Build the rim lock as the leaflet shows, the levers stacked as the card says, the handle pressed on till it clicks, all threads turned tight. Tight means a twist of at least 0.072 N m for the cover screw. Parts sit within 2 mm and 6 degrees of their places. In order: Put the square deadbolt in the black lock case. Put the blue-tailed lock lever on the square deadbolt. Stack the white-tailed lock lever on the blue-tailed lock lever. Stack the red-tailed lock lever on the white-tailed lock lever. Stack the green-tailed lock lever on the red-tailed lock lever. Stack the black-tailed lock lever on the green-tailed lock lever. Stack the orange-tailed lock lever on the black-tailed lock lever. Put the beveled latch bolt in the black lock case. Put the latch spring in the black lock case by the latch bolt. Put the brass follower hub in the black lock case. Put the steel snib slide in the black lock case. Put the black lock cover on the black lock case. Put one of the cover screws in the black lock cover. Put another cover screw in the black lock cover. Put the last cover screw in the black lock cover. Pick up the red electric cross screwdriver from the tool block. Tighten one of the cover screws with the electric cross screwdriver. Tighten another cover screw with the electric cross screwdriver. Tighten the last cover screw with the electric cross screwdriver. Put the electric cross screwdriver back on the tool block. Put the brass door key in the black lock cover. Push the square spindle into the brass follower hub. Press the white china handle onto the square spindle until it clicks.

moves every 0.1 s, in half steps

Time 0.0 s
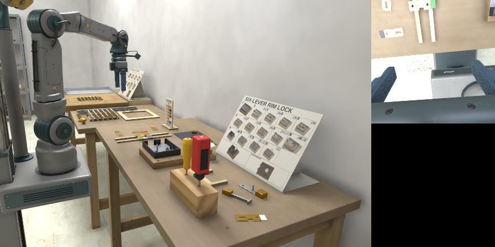C516 R428551585500600500544500410110e381484510

hold
B496500497
B486500488
B472501475
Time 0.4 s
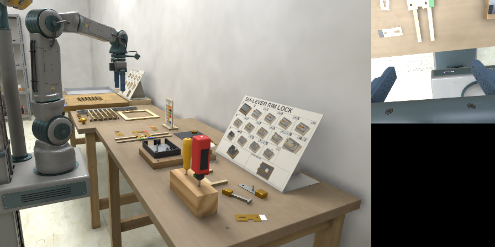C516 R427551583500600500542500409110e380484510

R497498497 B459501461
B447502452
R500500498 B439503445
B434504440
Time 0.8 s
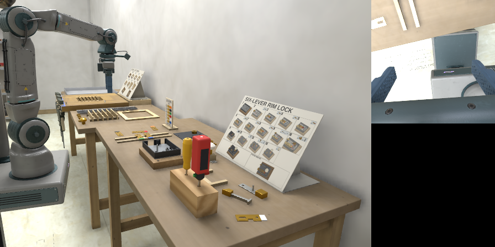C516 R419551568500600500531500405110e362484500

B433504439
B435504443
B441503448
B450502457
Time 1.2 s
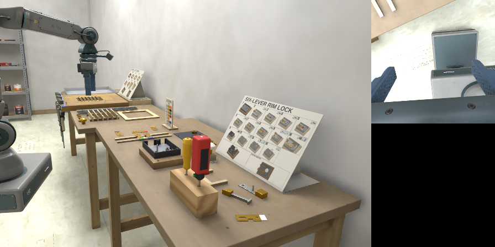C516 R403551546501600500513500401110e338484491

B461502467
R502500502 B475501478
B490501490
B505500496
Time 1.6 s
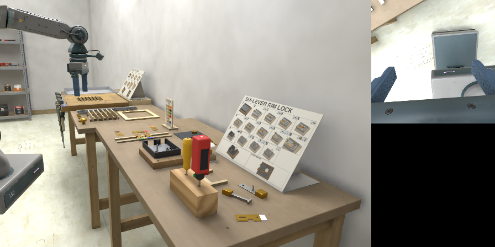C516 R397550541501600500508500400110e327484489

B518500490
B532500479
B544499469
B554498460
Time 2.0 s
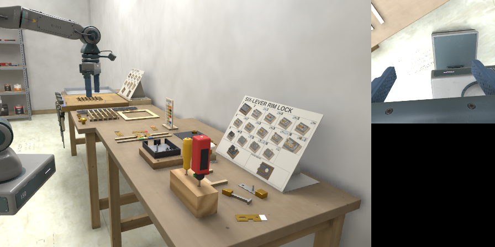C516 R414551537501600500503500400110e338484489

B562497456
B567497456
B569497456
R500500498 B568497456
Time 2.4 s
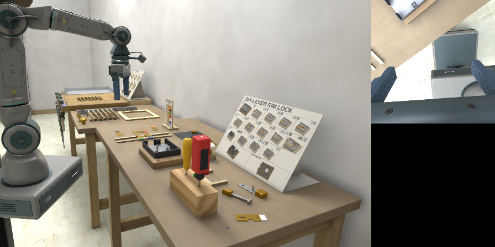C516 R447551525500600500490500401110e364484486

B564497458
B558498463
B549498470
B538499477
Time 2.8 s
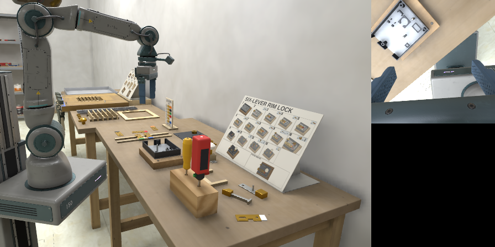C516 R472551511500600500480500402110e388484481

R498500502 B525499485
B511500495
B504500505
B504500518
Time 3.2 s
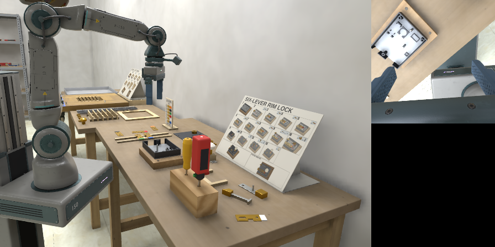C516 R477551509500600500479500402110e394484480

B508500532
R502500500 B512500546
B516500557
R500500502 B519501567
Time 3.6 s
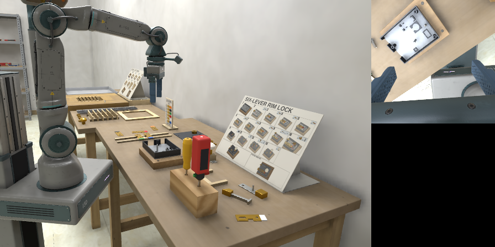C516 R478550519500600500489500401110e399484481

R502500502 B521501575
R500500502 B523501581
B524502584
B524502585
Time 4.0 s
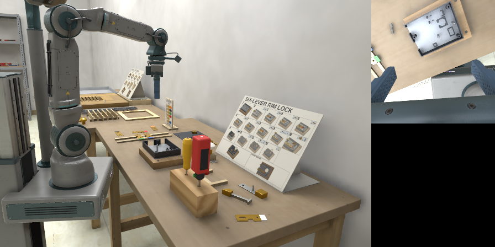C516 R476551542500600500514500401110e407484484

B523502583
B521501576
R500500500 B519501570
B517501561
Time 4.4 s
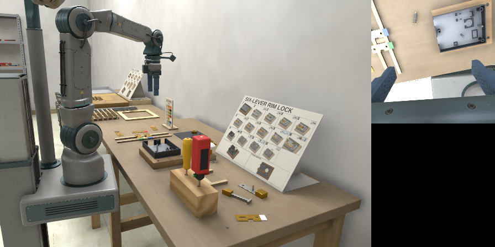C516 R471551558500600500532500405110e415484490

B514501550
B511501536
R500500498 B507500522
hold
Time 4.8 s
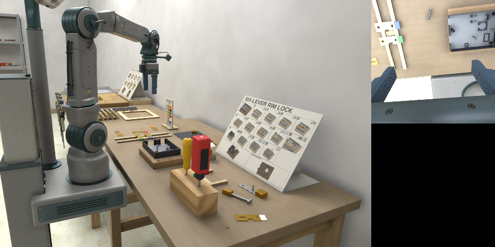C516 R466551567500600500543500410110e418484493

R503500497
hold
hold
hold
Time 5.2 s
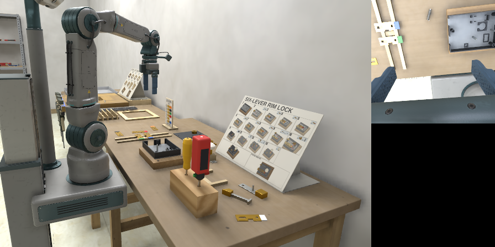C516 R466551567500600500543500410110e418484493

hold
R514488485500514500500
R532480468500528500460
R556492441500546500460
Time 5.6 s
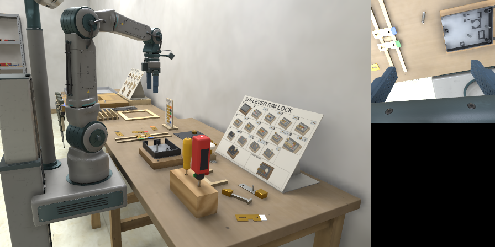C516 R470548563500600500531500405092e418484492

R575514421500560500460
R589530407500568500462
R592538404500572500500
R594544404500572500500
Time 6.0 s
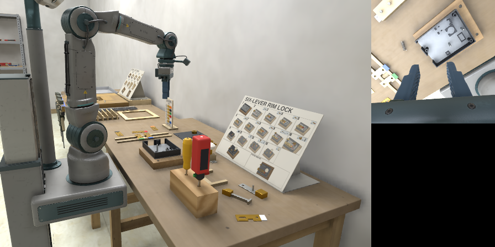C516 R488555544500600500483500401039e418484491

R592546404500572500500
R591546406498572500500
R591548406498574500500
R593550406498574498500
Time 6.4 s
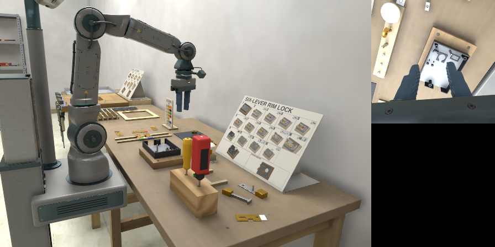C516 R506564525500600500437500422039e425484494

R591550406500572498500
R591550406500572500500
R591552408500572500500
R591554408498572500500
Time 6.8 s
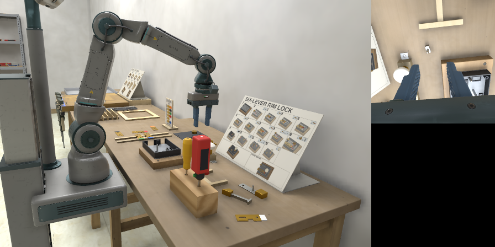C516 R524575506499600500407500463039e439487500

R589554407498572498500
R591554408498572498500
R591556408500572498500
R590560410500572498500
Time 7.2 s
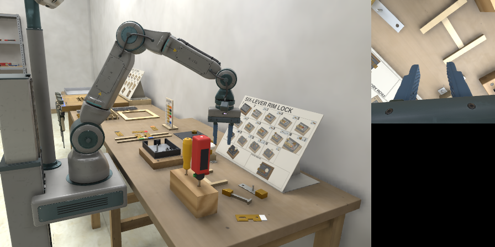C516 R542586487500600500401500513039e459494503

R590562410500574498500
R590564412498574500500
R587564413498572500500
R584564419500568498500
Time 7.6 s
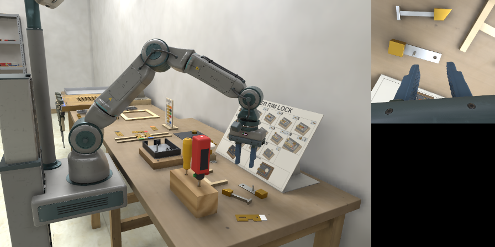C516 R559598469499600499420500560039e480508501

R577560423500564498500
R561550440500550498500
R542536460500534498500
R522516483500518498500
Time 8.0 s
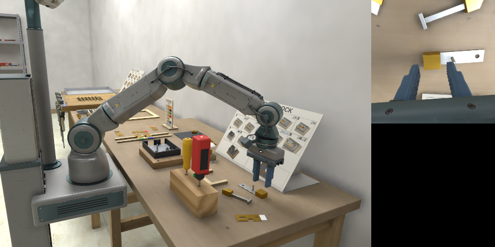C516 R570608457500600500443500582039e494523495

hold
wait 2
R500500502
hold
hold
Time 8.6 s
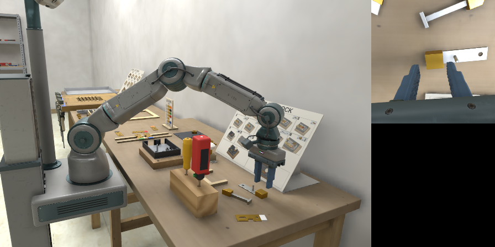C516 R571608457500600500444500583039e495524495

R502500502
hold
R500500502
hold
hold
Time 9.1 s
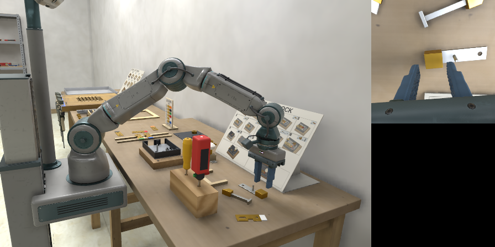C516 R571608457500600500444500583039e495524495

hold
R500516502
R498530502500498500500
R498536502
R500528500
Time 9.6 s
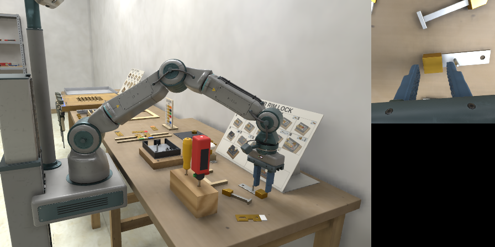C516 R570612458500600500443500582039e496525495

R498522500
R500520500
R500516500
R500512498
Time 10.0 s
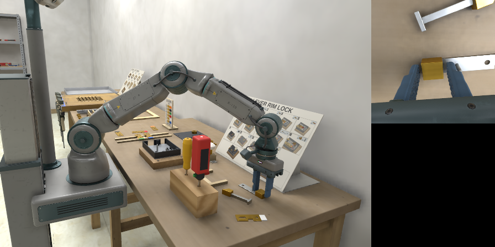C516 R570617458500600500443500582039e497527495

hold
hold
R500500500498500500497
hold
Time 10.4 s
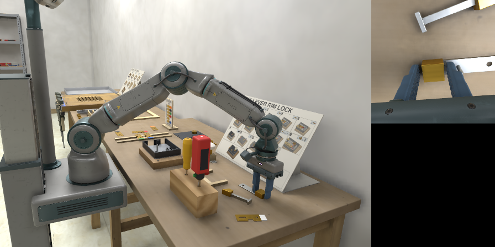C516 R570617457500600500443500582039e497527495

hold
R500498500500500500497
hold
R500498502500500500497
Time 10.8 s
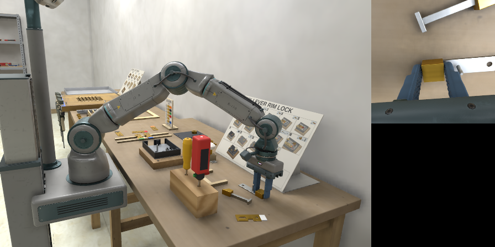C516 R570617458500600499443501582033e497527496

R500500500
R500500500500500500497
hold
hold
R500500500500500500497
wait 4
R500500498
hold
hold
hold
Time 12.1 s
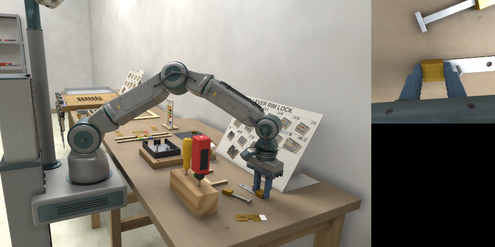C516 R570617457500600499443501582030e497527496

R492478506500488500490
R478456517500472500490
R450442540500450500490
R424448563500434500500
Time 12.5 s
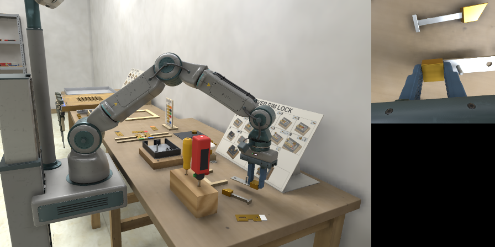C516 R564609462501600499425501566029e492520497

R406456579502424502500
R399464584502422502500
R397472585502420502500
R397476585500420502500
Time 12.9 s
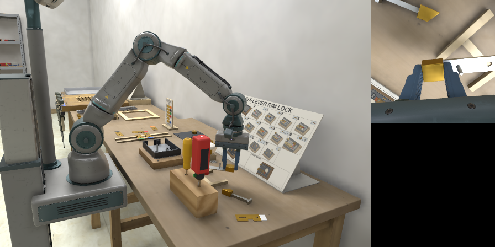C516 R544603479500600500402501517029e473502502

R396478587500418502500
R398480590500418502500
R400480590502420502500
R401478592502420502500
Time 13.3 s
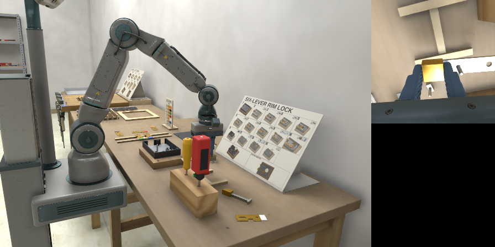C516 R524599497500600499408500462029e453492502

R403478593502420502500
R405480595500420500500
R406482598500420500500
R408482598500420502500
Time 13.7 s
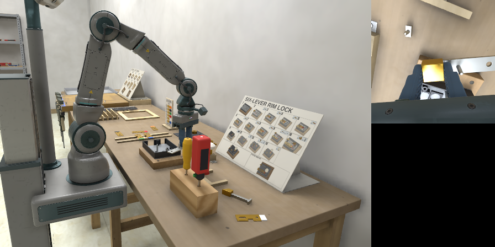C516 R505595517501600499443500418029e436486499

R408486598500420502500
R406492598502420502500
R405498595502420502500
R405502593500420502500
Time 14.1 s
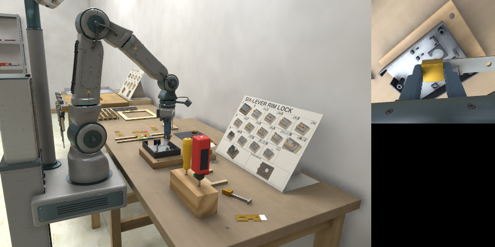C516 R486594536500600500496500400029e426484497

R408508590500424500500
R414510581502430500500
R430510562502446502500
R453508543500462502500
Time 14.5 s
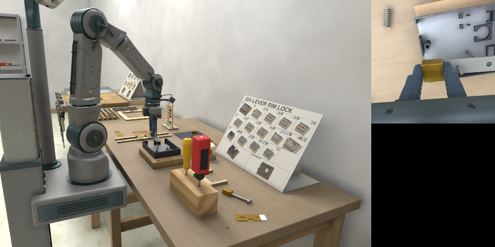C516 R470596551500600500539500408029e423484498

R476504523500480502500
hold
hold
hold
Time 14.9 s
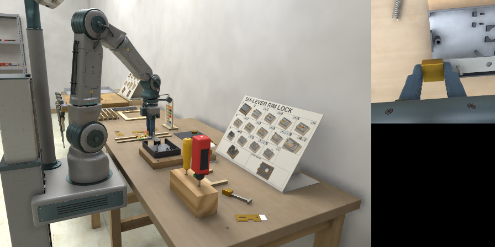C516 R468596553500600500545500411029e424484499

hold
R502512500
R502522500
R502526500
R500518500
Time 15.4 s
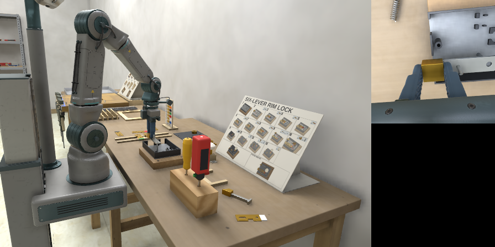C516 R469600553500600500545500411029e426485501

R498514498
R498512500
R498508500
R498506500
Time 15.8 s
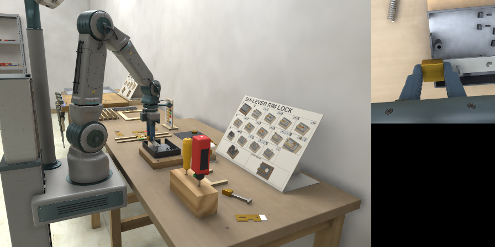C516 R468603553500600500545500411029e427485503

R502502500
R504502501
R504502501
R500504500
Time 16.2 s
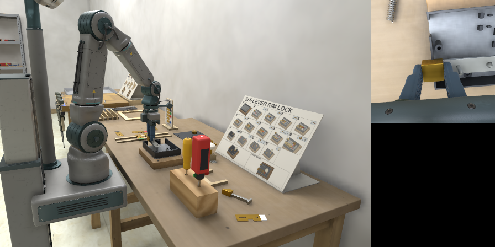C516 R468603553500600500544500410029e428485503

R500512500
R500520500
R500522500
R500518500
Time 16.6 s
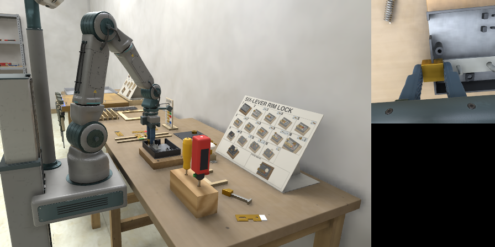C516 R468606553500600500545500410029e429486505

R500512500
R500508500
hold
hold
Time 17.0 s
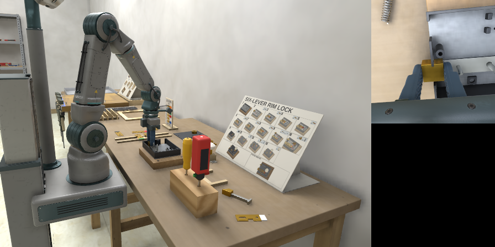C516 R468609553500600500545500411029e431486506

hold
R500500498500500500510
R500500498500500500507
hold
R500500500
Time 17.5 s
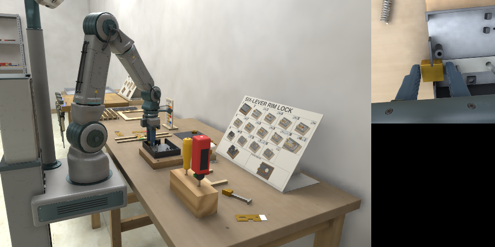C516 R468609553500600500545500410036e431486506

R500488500
R500466500
R499446506500510500500
R496436518500528500500
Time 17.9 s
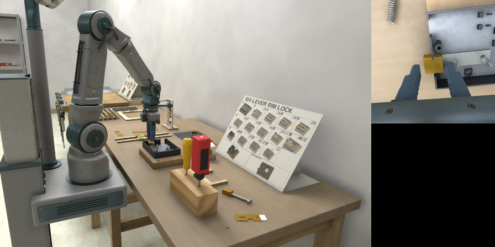C516 R468602554500600500540500409036e427485503

R491446547500552500500
R485466583500572500500
R481488612500586500500
R478504624500592500500
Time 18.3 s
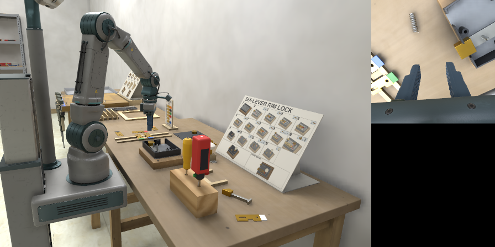C516 R465595571500600500490500400036e428486507

R475516628500596500500
R475524628500598500500
R476534624500596500500
R479542612502590498500e504542599
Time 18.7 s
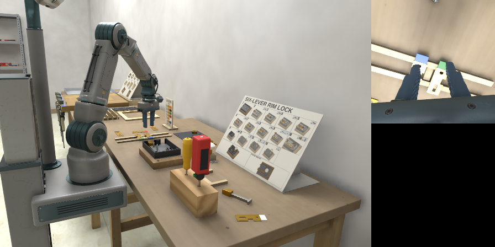C516 R460601596500600499431499428036e434492526

R483544593502576498500e495540585
R489536567502556498500
R495524538502534500500
R499510514502516500500
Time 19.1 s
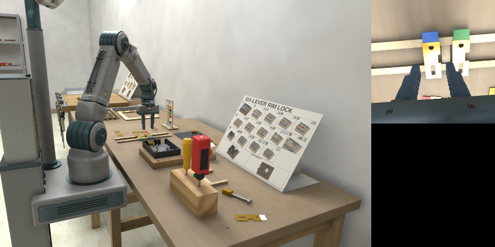C516 R458607609500600500410500456036e433499540

hold
hold
R500500500
R502504498
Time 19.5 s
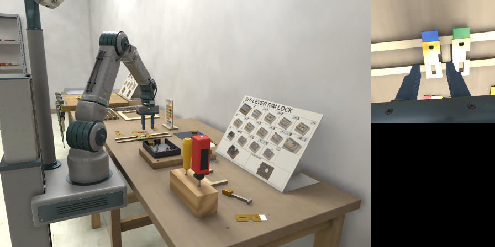C516 R458607609500600500410500457036e433499540

R510520482500498500500
R518536467
R517538471
R507532487
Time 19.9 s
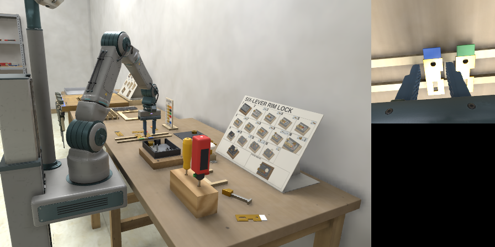C516 R461614604500600500410500456036e435499540

R500522500
R498516500
R500508500
R500506500
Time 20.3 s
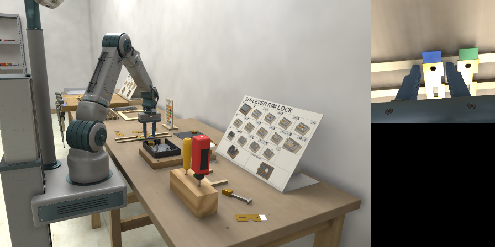C516 R461617604500600500410500456036e436501542

hold
R500502500500500500497
hold
R500502500500498500497
hold
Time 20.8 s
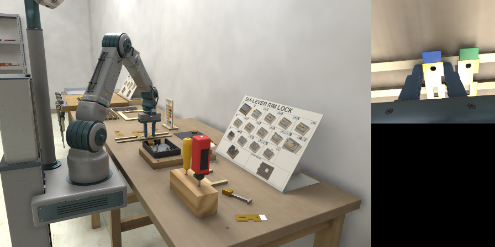C516 R461617604500600500410500456031e436501542

R500502500500500502497
hold
R500502500500500500497
hold
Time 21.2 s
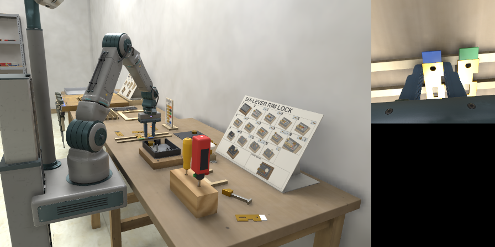C516 R461617604500600500410500455030e436501542

hold
hold
R503480488500500500490
R508458473500500500490
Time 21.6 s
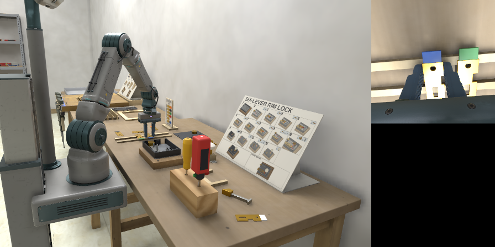C516 R461616604500600500411500455029e435500541

R520442439500500500490
R529444408
R534448387
R533452380
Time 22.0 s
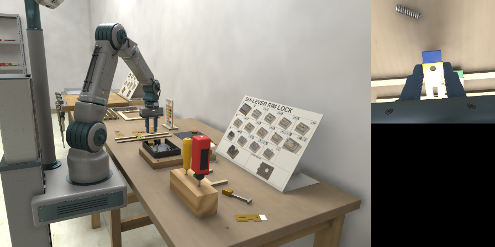C516 R466605587500600500410501455029e433492526

R530456378
R526460375
R523472370
R523488370
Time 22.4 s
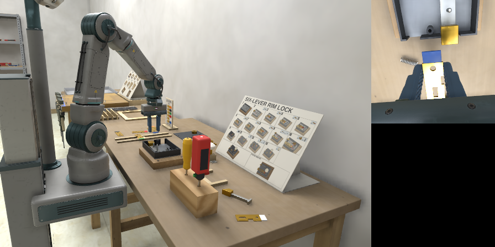C516 R471597562500600500410501455029e427486506

R526504375
R528514385
R522518411
R516514440
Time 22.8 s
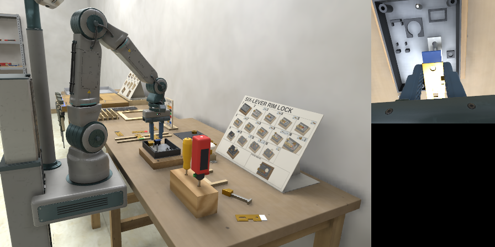C516 R476599539500600500410500455029e423484496

R507508471
hold
R502500498500500500500
hold
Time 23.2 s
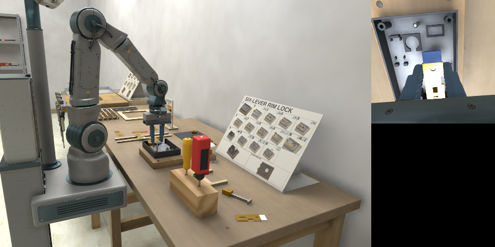C516 R477600535500600500410500455029e423484495

hold
R500504500
R500510500
R500514500
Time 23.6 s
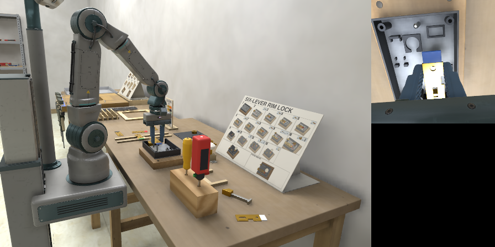C516 R477601535500600500410500455029e424484496

R500516500
R500520500
R500524500
R500526500
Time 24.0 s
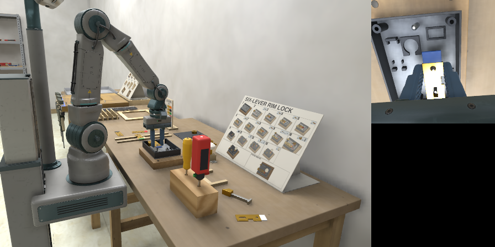C516 R477605535500600500410500455029e426485498

R500524500
R500518500
R500512500
R500508500
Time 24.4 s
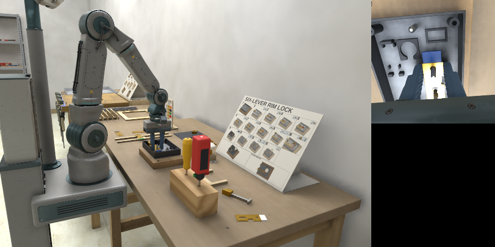C516 R477609535500600500410500455029e428485501

R500506500
hold
hold
R500500500500500500510
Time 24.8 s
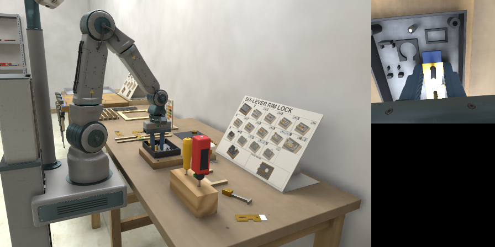C516 R477610535500600500410500455029e429485502

R500500500500500500506
hold
hold
R500496500
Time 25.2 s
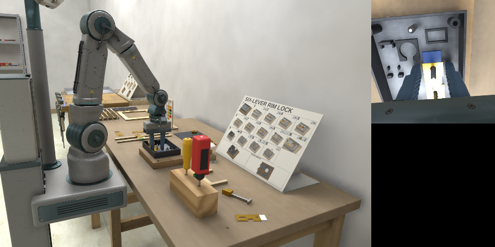C516 R477610535500600500411500455035e429485502

R500474498
R503450497
R512438484500496500500
R527442469500492500505
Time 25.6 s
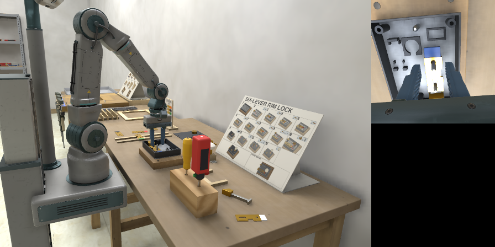C516 R478602534500600500411500455035e424484496

R555460439500488500500
R578478411500484500500
R592498394500482502500
R594510392500482500500
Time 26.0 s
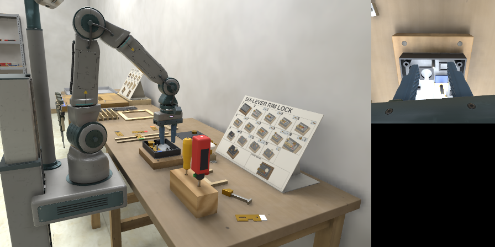C516 R492596518500600500416500446040e426484494

R596518393500482500500
R597518391498482500500
R597520391498482500500
R599520391498480498500
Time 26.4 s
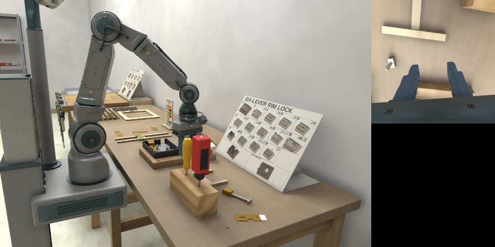C516 R511599496499600500423499436040e441487500

R598518393500472498500
R600518394500462498500
R602518396500452498500
R602516396498446498500
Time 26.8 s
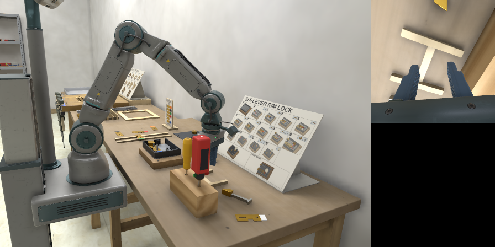C516 R530603475500600500442500419040e461495498

R602516396498442500500
R600516395500442500500
R593516390500442498500
R580516383500444498500
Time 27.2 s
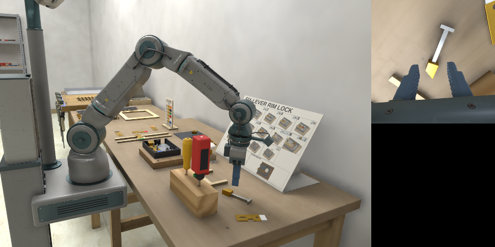C516 R550606453499600500478500402040e479507486

R551516376500454498500
R523518380500468498500
R495512403498484498500
R482508434498494498500
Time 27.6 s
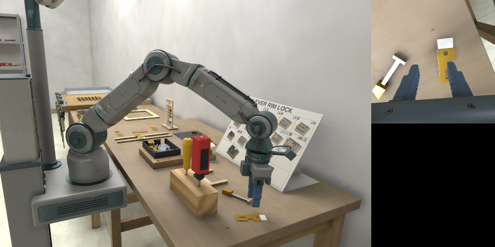C516 R556609432499600500502500400040e486517472

R484504470
hold
R500500500
hold
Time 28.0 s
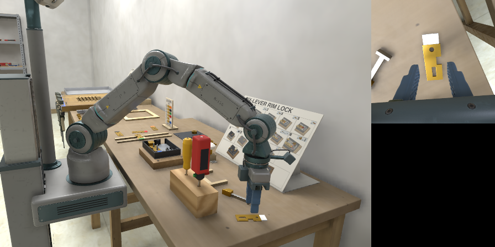C516 R554610426500600500503500400040e486516470

hold
R516518502500498500500
R528536502
R524544501
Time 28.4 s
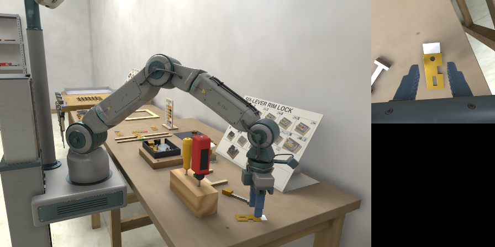C516 R557613426500600500504500400040e488520469

R510534500
R500520500
R500514500
R500510500
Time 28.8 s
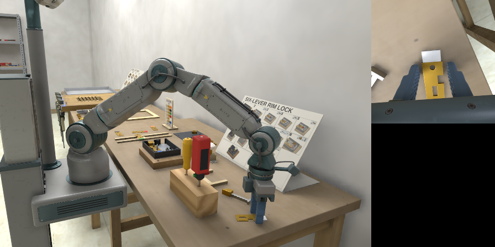C516 R558619426500600500504500400040e490522468

R500506500
hold
R500502500500500500497
hold
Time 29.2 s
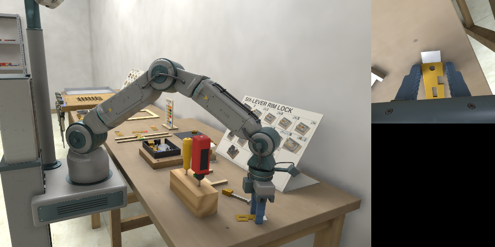C516 R558619426500600500504500400037e490523468

R500502500500500500497
hold
R500502500500500500497
hold
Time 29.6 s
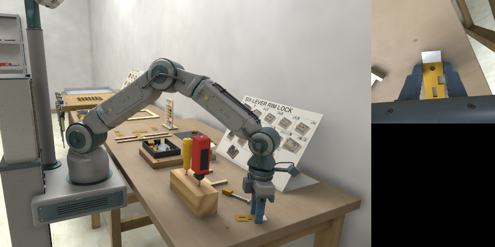C516 R558619426500600499504499400030e490523468

R500502500500500500497
hold
R500502500500500500497
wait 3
R500484510500508500490
R497466524500520500490
R490448555500540500490
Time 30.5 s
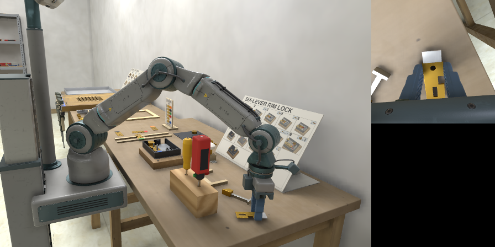C516 R558616428500600499498499400029e489521470

R481444584500558500500
R474442607500570500500
R466446615500574502500
R453452616502568502500e446444586
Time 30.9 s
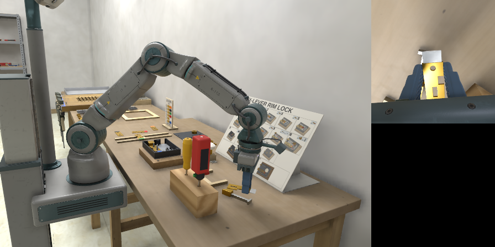C516 R553605447500600499454499411029e482509485

R439460615502556500500
R426466610500542500500
R417474604500532502500
R409480600502528502500
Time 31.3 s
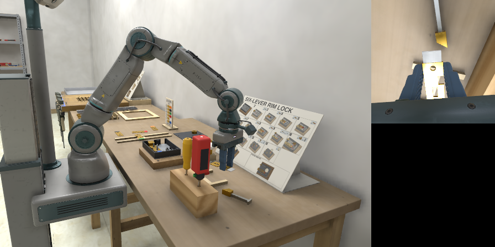C516 R539598470501600499428500430029e466498499

R404484597502526502500
R402486597500526500500
R403490595500526502500
R402494597500526502500
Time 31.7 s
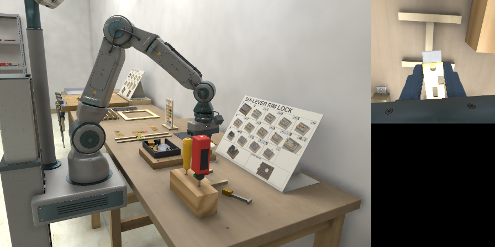C516 R520595490501600499416500445029e446489502

R404498597500526502500
R404502597
R406506598502506500500
R406510598
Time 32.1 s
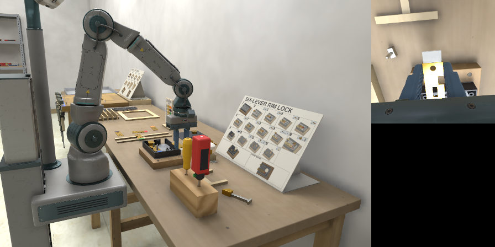C516 R501596509500600499411500455029e430485497

R408512598
R413514595
R420516589
R437514570
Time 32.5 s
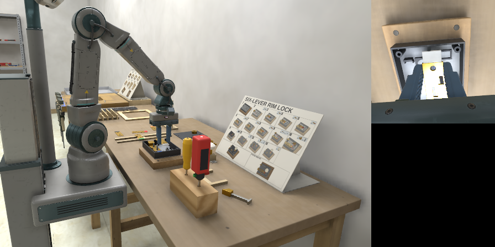C516 R485598526501600500411500455029e424484494

R456510548
R480504524
R494500509500500500500
hold
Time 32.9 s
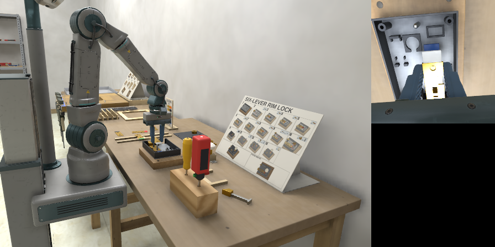C516 R477600535500600500411500455029e423484495

hold
R502504500
R502510500
R500514500
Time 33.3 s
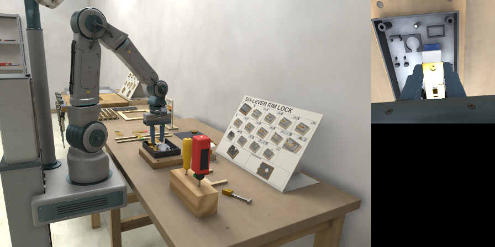C516 R477601535500600500411500455029e424484496

R498516500
R500518500
R500522500
R500522500
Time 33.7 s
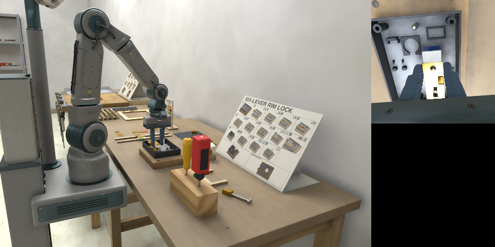C516 R477604535500600500411500455029e426484498

R500522500
R500516500
R500512500
R500508500
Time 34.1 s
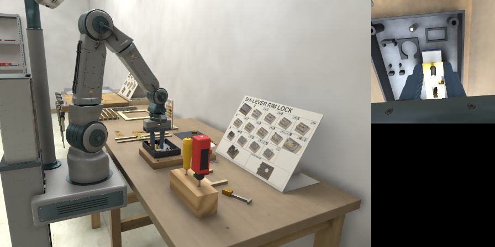C516 R477608535500600500411500455029e428485501

R500506500
hold
hold
hold
R500500500500500500510
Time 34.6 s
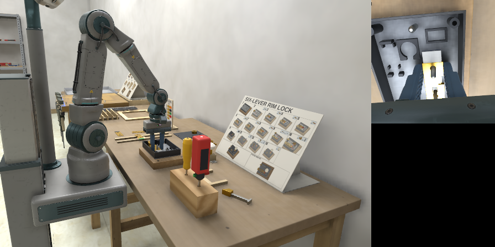C516 R477609535500600500411500455029e428485501

R500500500500500500506
hold
hold
R500496500
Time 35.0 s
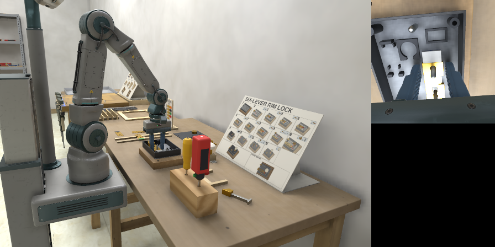C516 R477609535500600500411500455035e428485501

R500476500
R500454502500498500500
R495442515500490500500
R485444538500478500505
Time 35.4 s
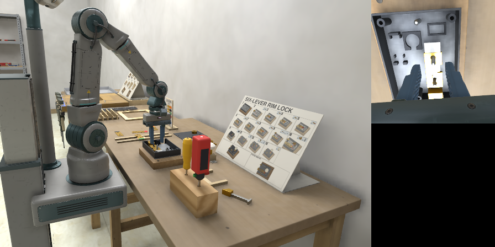C516 R476600537500600500413500451035e424484496

R473460574500466500500
R464476605500456502500
R458492624500450502500
R454502629500450500500
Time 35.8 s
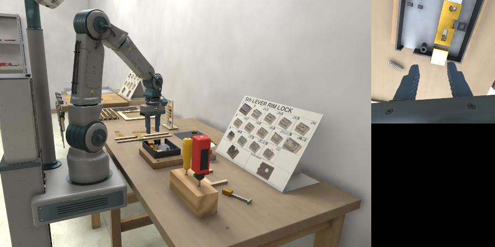C516 R469596558500600499432500427040e425485501

R453508627500450500500
R454510629502450500500
R454514629502448500500
R454514629502448500500e511528589
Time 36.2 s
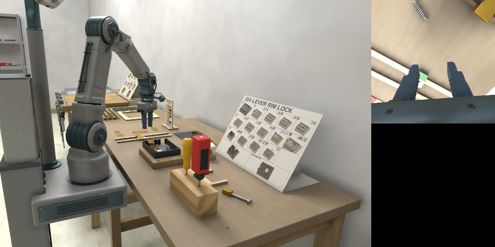C516 R460598584500600499462500408040e429488517

R455518627502450500500
R455520627502450500500
R455526625500450500500
R455530625500450500500
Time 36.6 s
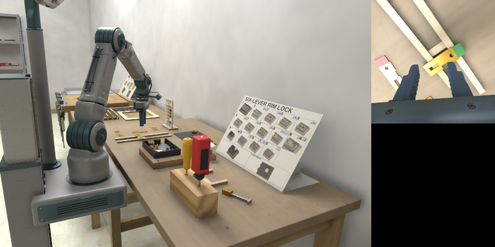C516 R450602610500600499496499400040e431496535

R459534618502452500500
R463534607502456500500
R473530582502466500500
R480524559502476500500
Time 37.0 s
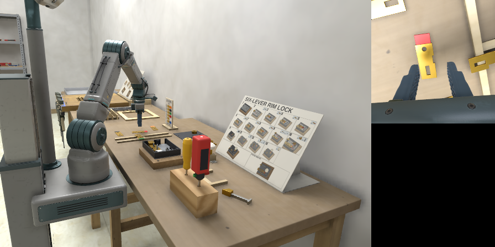C516 R444609630500600499524499403040e432507552

R491512529502488500500
R498502510
hold
hold
hold
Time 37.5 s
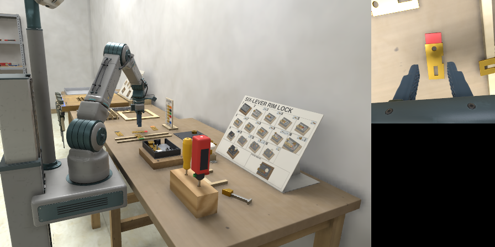C516 R443609632500600500527500404040e432510555

R516520500
R533538501500502500500
R528544502
R512532501
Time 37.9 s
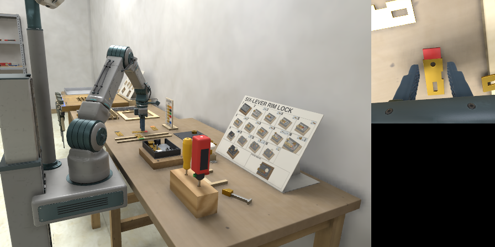C516 R447616633500600500526500403040e435513557

R500520500
R500514498
R500510500
R500506500
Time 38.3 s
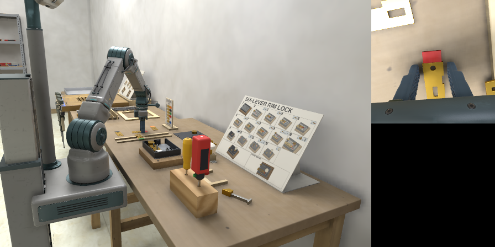C516 R447619633500600500526500403040e435514559

hold
hold
R500502498500500500497
hold
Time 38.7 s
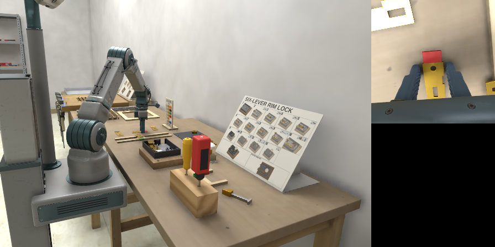C516 R447619633500600500526500403037e435514559

R500502498500500500497
hold
R500502500500500500497
hold
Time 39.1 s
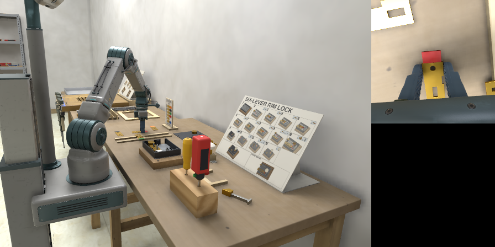C516 R447619632500600500526500403030e435514558

R500502500500500500497
hold
R500502500500500500497
hold
R500502500500500500497
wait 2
R505478489500512500490
R511456472500528500490
R522442437500550500490
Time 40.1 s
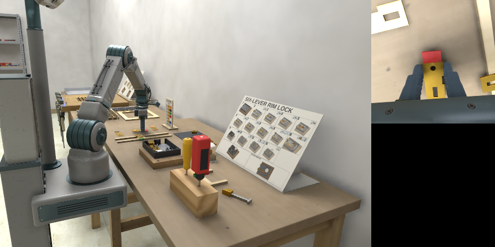C516 R448615630500600500518500402029e434511556

R530450402500568500500
R539458382498578500500
R541462372498582500500
R539460372498582500500
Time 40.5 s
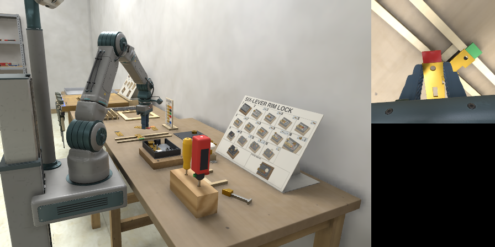C516 R455606608501600500467500406029e431498539

R536456371500582500500
R533456372500582500500
R536462371498576502500
R538474369498552502500
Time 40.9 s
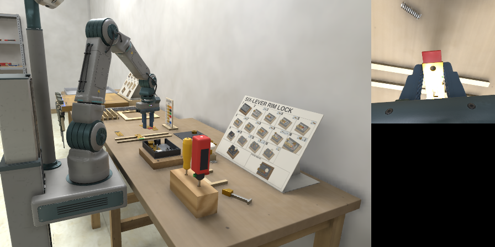C516 R462598582500600501422500438029e427489519

R540488368498528500500
R543500366498514500500
R542508368498510500500
R543512374498510500500
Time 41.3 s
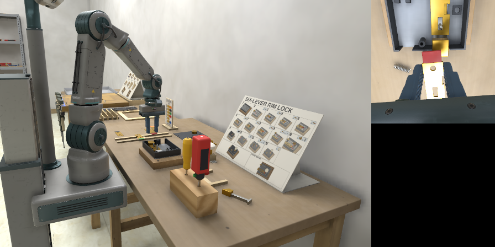C516 R470597556500600500413500451029e425485502

R539514384498508500500
R533512409498506500500
R522510437500504500500
R513506468
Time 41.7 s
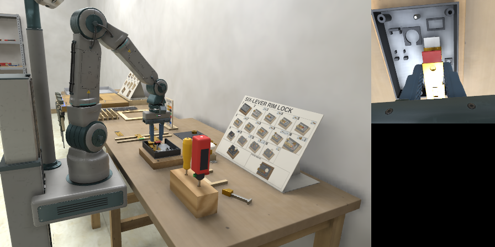C516 R476600536500600500411500455029e424484495

R505502489
hold
hold
R502504500
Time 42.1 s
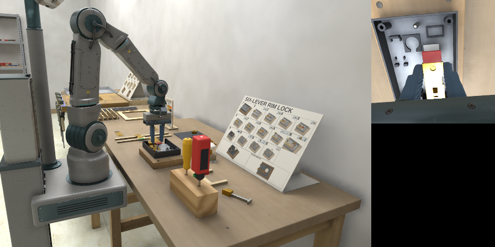C516 R477600535500600500411500455029e423484494

R502510500
R500514500
R500516500
R500516500
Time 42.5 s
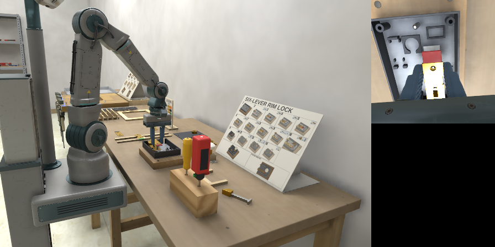C516 R477602535500600500411500455029e425484497

R500518500
R500518500
R500518500
R500514500
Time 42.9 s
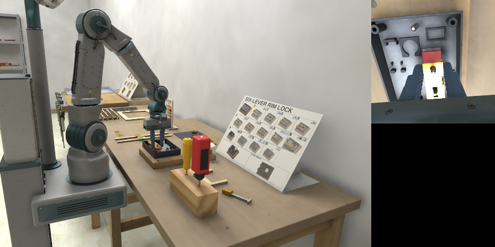C516 R477606535500600500411500455029e427485500

R500512500
R500508500
R500506500
hold
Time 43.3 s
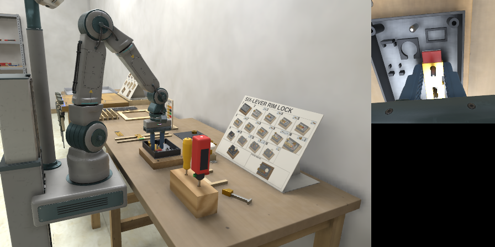C516 R477608535500600500411500455029e427485501

hold
hold
R500500500500500500510
R500500500500500500506
hold
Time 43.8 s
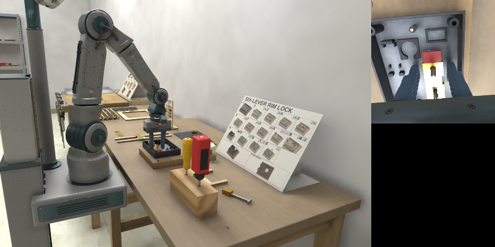C516 R477608535500600500411500455035e428485501

hold
R500488498
R500464498
R496446509
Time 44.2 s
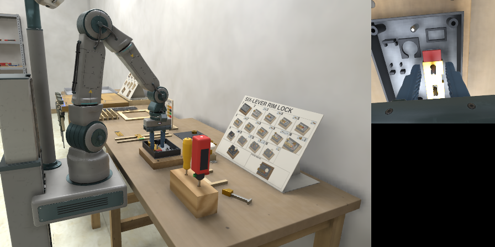C516 R477605535500600500411500455035e426485499

R487440528
R475452556498500500505
R462470588
R450488612
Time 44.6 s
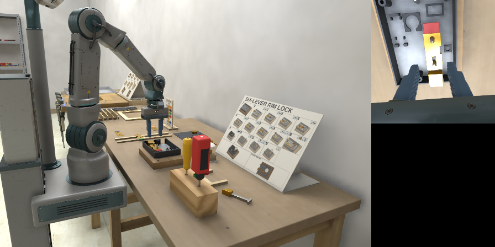C516 R473595545501600499411500455040e423484496

R446502621
R446510621
R446514621
R446518621
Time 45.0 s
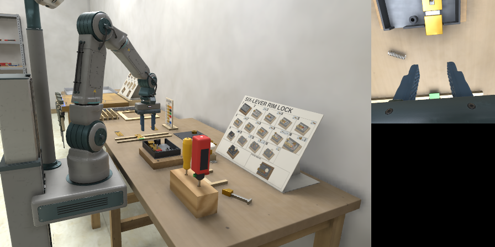C516 R462597570500600499411500455040e425486509

R446524621e502522591
R449532616e497528594
R453540608
R462538588
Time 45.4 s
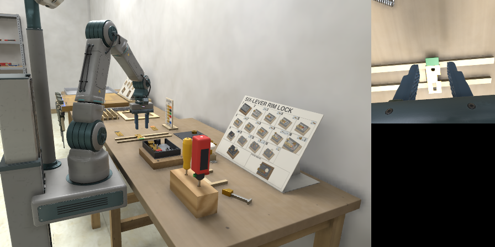C516 R453602591500600499411500455040e426492528

R473532564
R483520537
R492510517
hold
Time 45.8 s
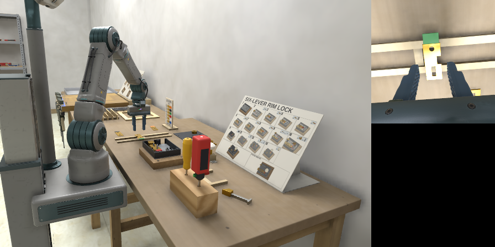C516 R447607603500600499411500455040e425495536

hold
hold
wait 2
R502498498
hold
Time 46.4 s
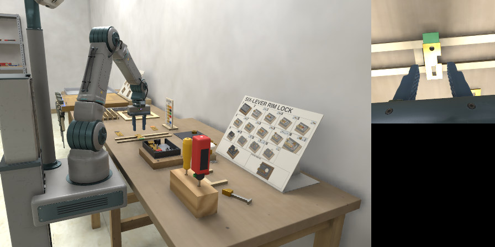C516 R447607603500600500411500455040e425495536

hold
hold
R508520483
R513538470
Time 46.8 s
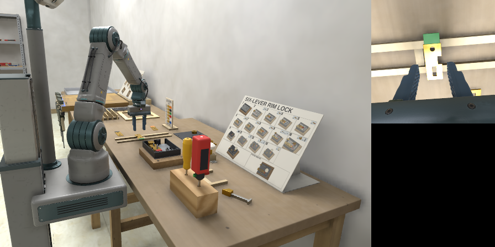C516 R448608602500600500411500455040e425495536

R512542474
R504532491
R500522498
R500514500
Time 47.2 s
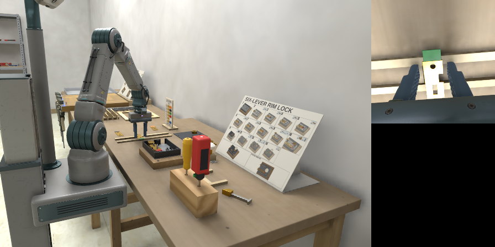C516 R449615598500600499411500455040e427497538

R500508500
R500506500
hold
hold
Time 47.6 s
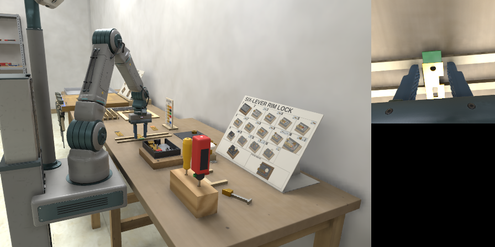C516 R449617598500600500411500455040e427497539

R500500498500500500497
hold
R500500500500500500497
hold
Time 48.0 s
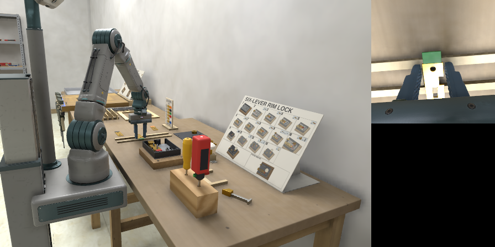C516 R450617598500600500411500455034e427497539

R500500500500500500497
hold
R500500500500500500497
hold
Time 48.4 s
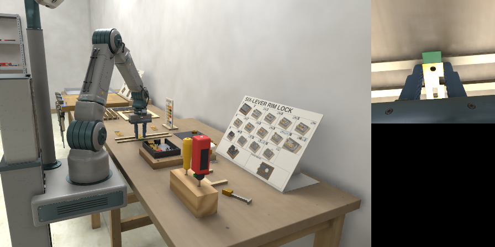C516 R450617598500600500411500455030e427497539

R500500500500500500497
hold
hold
R500500500500500500497
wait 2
R505478489500500500490
R514456474500500500490
R529442443502500500490
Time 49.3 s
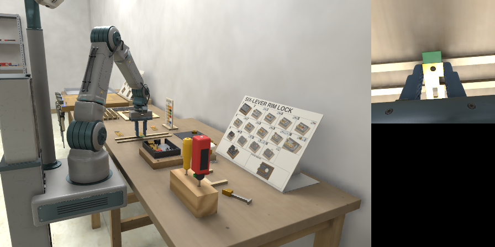C516 R451611595500600500411500455029e427495535

R544444416
R553450393
R555454385
R548456388
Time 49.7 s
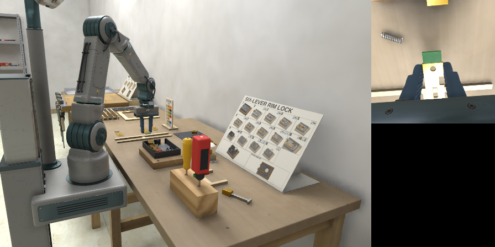C516 R461601574500600501411500455029e427488517

R541460390
R542476387
R547492382
R549506384
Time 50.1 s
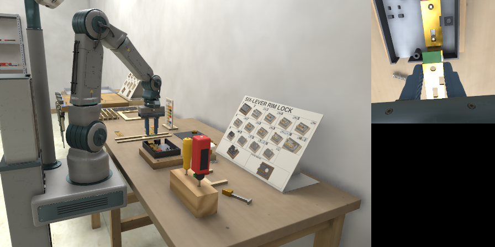C516 R470597551500600501411500455029e424484500

R547514394
R537514418498500500500
R525512442
R513506470
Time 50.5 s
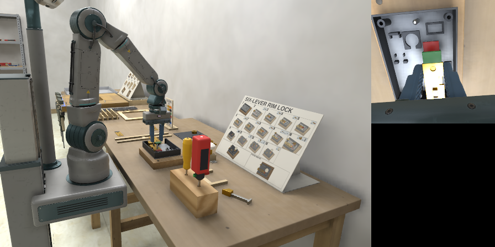C516 R477600535500600500411500455029e423484495

hold
hold
hold
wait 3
R502500502
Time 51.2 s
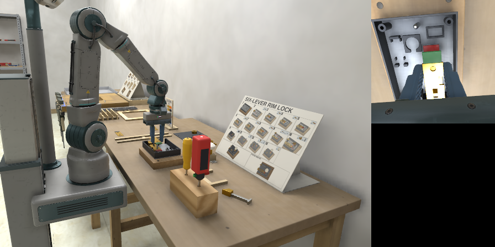C516 R477600535500600500411500455029e423484494

hold
hold
hold
R500504498
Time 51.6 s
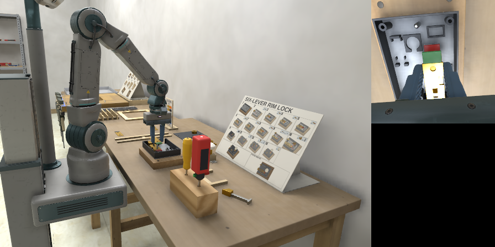C516 R477600535500600500411500455029e424484495

R500510500
R500514500
R498516500
R498522498
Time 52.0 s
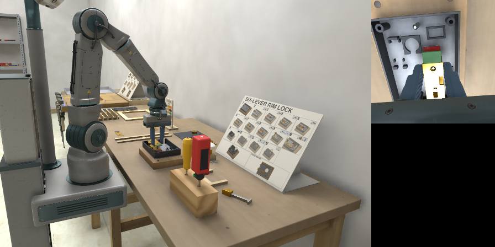C516 R477603535500600500411500455029e425484497

R500526498
R500522500
R500514500
R500508500
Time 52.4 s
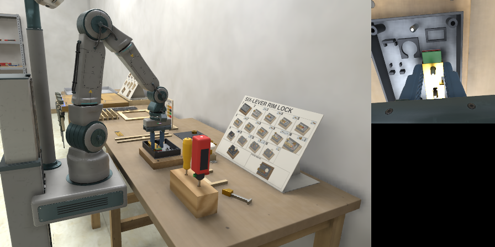C516 R477607535500600500411500455029e427485500

hold
R500502500
hold
hold
R500500500500500500510
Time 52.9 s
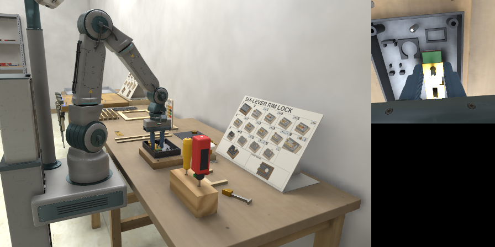C516 R477607535500600500411500455029e427485500

R500500500500500500506
hold
hold
R500488500
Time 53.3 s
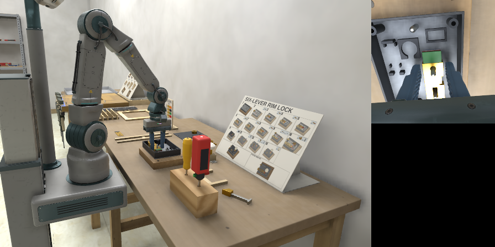C516 R477607535500600500411500455035e427485500

R500464500
R491446514
R473444537
R452460567500500500505
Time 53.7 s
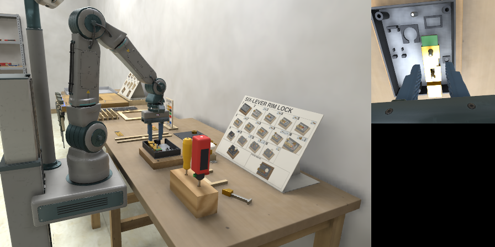C516 R474597540500600500411500455035e423484494

R436478594
R424492610
R419500615
R419506615
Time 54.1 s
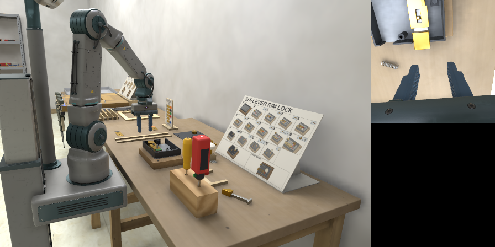C516 R459596562501600499411500455040e422484499

R419510613
R419512615
R419514615e495518583
R419516615
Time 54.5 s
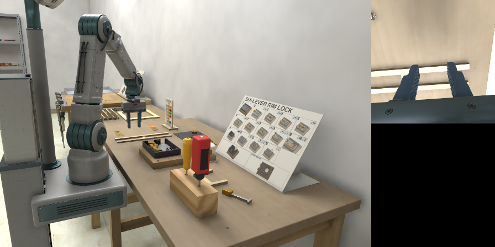C516 R442598585500600499411500455040e423487514

R419520615
R421522613
R423528612
R424532610
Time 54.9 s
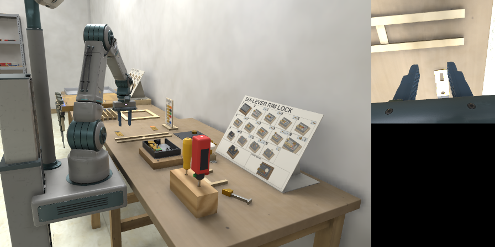C516 R428602605500600499411500455040e420493533

R427536604
R439532589
R456526566
R475518539
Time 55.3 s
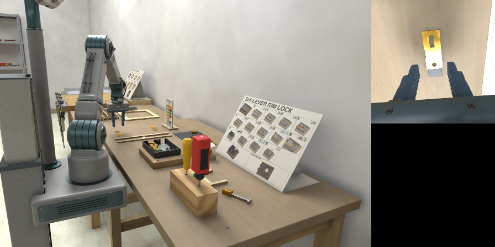C516 R415609624500600500411500455040e416503548

R490508516
hold
hold
hold
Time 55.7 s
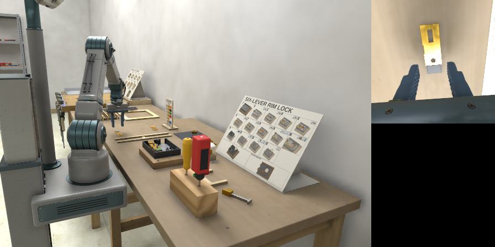C516 R414610625500600500411500455040e415504550

R500520500500498500500
R500538498500496500500
R500542498
R502532498
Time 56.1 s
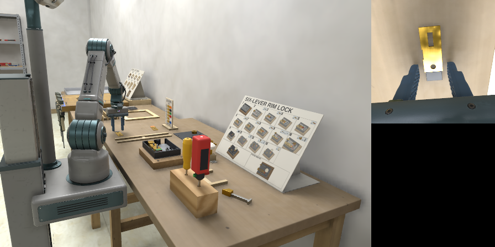C516 R414616625500600500411500454040e415506552

R502520500
R500514500
R500510500
hold
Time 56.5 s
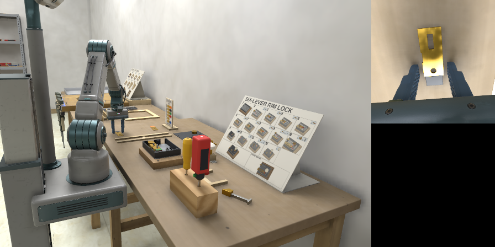C516 R414619625500600500411500454040e415507554

R500504500
R500502500500500500497
hold
R500502500500500500497
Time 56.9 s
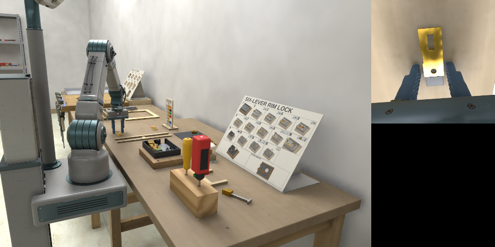C516 R414619625500600500411500454034e415507554

hold
R500502500500500500497
hold
R500502500500500500497
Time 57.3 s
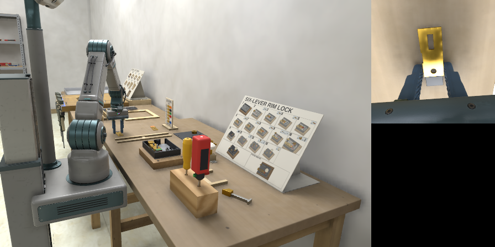C516 R414619625500600500411500454030e415507554

hold
R500502498500500500497
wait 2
R500502498498500500497
hold
R500502500500500500500
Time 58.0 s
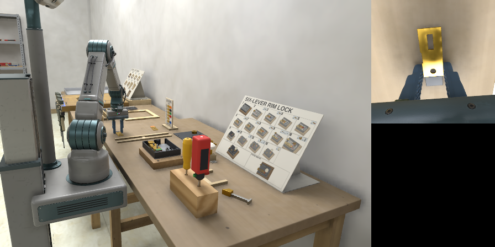C516 R414619625501600500411500454030e415507554

hold
hold
R504478493500484500490
R513454480500464500490
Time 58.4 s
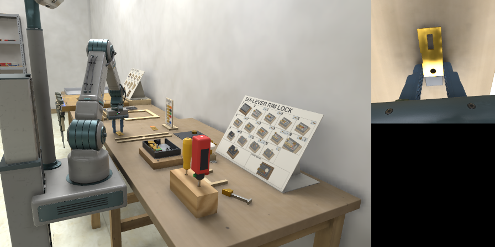C516 R415617624500600500415500448029e415507553

R531436452500436500490
R548438425500416502500
R561450405500402502500
R567462396500398500500
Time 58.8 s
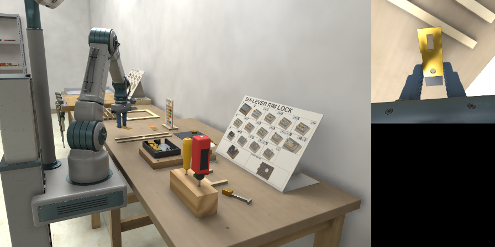C516 R425605609500600501459501409029e423497539

R570470393498396500500
R570474393498398500500
R571476393498398500500
R572478391500398500500
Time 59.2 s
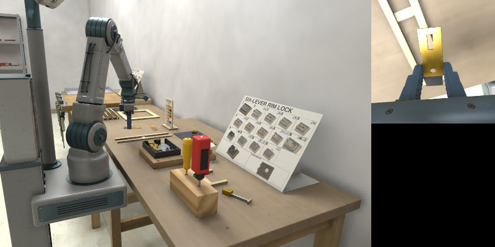C516 R439600587500600501529500404029e427489520

R574478392498396500500
R576480390498396500500
R578484393498398500500
R577488395500402500500
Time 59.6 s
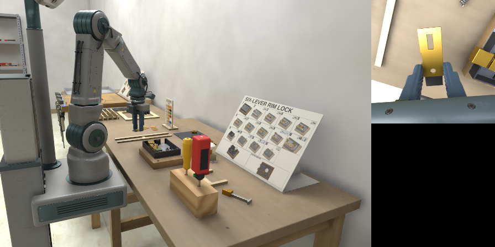C516 R454597565500600500585500447029e424485503

R578492399500402500500
R578498399498402500500
R578508401498404500500
R575516404500408500500
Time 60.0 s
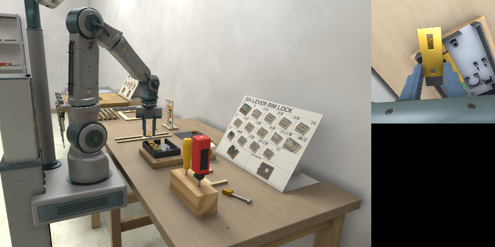C516 R469597545499600500599500511029e421484496

R562518424500424500500
R547516445498444498500
R527510471498468498500
R511504488
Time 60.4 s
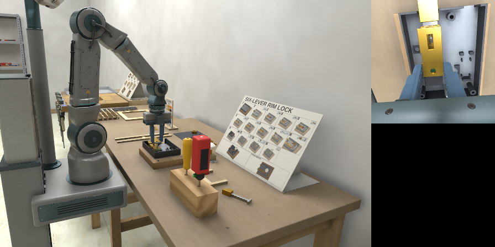C516 R477600535500600500590500544029e423484495

R502500498500498500500
hold
hold
R500506500
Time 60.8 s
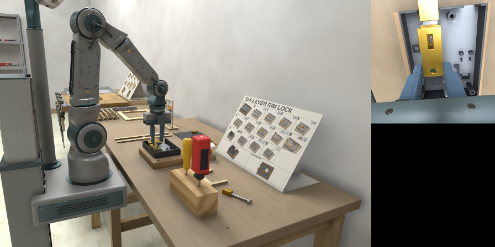C516 R477600535500600500590500545029e423484495

R500510500
R502514500
R500516498
R500520498
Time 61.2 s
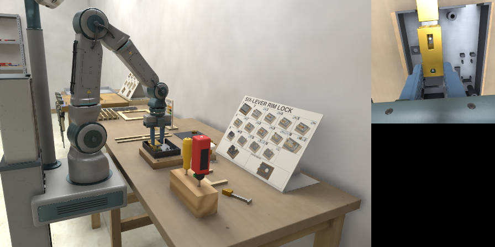C516 R477603535500600500590500544029e425484497

R500520500
R500516500
R500512500
R500508500
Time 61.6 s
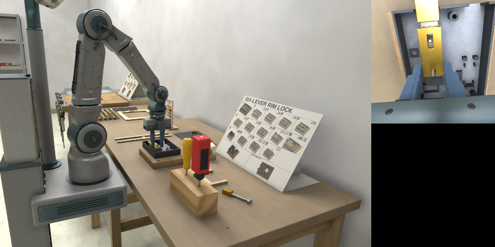C516 R477606535500600500590500544029e427485499

R500506500
hold
hold
R500500500500500500510
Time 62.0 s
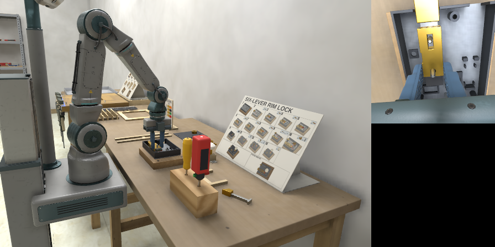C516 R477607535500600500590500544029e428485499

R500500500500500500506
hold
hold
R500496500
R500478500
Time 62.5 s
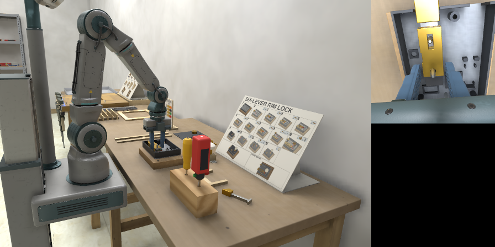C516 R477606535500600500590500544035e427485499

R499456506
R495448532
R492454562500502500505
R488472598
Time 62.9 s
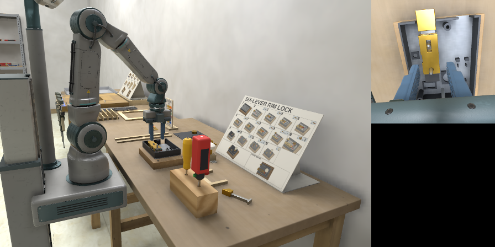C516 R476597541500600500590500544040e423484496

R485486620500504500500
R482498631
R484502634500504500500
R482506631500504500500
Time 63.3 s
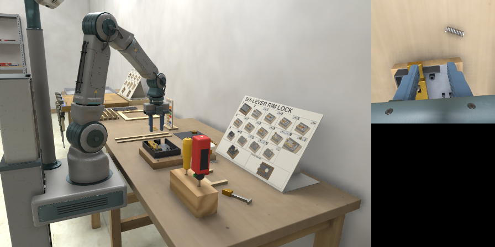C516 R473596566500600499591500542040e431486508

R482508633502504500500
R482510631502504500500
R482510631
R482512631502504500500e522542593
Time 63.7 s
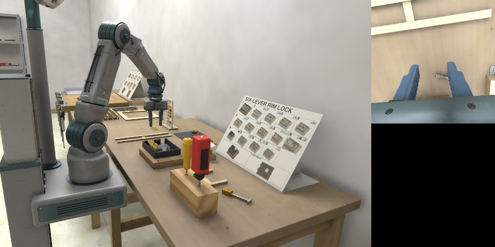C516 R470598593500600499592500539040e439493525

R482514631
R484518632500504500500
R484522632
R484526632502504498500
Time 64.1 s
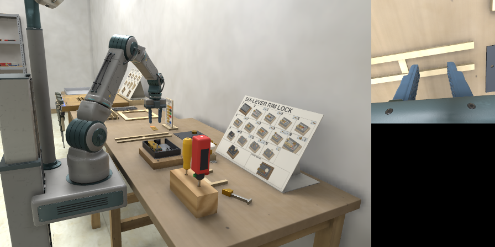C516 R467601620500600499593501537040e442504545

R483528627502504498500
R485530620
R487532610502502500500
R489526586502502500500
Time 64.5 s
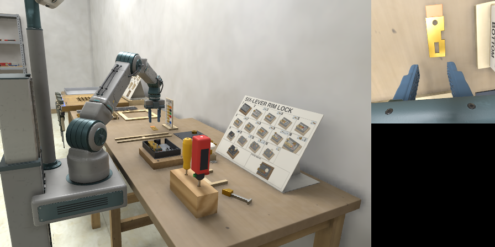C516 R463607644500600499594500535040e443522563

R493520560
R497510530
hold
hold
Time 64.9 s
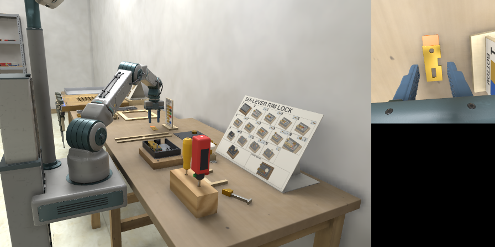C516 R462610652500600500594500534040e443530569

hold
hold
R495518513
R488536524
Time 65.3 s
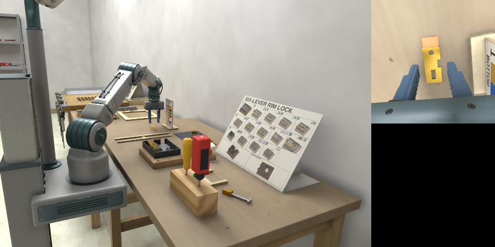C516 R462612654500600500594500534040e443531570

R489544522
R496532509
R500520500
R500514498
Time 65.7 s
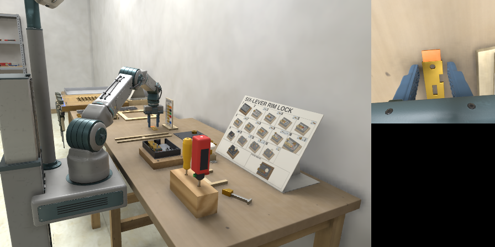C516 R461618656500600500594500534040e442536573

R500510500
R500506500
hold
R500502500500500500497
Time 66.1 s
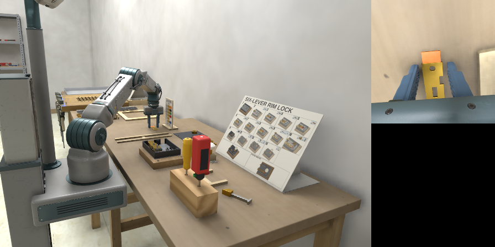C516 R461619656500600500594500534039e442537573

hold
R498502500500500500497
hold
R498502500500500500497
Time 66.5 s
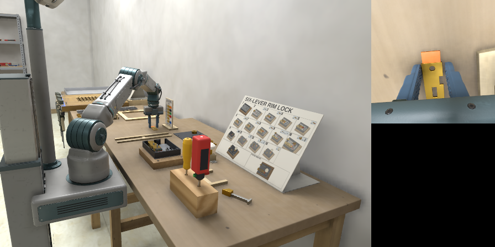C516 R461619656501600500594499534031e442536573

hold
R500502498500500500497
hold
R500502498500500500497
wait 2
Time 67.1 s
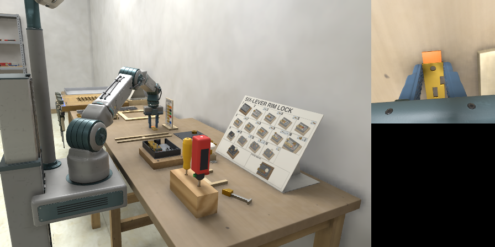C516 R461619656501600500594499534030e442536573

R503478488500516500490
R505454470500534500490
R512442431500560500490
R519452391500582500500
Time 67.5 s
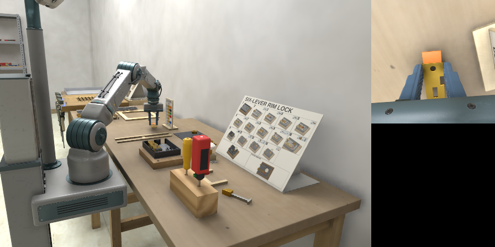C516 R461612650501600500599499513029e441527568

R524466368500596500500
R524472360500598502500
R522476357498600502500
R520470357498600502500e464424414
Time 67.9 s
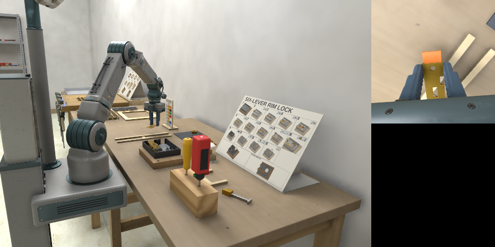C516 R466606622500600501585500447029e437506549

R518464358498600500500
R517460362498598500500
R517464360498600500500
R520470359498600502500
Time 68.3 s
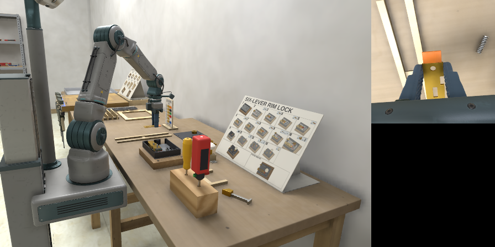C516 R470599594501600501531500405029e430493530

R518478358500600502500
R520488359498598500500
R520498357498598500500
R520506357498598500500
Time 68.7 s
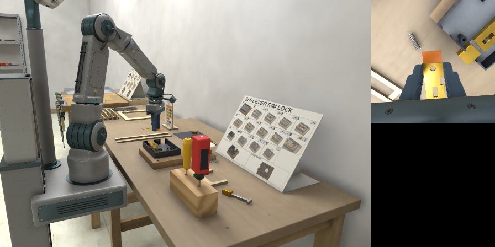C516 R473597565500600501463501407029e426486511

R521512361498596500500
R519514373498590500500
R514512401498572500500
R510510430498550500500
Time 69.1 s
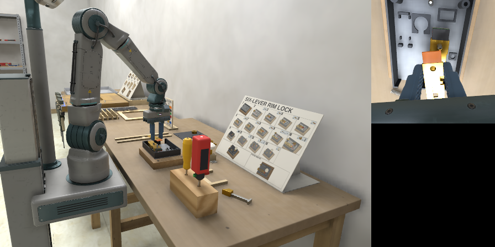C516 R476599540500600500416500446029e424484496

R506506464500526500500
R505502487
hold
hold
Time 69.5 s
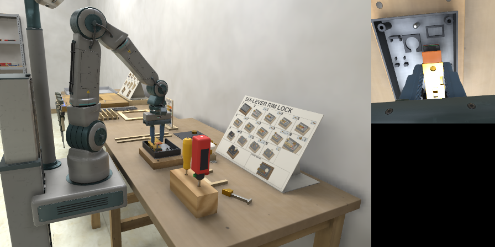C516 R477600535500600500410500456029e424484494

hold
R500504500
R500510500
R500514500
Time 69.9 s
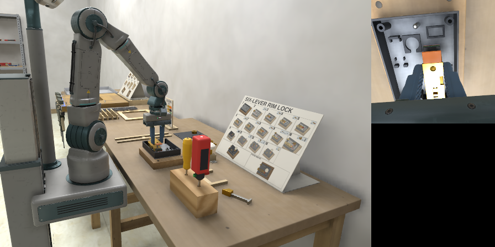C516 R477601535500600500410500455029e424484495

R500516500
R500516500
R500514500
R500512500
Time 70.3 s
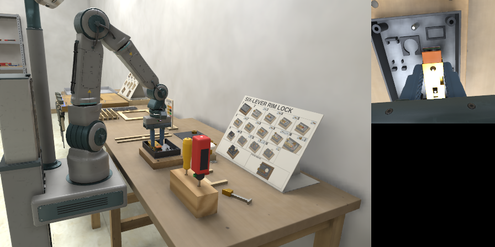C516 R477604535500600500410500455029e425484498

R500510500
R500508500
R500504500
R500502500
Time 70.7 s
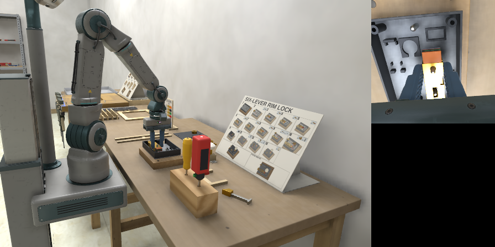C516 R477606535500600500410500455029e426485500

hold
hold
R500500500500500500510
R500500500500500500506
R500496500
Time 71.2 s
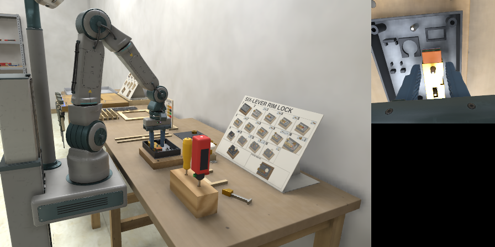C516 R477606535500600500410500455035e426485500

R502476498
R508456494500498500500
R525450471500494500500
R547458445500492500484
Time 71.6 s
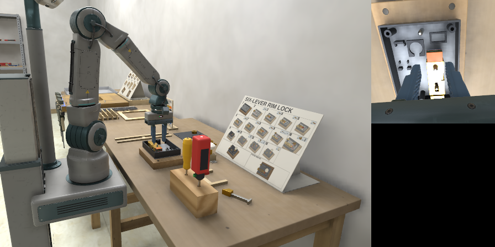C516 R480598531500600500412501453021e424484493

R571474422500488500500
R582488408500486500500
R588500403498486502500
R590504402498488500500
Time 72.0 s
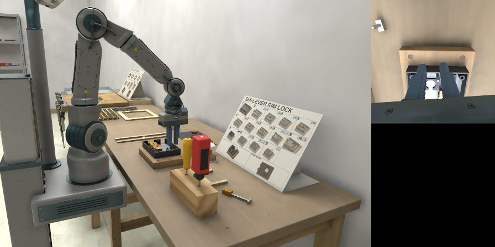C516 R494595516500600500416500446019e427484495

R591508400498488500500
R591510398500486498500e573520560
R591512400500486500500
R590514402498486500500
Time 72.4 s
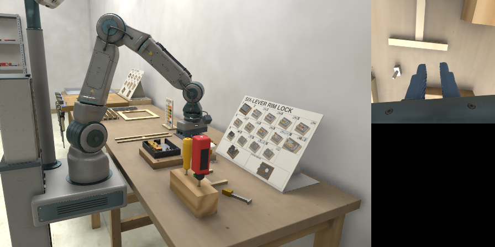C516 R515597493499600500422500438019e441488506

R588516401498486500500
R589520399500486498500
R588524401500486498500
R588528403500486498500
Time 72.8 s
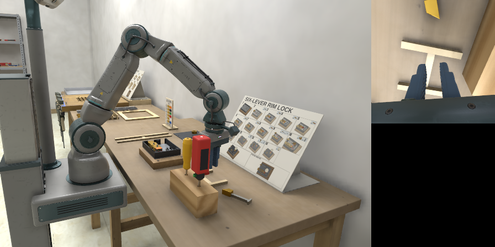C516 R532602472499600500428500431019e462497507

R582532410498486498500
R574532416498488498500
R557528437500492500500
R540520458500494500500
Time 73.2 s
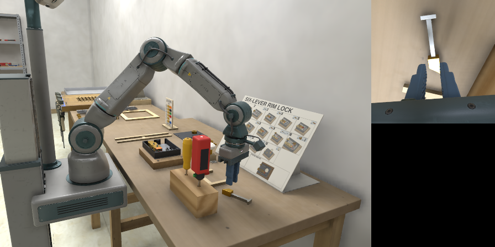C516 R546608457499600500433499426019e479507500

R521510480
hold
hold
R498500500
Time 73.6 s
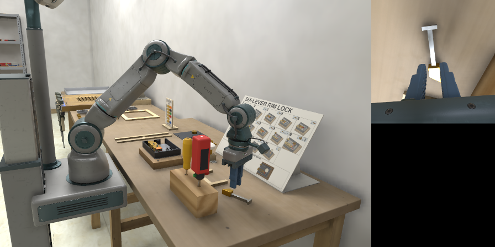C516 R548609455500600500434499425019e482510498

hold
hold
R502518498500498500500
R505534497500496500500
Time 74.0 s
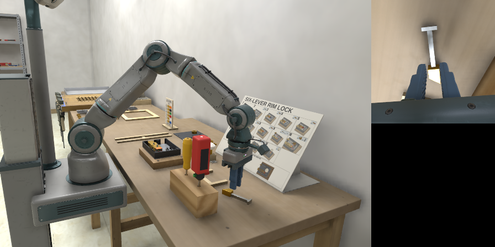C516 R548611455500600500435500424019e482510498

R502538498
R500524500
R498518502
R500518498
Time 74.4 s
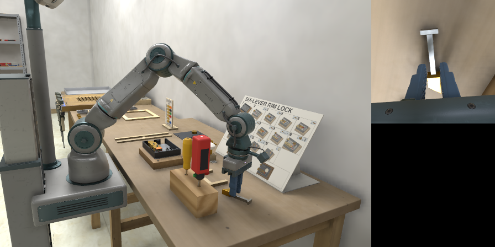C516 R548616455500600500435499424019e485512498

R502516498
R500510500
R500506502
R500502500
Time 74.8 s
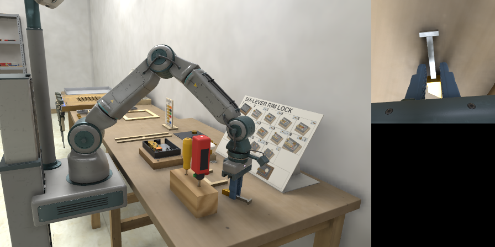C516 R548618455500600500435499424019e486513497

hold
R500500500500500500497
R500500500
R500500500500500500497
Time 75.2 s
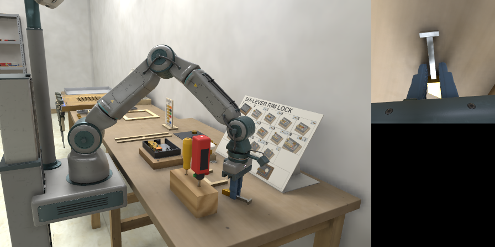C516 R548618455500600500435499424013e486513497

hold
R500500500500500500497
hold
R500500500500500500497
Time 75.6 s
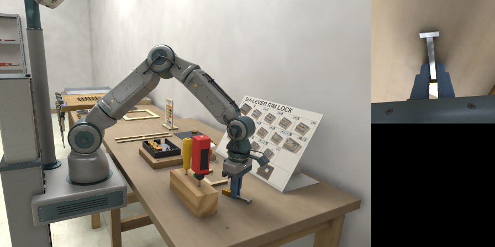C516 R548618455500600500435499424008e486513497

hold
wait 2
R492476508500502500500
R482454525500506500500
R461444555500512498500
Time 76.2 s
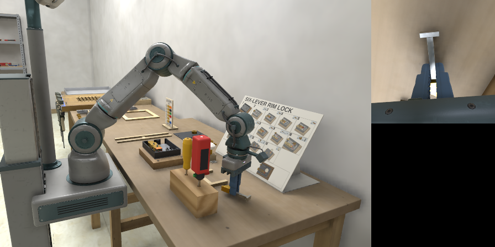C516 R546614457500600500434500425008e483510499

R442450583500518500500e428446553
R428458601500520500500e415446559
R422464607500520502500
R422470609500520502500
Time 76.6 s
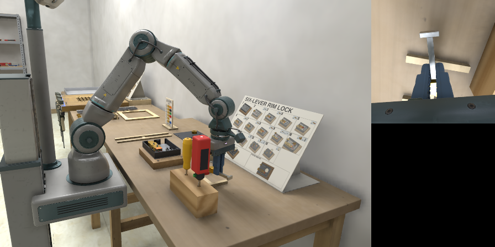C516 R533605475500600500425500434008e467500509

R425468612500520502500
R429468615500518500500
R431466616500518500500
R433470616502516502500
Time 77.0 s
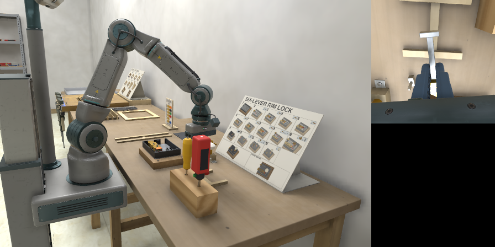C516 R519599498501600499417500445008e447491512

R432474618502516502500
R430484617500512502500
R428494617500508500500
R427504615500506500500
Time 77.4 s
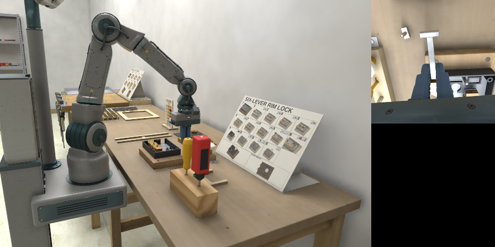C516 R505596522500600499412500452008e433487509

R427508613
R426512608502504500500
R432516599
R447514578502504502500
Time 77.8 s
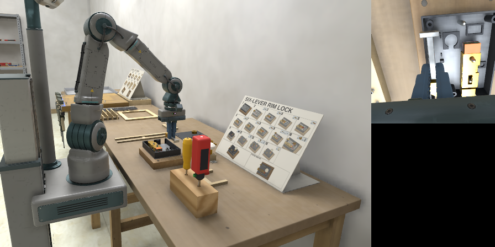C516 R491598544501600500411501454008e428487510

R463510553e488504526
R482504527e492502517
R492502508500500500500
hold
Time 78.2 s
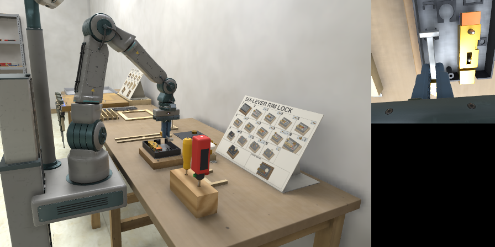C516 R486600551500600500410500456008e427487514

hold
hold
R502510500
R502520500
R500524500
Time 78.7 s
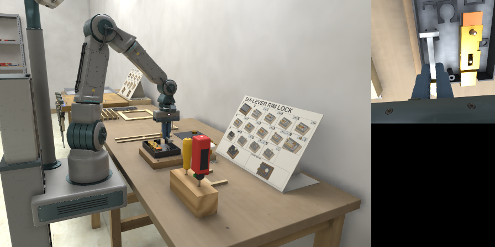C516 R486602551500600500410500456008e427488516

R500522500
R498516502
R495514505
R492512506
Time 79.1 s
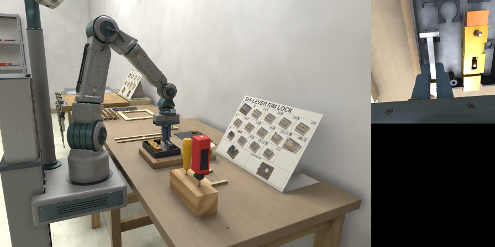C516 R485605552500600500410500456008e428489519

R492512508
R496512507
R499512504
R502512500
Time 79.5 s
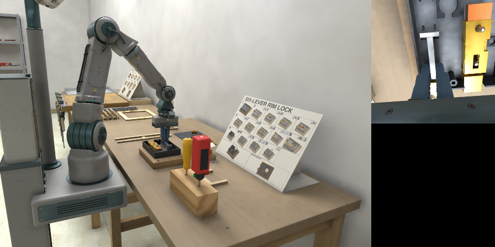C516 R484608553500600500410500456008e428489521

R500510500
R500508500
R500506500
hold
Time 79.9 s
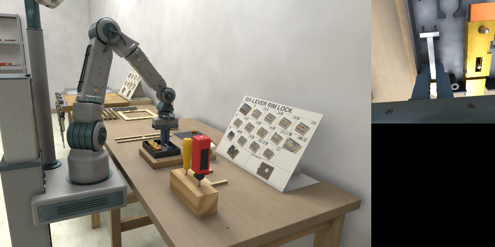C516 R484610553500600500410500456008e429490523

hold
R500502500500500500505
hold
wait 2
R500496500
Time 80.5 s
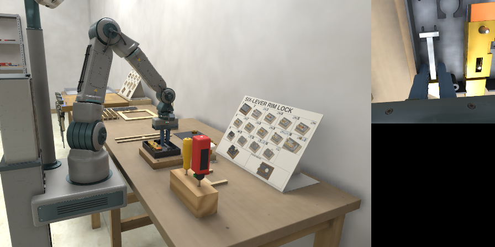C516 R484610553500600500410500456012e429490523

R500476500
R500456500500496500500
R500446508500484500500
R499450520500466500510
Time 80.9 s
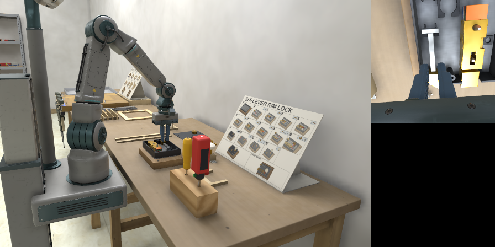C516 R484603554500600500412500452013e427488518

R498464547500442500500
R493480568500422500500
R492498582500410500500
R490512580500406500500
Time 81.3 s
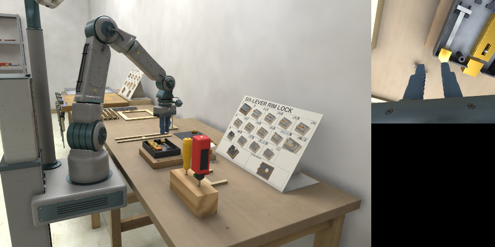C516 R483598566500600500446500416023e428489520

R490532561500410500500
R491546541502418500500
R493546521502436500500
R496534507502456500500
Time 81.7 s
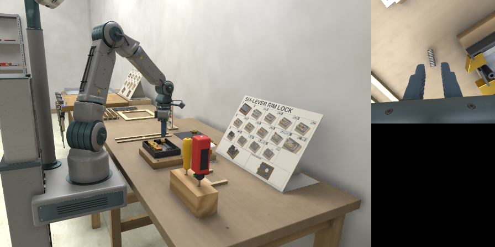C516 R482606575500600500500500400023e431492528

R498518500500478500500
R500506500500492500500
hold
hold
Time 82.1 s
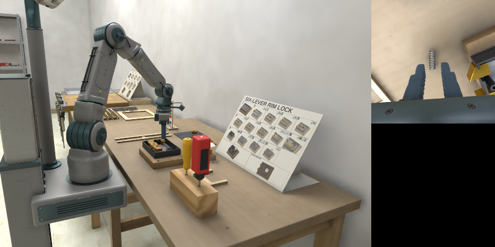C516 R481608576500600500510500400023e432493530

hold
R498518500500506500500
R498536502500510500500
R497536503500508500500
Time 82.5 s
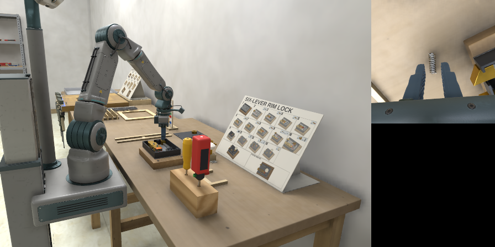C516 R481613576500600500506500400023e433494532

R498524502
R498516500
R500518500
R502516500
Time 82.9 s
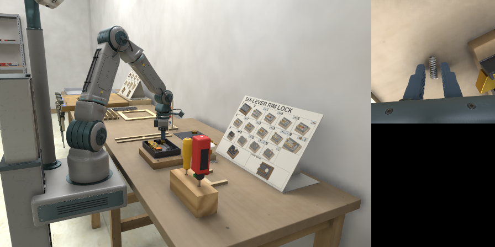C516 R481617576500600500505500400023e434496534

R500510500
hold
R500502500
R500502500500500500497
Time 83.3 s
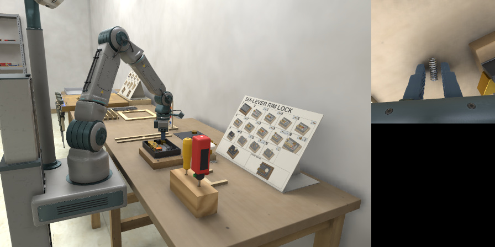C516 R481618576500600500505500400023e434496535

hold
R500500500500500500497
R500498498500500500497
R500498498500500500497
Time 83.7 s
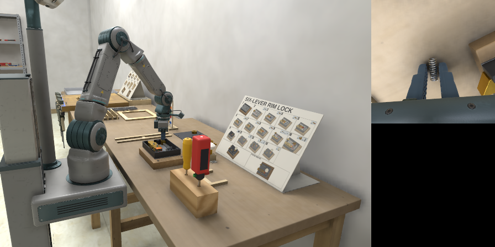C516 R481618576500600500505500400015e434496535

R500500500500500500497
R500500500500500500497
R500500500500500500497
R500500500500500500497
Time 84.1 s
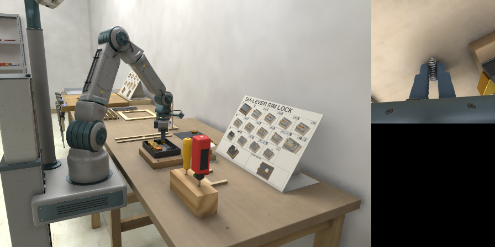C516 R481618576500600500505500400011e434496535

R500500500
R500500500500500500497e493502505
hold
hold
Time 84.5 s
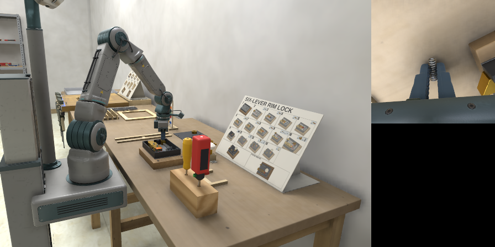C516 R481618576500600500505500400011e434497536

hold
hold
hold
R510472494500518500495
R523444487500538500500
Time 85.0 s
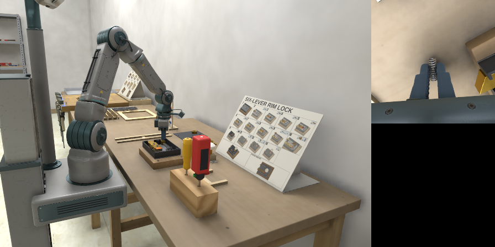C516 R482614575500600500497500400010e433496535

R553424467500566500500
R573424443500586500500
R566432410500596500500
R537444383500594500500
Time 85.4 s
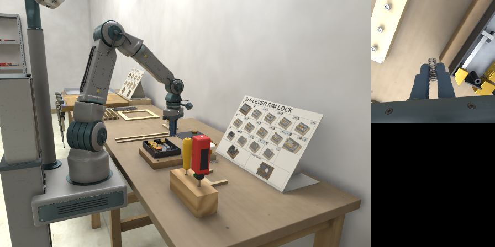C516 R494600562500600500442500419010e432492526

R507464370498588500500
R492482375498578500500
R488504401498552500500
R491518432500528500500
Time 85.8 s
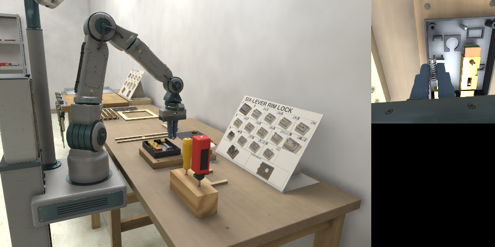C516 R493597541500600501413501452010e428486510

R497518467
hold
hold
hold
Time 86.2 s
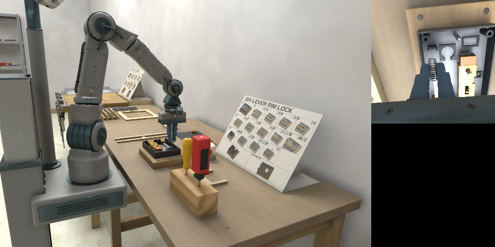C516 R493599536500600500410500455010e429486509

R500512500
R498522500
R498526500
R500520500
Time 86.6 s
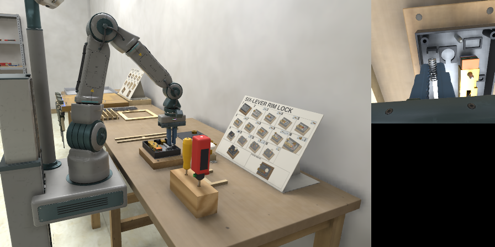C516 R493602536500600500411500455010e430487512

R500518500
R500516500
R500518500
R500518500
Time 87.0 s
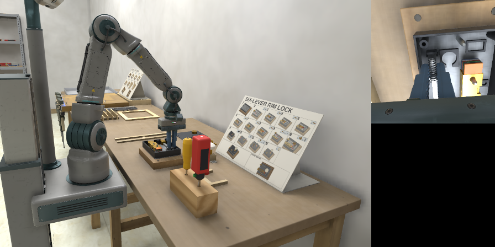C516 R493607536500600500411500455010e431488515

R500516500
R500510500
R500506500
R500506500
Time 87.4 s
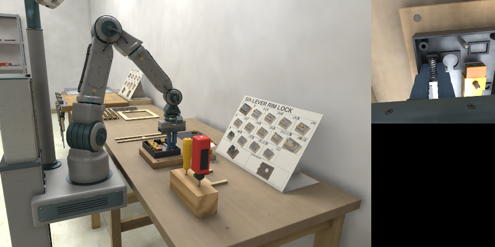C516 R493609536500600500411500455010e432489517

hold
hold
hold
R500500500500502500510
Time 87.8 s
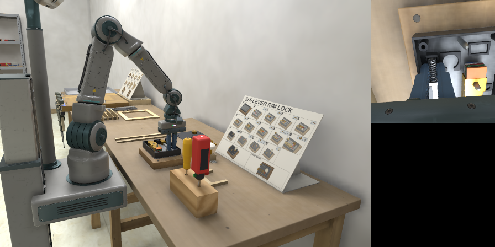C516 R493609536500600500411500455012e432489517

R500500500500502500505
R504496501
R504474501
R507448504
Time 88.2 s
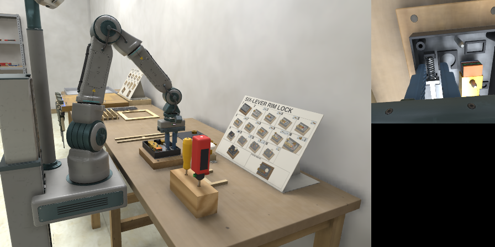C516 R492606536499600500410499456019e432488516

R521430517500496498500
R538434533500494500519
R564456562500492500500e517518559
R590480584500492500500
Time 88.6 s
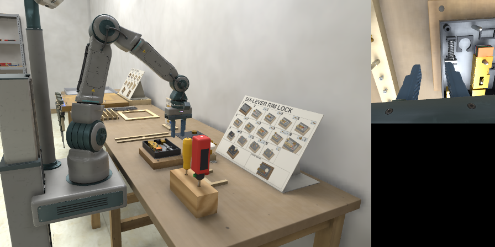C516 R501595545500600500412500452034e431488516

R603498597500492500500
R607508598500492500500
R607516596500490500500
R605524598500490498500
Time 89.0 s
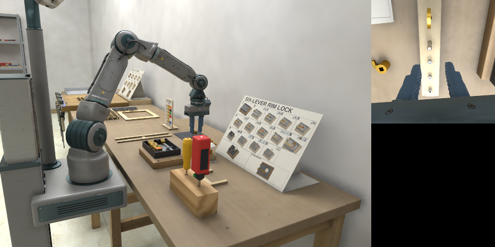C516 R523597564500600499415499447034e444500538

R600536592500490498500
R592540584502492498500
R571538565502494500500
R549530544502496498500
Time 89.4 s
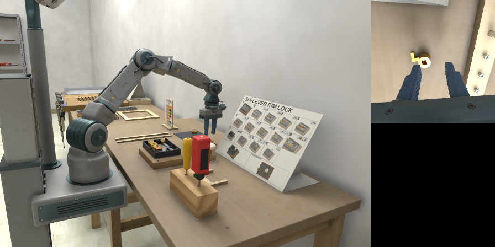C516 R539604580499600499418499442034e460517550

R524516522
R508506508
R502500500
R500500498500500500500
hold
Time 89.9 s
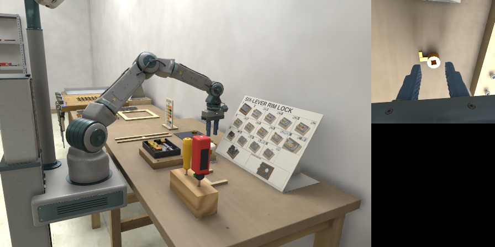C516 R541606582500600500419500442034e463520551

hold
R498518502
R495536503
R495538503
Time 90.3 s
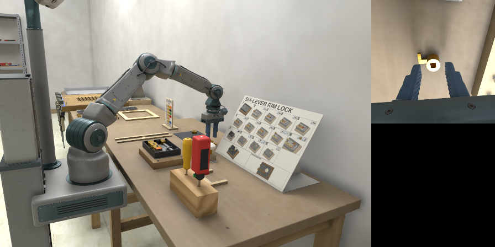C516 R541610582500600500419500442034e463521552

R498524500
R500516498
R500518500
R500516500
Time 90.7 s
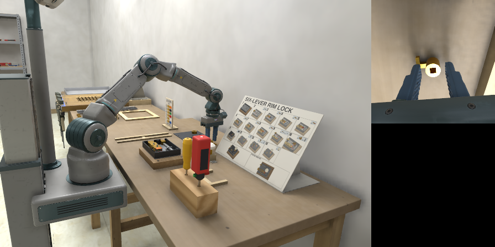C516 R541614582500600500419500442034e464523553

R500510500
hold
R500502500
R500502500500500500497
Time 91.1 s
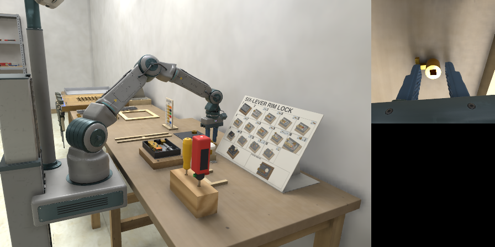C516 R541615582500600500419500442034e464523553

hold
R500500500500500500497
R500498500500500500497
R500498498500500500497
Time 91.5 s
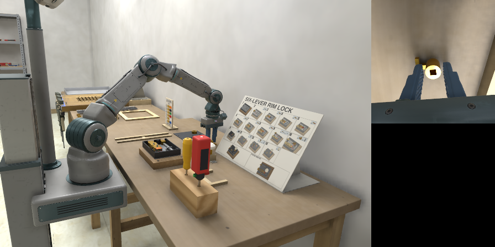C516 R541615582500600500419500442027e464523553

R500500498500500500497
R500500500500500500497
R500500500500500500497
R500500500500500500497
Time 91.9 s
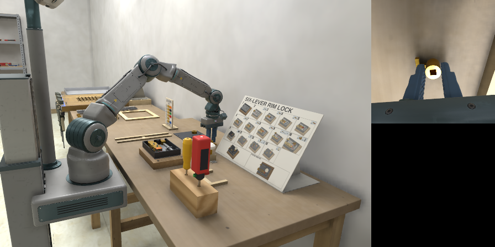C516 R541615582500600500419500442022e464523553

R500500500500500500497
hold
R500500500500500500497
hold
R500500500500500500497
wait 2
R491476494500488500490
R481450483500472500490
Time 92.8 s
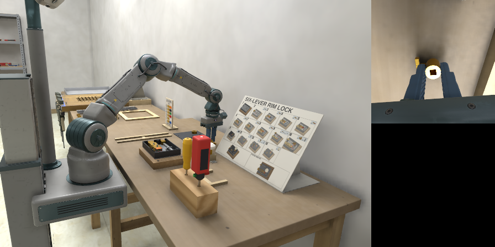C516 R540613582500600500422500438021e464522552

R457424466500452500490
R432418446500436500500
R414424429500422500500e427402424
R404440417500412500500
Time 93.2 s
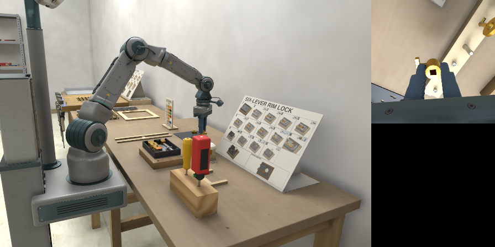C516 R526597570501600500458501409021e453506541

R402462406500404502500
R399478401500404502500
R398492397498420502500
R398502399498440500500
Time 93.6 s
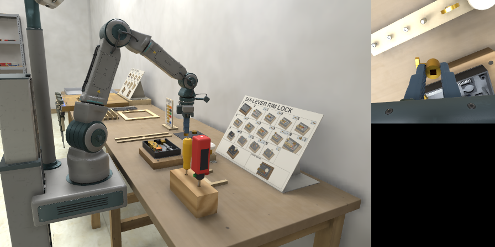C516 R506594550501600500517500401021e440491519

R403508402498454502500
R412512408500460502500
R431512427500470502500
R450510448500478500500
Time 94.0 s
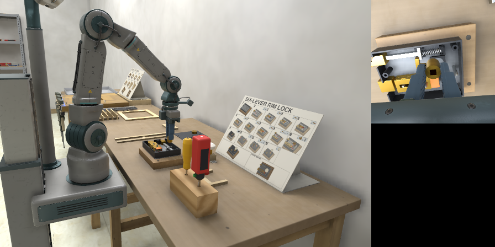C516 R490596534500600500541500409021e428485501

R475504474
hold
hold
hold
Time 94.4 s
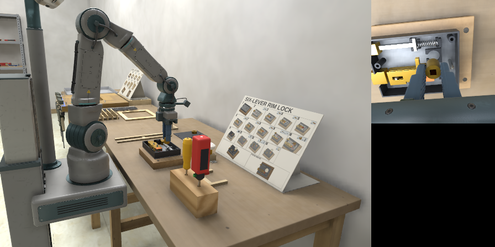C516 R488596532500600500544500410021e426484497

hold
R500512498500498500500
R500524498
R498530498
R498530500
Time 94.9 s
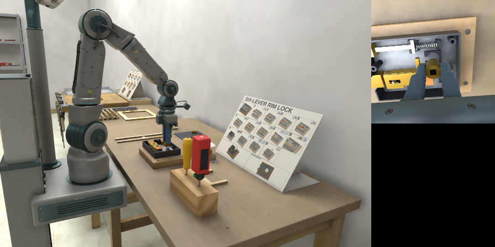C516 R488600532500600500545500411021e428485500

R498528500
R500524500
R500518500
R498512500
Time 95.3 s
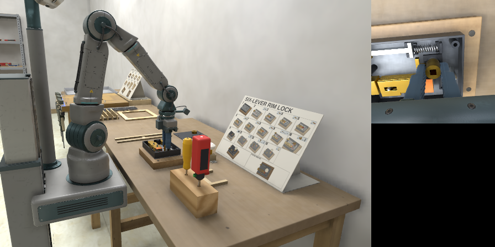C516 R487605532500600500545500411021e430485503

R502506502
R503504503
R504504501
hold
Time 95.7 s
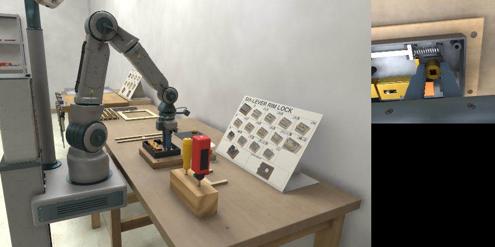C516 R488606532500600500545500411021e431486504

R499500496
R497500497
R498502500
hold
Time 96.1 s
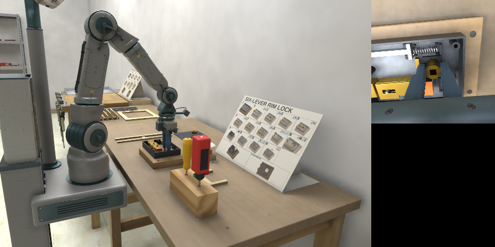C516 R488606531501600500545500411021e431486504

R500502500
hold
hold
hold
R500500500500500500510
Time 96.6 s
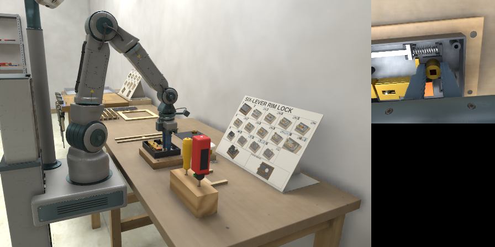C516 R488607532500600500545500411021e431486504

R500500500500500500506
hold
hold
R502486500
R502462500
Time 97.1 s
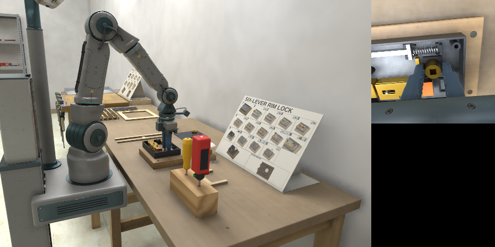C516 R488606532500600500545500411027e431486504

R514444493500494500500
R537440482500490500500
R573458467500484500507
R605486454500480500500
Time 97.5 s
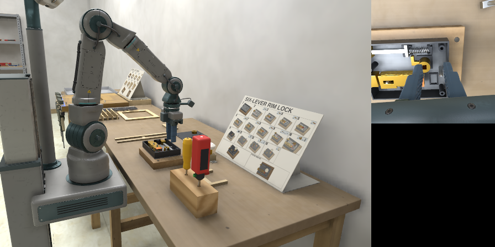C516 R495595528500600500550500414034e429485500

R619516445500478502500
R619536445500478500500
R598544455500482498500e588536553
R569544466498486498500
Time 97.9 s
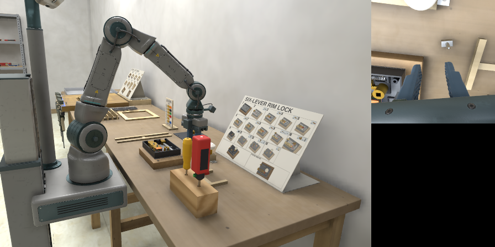C516 R517601518499600500562501422034e446491511

R539532482498492498500
R516516491
hold
R500500500500500500500
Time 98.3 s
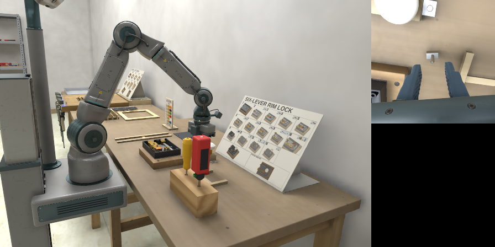C516 R523605515500600500565500424034e452493514

hold
hold
R500512502500504500500
R500526502500510500500
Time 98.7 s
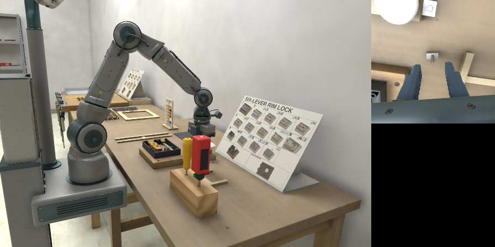C516 R523605515500600500565500424034e452494514

R500544500
R500552500
R498546500
R500530500
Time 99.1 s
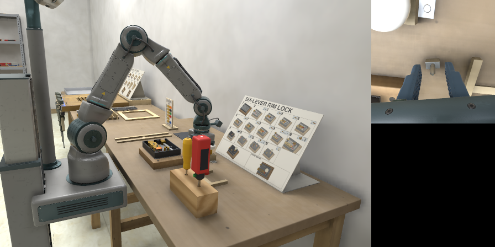C516 R523615515500600500562500421034e458497517

R500516500
R500510500
R500506500
hold
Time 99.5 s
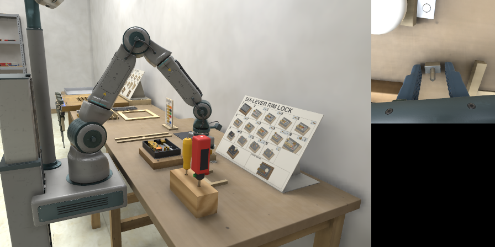C516 R523617515500600500562500421034e459498518

R500500500
R500500500500500500497
hold
R500500500500500500497
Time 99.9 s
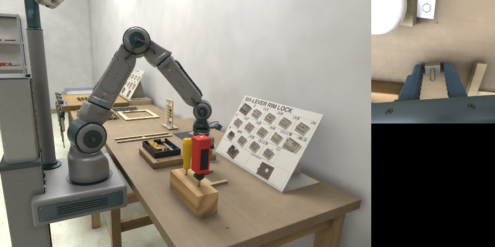C516 R523617515500600500562500421028e459498518

hold
R500500500500500500497
hold
R500500500500500500497
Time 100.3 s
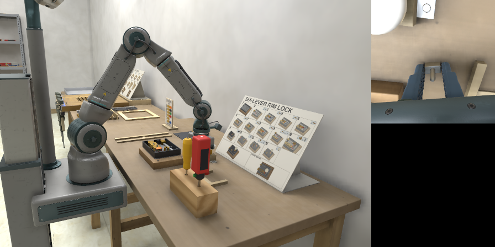C516 R523617515500600500562500421022e459498518

hold
R500500500500500500497
hold
R500500500500500500497
R500500500500500500497
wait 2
R498474502500518500490
R489446502500540500490
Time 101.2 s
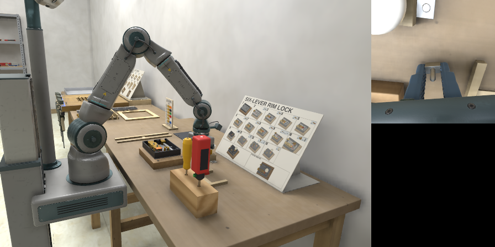C516 R522616515500600500559500419021e458497518

R463426508500568500490
R436424512500588500500
R414436517500598500500
R402452517500600502500
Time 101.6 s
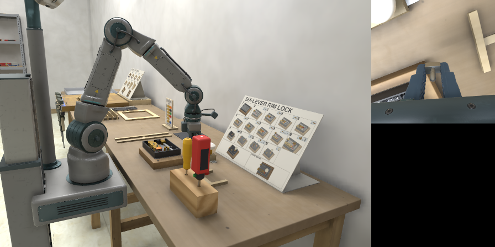C516 R511602518501600500507500400021e441489513

R404466515500596502500
R411472511500592502500
R415484512500592502500
R414500515500596502500
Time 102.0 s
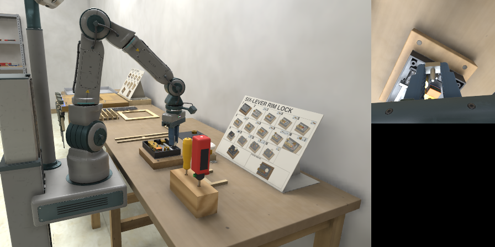C516 R493596520500600500445500417021e427484496

R423510522500588500500
R441514517500568500500
R464512512500544500500
R484506507500522502500
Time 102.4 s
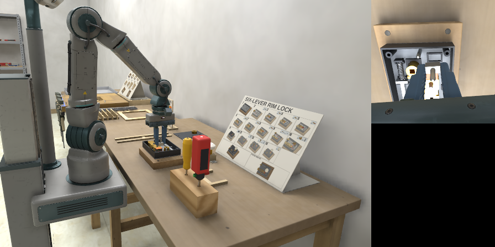C516 R481598524500600500412500453021e423484488

hold
R500500500
hold
hold
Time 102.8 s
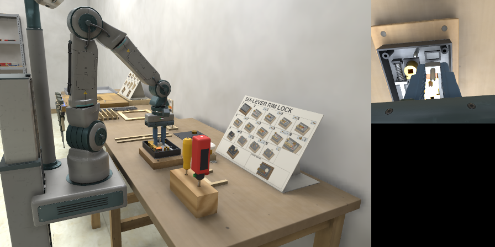C516 R480599524500600500411500455021e423484488

R500510500
R500522500
R500532500
R502532500
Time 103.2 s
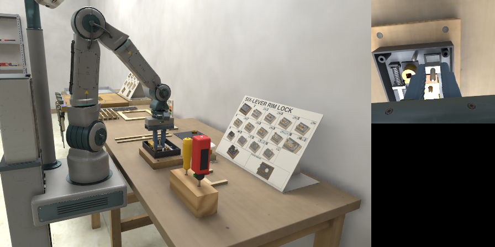C516 R480603524500600500411499455021e424484492

R500530500
R500526500
R498520500
R498512498
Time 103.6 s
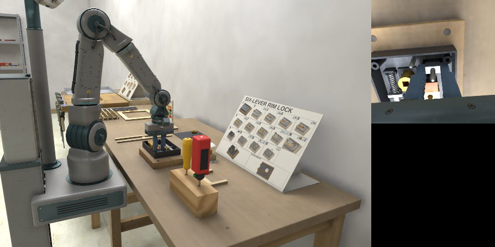C516 R480608524500600500411499455021e427485498

hold
R503500497
R504500499
R504502501
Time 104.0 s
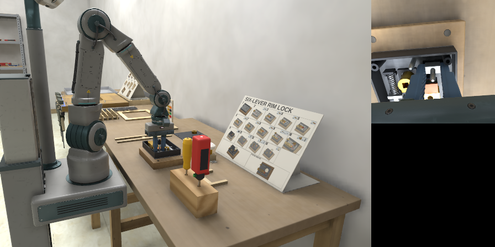C516 R480608524500600500411500455021e427485499

R502502502
R499502504500500498500
R498502502
R496500499
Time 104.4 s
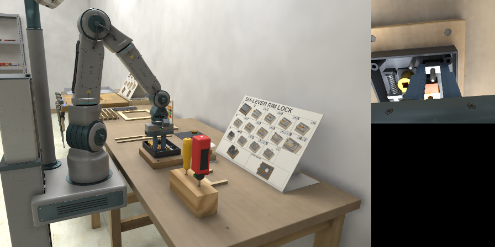C516 R480609524500600500411500455021e427485499

R498502500
R500504498
hold
hold
R502500500
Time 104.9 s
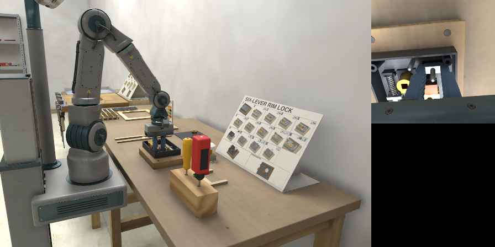C516 R480609524500600500411500455021e427485499

hold
R500500500500500500510
R500500500500500500506
hold
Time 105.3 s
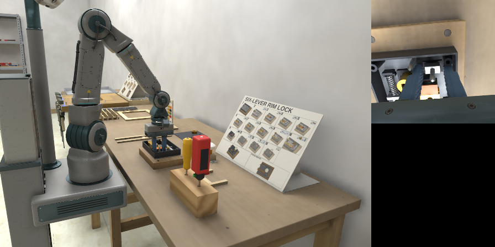C516 R480609524500600500411500455027e427485499

hold
R500490500
R500466498
R501446504
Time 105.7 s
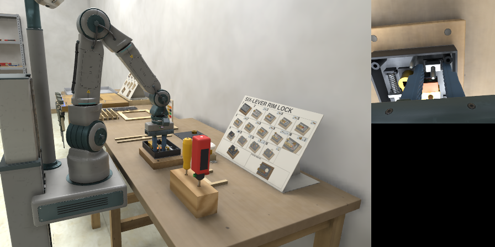C516 R480607524500600500411500455027e426484496

R503438513500496500500
R512446540500490500513
R524462575500484500500
R533480608500482502500
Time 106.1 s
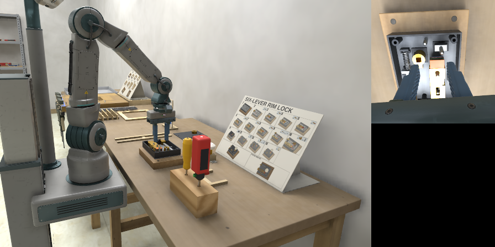C516 R483596532501600500413501450040e424484493

R541494626500480502500
R546502630500480500500e528524631
R551508628500486500500
R553512629
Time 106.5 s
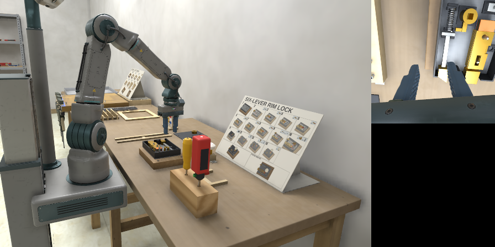C516 R492595557500600499420499440040e430488518

R558514626502496498500
R560514624502496498500
R560516624
R560518624500498500500
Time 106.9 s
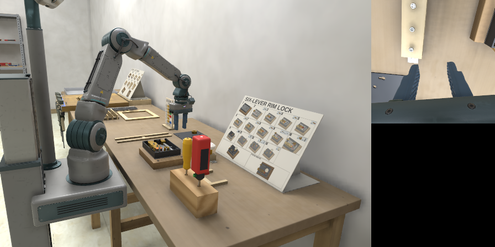C516 R503598583500600499422500437040e438500540

R558520624502498500500
R551522627502496498500
R544526629502492498500
R536528629502488498500
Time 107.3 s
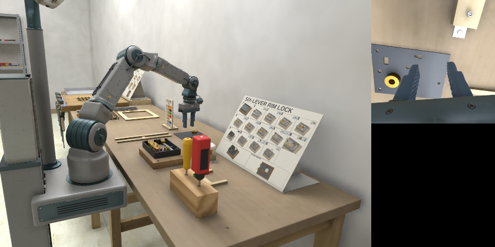C516 R512602605500600499424499436040e448517556

R527530625502482498500
R519526607500480498500
R510522580500482500500
R507514549502490500500
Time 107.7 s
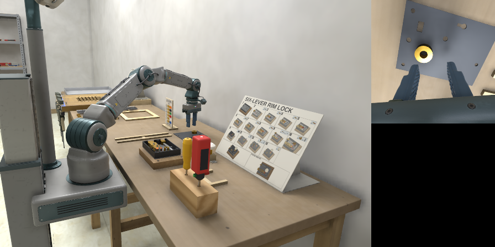C516 R517608630500600499433499426040e458537567

R503506523502496498500
hold
hold
hold
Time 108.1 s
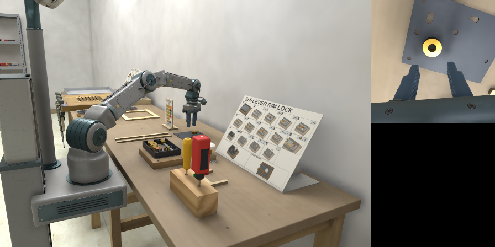C516 R517609633501600500434500425040e459541568

hold
hold
R510508490
R521518480
R526524477
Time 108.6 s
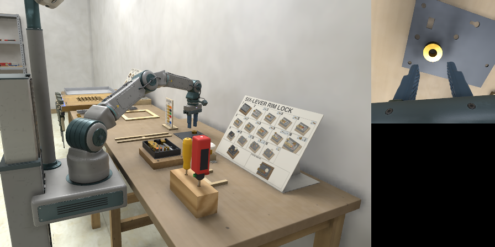C516 R519611632501600500434500425040e460540568

R520524482
R510526490
R503528495
R500522498
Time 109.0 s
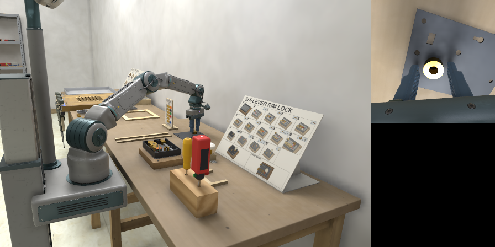C516 R522616629501600500434500425040e461541567

R500514500
R498508500
R498508500
hold
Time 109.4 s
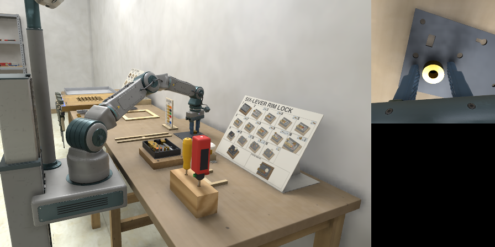C516 R522618629501600500434500425040e461542568

hold
R500502500500500502497
hold
R500502500500500500497
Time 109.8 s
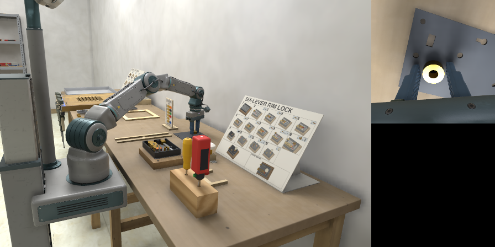C516 R522618629500600500434500425037e461542568

hold
R500502500500500500497
hold
R500502500500500500497
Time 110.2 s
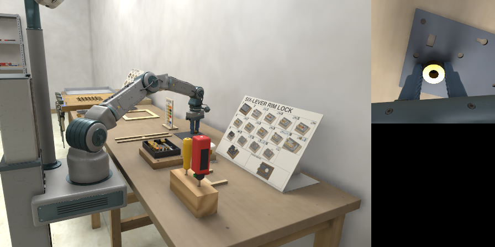C516 R522618629500600500434500425031e461542568

hold
R500502500500500500497
hold
R500502500500500500497
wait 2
R497480487500510500490
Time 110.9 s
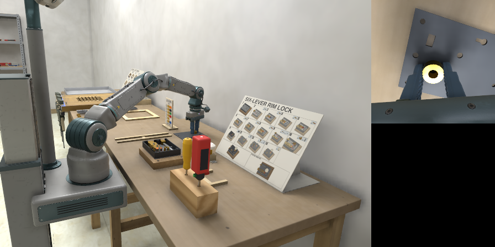C516 R522618629501600500434500425028e461542568

R493456470500524500500
R484436435500542500500
R476432400500556502500
R468442378500564502500e433390450
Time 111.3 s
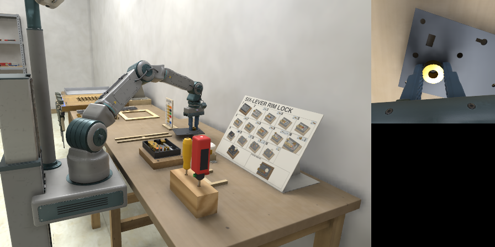C516 R519609618501600500417501444028e454527562

R464448371498568502500e432400446
R458454369498572502500e433412442
R456456371498580502500
R449458372498588502500
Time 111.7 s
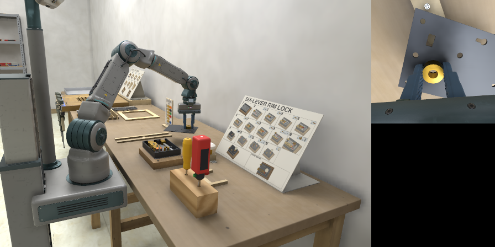C516 R511600592501600500400501492028e440508550

R444460375498590502500
R445470373498580502500
R448480369500564502500
R450490368500546502500
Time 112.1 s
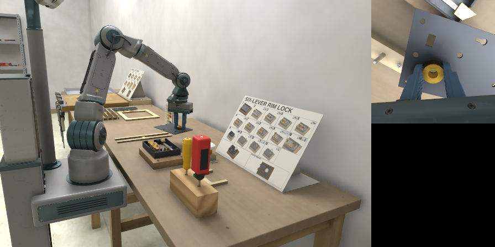C516 R500595566501600500411501546028e428495534

R452496368500532502500
R456502371498524502500
R460506380498520502500
R468504405500516500500
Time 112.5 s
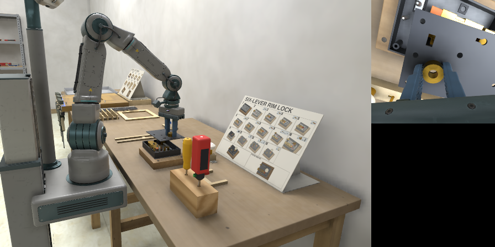C516 R491595540500600499422501562028e424486512

R480502434500512500500
R491500467
hold
hold
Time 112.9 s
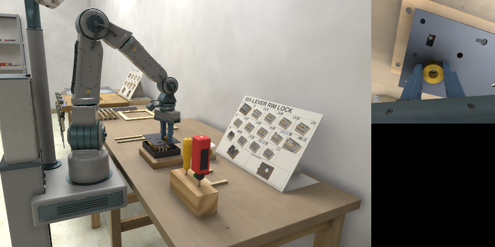C516 R488596532500600499425501566028e425485500

hold
hold
R500508498502500500500
R498518498
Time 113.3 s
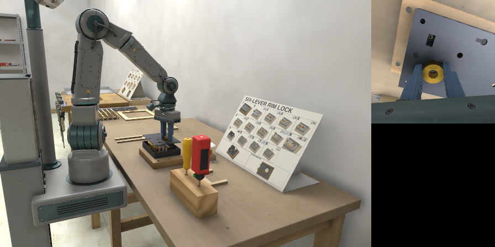C516 R488597532500600499425501566028e425485501

R498520498
R500514500
R500512500
R500510500
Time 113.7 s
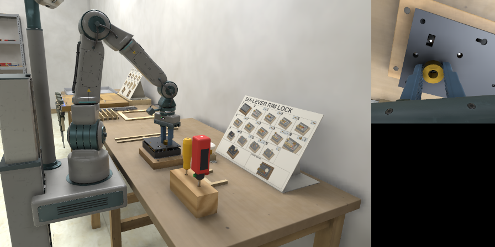C516 R488601531500600500425501566028e425485507

R500508500
R500506500
R500506500
hold
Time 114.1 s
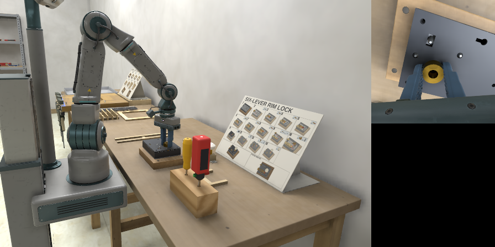C516 R488603531500600500425501566028e425486510

R500500500
hold
hold
R500500500500500500510
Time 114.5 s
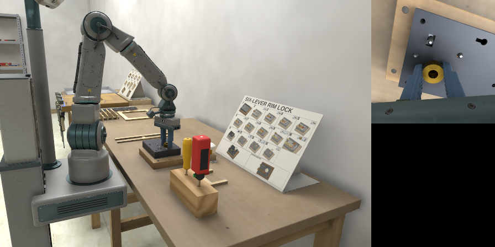C516 R488603531500600500425500566028e425486510

hold
hold
hold
R498496500
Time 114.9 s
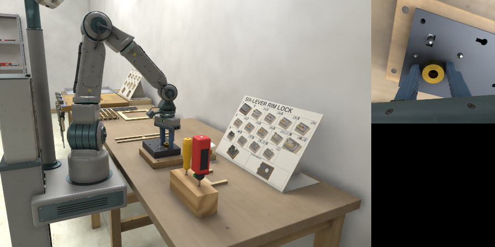C516 R488603531500600500425500566038e425486510

R500478502500494500500
R503458507500482500500
R513448525500460500500
R525452551500440502483
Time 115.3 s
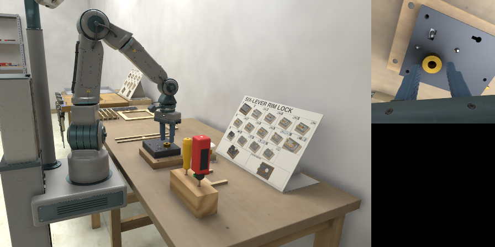C516 R489596533501600500417500556038e425485503

R537468580500422502500
R545488598500412500500
R550502606500408500500
R552510606502406500500
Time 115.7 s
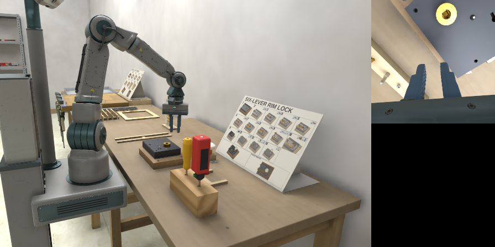C516 R497592551500600499400500501021e427489521

R550516606502406500500
R549522601502406500500e546544578
R546532595502412500500
R540538585502420498500
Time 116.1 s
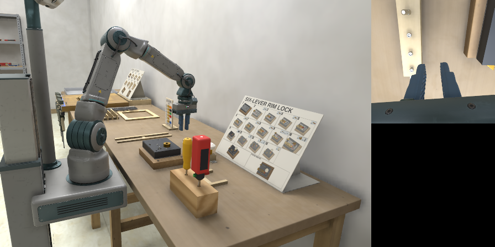C516 R507597572499600499420499440021e437498538

R531534562502438498500
R521524542502456498500
R510512521500476500500
R504504509
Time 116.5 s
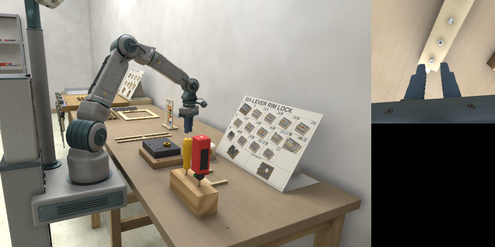C516 R512602582500600499444499417021e443504544

hold
hold
R500500498
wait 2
R498500498
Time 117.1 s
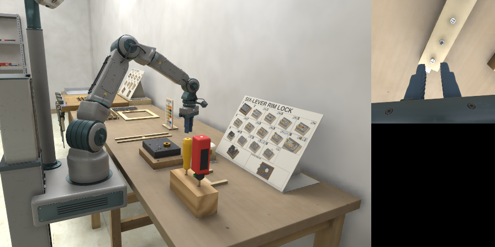C516 R512602582500600499445499417021e443504544

hold
hold
hold
R500518500
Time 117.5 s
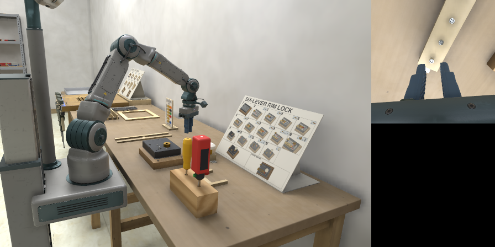C516 R512602582500600499445499417021e443504544

R502534502
R502536502500498500500
R500524502
R498518500
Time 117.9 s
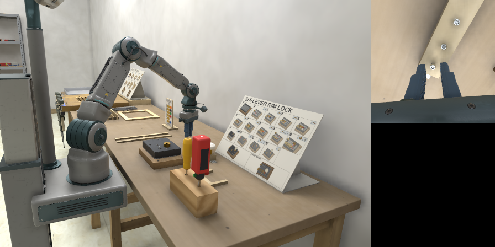C516 R512608582500600499445499416021e445506546

R500518500
R500516500
R500510498
R500506498
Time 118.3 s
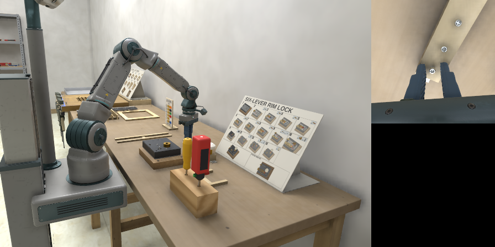C516 R512612582500600499445499416021e445507547

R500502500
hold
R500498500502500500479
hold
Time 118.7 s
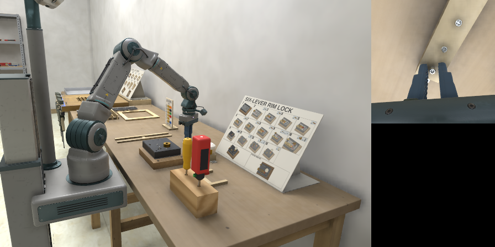C516 R512612582500600500445500416008e445507547

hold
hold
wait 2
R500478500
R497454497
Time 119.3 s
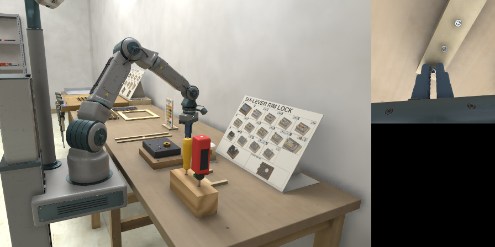C516 R512609582500600500445500416008e445506546

R483434486
R462430469
R435438450498500500500
R419450432498502500500
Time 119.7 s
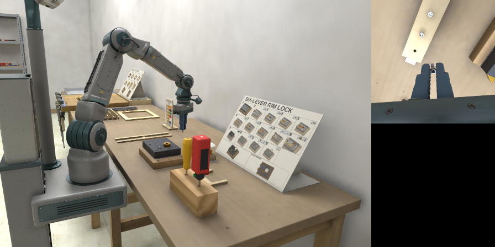C516 R505597577500600500445500416008e438498536

R407464423
R405476421
R408492426
R417506432
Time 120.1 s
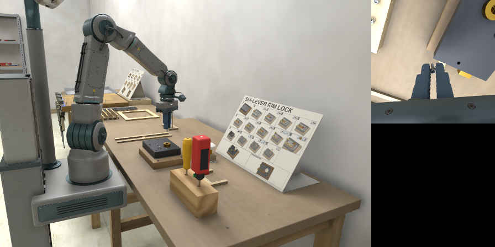C516 R484592560501600500445501417008e427487515

R436514448
R457516466
R479510483
R493504494
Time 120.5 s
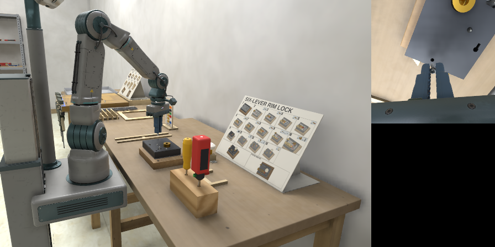C516 R476595554500600500445500417008e425485504

hold
hold
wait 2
R500514500
R502524500
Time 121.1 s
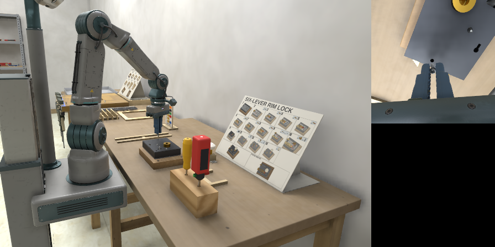C516 R476597554500600500445500417008e425485505

R502526500
R500518500
R498510498
R498506498
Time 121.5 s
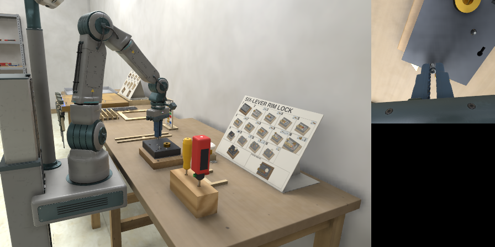C516 R476600554500600500445500417008e425486508

R500504498
R502502498
R504502501
R503502503
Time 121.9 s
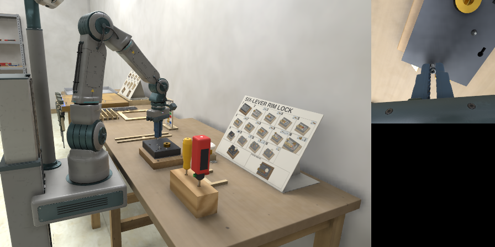C516 R477600554500600500445500417008e425486509

R499502504
R497500503
R496500499
hold
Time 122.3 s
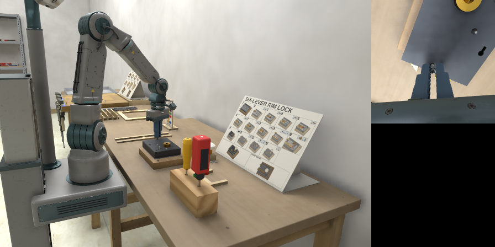C516 R476600554500600500445500417008e425486509

R500506498
R502512498
R502516498
R502512500
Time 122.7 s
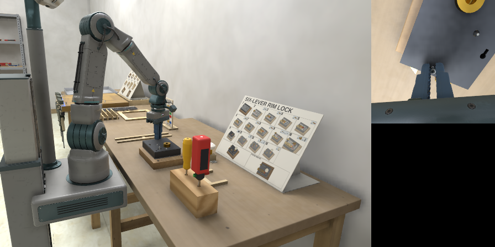C516 R476603554500600500445500417008e426486510

R500506500
hold
hold
R500500498500500500510
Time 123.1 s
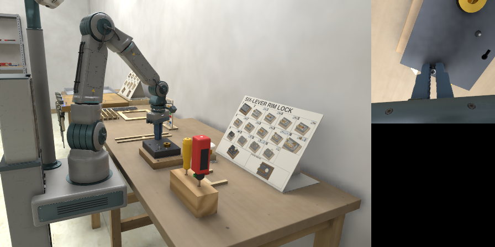C516 R476603554500600500445500417008e426486511

hold
hold
hold
R502486502
R509462506
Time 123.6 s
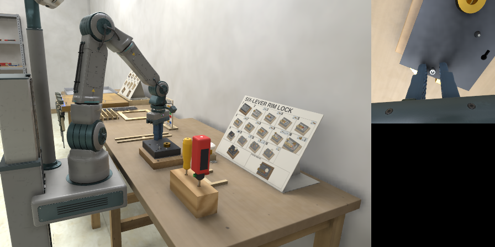C516 R477602554500600500445500417018e426486510

R533448518500500500503
R566454534e509510543
R597476551
R615496563
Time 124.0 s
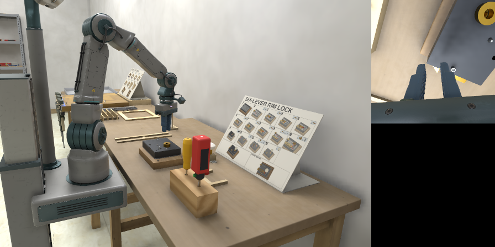C516 R488594560500600500445500417021e427488517

R619514562
R616530559
R596540548
R568540534
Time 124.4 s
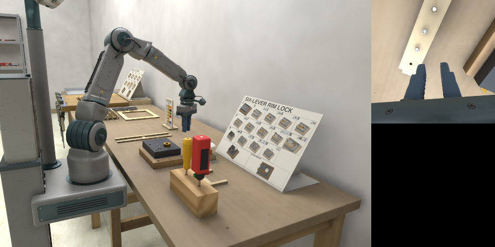C516 R511599571500600499445499417021e441499537

R539528519
hold
hold
hold
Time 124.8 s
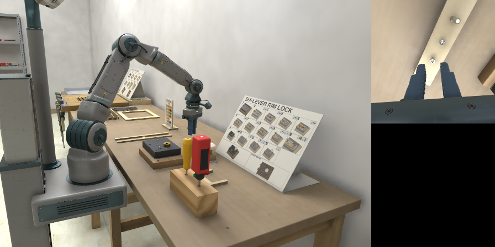C516 R516602574500600500445500417021e445503541

R500500500
hold
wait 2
R502500502
hold
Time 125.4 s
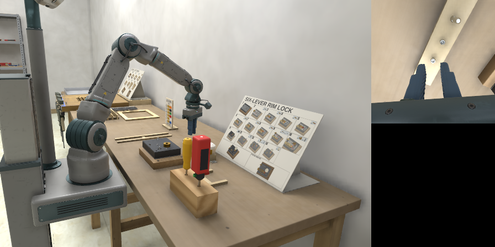C516 R516602574500600500445500417021e445503541

hold
hold
R498518498
R498536498
R500536500
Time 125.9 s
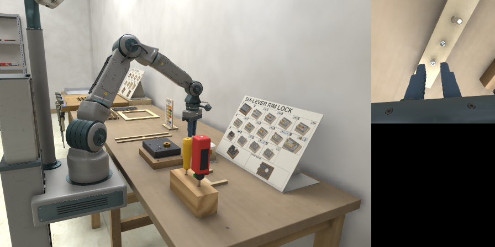C516 R516606574500600500445500417021e446504542

R500524500
R500518500
R500518498
R500514500
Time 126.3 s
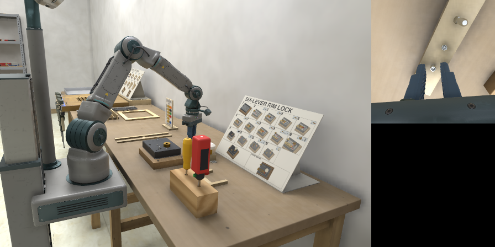C516 R516610574500600500445500417021e447505544

R500510500
R500506500
hold
hold
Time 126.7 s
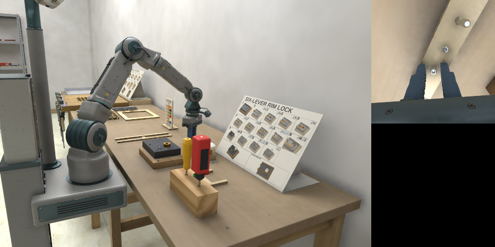C516 R516612574500600500445500417021e448506544

R500500500500500500479
hold
hold
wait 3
R498476498
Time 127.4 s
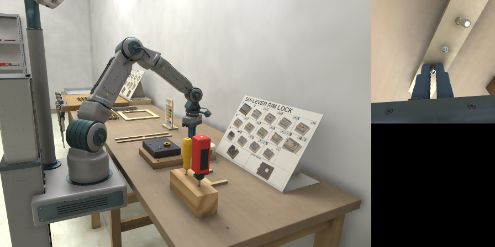C516 R516612574500600500445500417008e448506544

R497452493
R492430473
R481428447
R470438417
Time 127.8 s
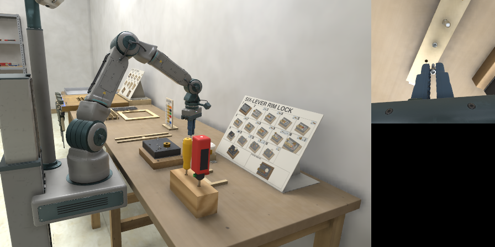C516 R514600569500600500445500417008e443500537

R461452393
R457468382
R456478379
R457492384
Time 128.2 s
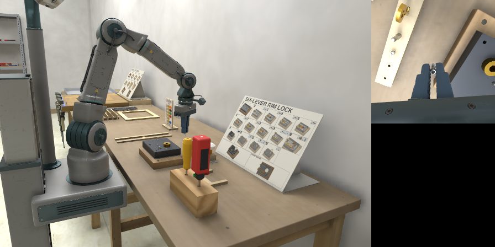C516 R507593550500600500445501417008e435489518

R461506393
R470514417
R480516444
R490510473
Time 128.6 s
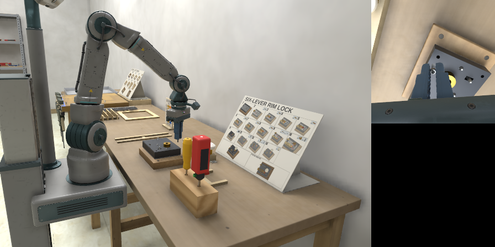C516 R499594529500600500445500417008e431486506

R498504491500498500500
hold
R500500500
hold
R500508500
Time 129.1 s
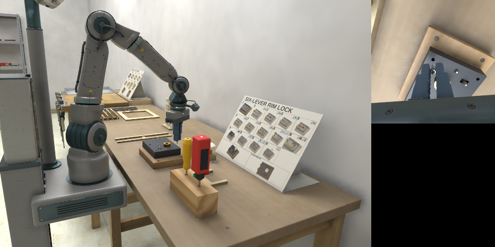C516 R499595528500600500445500416008e430486505

R502520498
R502526498
R500520498
R498514498
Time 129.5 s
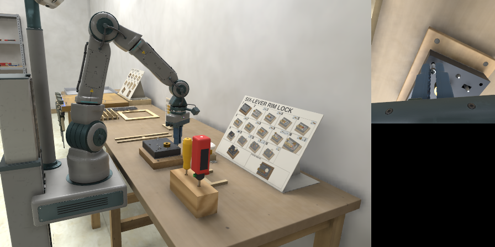C516 R499599528500600500445500416008e432486508

R498508498
R500506500
R502502500
hold
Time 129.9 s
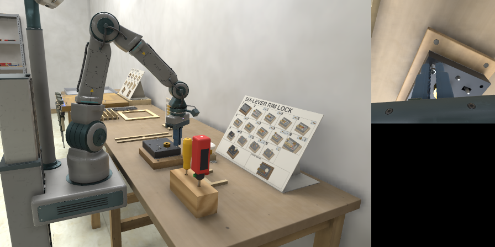C516 R499600528500600500445500416008e433487509

R503502503
R501502504
R497502503
hold
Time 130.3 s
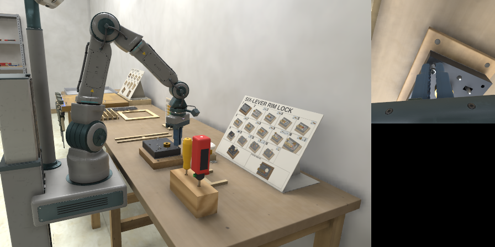C516 R499600528500600500445500416008e433487509

R497502497
R498504498
R500510498
R502514500
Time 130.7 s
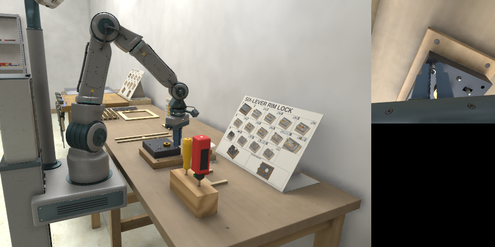C516 R499601528500600500445500416008e433487509

R502514500
R502510500
R500504500
hold
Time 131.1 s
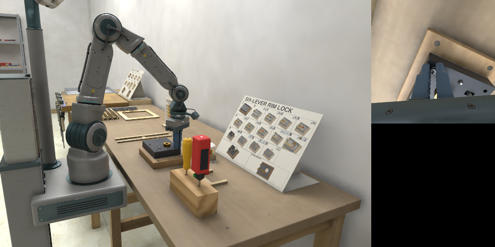C516 R499603528500600500445500416008e434487511

hold
R500500500500500500510
hold
hold
hold
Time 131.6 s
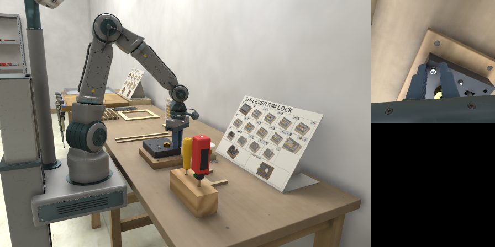C516 R499603528500600500445500416018e434487511

R502486502
R504462509
R518450531500500500503
R535456563e504510536
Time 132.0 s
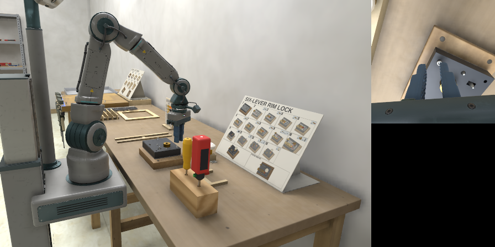C516 R501596532500600500445500416021e432487509

R552476596e522524577
R560494614
R562512615
R562530608
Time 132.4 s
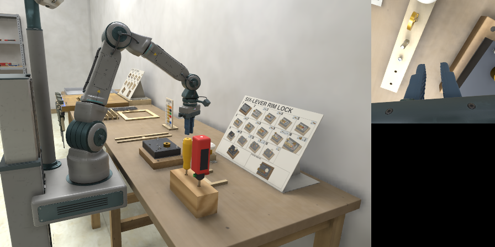C516 R513595554500600499445499416021e439493526

R551540592
R536538566
R520526537502502498500
R509512514
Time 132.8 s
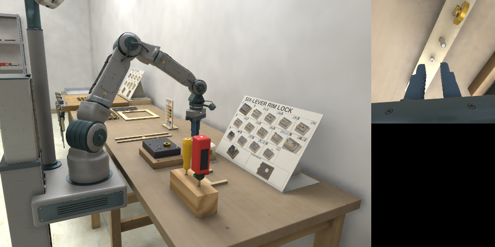C516 R520602566500600500445500417021e447502539

hold
R500500498
hold
R500504500
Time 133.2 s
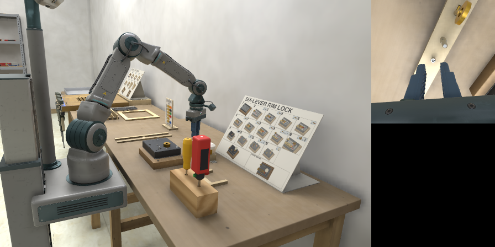C516 R520602566500600500445500417021e447502539

R500520500
R500536498
R500534498
R500522500
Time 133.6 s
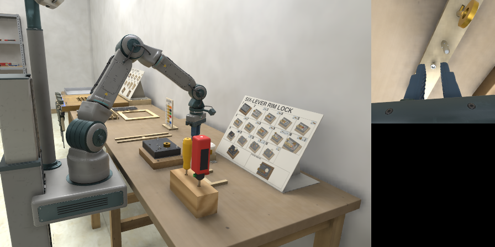C516 R520608566500600500445500417021e448504540

R498516500
R500518500
R500516500
R500512500
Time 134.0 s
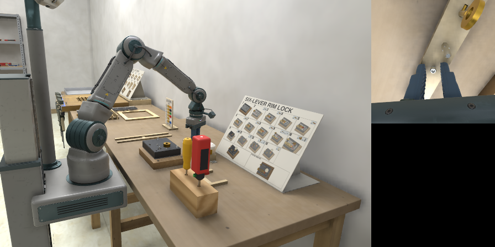C516 R520611566500600500445500417021e449505542

hold
R500502500
hold
R500500500500500500479
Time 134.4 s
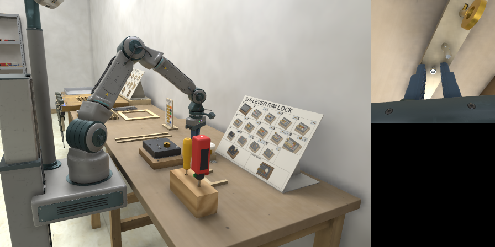C516 R520612566500600500445500417015e450505542

hold
hold
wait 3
R498474500
R493450496
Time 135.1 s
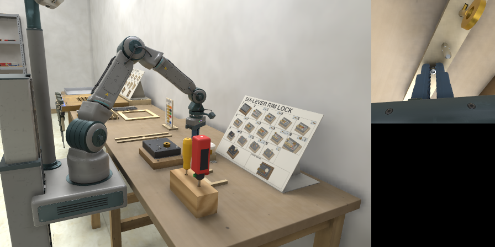C516 R520612566500600500445500417008e449505541

R473440482
R451446462
R437448432
R431446406
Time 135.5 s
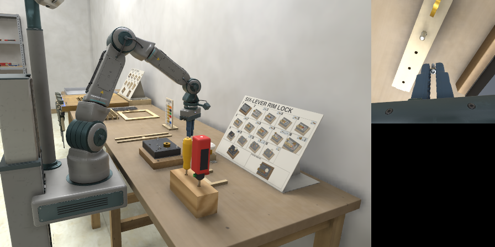C516 R511599559501600500445501417008e440496531

R433446390
R432450386
R428460383
R421476386
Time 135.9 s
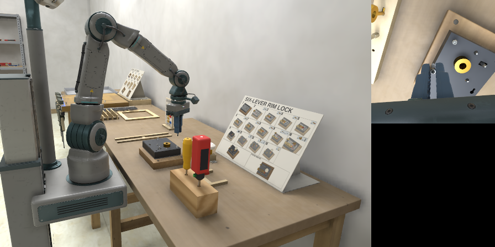C516 R497589537501600501445501417008e428486504

R414502398
R415524415
R429536443e474506414
R450534466e488504452
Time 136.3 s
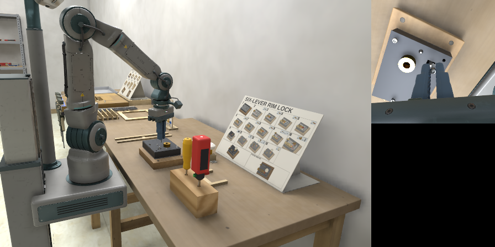C516 R481592520501600501445501417008e420485478

R474522486e496502481
hold
hold
hold
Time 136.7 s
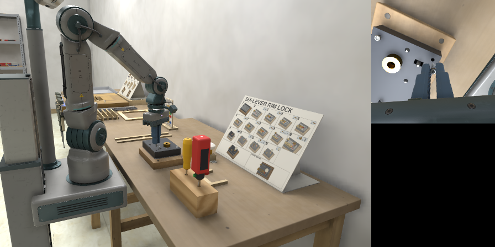C516 R478595518500600500445500417008e419485476

hold
R500514500
R500526500
R500526500
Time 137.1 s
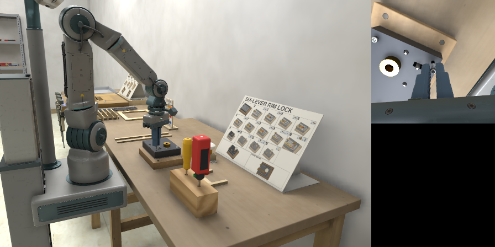C516 R478598518500600500445500417008e420485478

R500516500
R498510498
R498508498
R502504498
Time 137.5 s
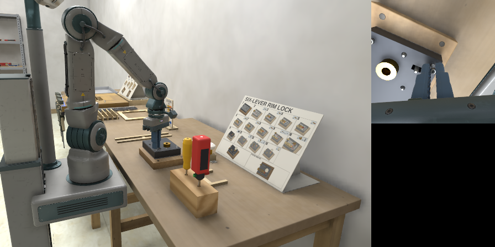C516 R478600518500600500445500417008e421485481

hold
R503500503
hold
R499500504
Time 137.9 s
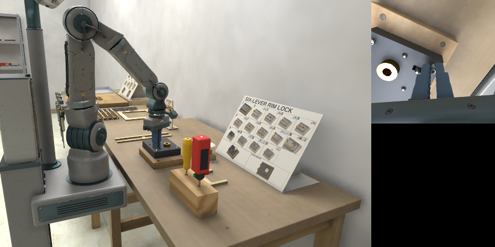C516 R478600518500600500445500417008e422484482

R497500503
R496500499
R497502497
R500508498500500500500
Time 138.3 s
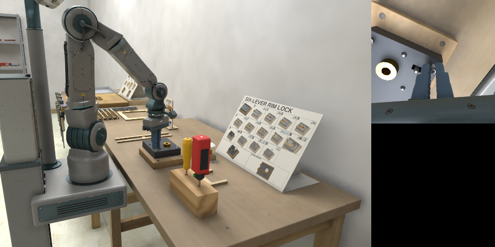C516 R478601518500600500445501417008e421485481

R502514498
R502514500
R500512500
R500506500
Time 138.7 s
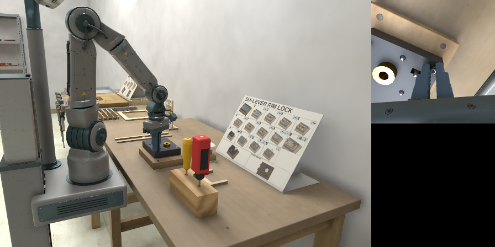C516 R478603518500600500445500417008e423484485

hold
hold
R500500500500500500510
hold
hold
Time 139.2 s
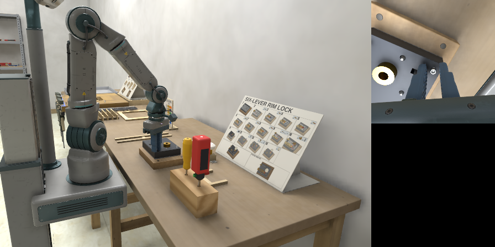C516 R478603518500600500445500417018e423484485

hold
R500486498
R503462495
R510442474500500500540
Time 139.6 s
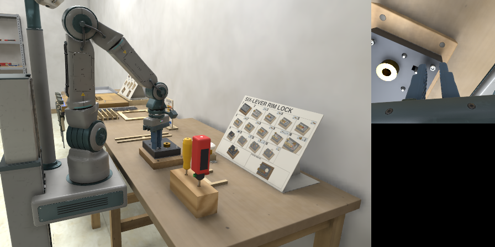C516 R478599517500600500445500417021e421485481

R523434444500502500540
R538436416500506500524e469514427
R547436400500512500500e473514440
R551436395500516500500e477512458
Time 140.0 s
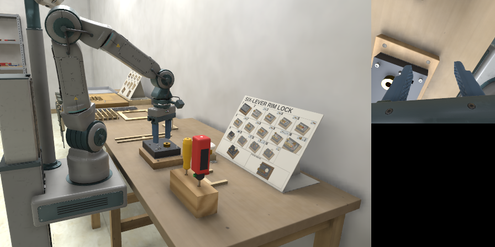C516 R486585500500600501440501420060e415487467

R550434397498520500500e483506478
R552432397498522500500e492502492
R554430397498522502500e501500504
R554432397500522502500e511496515
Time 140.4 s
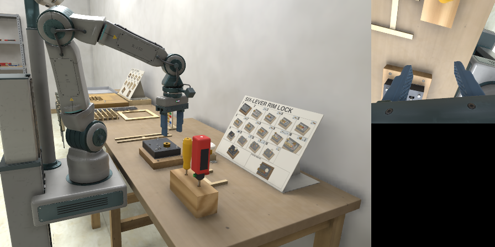C516 R496571479500600500429500430060e413488463

R554434397498522500500e523492526
R553442401498520500500e533488534
R549456411498518500500e544490539
R548464416498518500500e547500511
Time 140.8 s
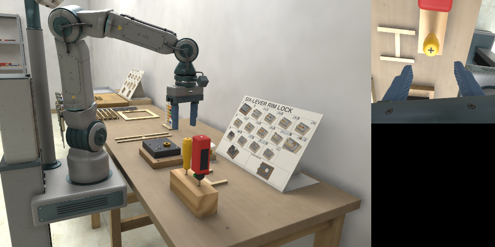C516 R506561460500600500420500440060e419486469

R549472413498520500500e544516452
R552482405500522500500e546530414
R548498415500520500500
R536506441498516500500
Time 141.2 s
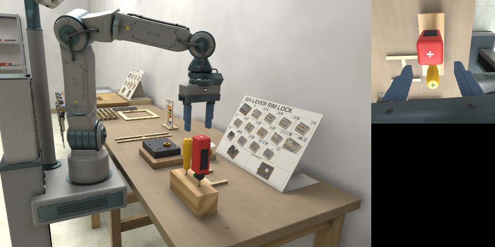C516 R515558442499600500412500452060e428491457

R519504471498510500500
R507502489
hold
R500500500
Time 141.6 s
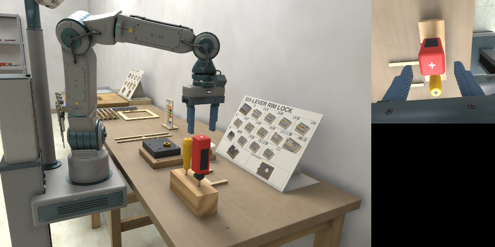C516 R517558440499600500411499455060e431493453

hold
R500504500
R502512502498502500500
R501540504
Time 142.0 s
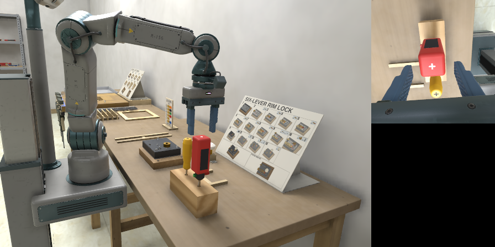C516 R517560440500600499410499456060e431493453

R502588502
R500612502
R500582500
R500538502
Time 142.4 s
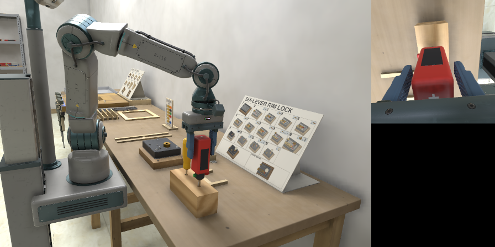C516 R517578440500600499410499455060e433496448

R500514502
R500510500500500498460
R500504500500500498460
R498500500500500500460
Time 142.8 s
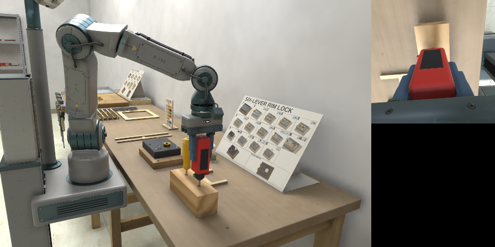C516 R517579440500600499410500455042e433496448

R500500500500500500490
R500500500500500500490
R500500500500500500490
hold
hold
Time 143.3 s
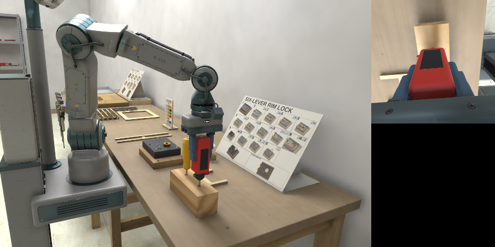C516 R517579440500600499410500455042e433496448

hold
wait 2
R500476500
R500452500
R500432502
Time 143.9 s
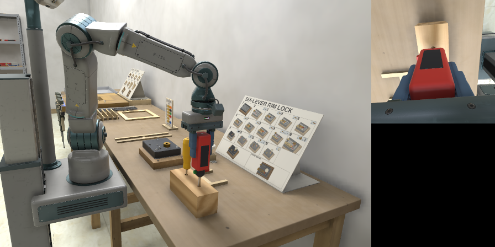C516 R517575440500600499410500456042e432495449

R500426502
R503428503
R508432508
R531450534
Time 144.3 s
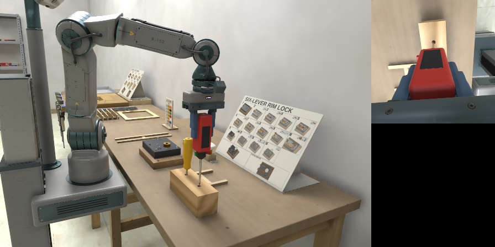C516 R518561441500600499410500455042e431493453

R547468562
R550488595
R531498616
R498502627e502478554
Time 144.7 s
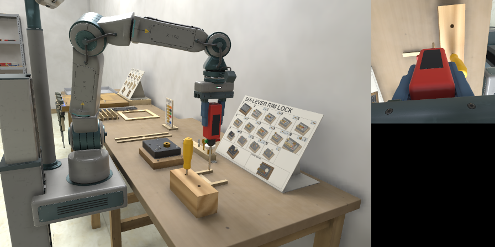C516 R526557458500600499410499456042e438493456

R469504628e477468573
R451506626e460466585
R445506623e456470593
R450504610e458476595
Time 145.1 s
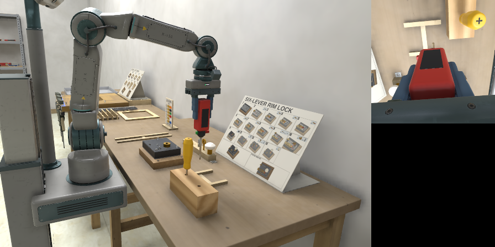C516 R519559484501600499410500455042e432487472

R455504597e464482578
R457504591e475492529
R452504602e482498496
R448504613502500500500e489502487
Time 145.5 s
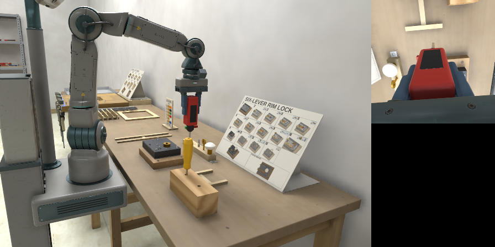C516 R510560504500600499410500456042e426485481

R447504617e494500499
R451504606e498498510
R463502580e501498515
R476502552e501500513
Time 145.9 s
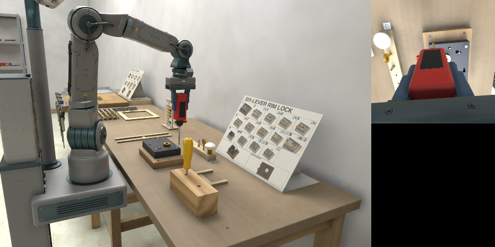C516 R500561525500600499410500456042e425485482

R490500524
hold
hold
hold
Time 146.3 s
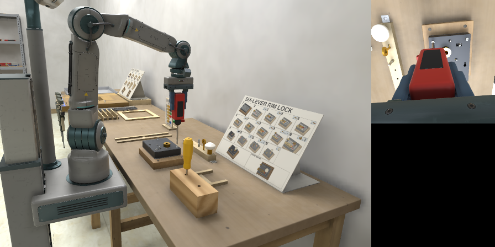C516 R499562528500600500410500456042e425485483

hold
R500502500
R500506500
R500510500
R500510500
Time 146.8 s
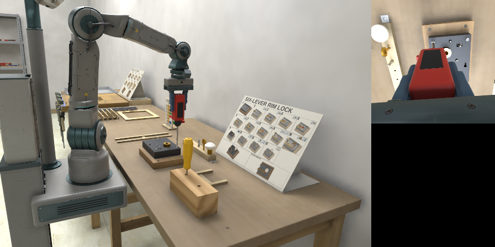C516 R499563528500600499410500456042e426485484

R500510498
R501510496
R503510497
R504514501
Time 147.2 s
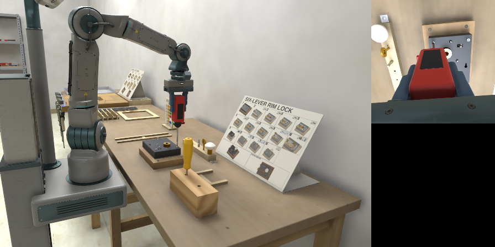C516 R499564528500600500410500456042e426484484

R501514504
hold
R498514502
hold
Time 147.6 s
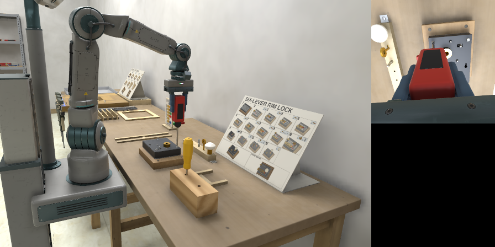C516 R499564528500600499410500456042e426484486

R496514499
R497514497
R499514496
R501514494
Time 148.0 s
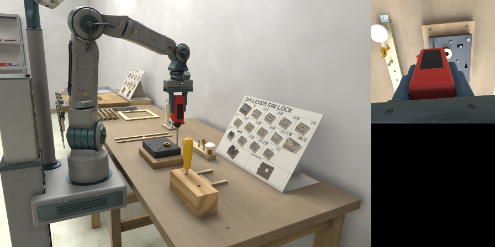C516 R499564528501600500410501455042e425485484

R502514498
hold
R500514502
hold
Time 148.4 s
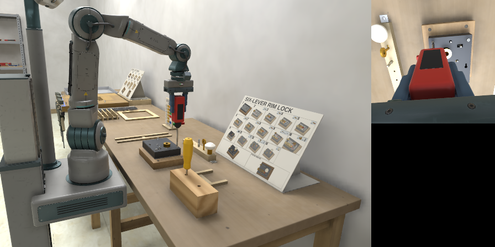C516 R499565528500600500410500456042e425484485

R500514500
hold
R500514500
hold
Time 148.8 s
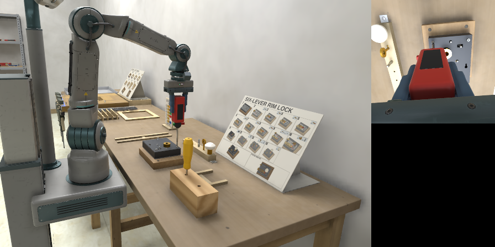C516 R499565528500600500410500455042e425484485

hold
R500514500
hold
hold
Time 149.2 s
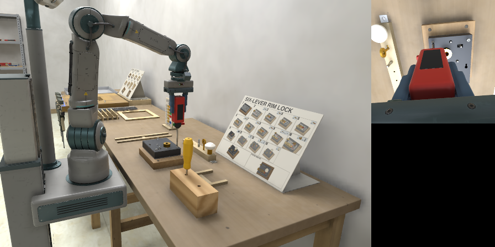C516 R499565528500600500410500455042e425484485

R500514498
hold
hold
R500514500
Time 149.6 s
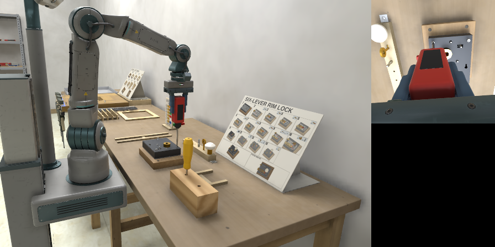C516 R499565528500600500411500455042e425484485

hold
hold
hold
hold
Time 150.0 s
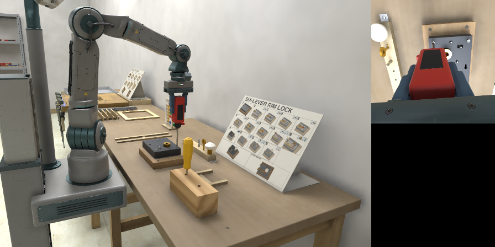C516 R499565528500600500411500454042e425484485

hold
hold
R500506500
R500500500500502500500
R500498500500494500500
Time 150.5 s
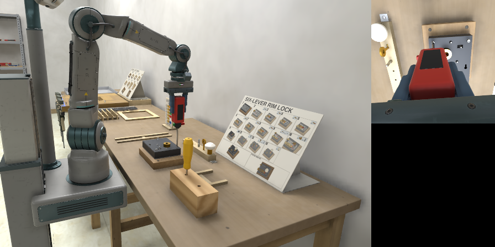C516 R499565528500600500411500454042e425485485

R500492500500488500500
R498472502500490500500
R494452507500494500500
R478448524500494500500
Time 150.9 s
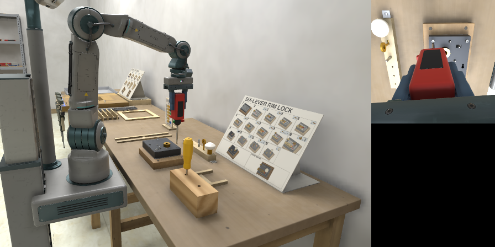C516 R499560529500600500414500448042e425485483

R461456544500494500500e501502476
R439474568500492500500e502502484
R426494582500492500500e502500500
R425516586500492500500e498498516
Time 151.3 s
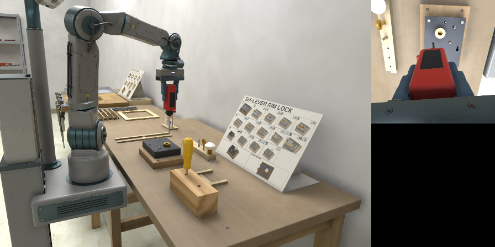C516 R488555541501600500417500444042e425485480

R433528577500492500500e499496524
R450532556500494500500
R467528536500496500500
R484516517
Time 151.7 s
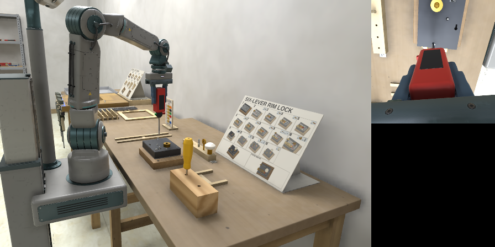C516 R477561553501600499420500440042e425484485

hold
hold
hold
R502502500
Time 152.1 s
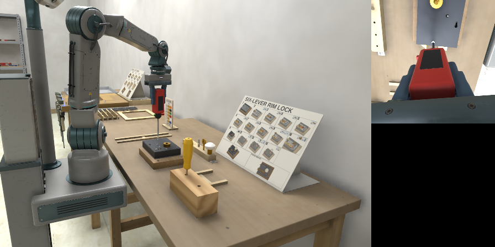C516 R476562554501600499420500440042e425484485

R502506500
R500510500
R500510500
R500512498
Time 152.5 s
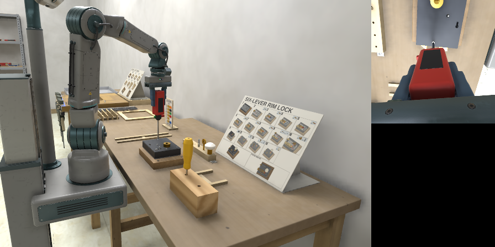C516 R476564554501600500420500440042e425484486

R503512497
R505512497500500500500
R504516501
R502516502
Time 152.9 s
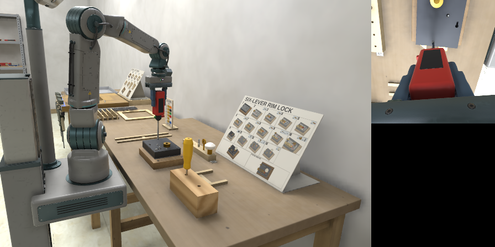C516 R477564554500600500420500440042e425484487

R499516504
R498516502
R496516499
hold
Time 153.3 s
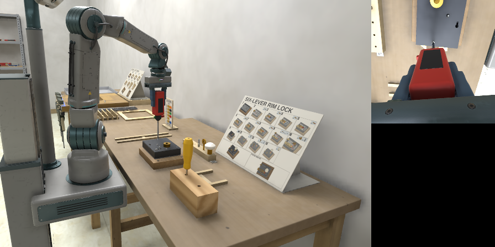C516 R476564554501600500420500440042e425484487

R499516496
R501516496
R503516497
R502516498
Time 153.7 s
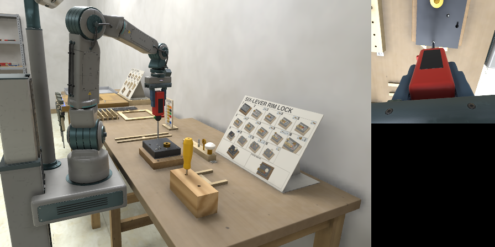C516 R477564554500600500420501440042e425484486

R502516500
hold
R500516500
hold
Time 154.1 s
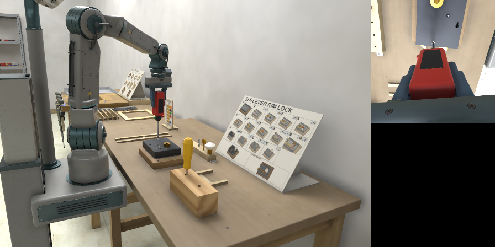C516 R477564554500600500420500440042e425484487

R500516500
hold
hold
hold
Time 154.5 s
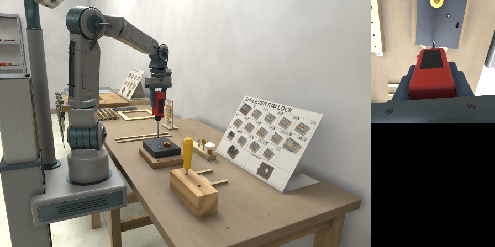C516 R477565554500600500420500440042e425484487

R500516500
hold
hold
hold
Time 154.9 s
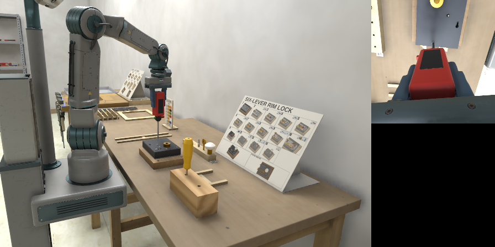C516 R477565554500600500420500440042e425484487

R500516498
hold
hold
R502514500
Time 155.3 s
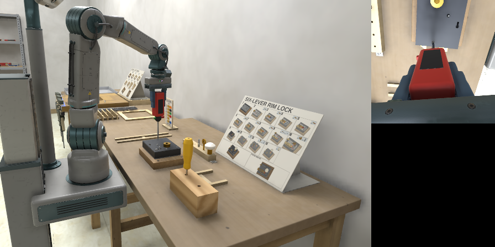C516 R476565554500600500420500440042e425484486

hold
hold
hold
hold
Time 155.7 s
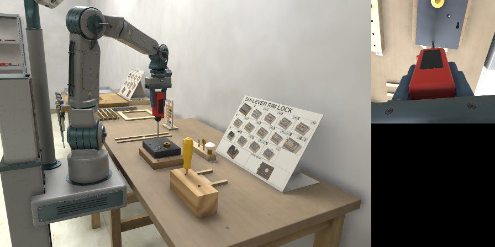C516 R477565554500600500421500439042e425484487

hold
R500506500500502500500
R500500500500500500500
R500498500500494500500
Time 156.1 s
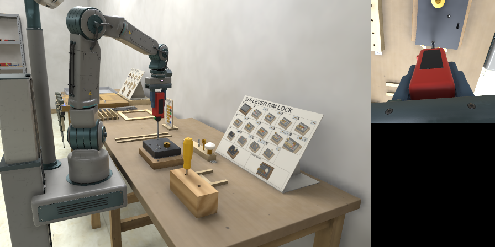C516 R477565554500600500422500437042e425484486

R500492498500490500500
R501478494
R502462484500500500500
R500460457500508500500
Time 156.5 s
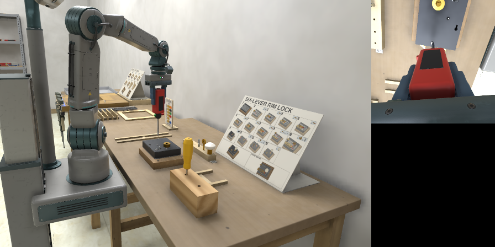C516 R477560552500600500424500435042e425484484

R498470426500510500500e508514412
R501480398500508500500e505522386
R502488384500504500500e498530383
R503498386e489532395
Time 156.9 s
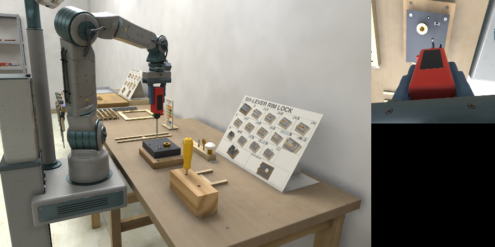C516 R477557532501600500421501439042e425488463

R503510398498502500500e485530414
R506520428e486522444
R506524456
R504516480
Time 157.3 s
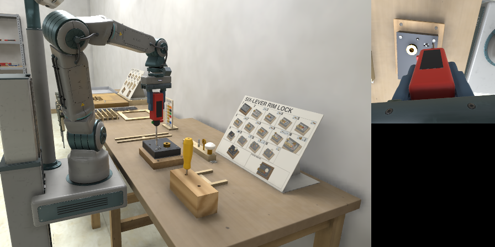C516 R478561518501600500420500440042e423493450

hold
hold
hold
R500504500
R500508500
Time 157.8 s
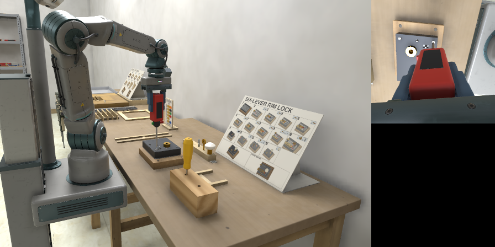C516 R478562518501600499420500440042e422493450

R500512500
R500510500
R500512498
R501512496
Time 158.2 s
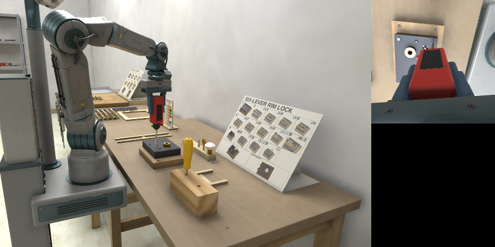C516 R478564518500600500420500440042e423493451

R502512498
R504514501
R501516504
hold
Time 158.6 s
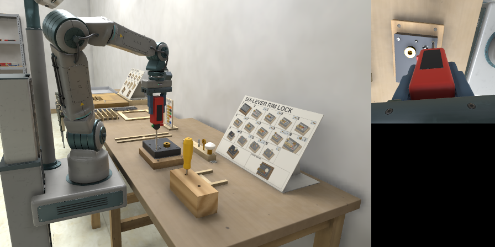C516 R478564518500600500420499440042e423493451

R498516502
R496516499
R497516497
R499516496
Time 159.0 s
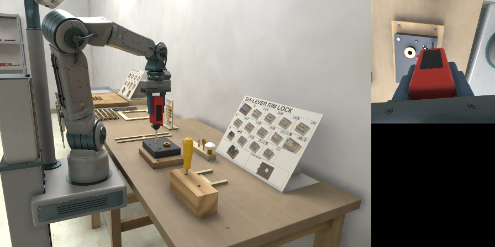C516 R478564518501600499420501440042e422493451

R501516496
R503516497
hold
R502516500
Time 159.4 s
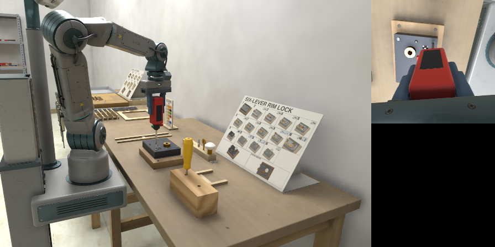C516 R478564518501600500420501440042e422493450

Re506500501
hold
hold
hold
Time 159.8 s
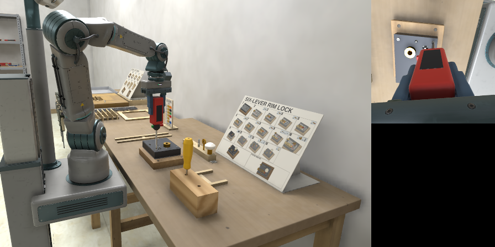C516 R478565518500600500420500440042e423493451

R500516500
hold
hold
hold
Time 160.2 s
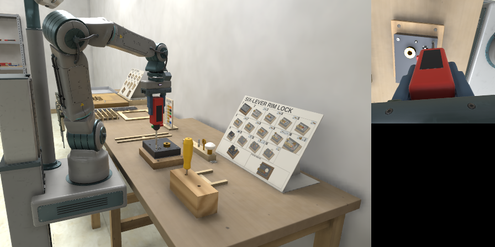C516 R478565518500600500420500440042e423493451

hold
hold
hold
hold
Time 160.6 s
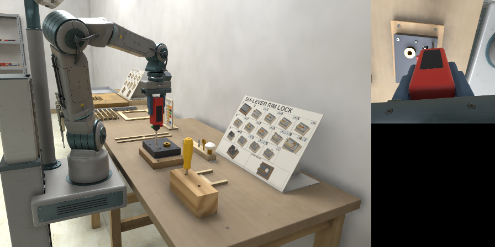C516 R478565518500600500420500440042e423493451

R500514500
hold
R500514498
hold
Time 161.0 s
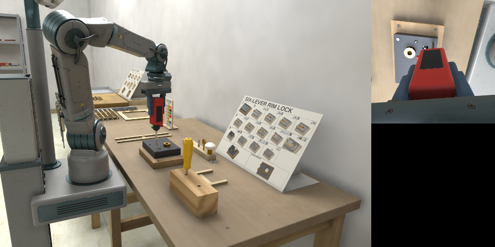C516 R478565518501600500421500439042e423493451

hold
hold
hold
hold
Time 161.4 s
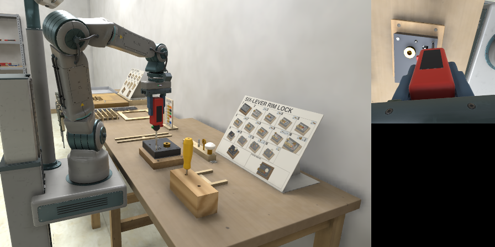C516 R478565518501600500421500438042e423493450

hold
hold
R500506500
R500498500500502500500
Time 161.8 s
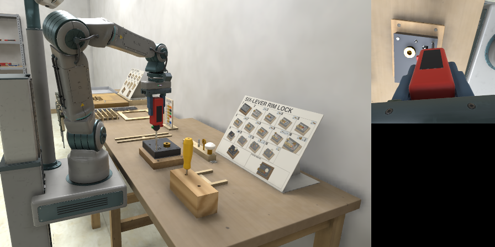C516 R478565518501600500422500438042e423493450

R500496500500496500500
R502490498500490500500
R506472493
R516456485e502504490
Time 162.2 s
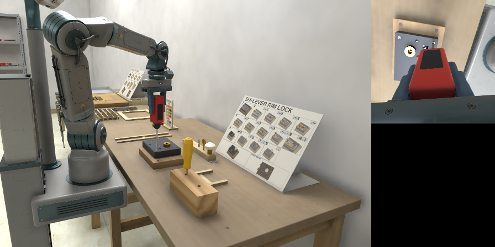C516 R479562517500600500424500434042e423494449

R538458461500502500500e503506486
R566472435500504500500e507506487
R585488415500506500500e510506490
R593498406498506500500e516506493
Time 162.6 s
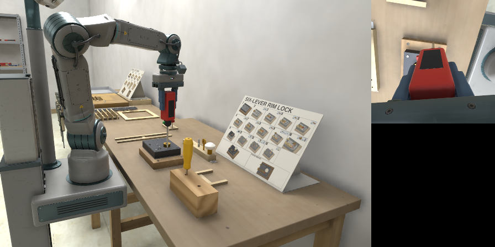C516 R492557504500600500422500437042e424495447

R596504403498506500500e526506496
R598504403498506500500e533506497
R598500401500512498500e540506497
R596496401500516498500e546510494
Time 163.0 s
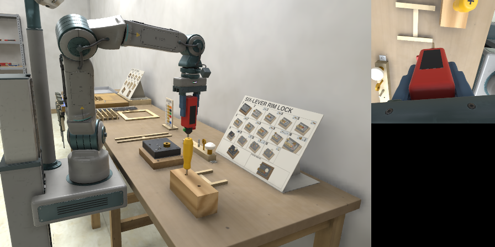C516 R511558484500600500418500442042e431497446

R593494398498520498500e552518487
R586496394498520500500e554526479
R559500384498518500500
R528504377500512500500
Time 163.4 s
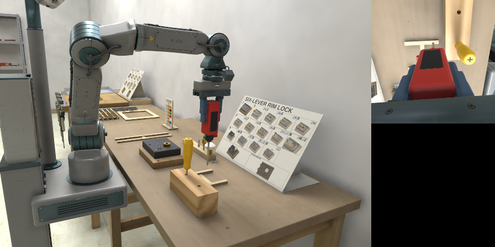C516 R526558461500600499412499453042e441501442

R486510380500508498500
R458512394
R450512421
R460508450e459506480
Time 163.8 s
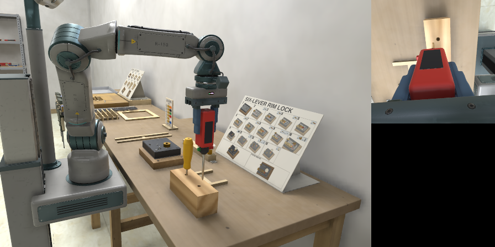C516 R519560442501600500411500455042e432503435

R479504477
R492500492
hold
hold
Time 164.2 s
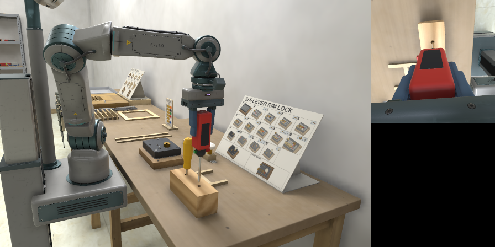C516 R517561440500600499411500455042e429504434

hold
R500506502
R502514502
R502518502
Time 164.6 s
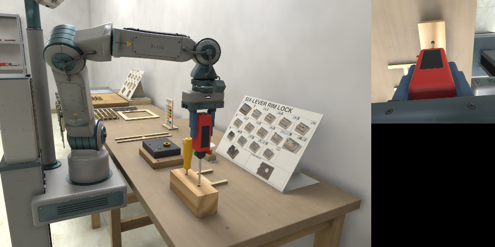C516 R517563440500600499411500455042e429504434

R500518500
R500524500
R500532500
R500538500
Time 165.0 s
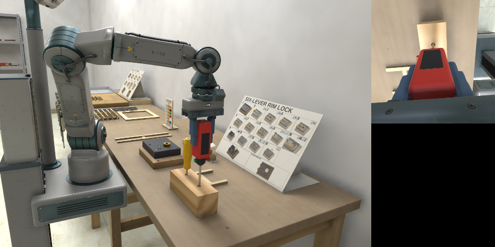C516 R517569440500600499411500455042e430505432

R500542500
R498540500
R500536500
R500526500
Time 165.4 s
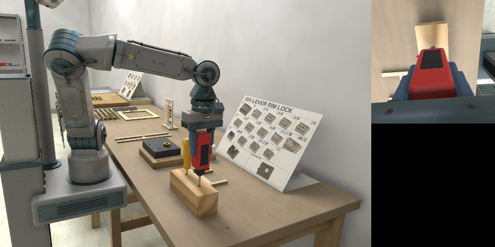C516 R517577440500600500411500455042e430507431

R500518500
R500512500e500508492
R500506500
R500502500
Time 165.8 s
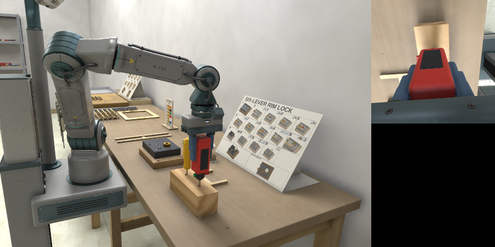C516 R517579440500600500411500455042e431508429

hold
hold
R500500500500500500516
hold
hold
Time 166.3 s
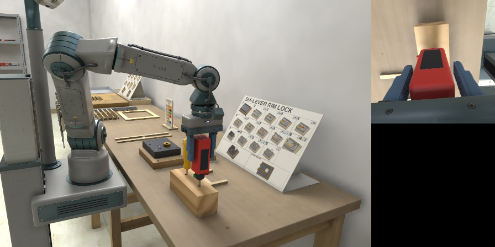C516 R517579440500600500411500455058e431508429

hold
R500486500
R500464500
R500442500
R500430502
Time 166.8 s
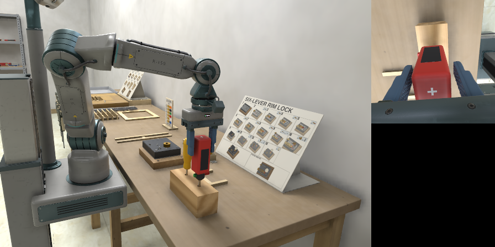C516 R517573440500600500411500455058e430507431

R500428502
R501430506e496486516
R502444527500500500466e502486519
R506468563e510482527
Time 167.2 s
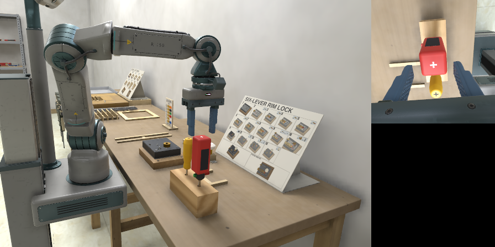C516 R517559442501600500411500455049e429503435

R510494599e519478535
R515516624e528480537
R515530633e536482541
R514536637e544484543
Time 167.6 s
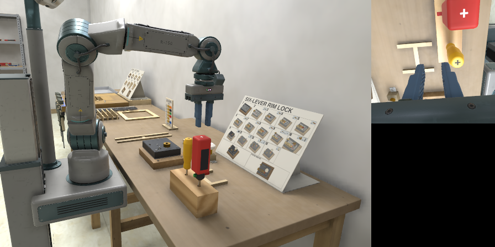C516 R520561465500600499411500455024e435499443

R514538637e549488544
R515542635e556492543
R515544635e562498545
R513546632e567502546
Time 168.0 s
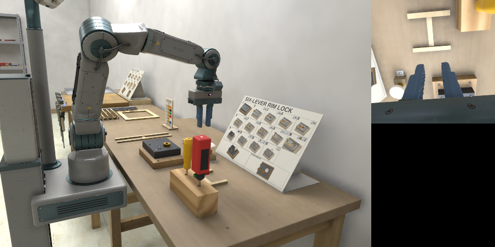C516 R523569492500600499411500455024e446497452

R513548632e573508549
R515550631e579514551
R515554631e582522554
R514556628
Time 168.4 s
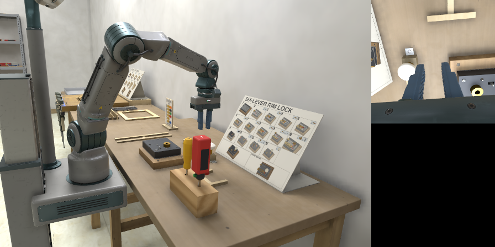C516 R526580519500600499411500455024e462500462

R513560622
R515560616
R512554599
R508542574
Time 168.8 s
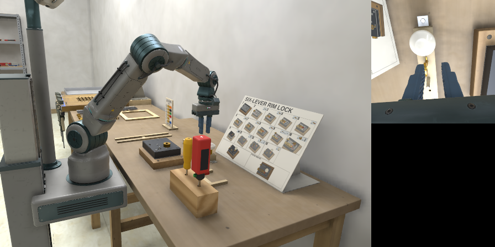C516 R528591542500600499411500455024e477507475

R505526542
R502512517
hold
R500500500
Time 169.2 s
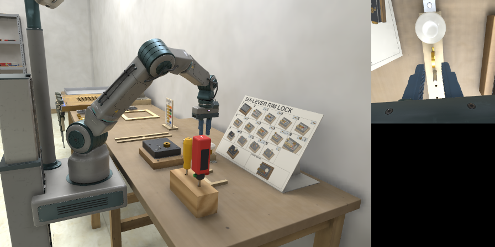C516 R529595548500600500411500455024e481509479

hold
R502502500
R500512498
R500524498500502500500
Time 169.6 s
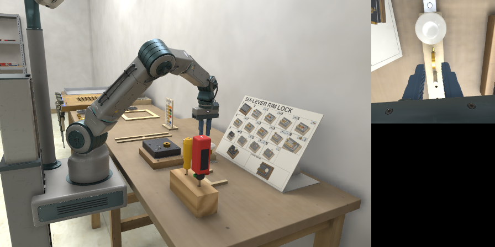C516 R529596548501600500411500455024e481510479

R500536498
R500542500
R498536502
R498526500
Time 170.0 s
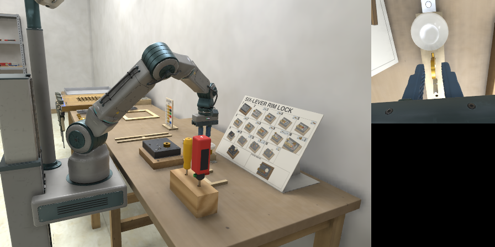C516 R529604548500600500410500456024e484512480

R500516498
R500512500
hold
R500502500
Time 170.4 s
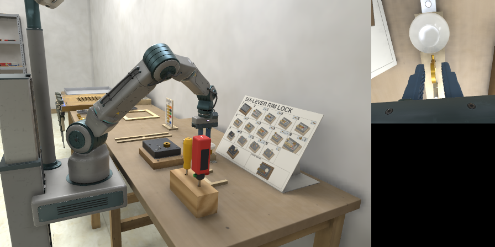C516 R529606548501600500410500456024e485513480

hold
R500500500500500500476
hold
hold
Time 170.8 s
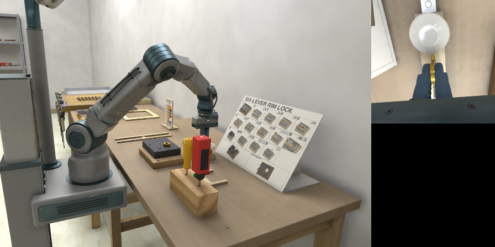C516 R529606548501600500410500456005e485513480

hold
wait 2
R500476500
R496452499
R478432497
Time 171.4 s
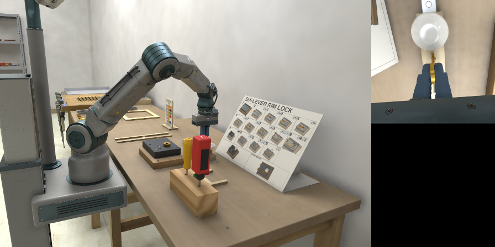C516 R529602548501600500410501456005e483511479

R454430494
R420436490
R394446488
R376454484
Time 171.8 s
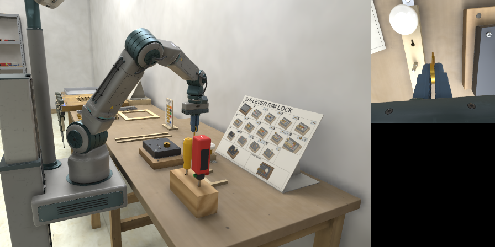C516 R515589546501600500410501456005e469500477

R373460483e389442485
R371474479e389452483
R374486476e401468473
R378502470e426486456
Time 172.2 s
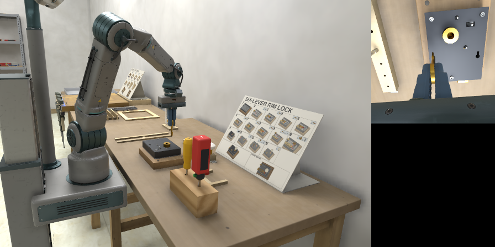C516 R489583542501600500410501456005e446490473

R386512468500500502500e456502443
R410518471e479508448
R437516480e492510461
R468510489500500502500e499506479
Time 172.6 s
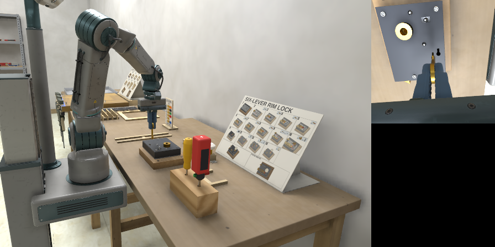C516 R470586537501600500410501455005e440491463

Re500504492
hold
R500498502
hold
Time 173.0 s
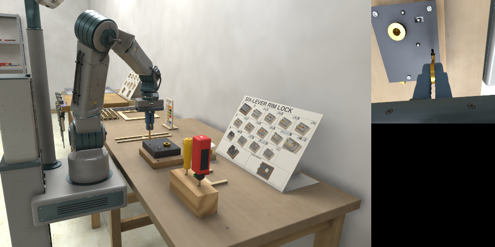C516 R469586537500600499410500456005e440491462

R500504502
R500512502502500500500
R500518502
R500520502502500500500
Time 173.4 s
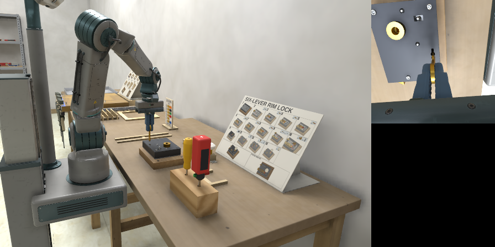C516 R469588537500600500410500455005e440491463

R500520502502500500500
R500518500e507500506
R500518500
R500520500
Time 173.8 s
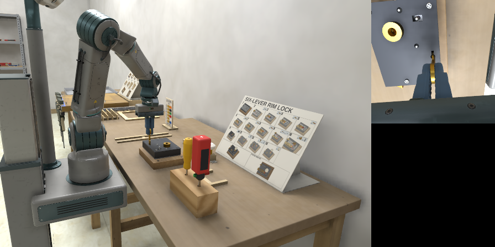C516 R469592537500600501410500455005e441490465

R500524500
R500524498
R500522498
R500516500
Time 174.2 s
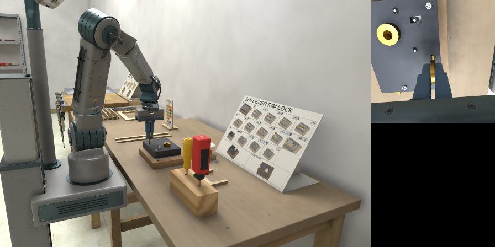C516 R469597537500600501410500455005e440489469

R498510500499500496500
R496506501499500487500
R496502501498500483500
R498502500
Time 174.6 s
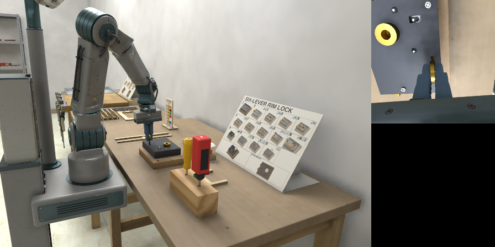C516 R468599537507600500411506455005e437488472

hold
hold
R500500500
hold
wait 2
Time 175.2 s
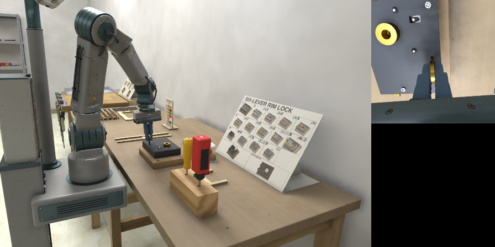C516 R468599537507600500411507455005e436488472

R500500500500500500511
hold
hold
hold
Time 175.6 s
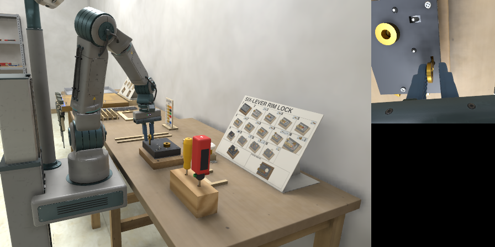C516 R468599537507600499411506455016e436488472

R500494500
R500472500500500498500
R504452501500494498500
R516438504500478500500e522518450
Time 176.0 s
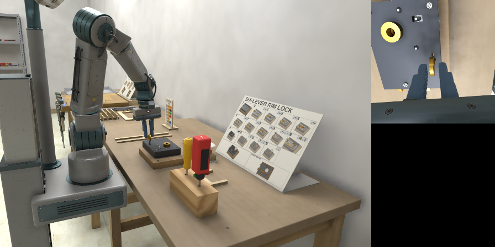C516 R468594537508600500411507454016e436489467

R538442515500456502508e539518466
R573460531499434504500e559516501
R603482542499418504500e586520528
R622500548497410503500e618538531
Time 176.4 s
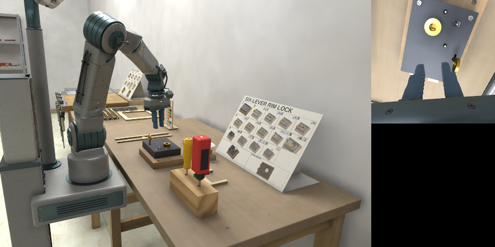C516 R481585542506600502437506422024e448493465

R627510547497406503500e642562524
R627522547497406503500e651584522
R625532547498406502500e644594527
R617542543496410501500e626598533
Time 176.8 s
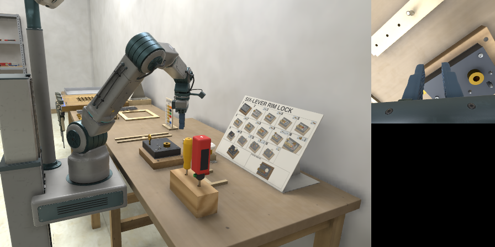C516 R503588551501600503489503401024e477508470

R602544538496420499500
R575540529498438500500
R549528519498458498500
R523514507500478498500
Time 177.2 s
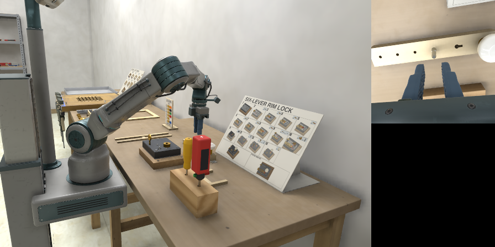C516 R523597558500600500542500409024e493523477

R508504502
hold
R500500500
hold
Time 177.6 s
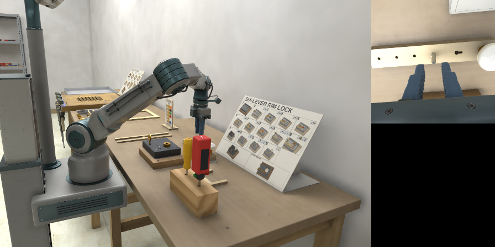C516 R524597558500600500545500411024e493523477

R500512500
R500528498
R500534498
R500528498
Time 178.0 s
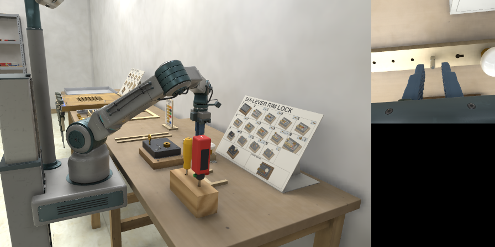C516 R524602558500600500544500410024e494525477

R498522500
R498520500
R500516500
R500512500
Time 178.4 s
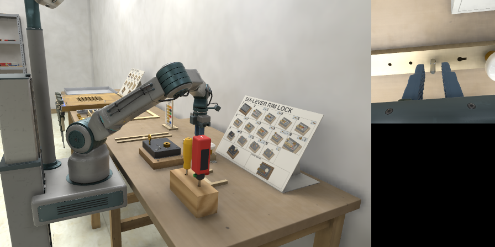C516 R524606558500600500545500410024e495526477

hold
R500502500
R500500500500500500476
hold
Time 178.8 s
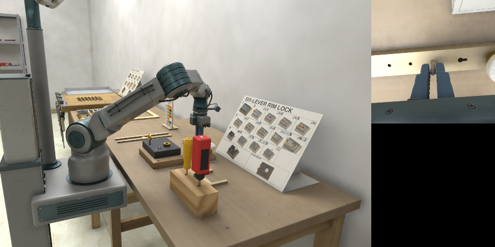C516 R524607558500600500545500410006e496527477

hold
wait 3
R500478500
R498454500
R490430491
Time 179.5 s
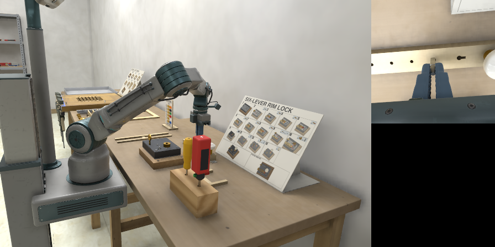C516 R524602558500600500545500410006e494525477

R474424480
R445428461e453456454
R419440443e438452437
R403454429e427452426
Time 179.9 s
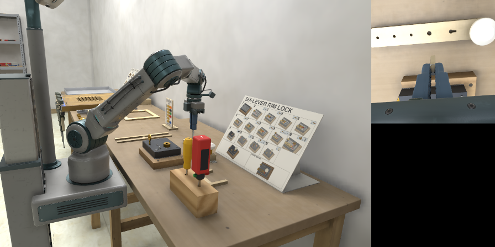C516 R514588551501600501545500410006e485516468

R398464426e423458423
R399482428e429472426
R408498434e437484432
R428510449e454496449
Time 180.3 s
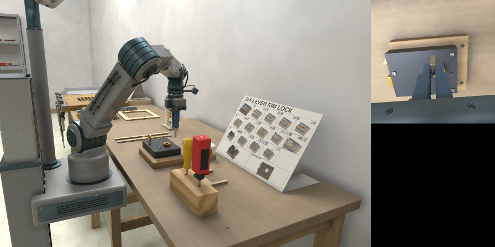C516 R494584537501600501545500410006e470509453

R451514464e471502465
R475512482e488502483
Re497500495
hold
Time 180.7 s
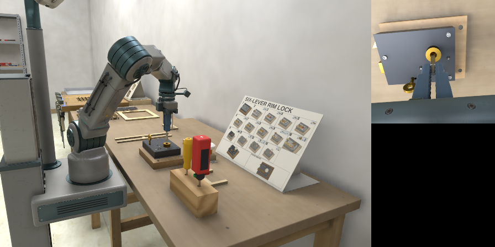C516 R488586532500600500545500410006e466509448

hold
hold
R500508500
R500516500500498500500
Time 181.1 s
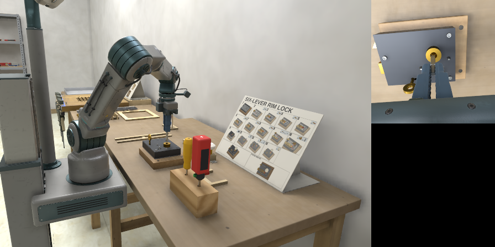C516 R488587532500600500545500411006e466509448

R500520500
R500518500
R500522500e510506502
R498524500e510508502
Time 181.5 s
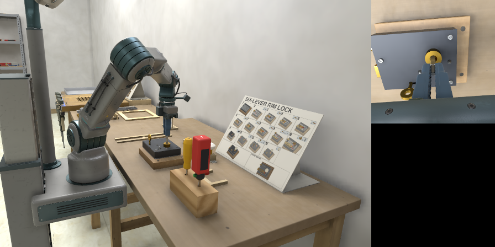C516 R488591532500600500545500411006e467510449

R498520500
R498512498
R500506498
R502502498
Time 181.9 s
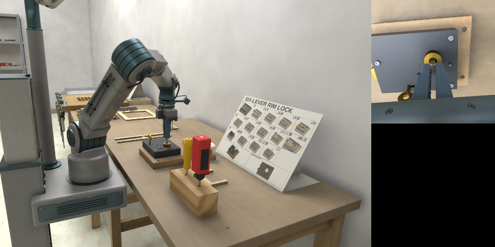C516 R488594532500600500545500411006e468511449

R504500501
R502500502
hold
R497500503
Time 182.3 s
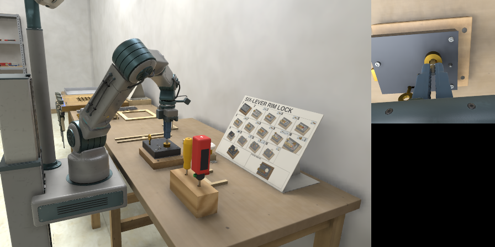C516 R488594532500600500545500411006e469511449

hold
R496502499
R498508498
R500516498
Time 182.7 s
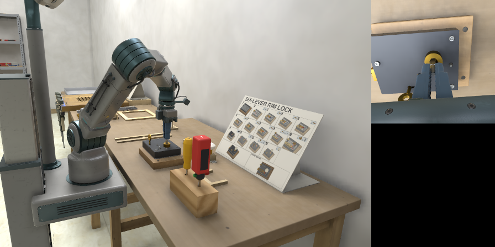C516 R487595532500600500545500411006e468510449

R502520500
R502520500
R500514500
R500508500
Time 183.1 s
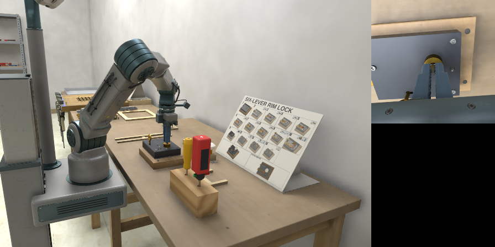C516 R488598532500600500545500411006e470511450

R500504500
hold
hold
R500502500500500500510
hold
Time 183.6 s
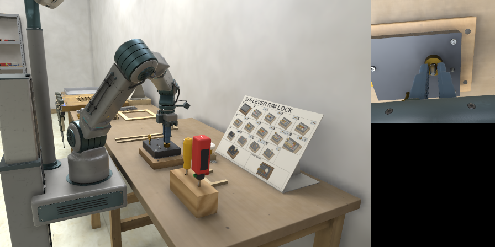C516 R488599532500600500545500411016e470511451

hold
hold
R500486498e501504494
R502464498500496500500e494502490
R516448502500490500500e496502491
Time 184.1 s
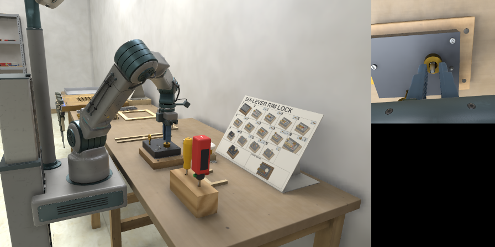C516 R488596532500600500546500411016e469511449

R538444505500484500500e507508497
R572456508500476500540e530522505
R603476509500468500540e552536514
R623496511500464500536e567546521
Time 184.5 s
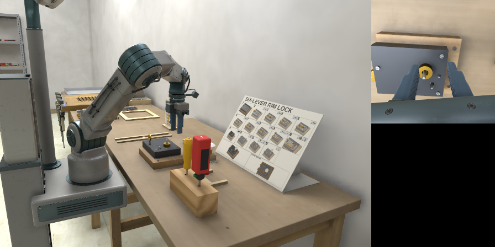C516 R501587533500600501560500420055e474515450

R628510513500464500500e569552528
R623522511498466498500e567556530
R613534509498468498500
R592540509500472498500
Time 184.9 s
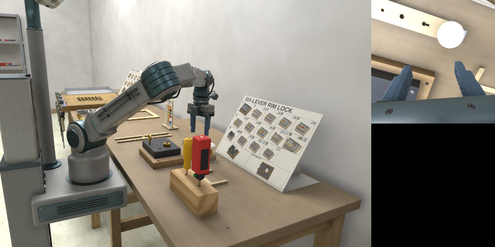C516 R525591535500600500577500436061e488526456

R566536507500480498500
R538524505500488498500
R516510502500494498500
hold
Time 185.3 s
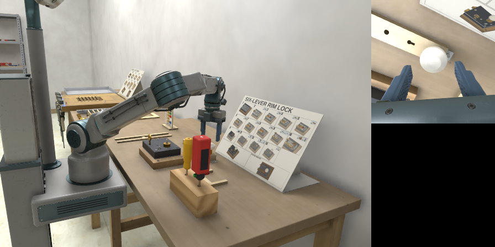C516 R535596536500600500583500445061e493532458

hold
R500500500
R502502500
R500512500
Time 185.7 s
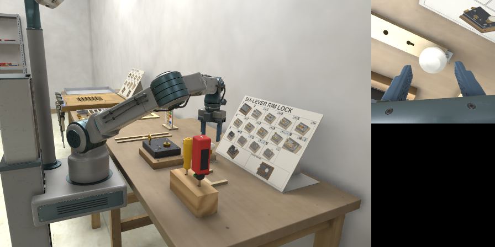C516 R535596536500600500583500445061e493532458

R500524502
R500534500
R500538500
R500532500
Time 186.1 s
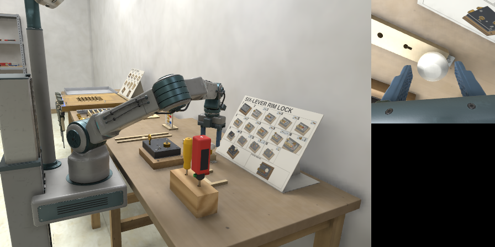C516 R535603536500600500583500445061e495534458

R500524500
R500516500
R500510500
R500506500
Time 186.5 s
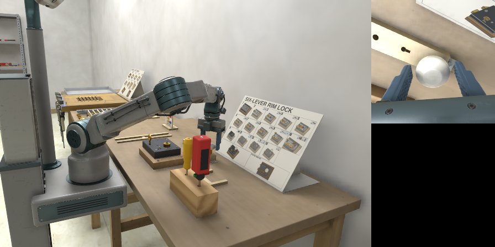C516 R535606536500600500583500445061e495536458

hold
hold
R500500500500500500460
R500500500500500500460
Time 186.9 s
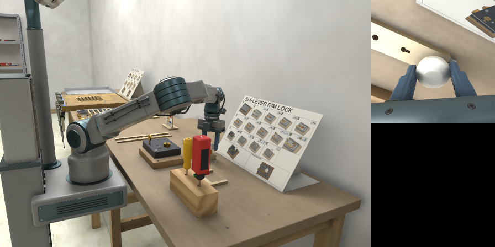C516 R535606536500600500583500445046e495536458

R500500500500500500460
R500498500500500500490
R500498500500500500490e502506498
R500498500500500500490
R500500500
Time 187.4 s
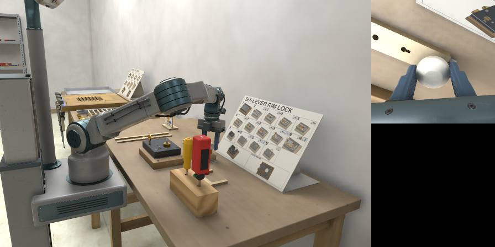C516 R535606536500600500583500445046e496537458

hold
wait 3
R498476500
R492452500
R470432497
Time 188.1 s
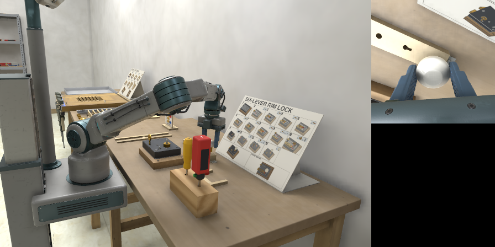C516 R534602536500600500583500445046e495534458

R442428495
R412434492e453452473
R392446490e448454468
R382458487e446458465
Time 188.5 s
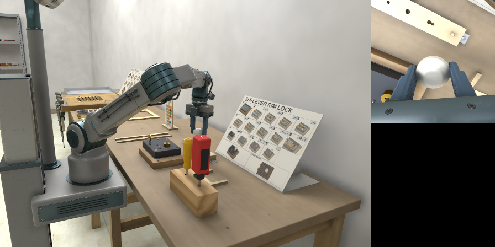C516 R518589535501600501583500445046e485525453

R380468487e448462468
R383484490e453470471
R394498490e460478477
R417508494e473486484
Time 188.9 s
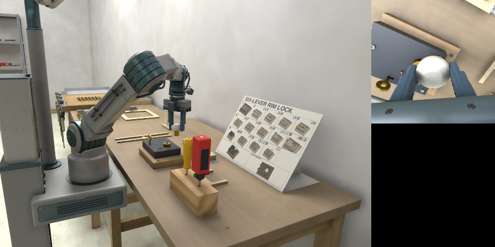C516 R495585533501600500583500445046e476518447

R442510493e484494490
R472508498e495498495
R490502500500500500500e498500498
hold
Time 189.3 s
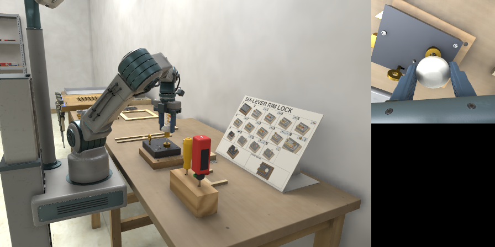C516 R488586532500600500583500445046e473517446

R500500500
hold
R500502500
R500508500
R500512500
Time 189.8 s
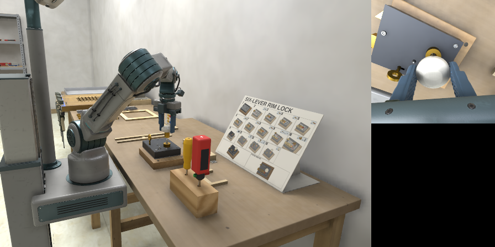C516 R488587532501600500583500445046e474517446

R500514500
R500518500
R498522500
R500522500
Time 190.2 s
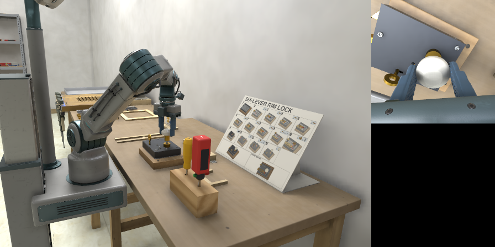C516 R488591532500600500583500445046e474517446

R500516500
R500510500
R500506500e506508499
R500506500
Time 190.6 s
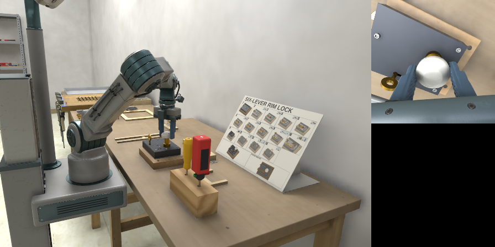C516 R488593532500600500583500445046e475518446

R500510500
R500514500
R500518500
R500520498
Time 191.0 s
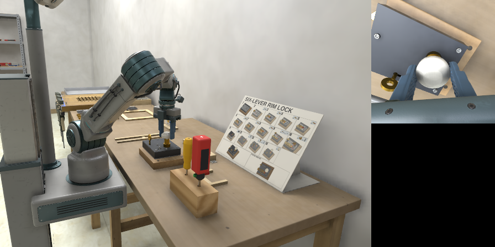C516 R488594532501600500583500445046e475518446

R500520498
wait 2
R500518498
R500512498
R500506498
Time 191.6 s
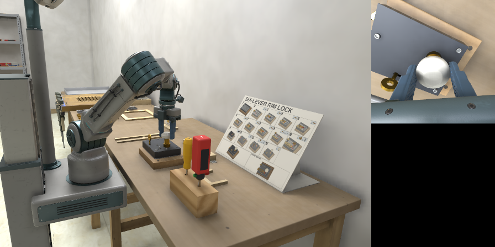C516 R488594532500600501583500445046e475519446

R500502498
R500500498
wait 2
R500500500500500500511
hold
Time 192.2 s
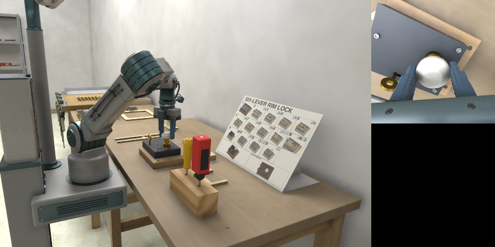C516 R488594532500600501583500445056e475518446

hold
hold
R500490500
R500470500
R500442500e488490497
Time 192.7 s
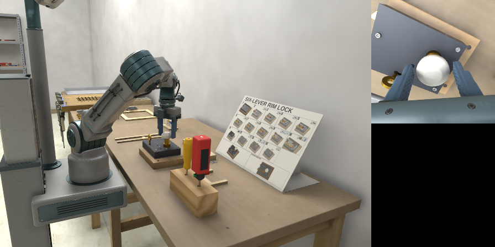C516 R488591532500600501583500445057e474518446

R500418500e484488496
R500406500e480484499
R500406500e479480503
R500418500e484482507
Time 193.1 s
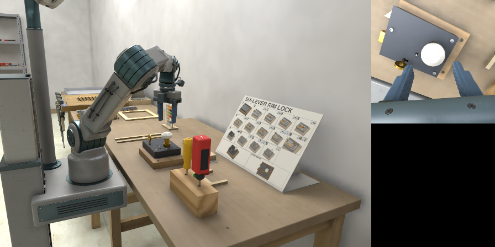C516 R488574532501600501583500445057e470515445

R500438500e488486508
R500464500e492492506
R500484500e497496503
Re502500502
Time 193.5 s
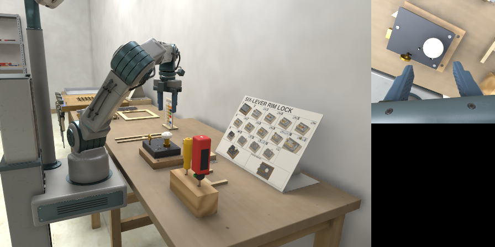C516 R488565532500600501583500445057e468513446

hold
hold
hold
hold
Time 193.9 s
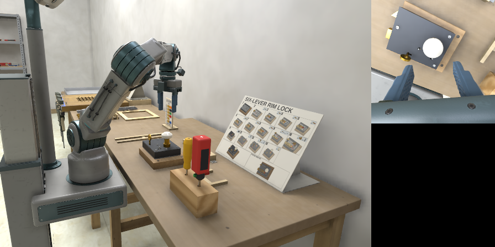C516 R488565532500600501583500445057e469513446

hold
hold
hold
hold
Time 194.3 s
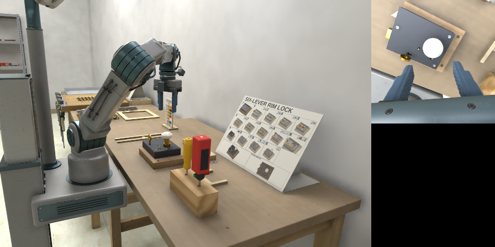C516 R488565532500600501583500445057e469513446

done
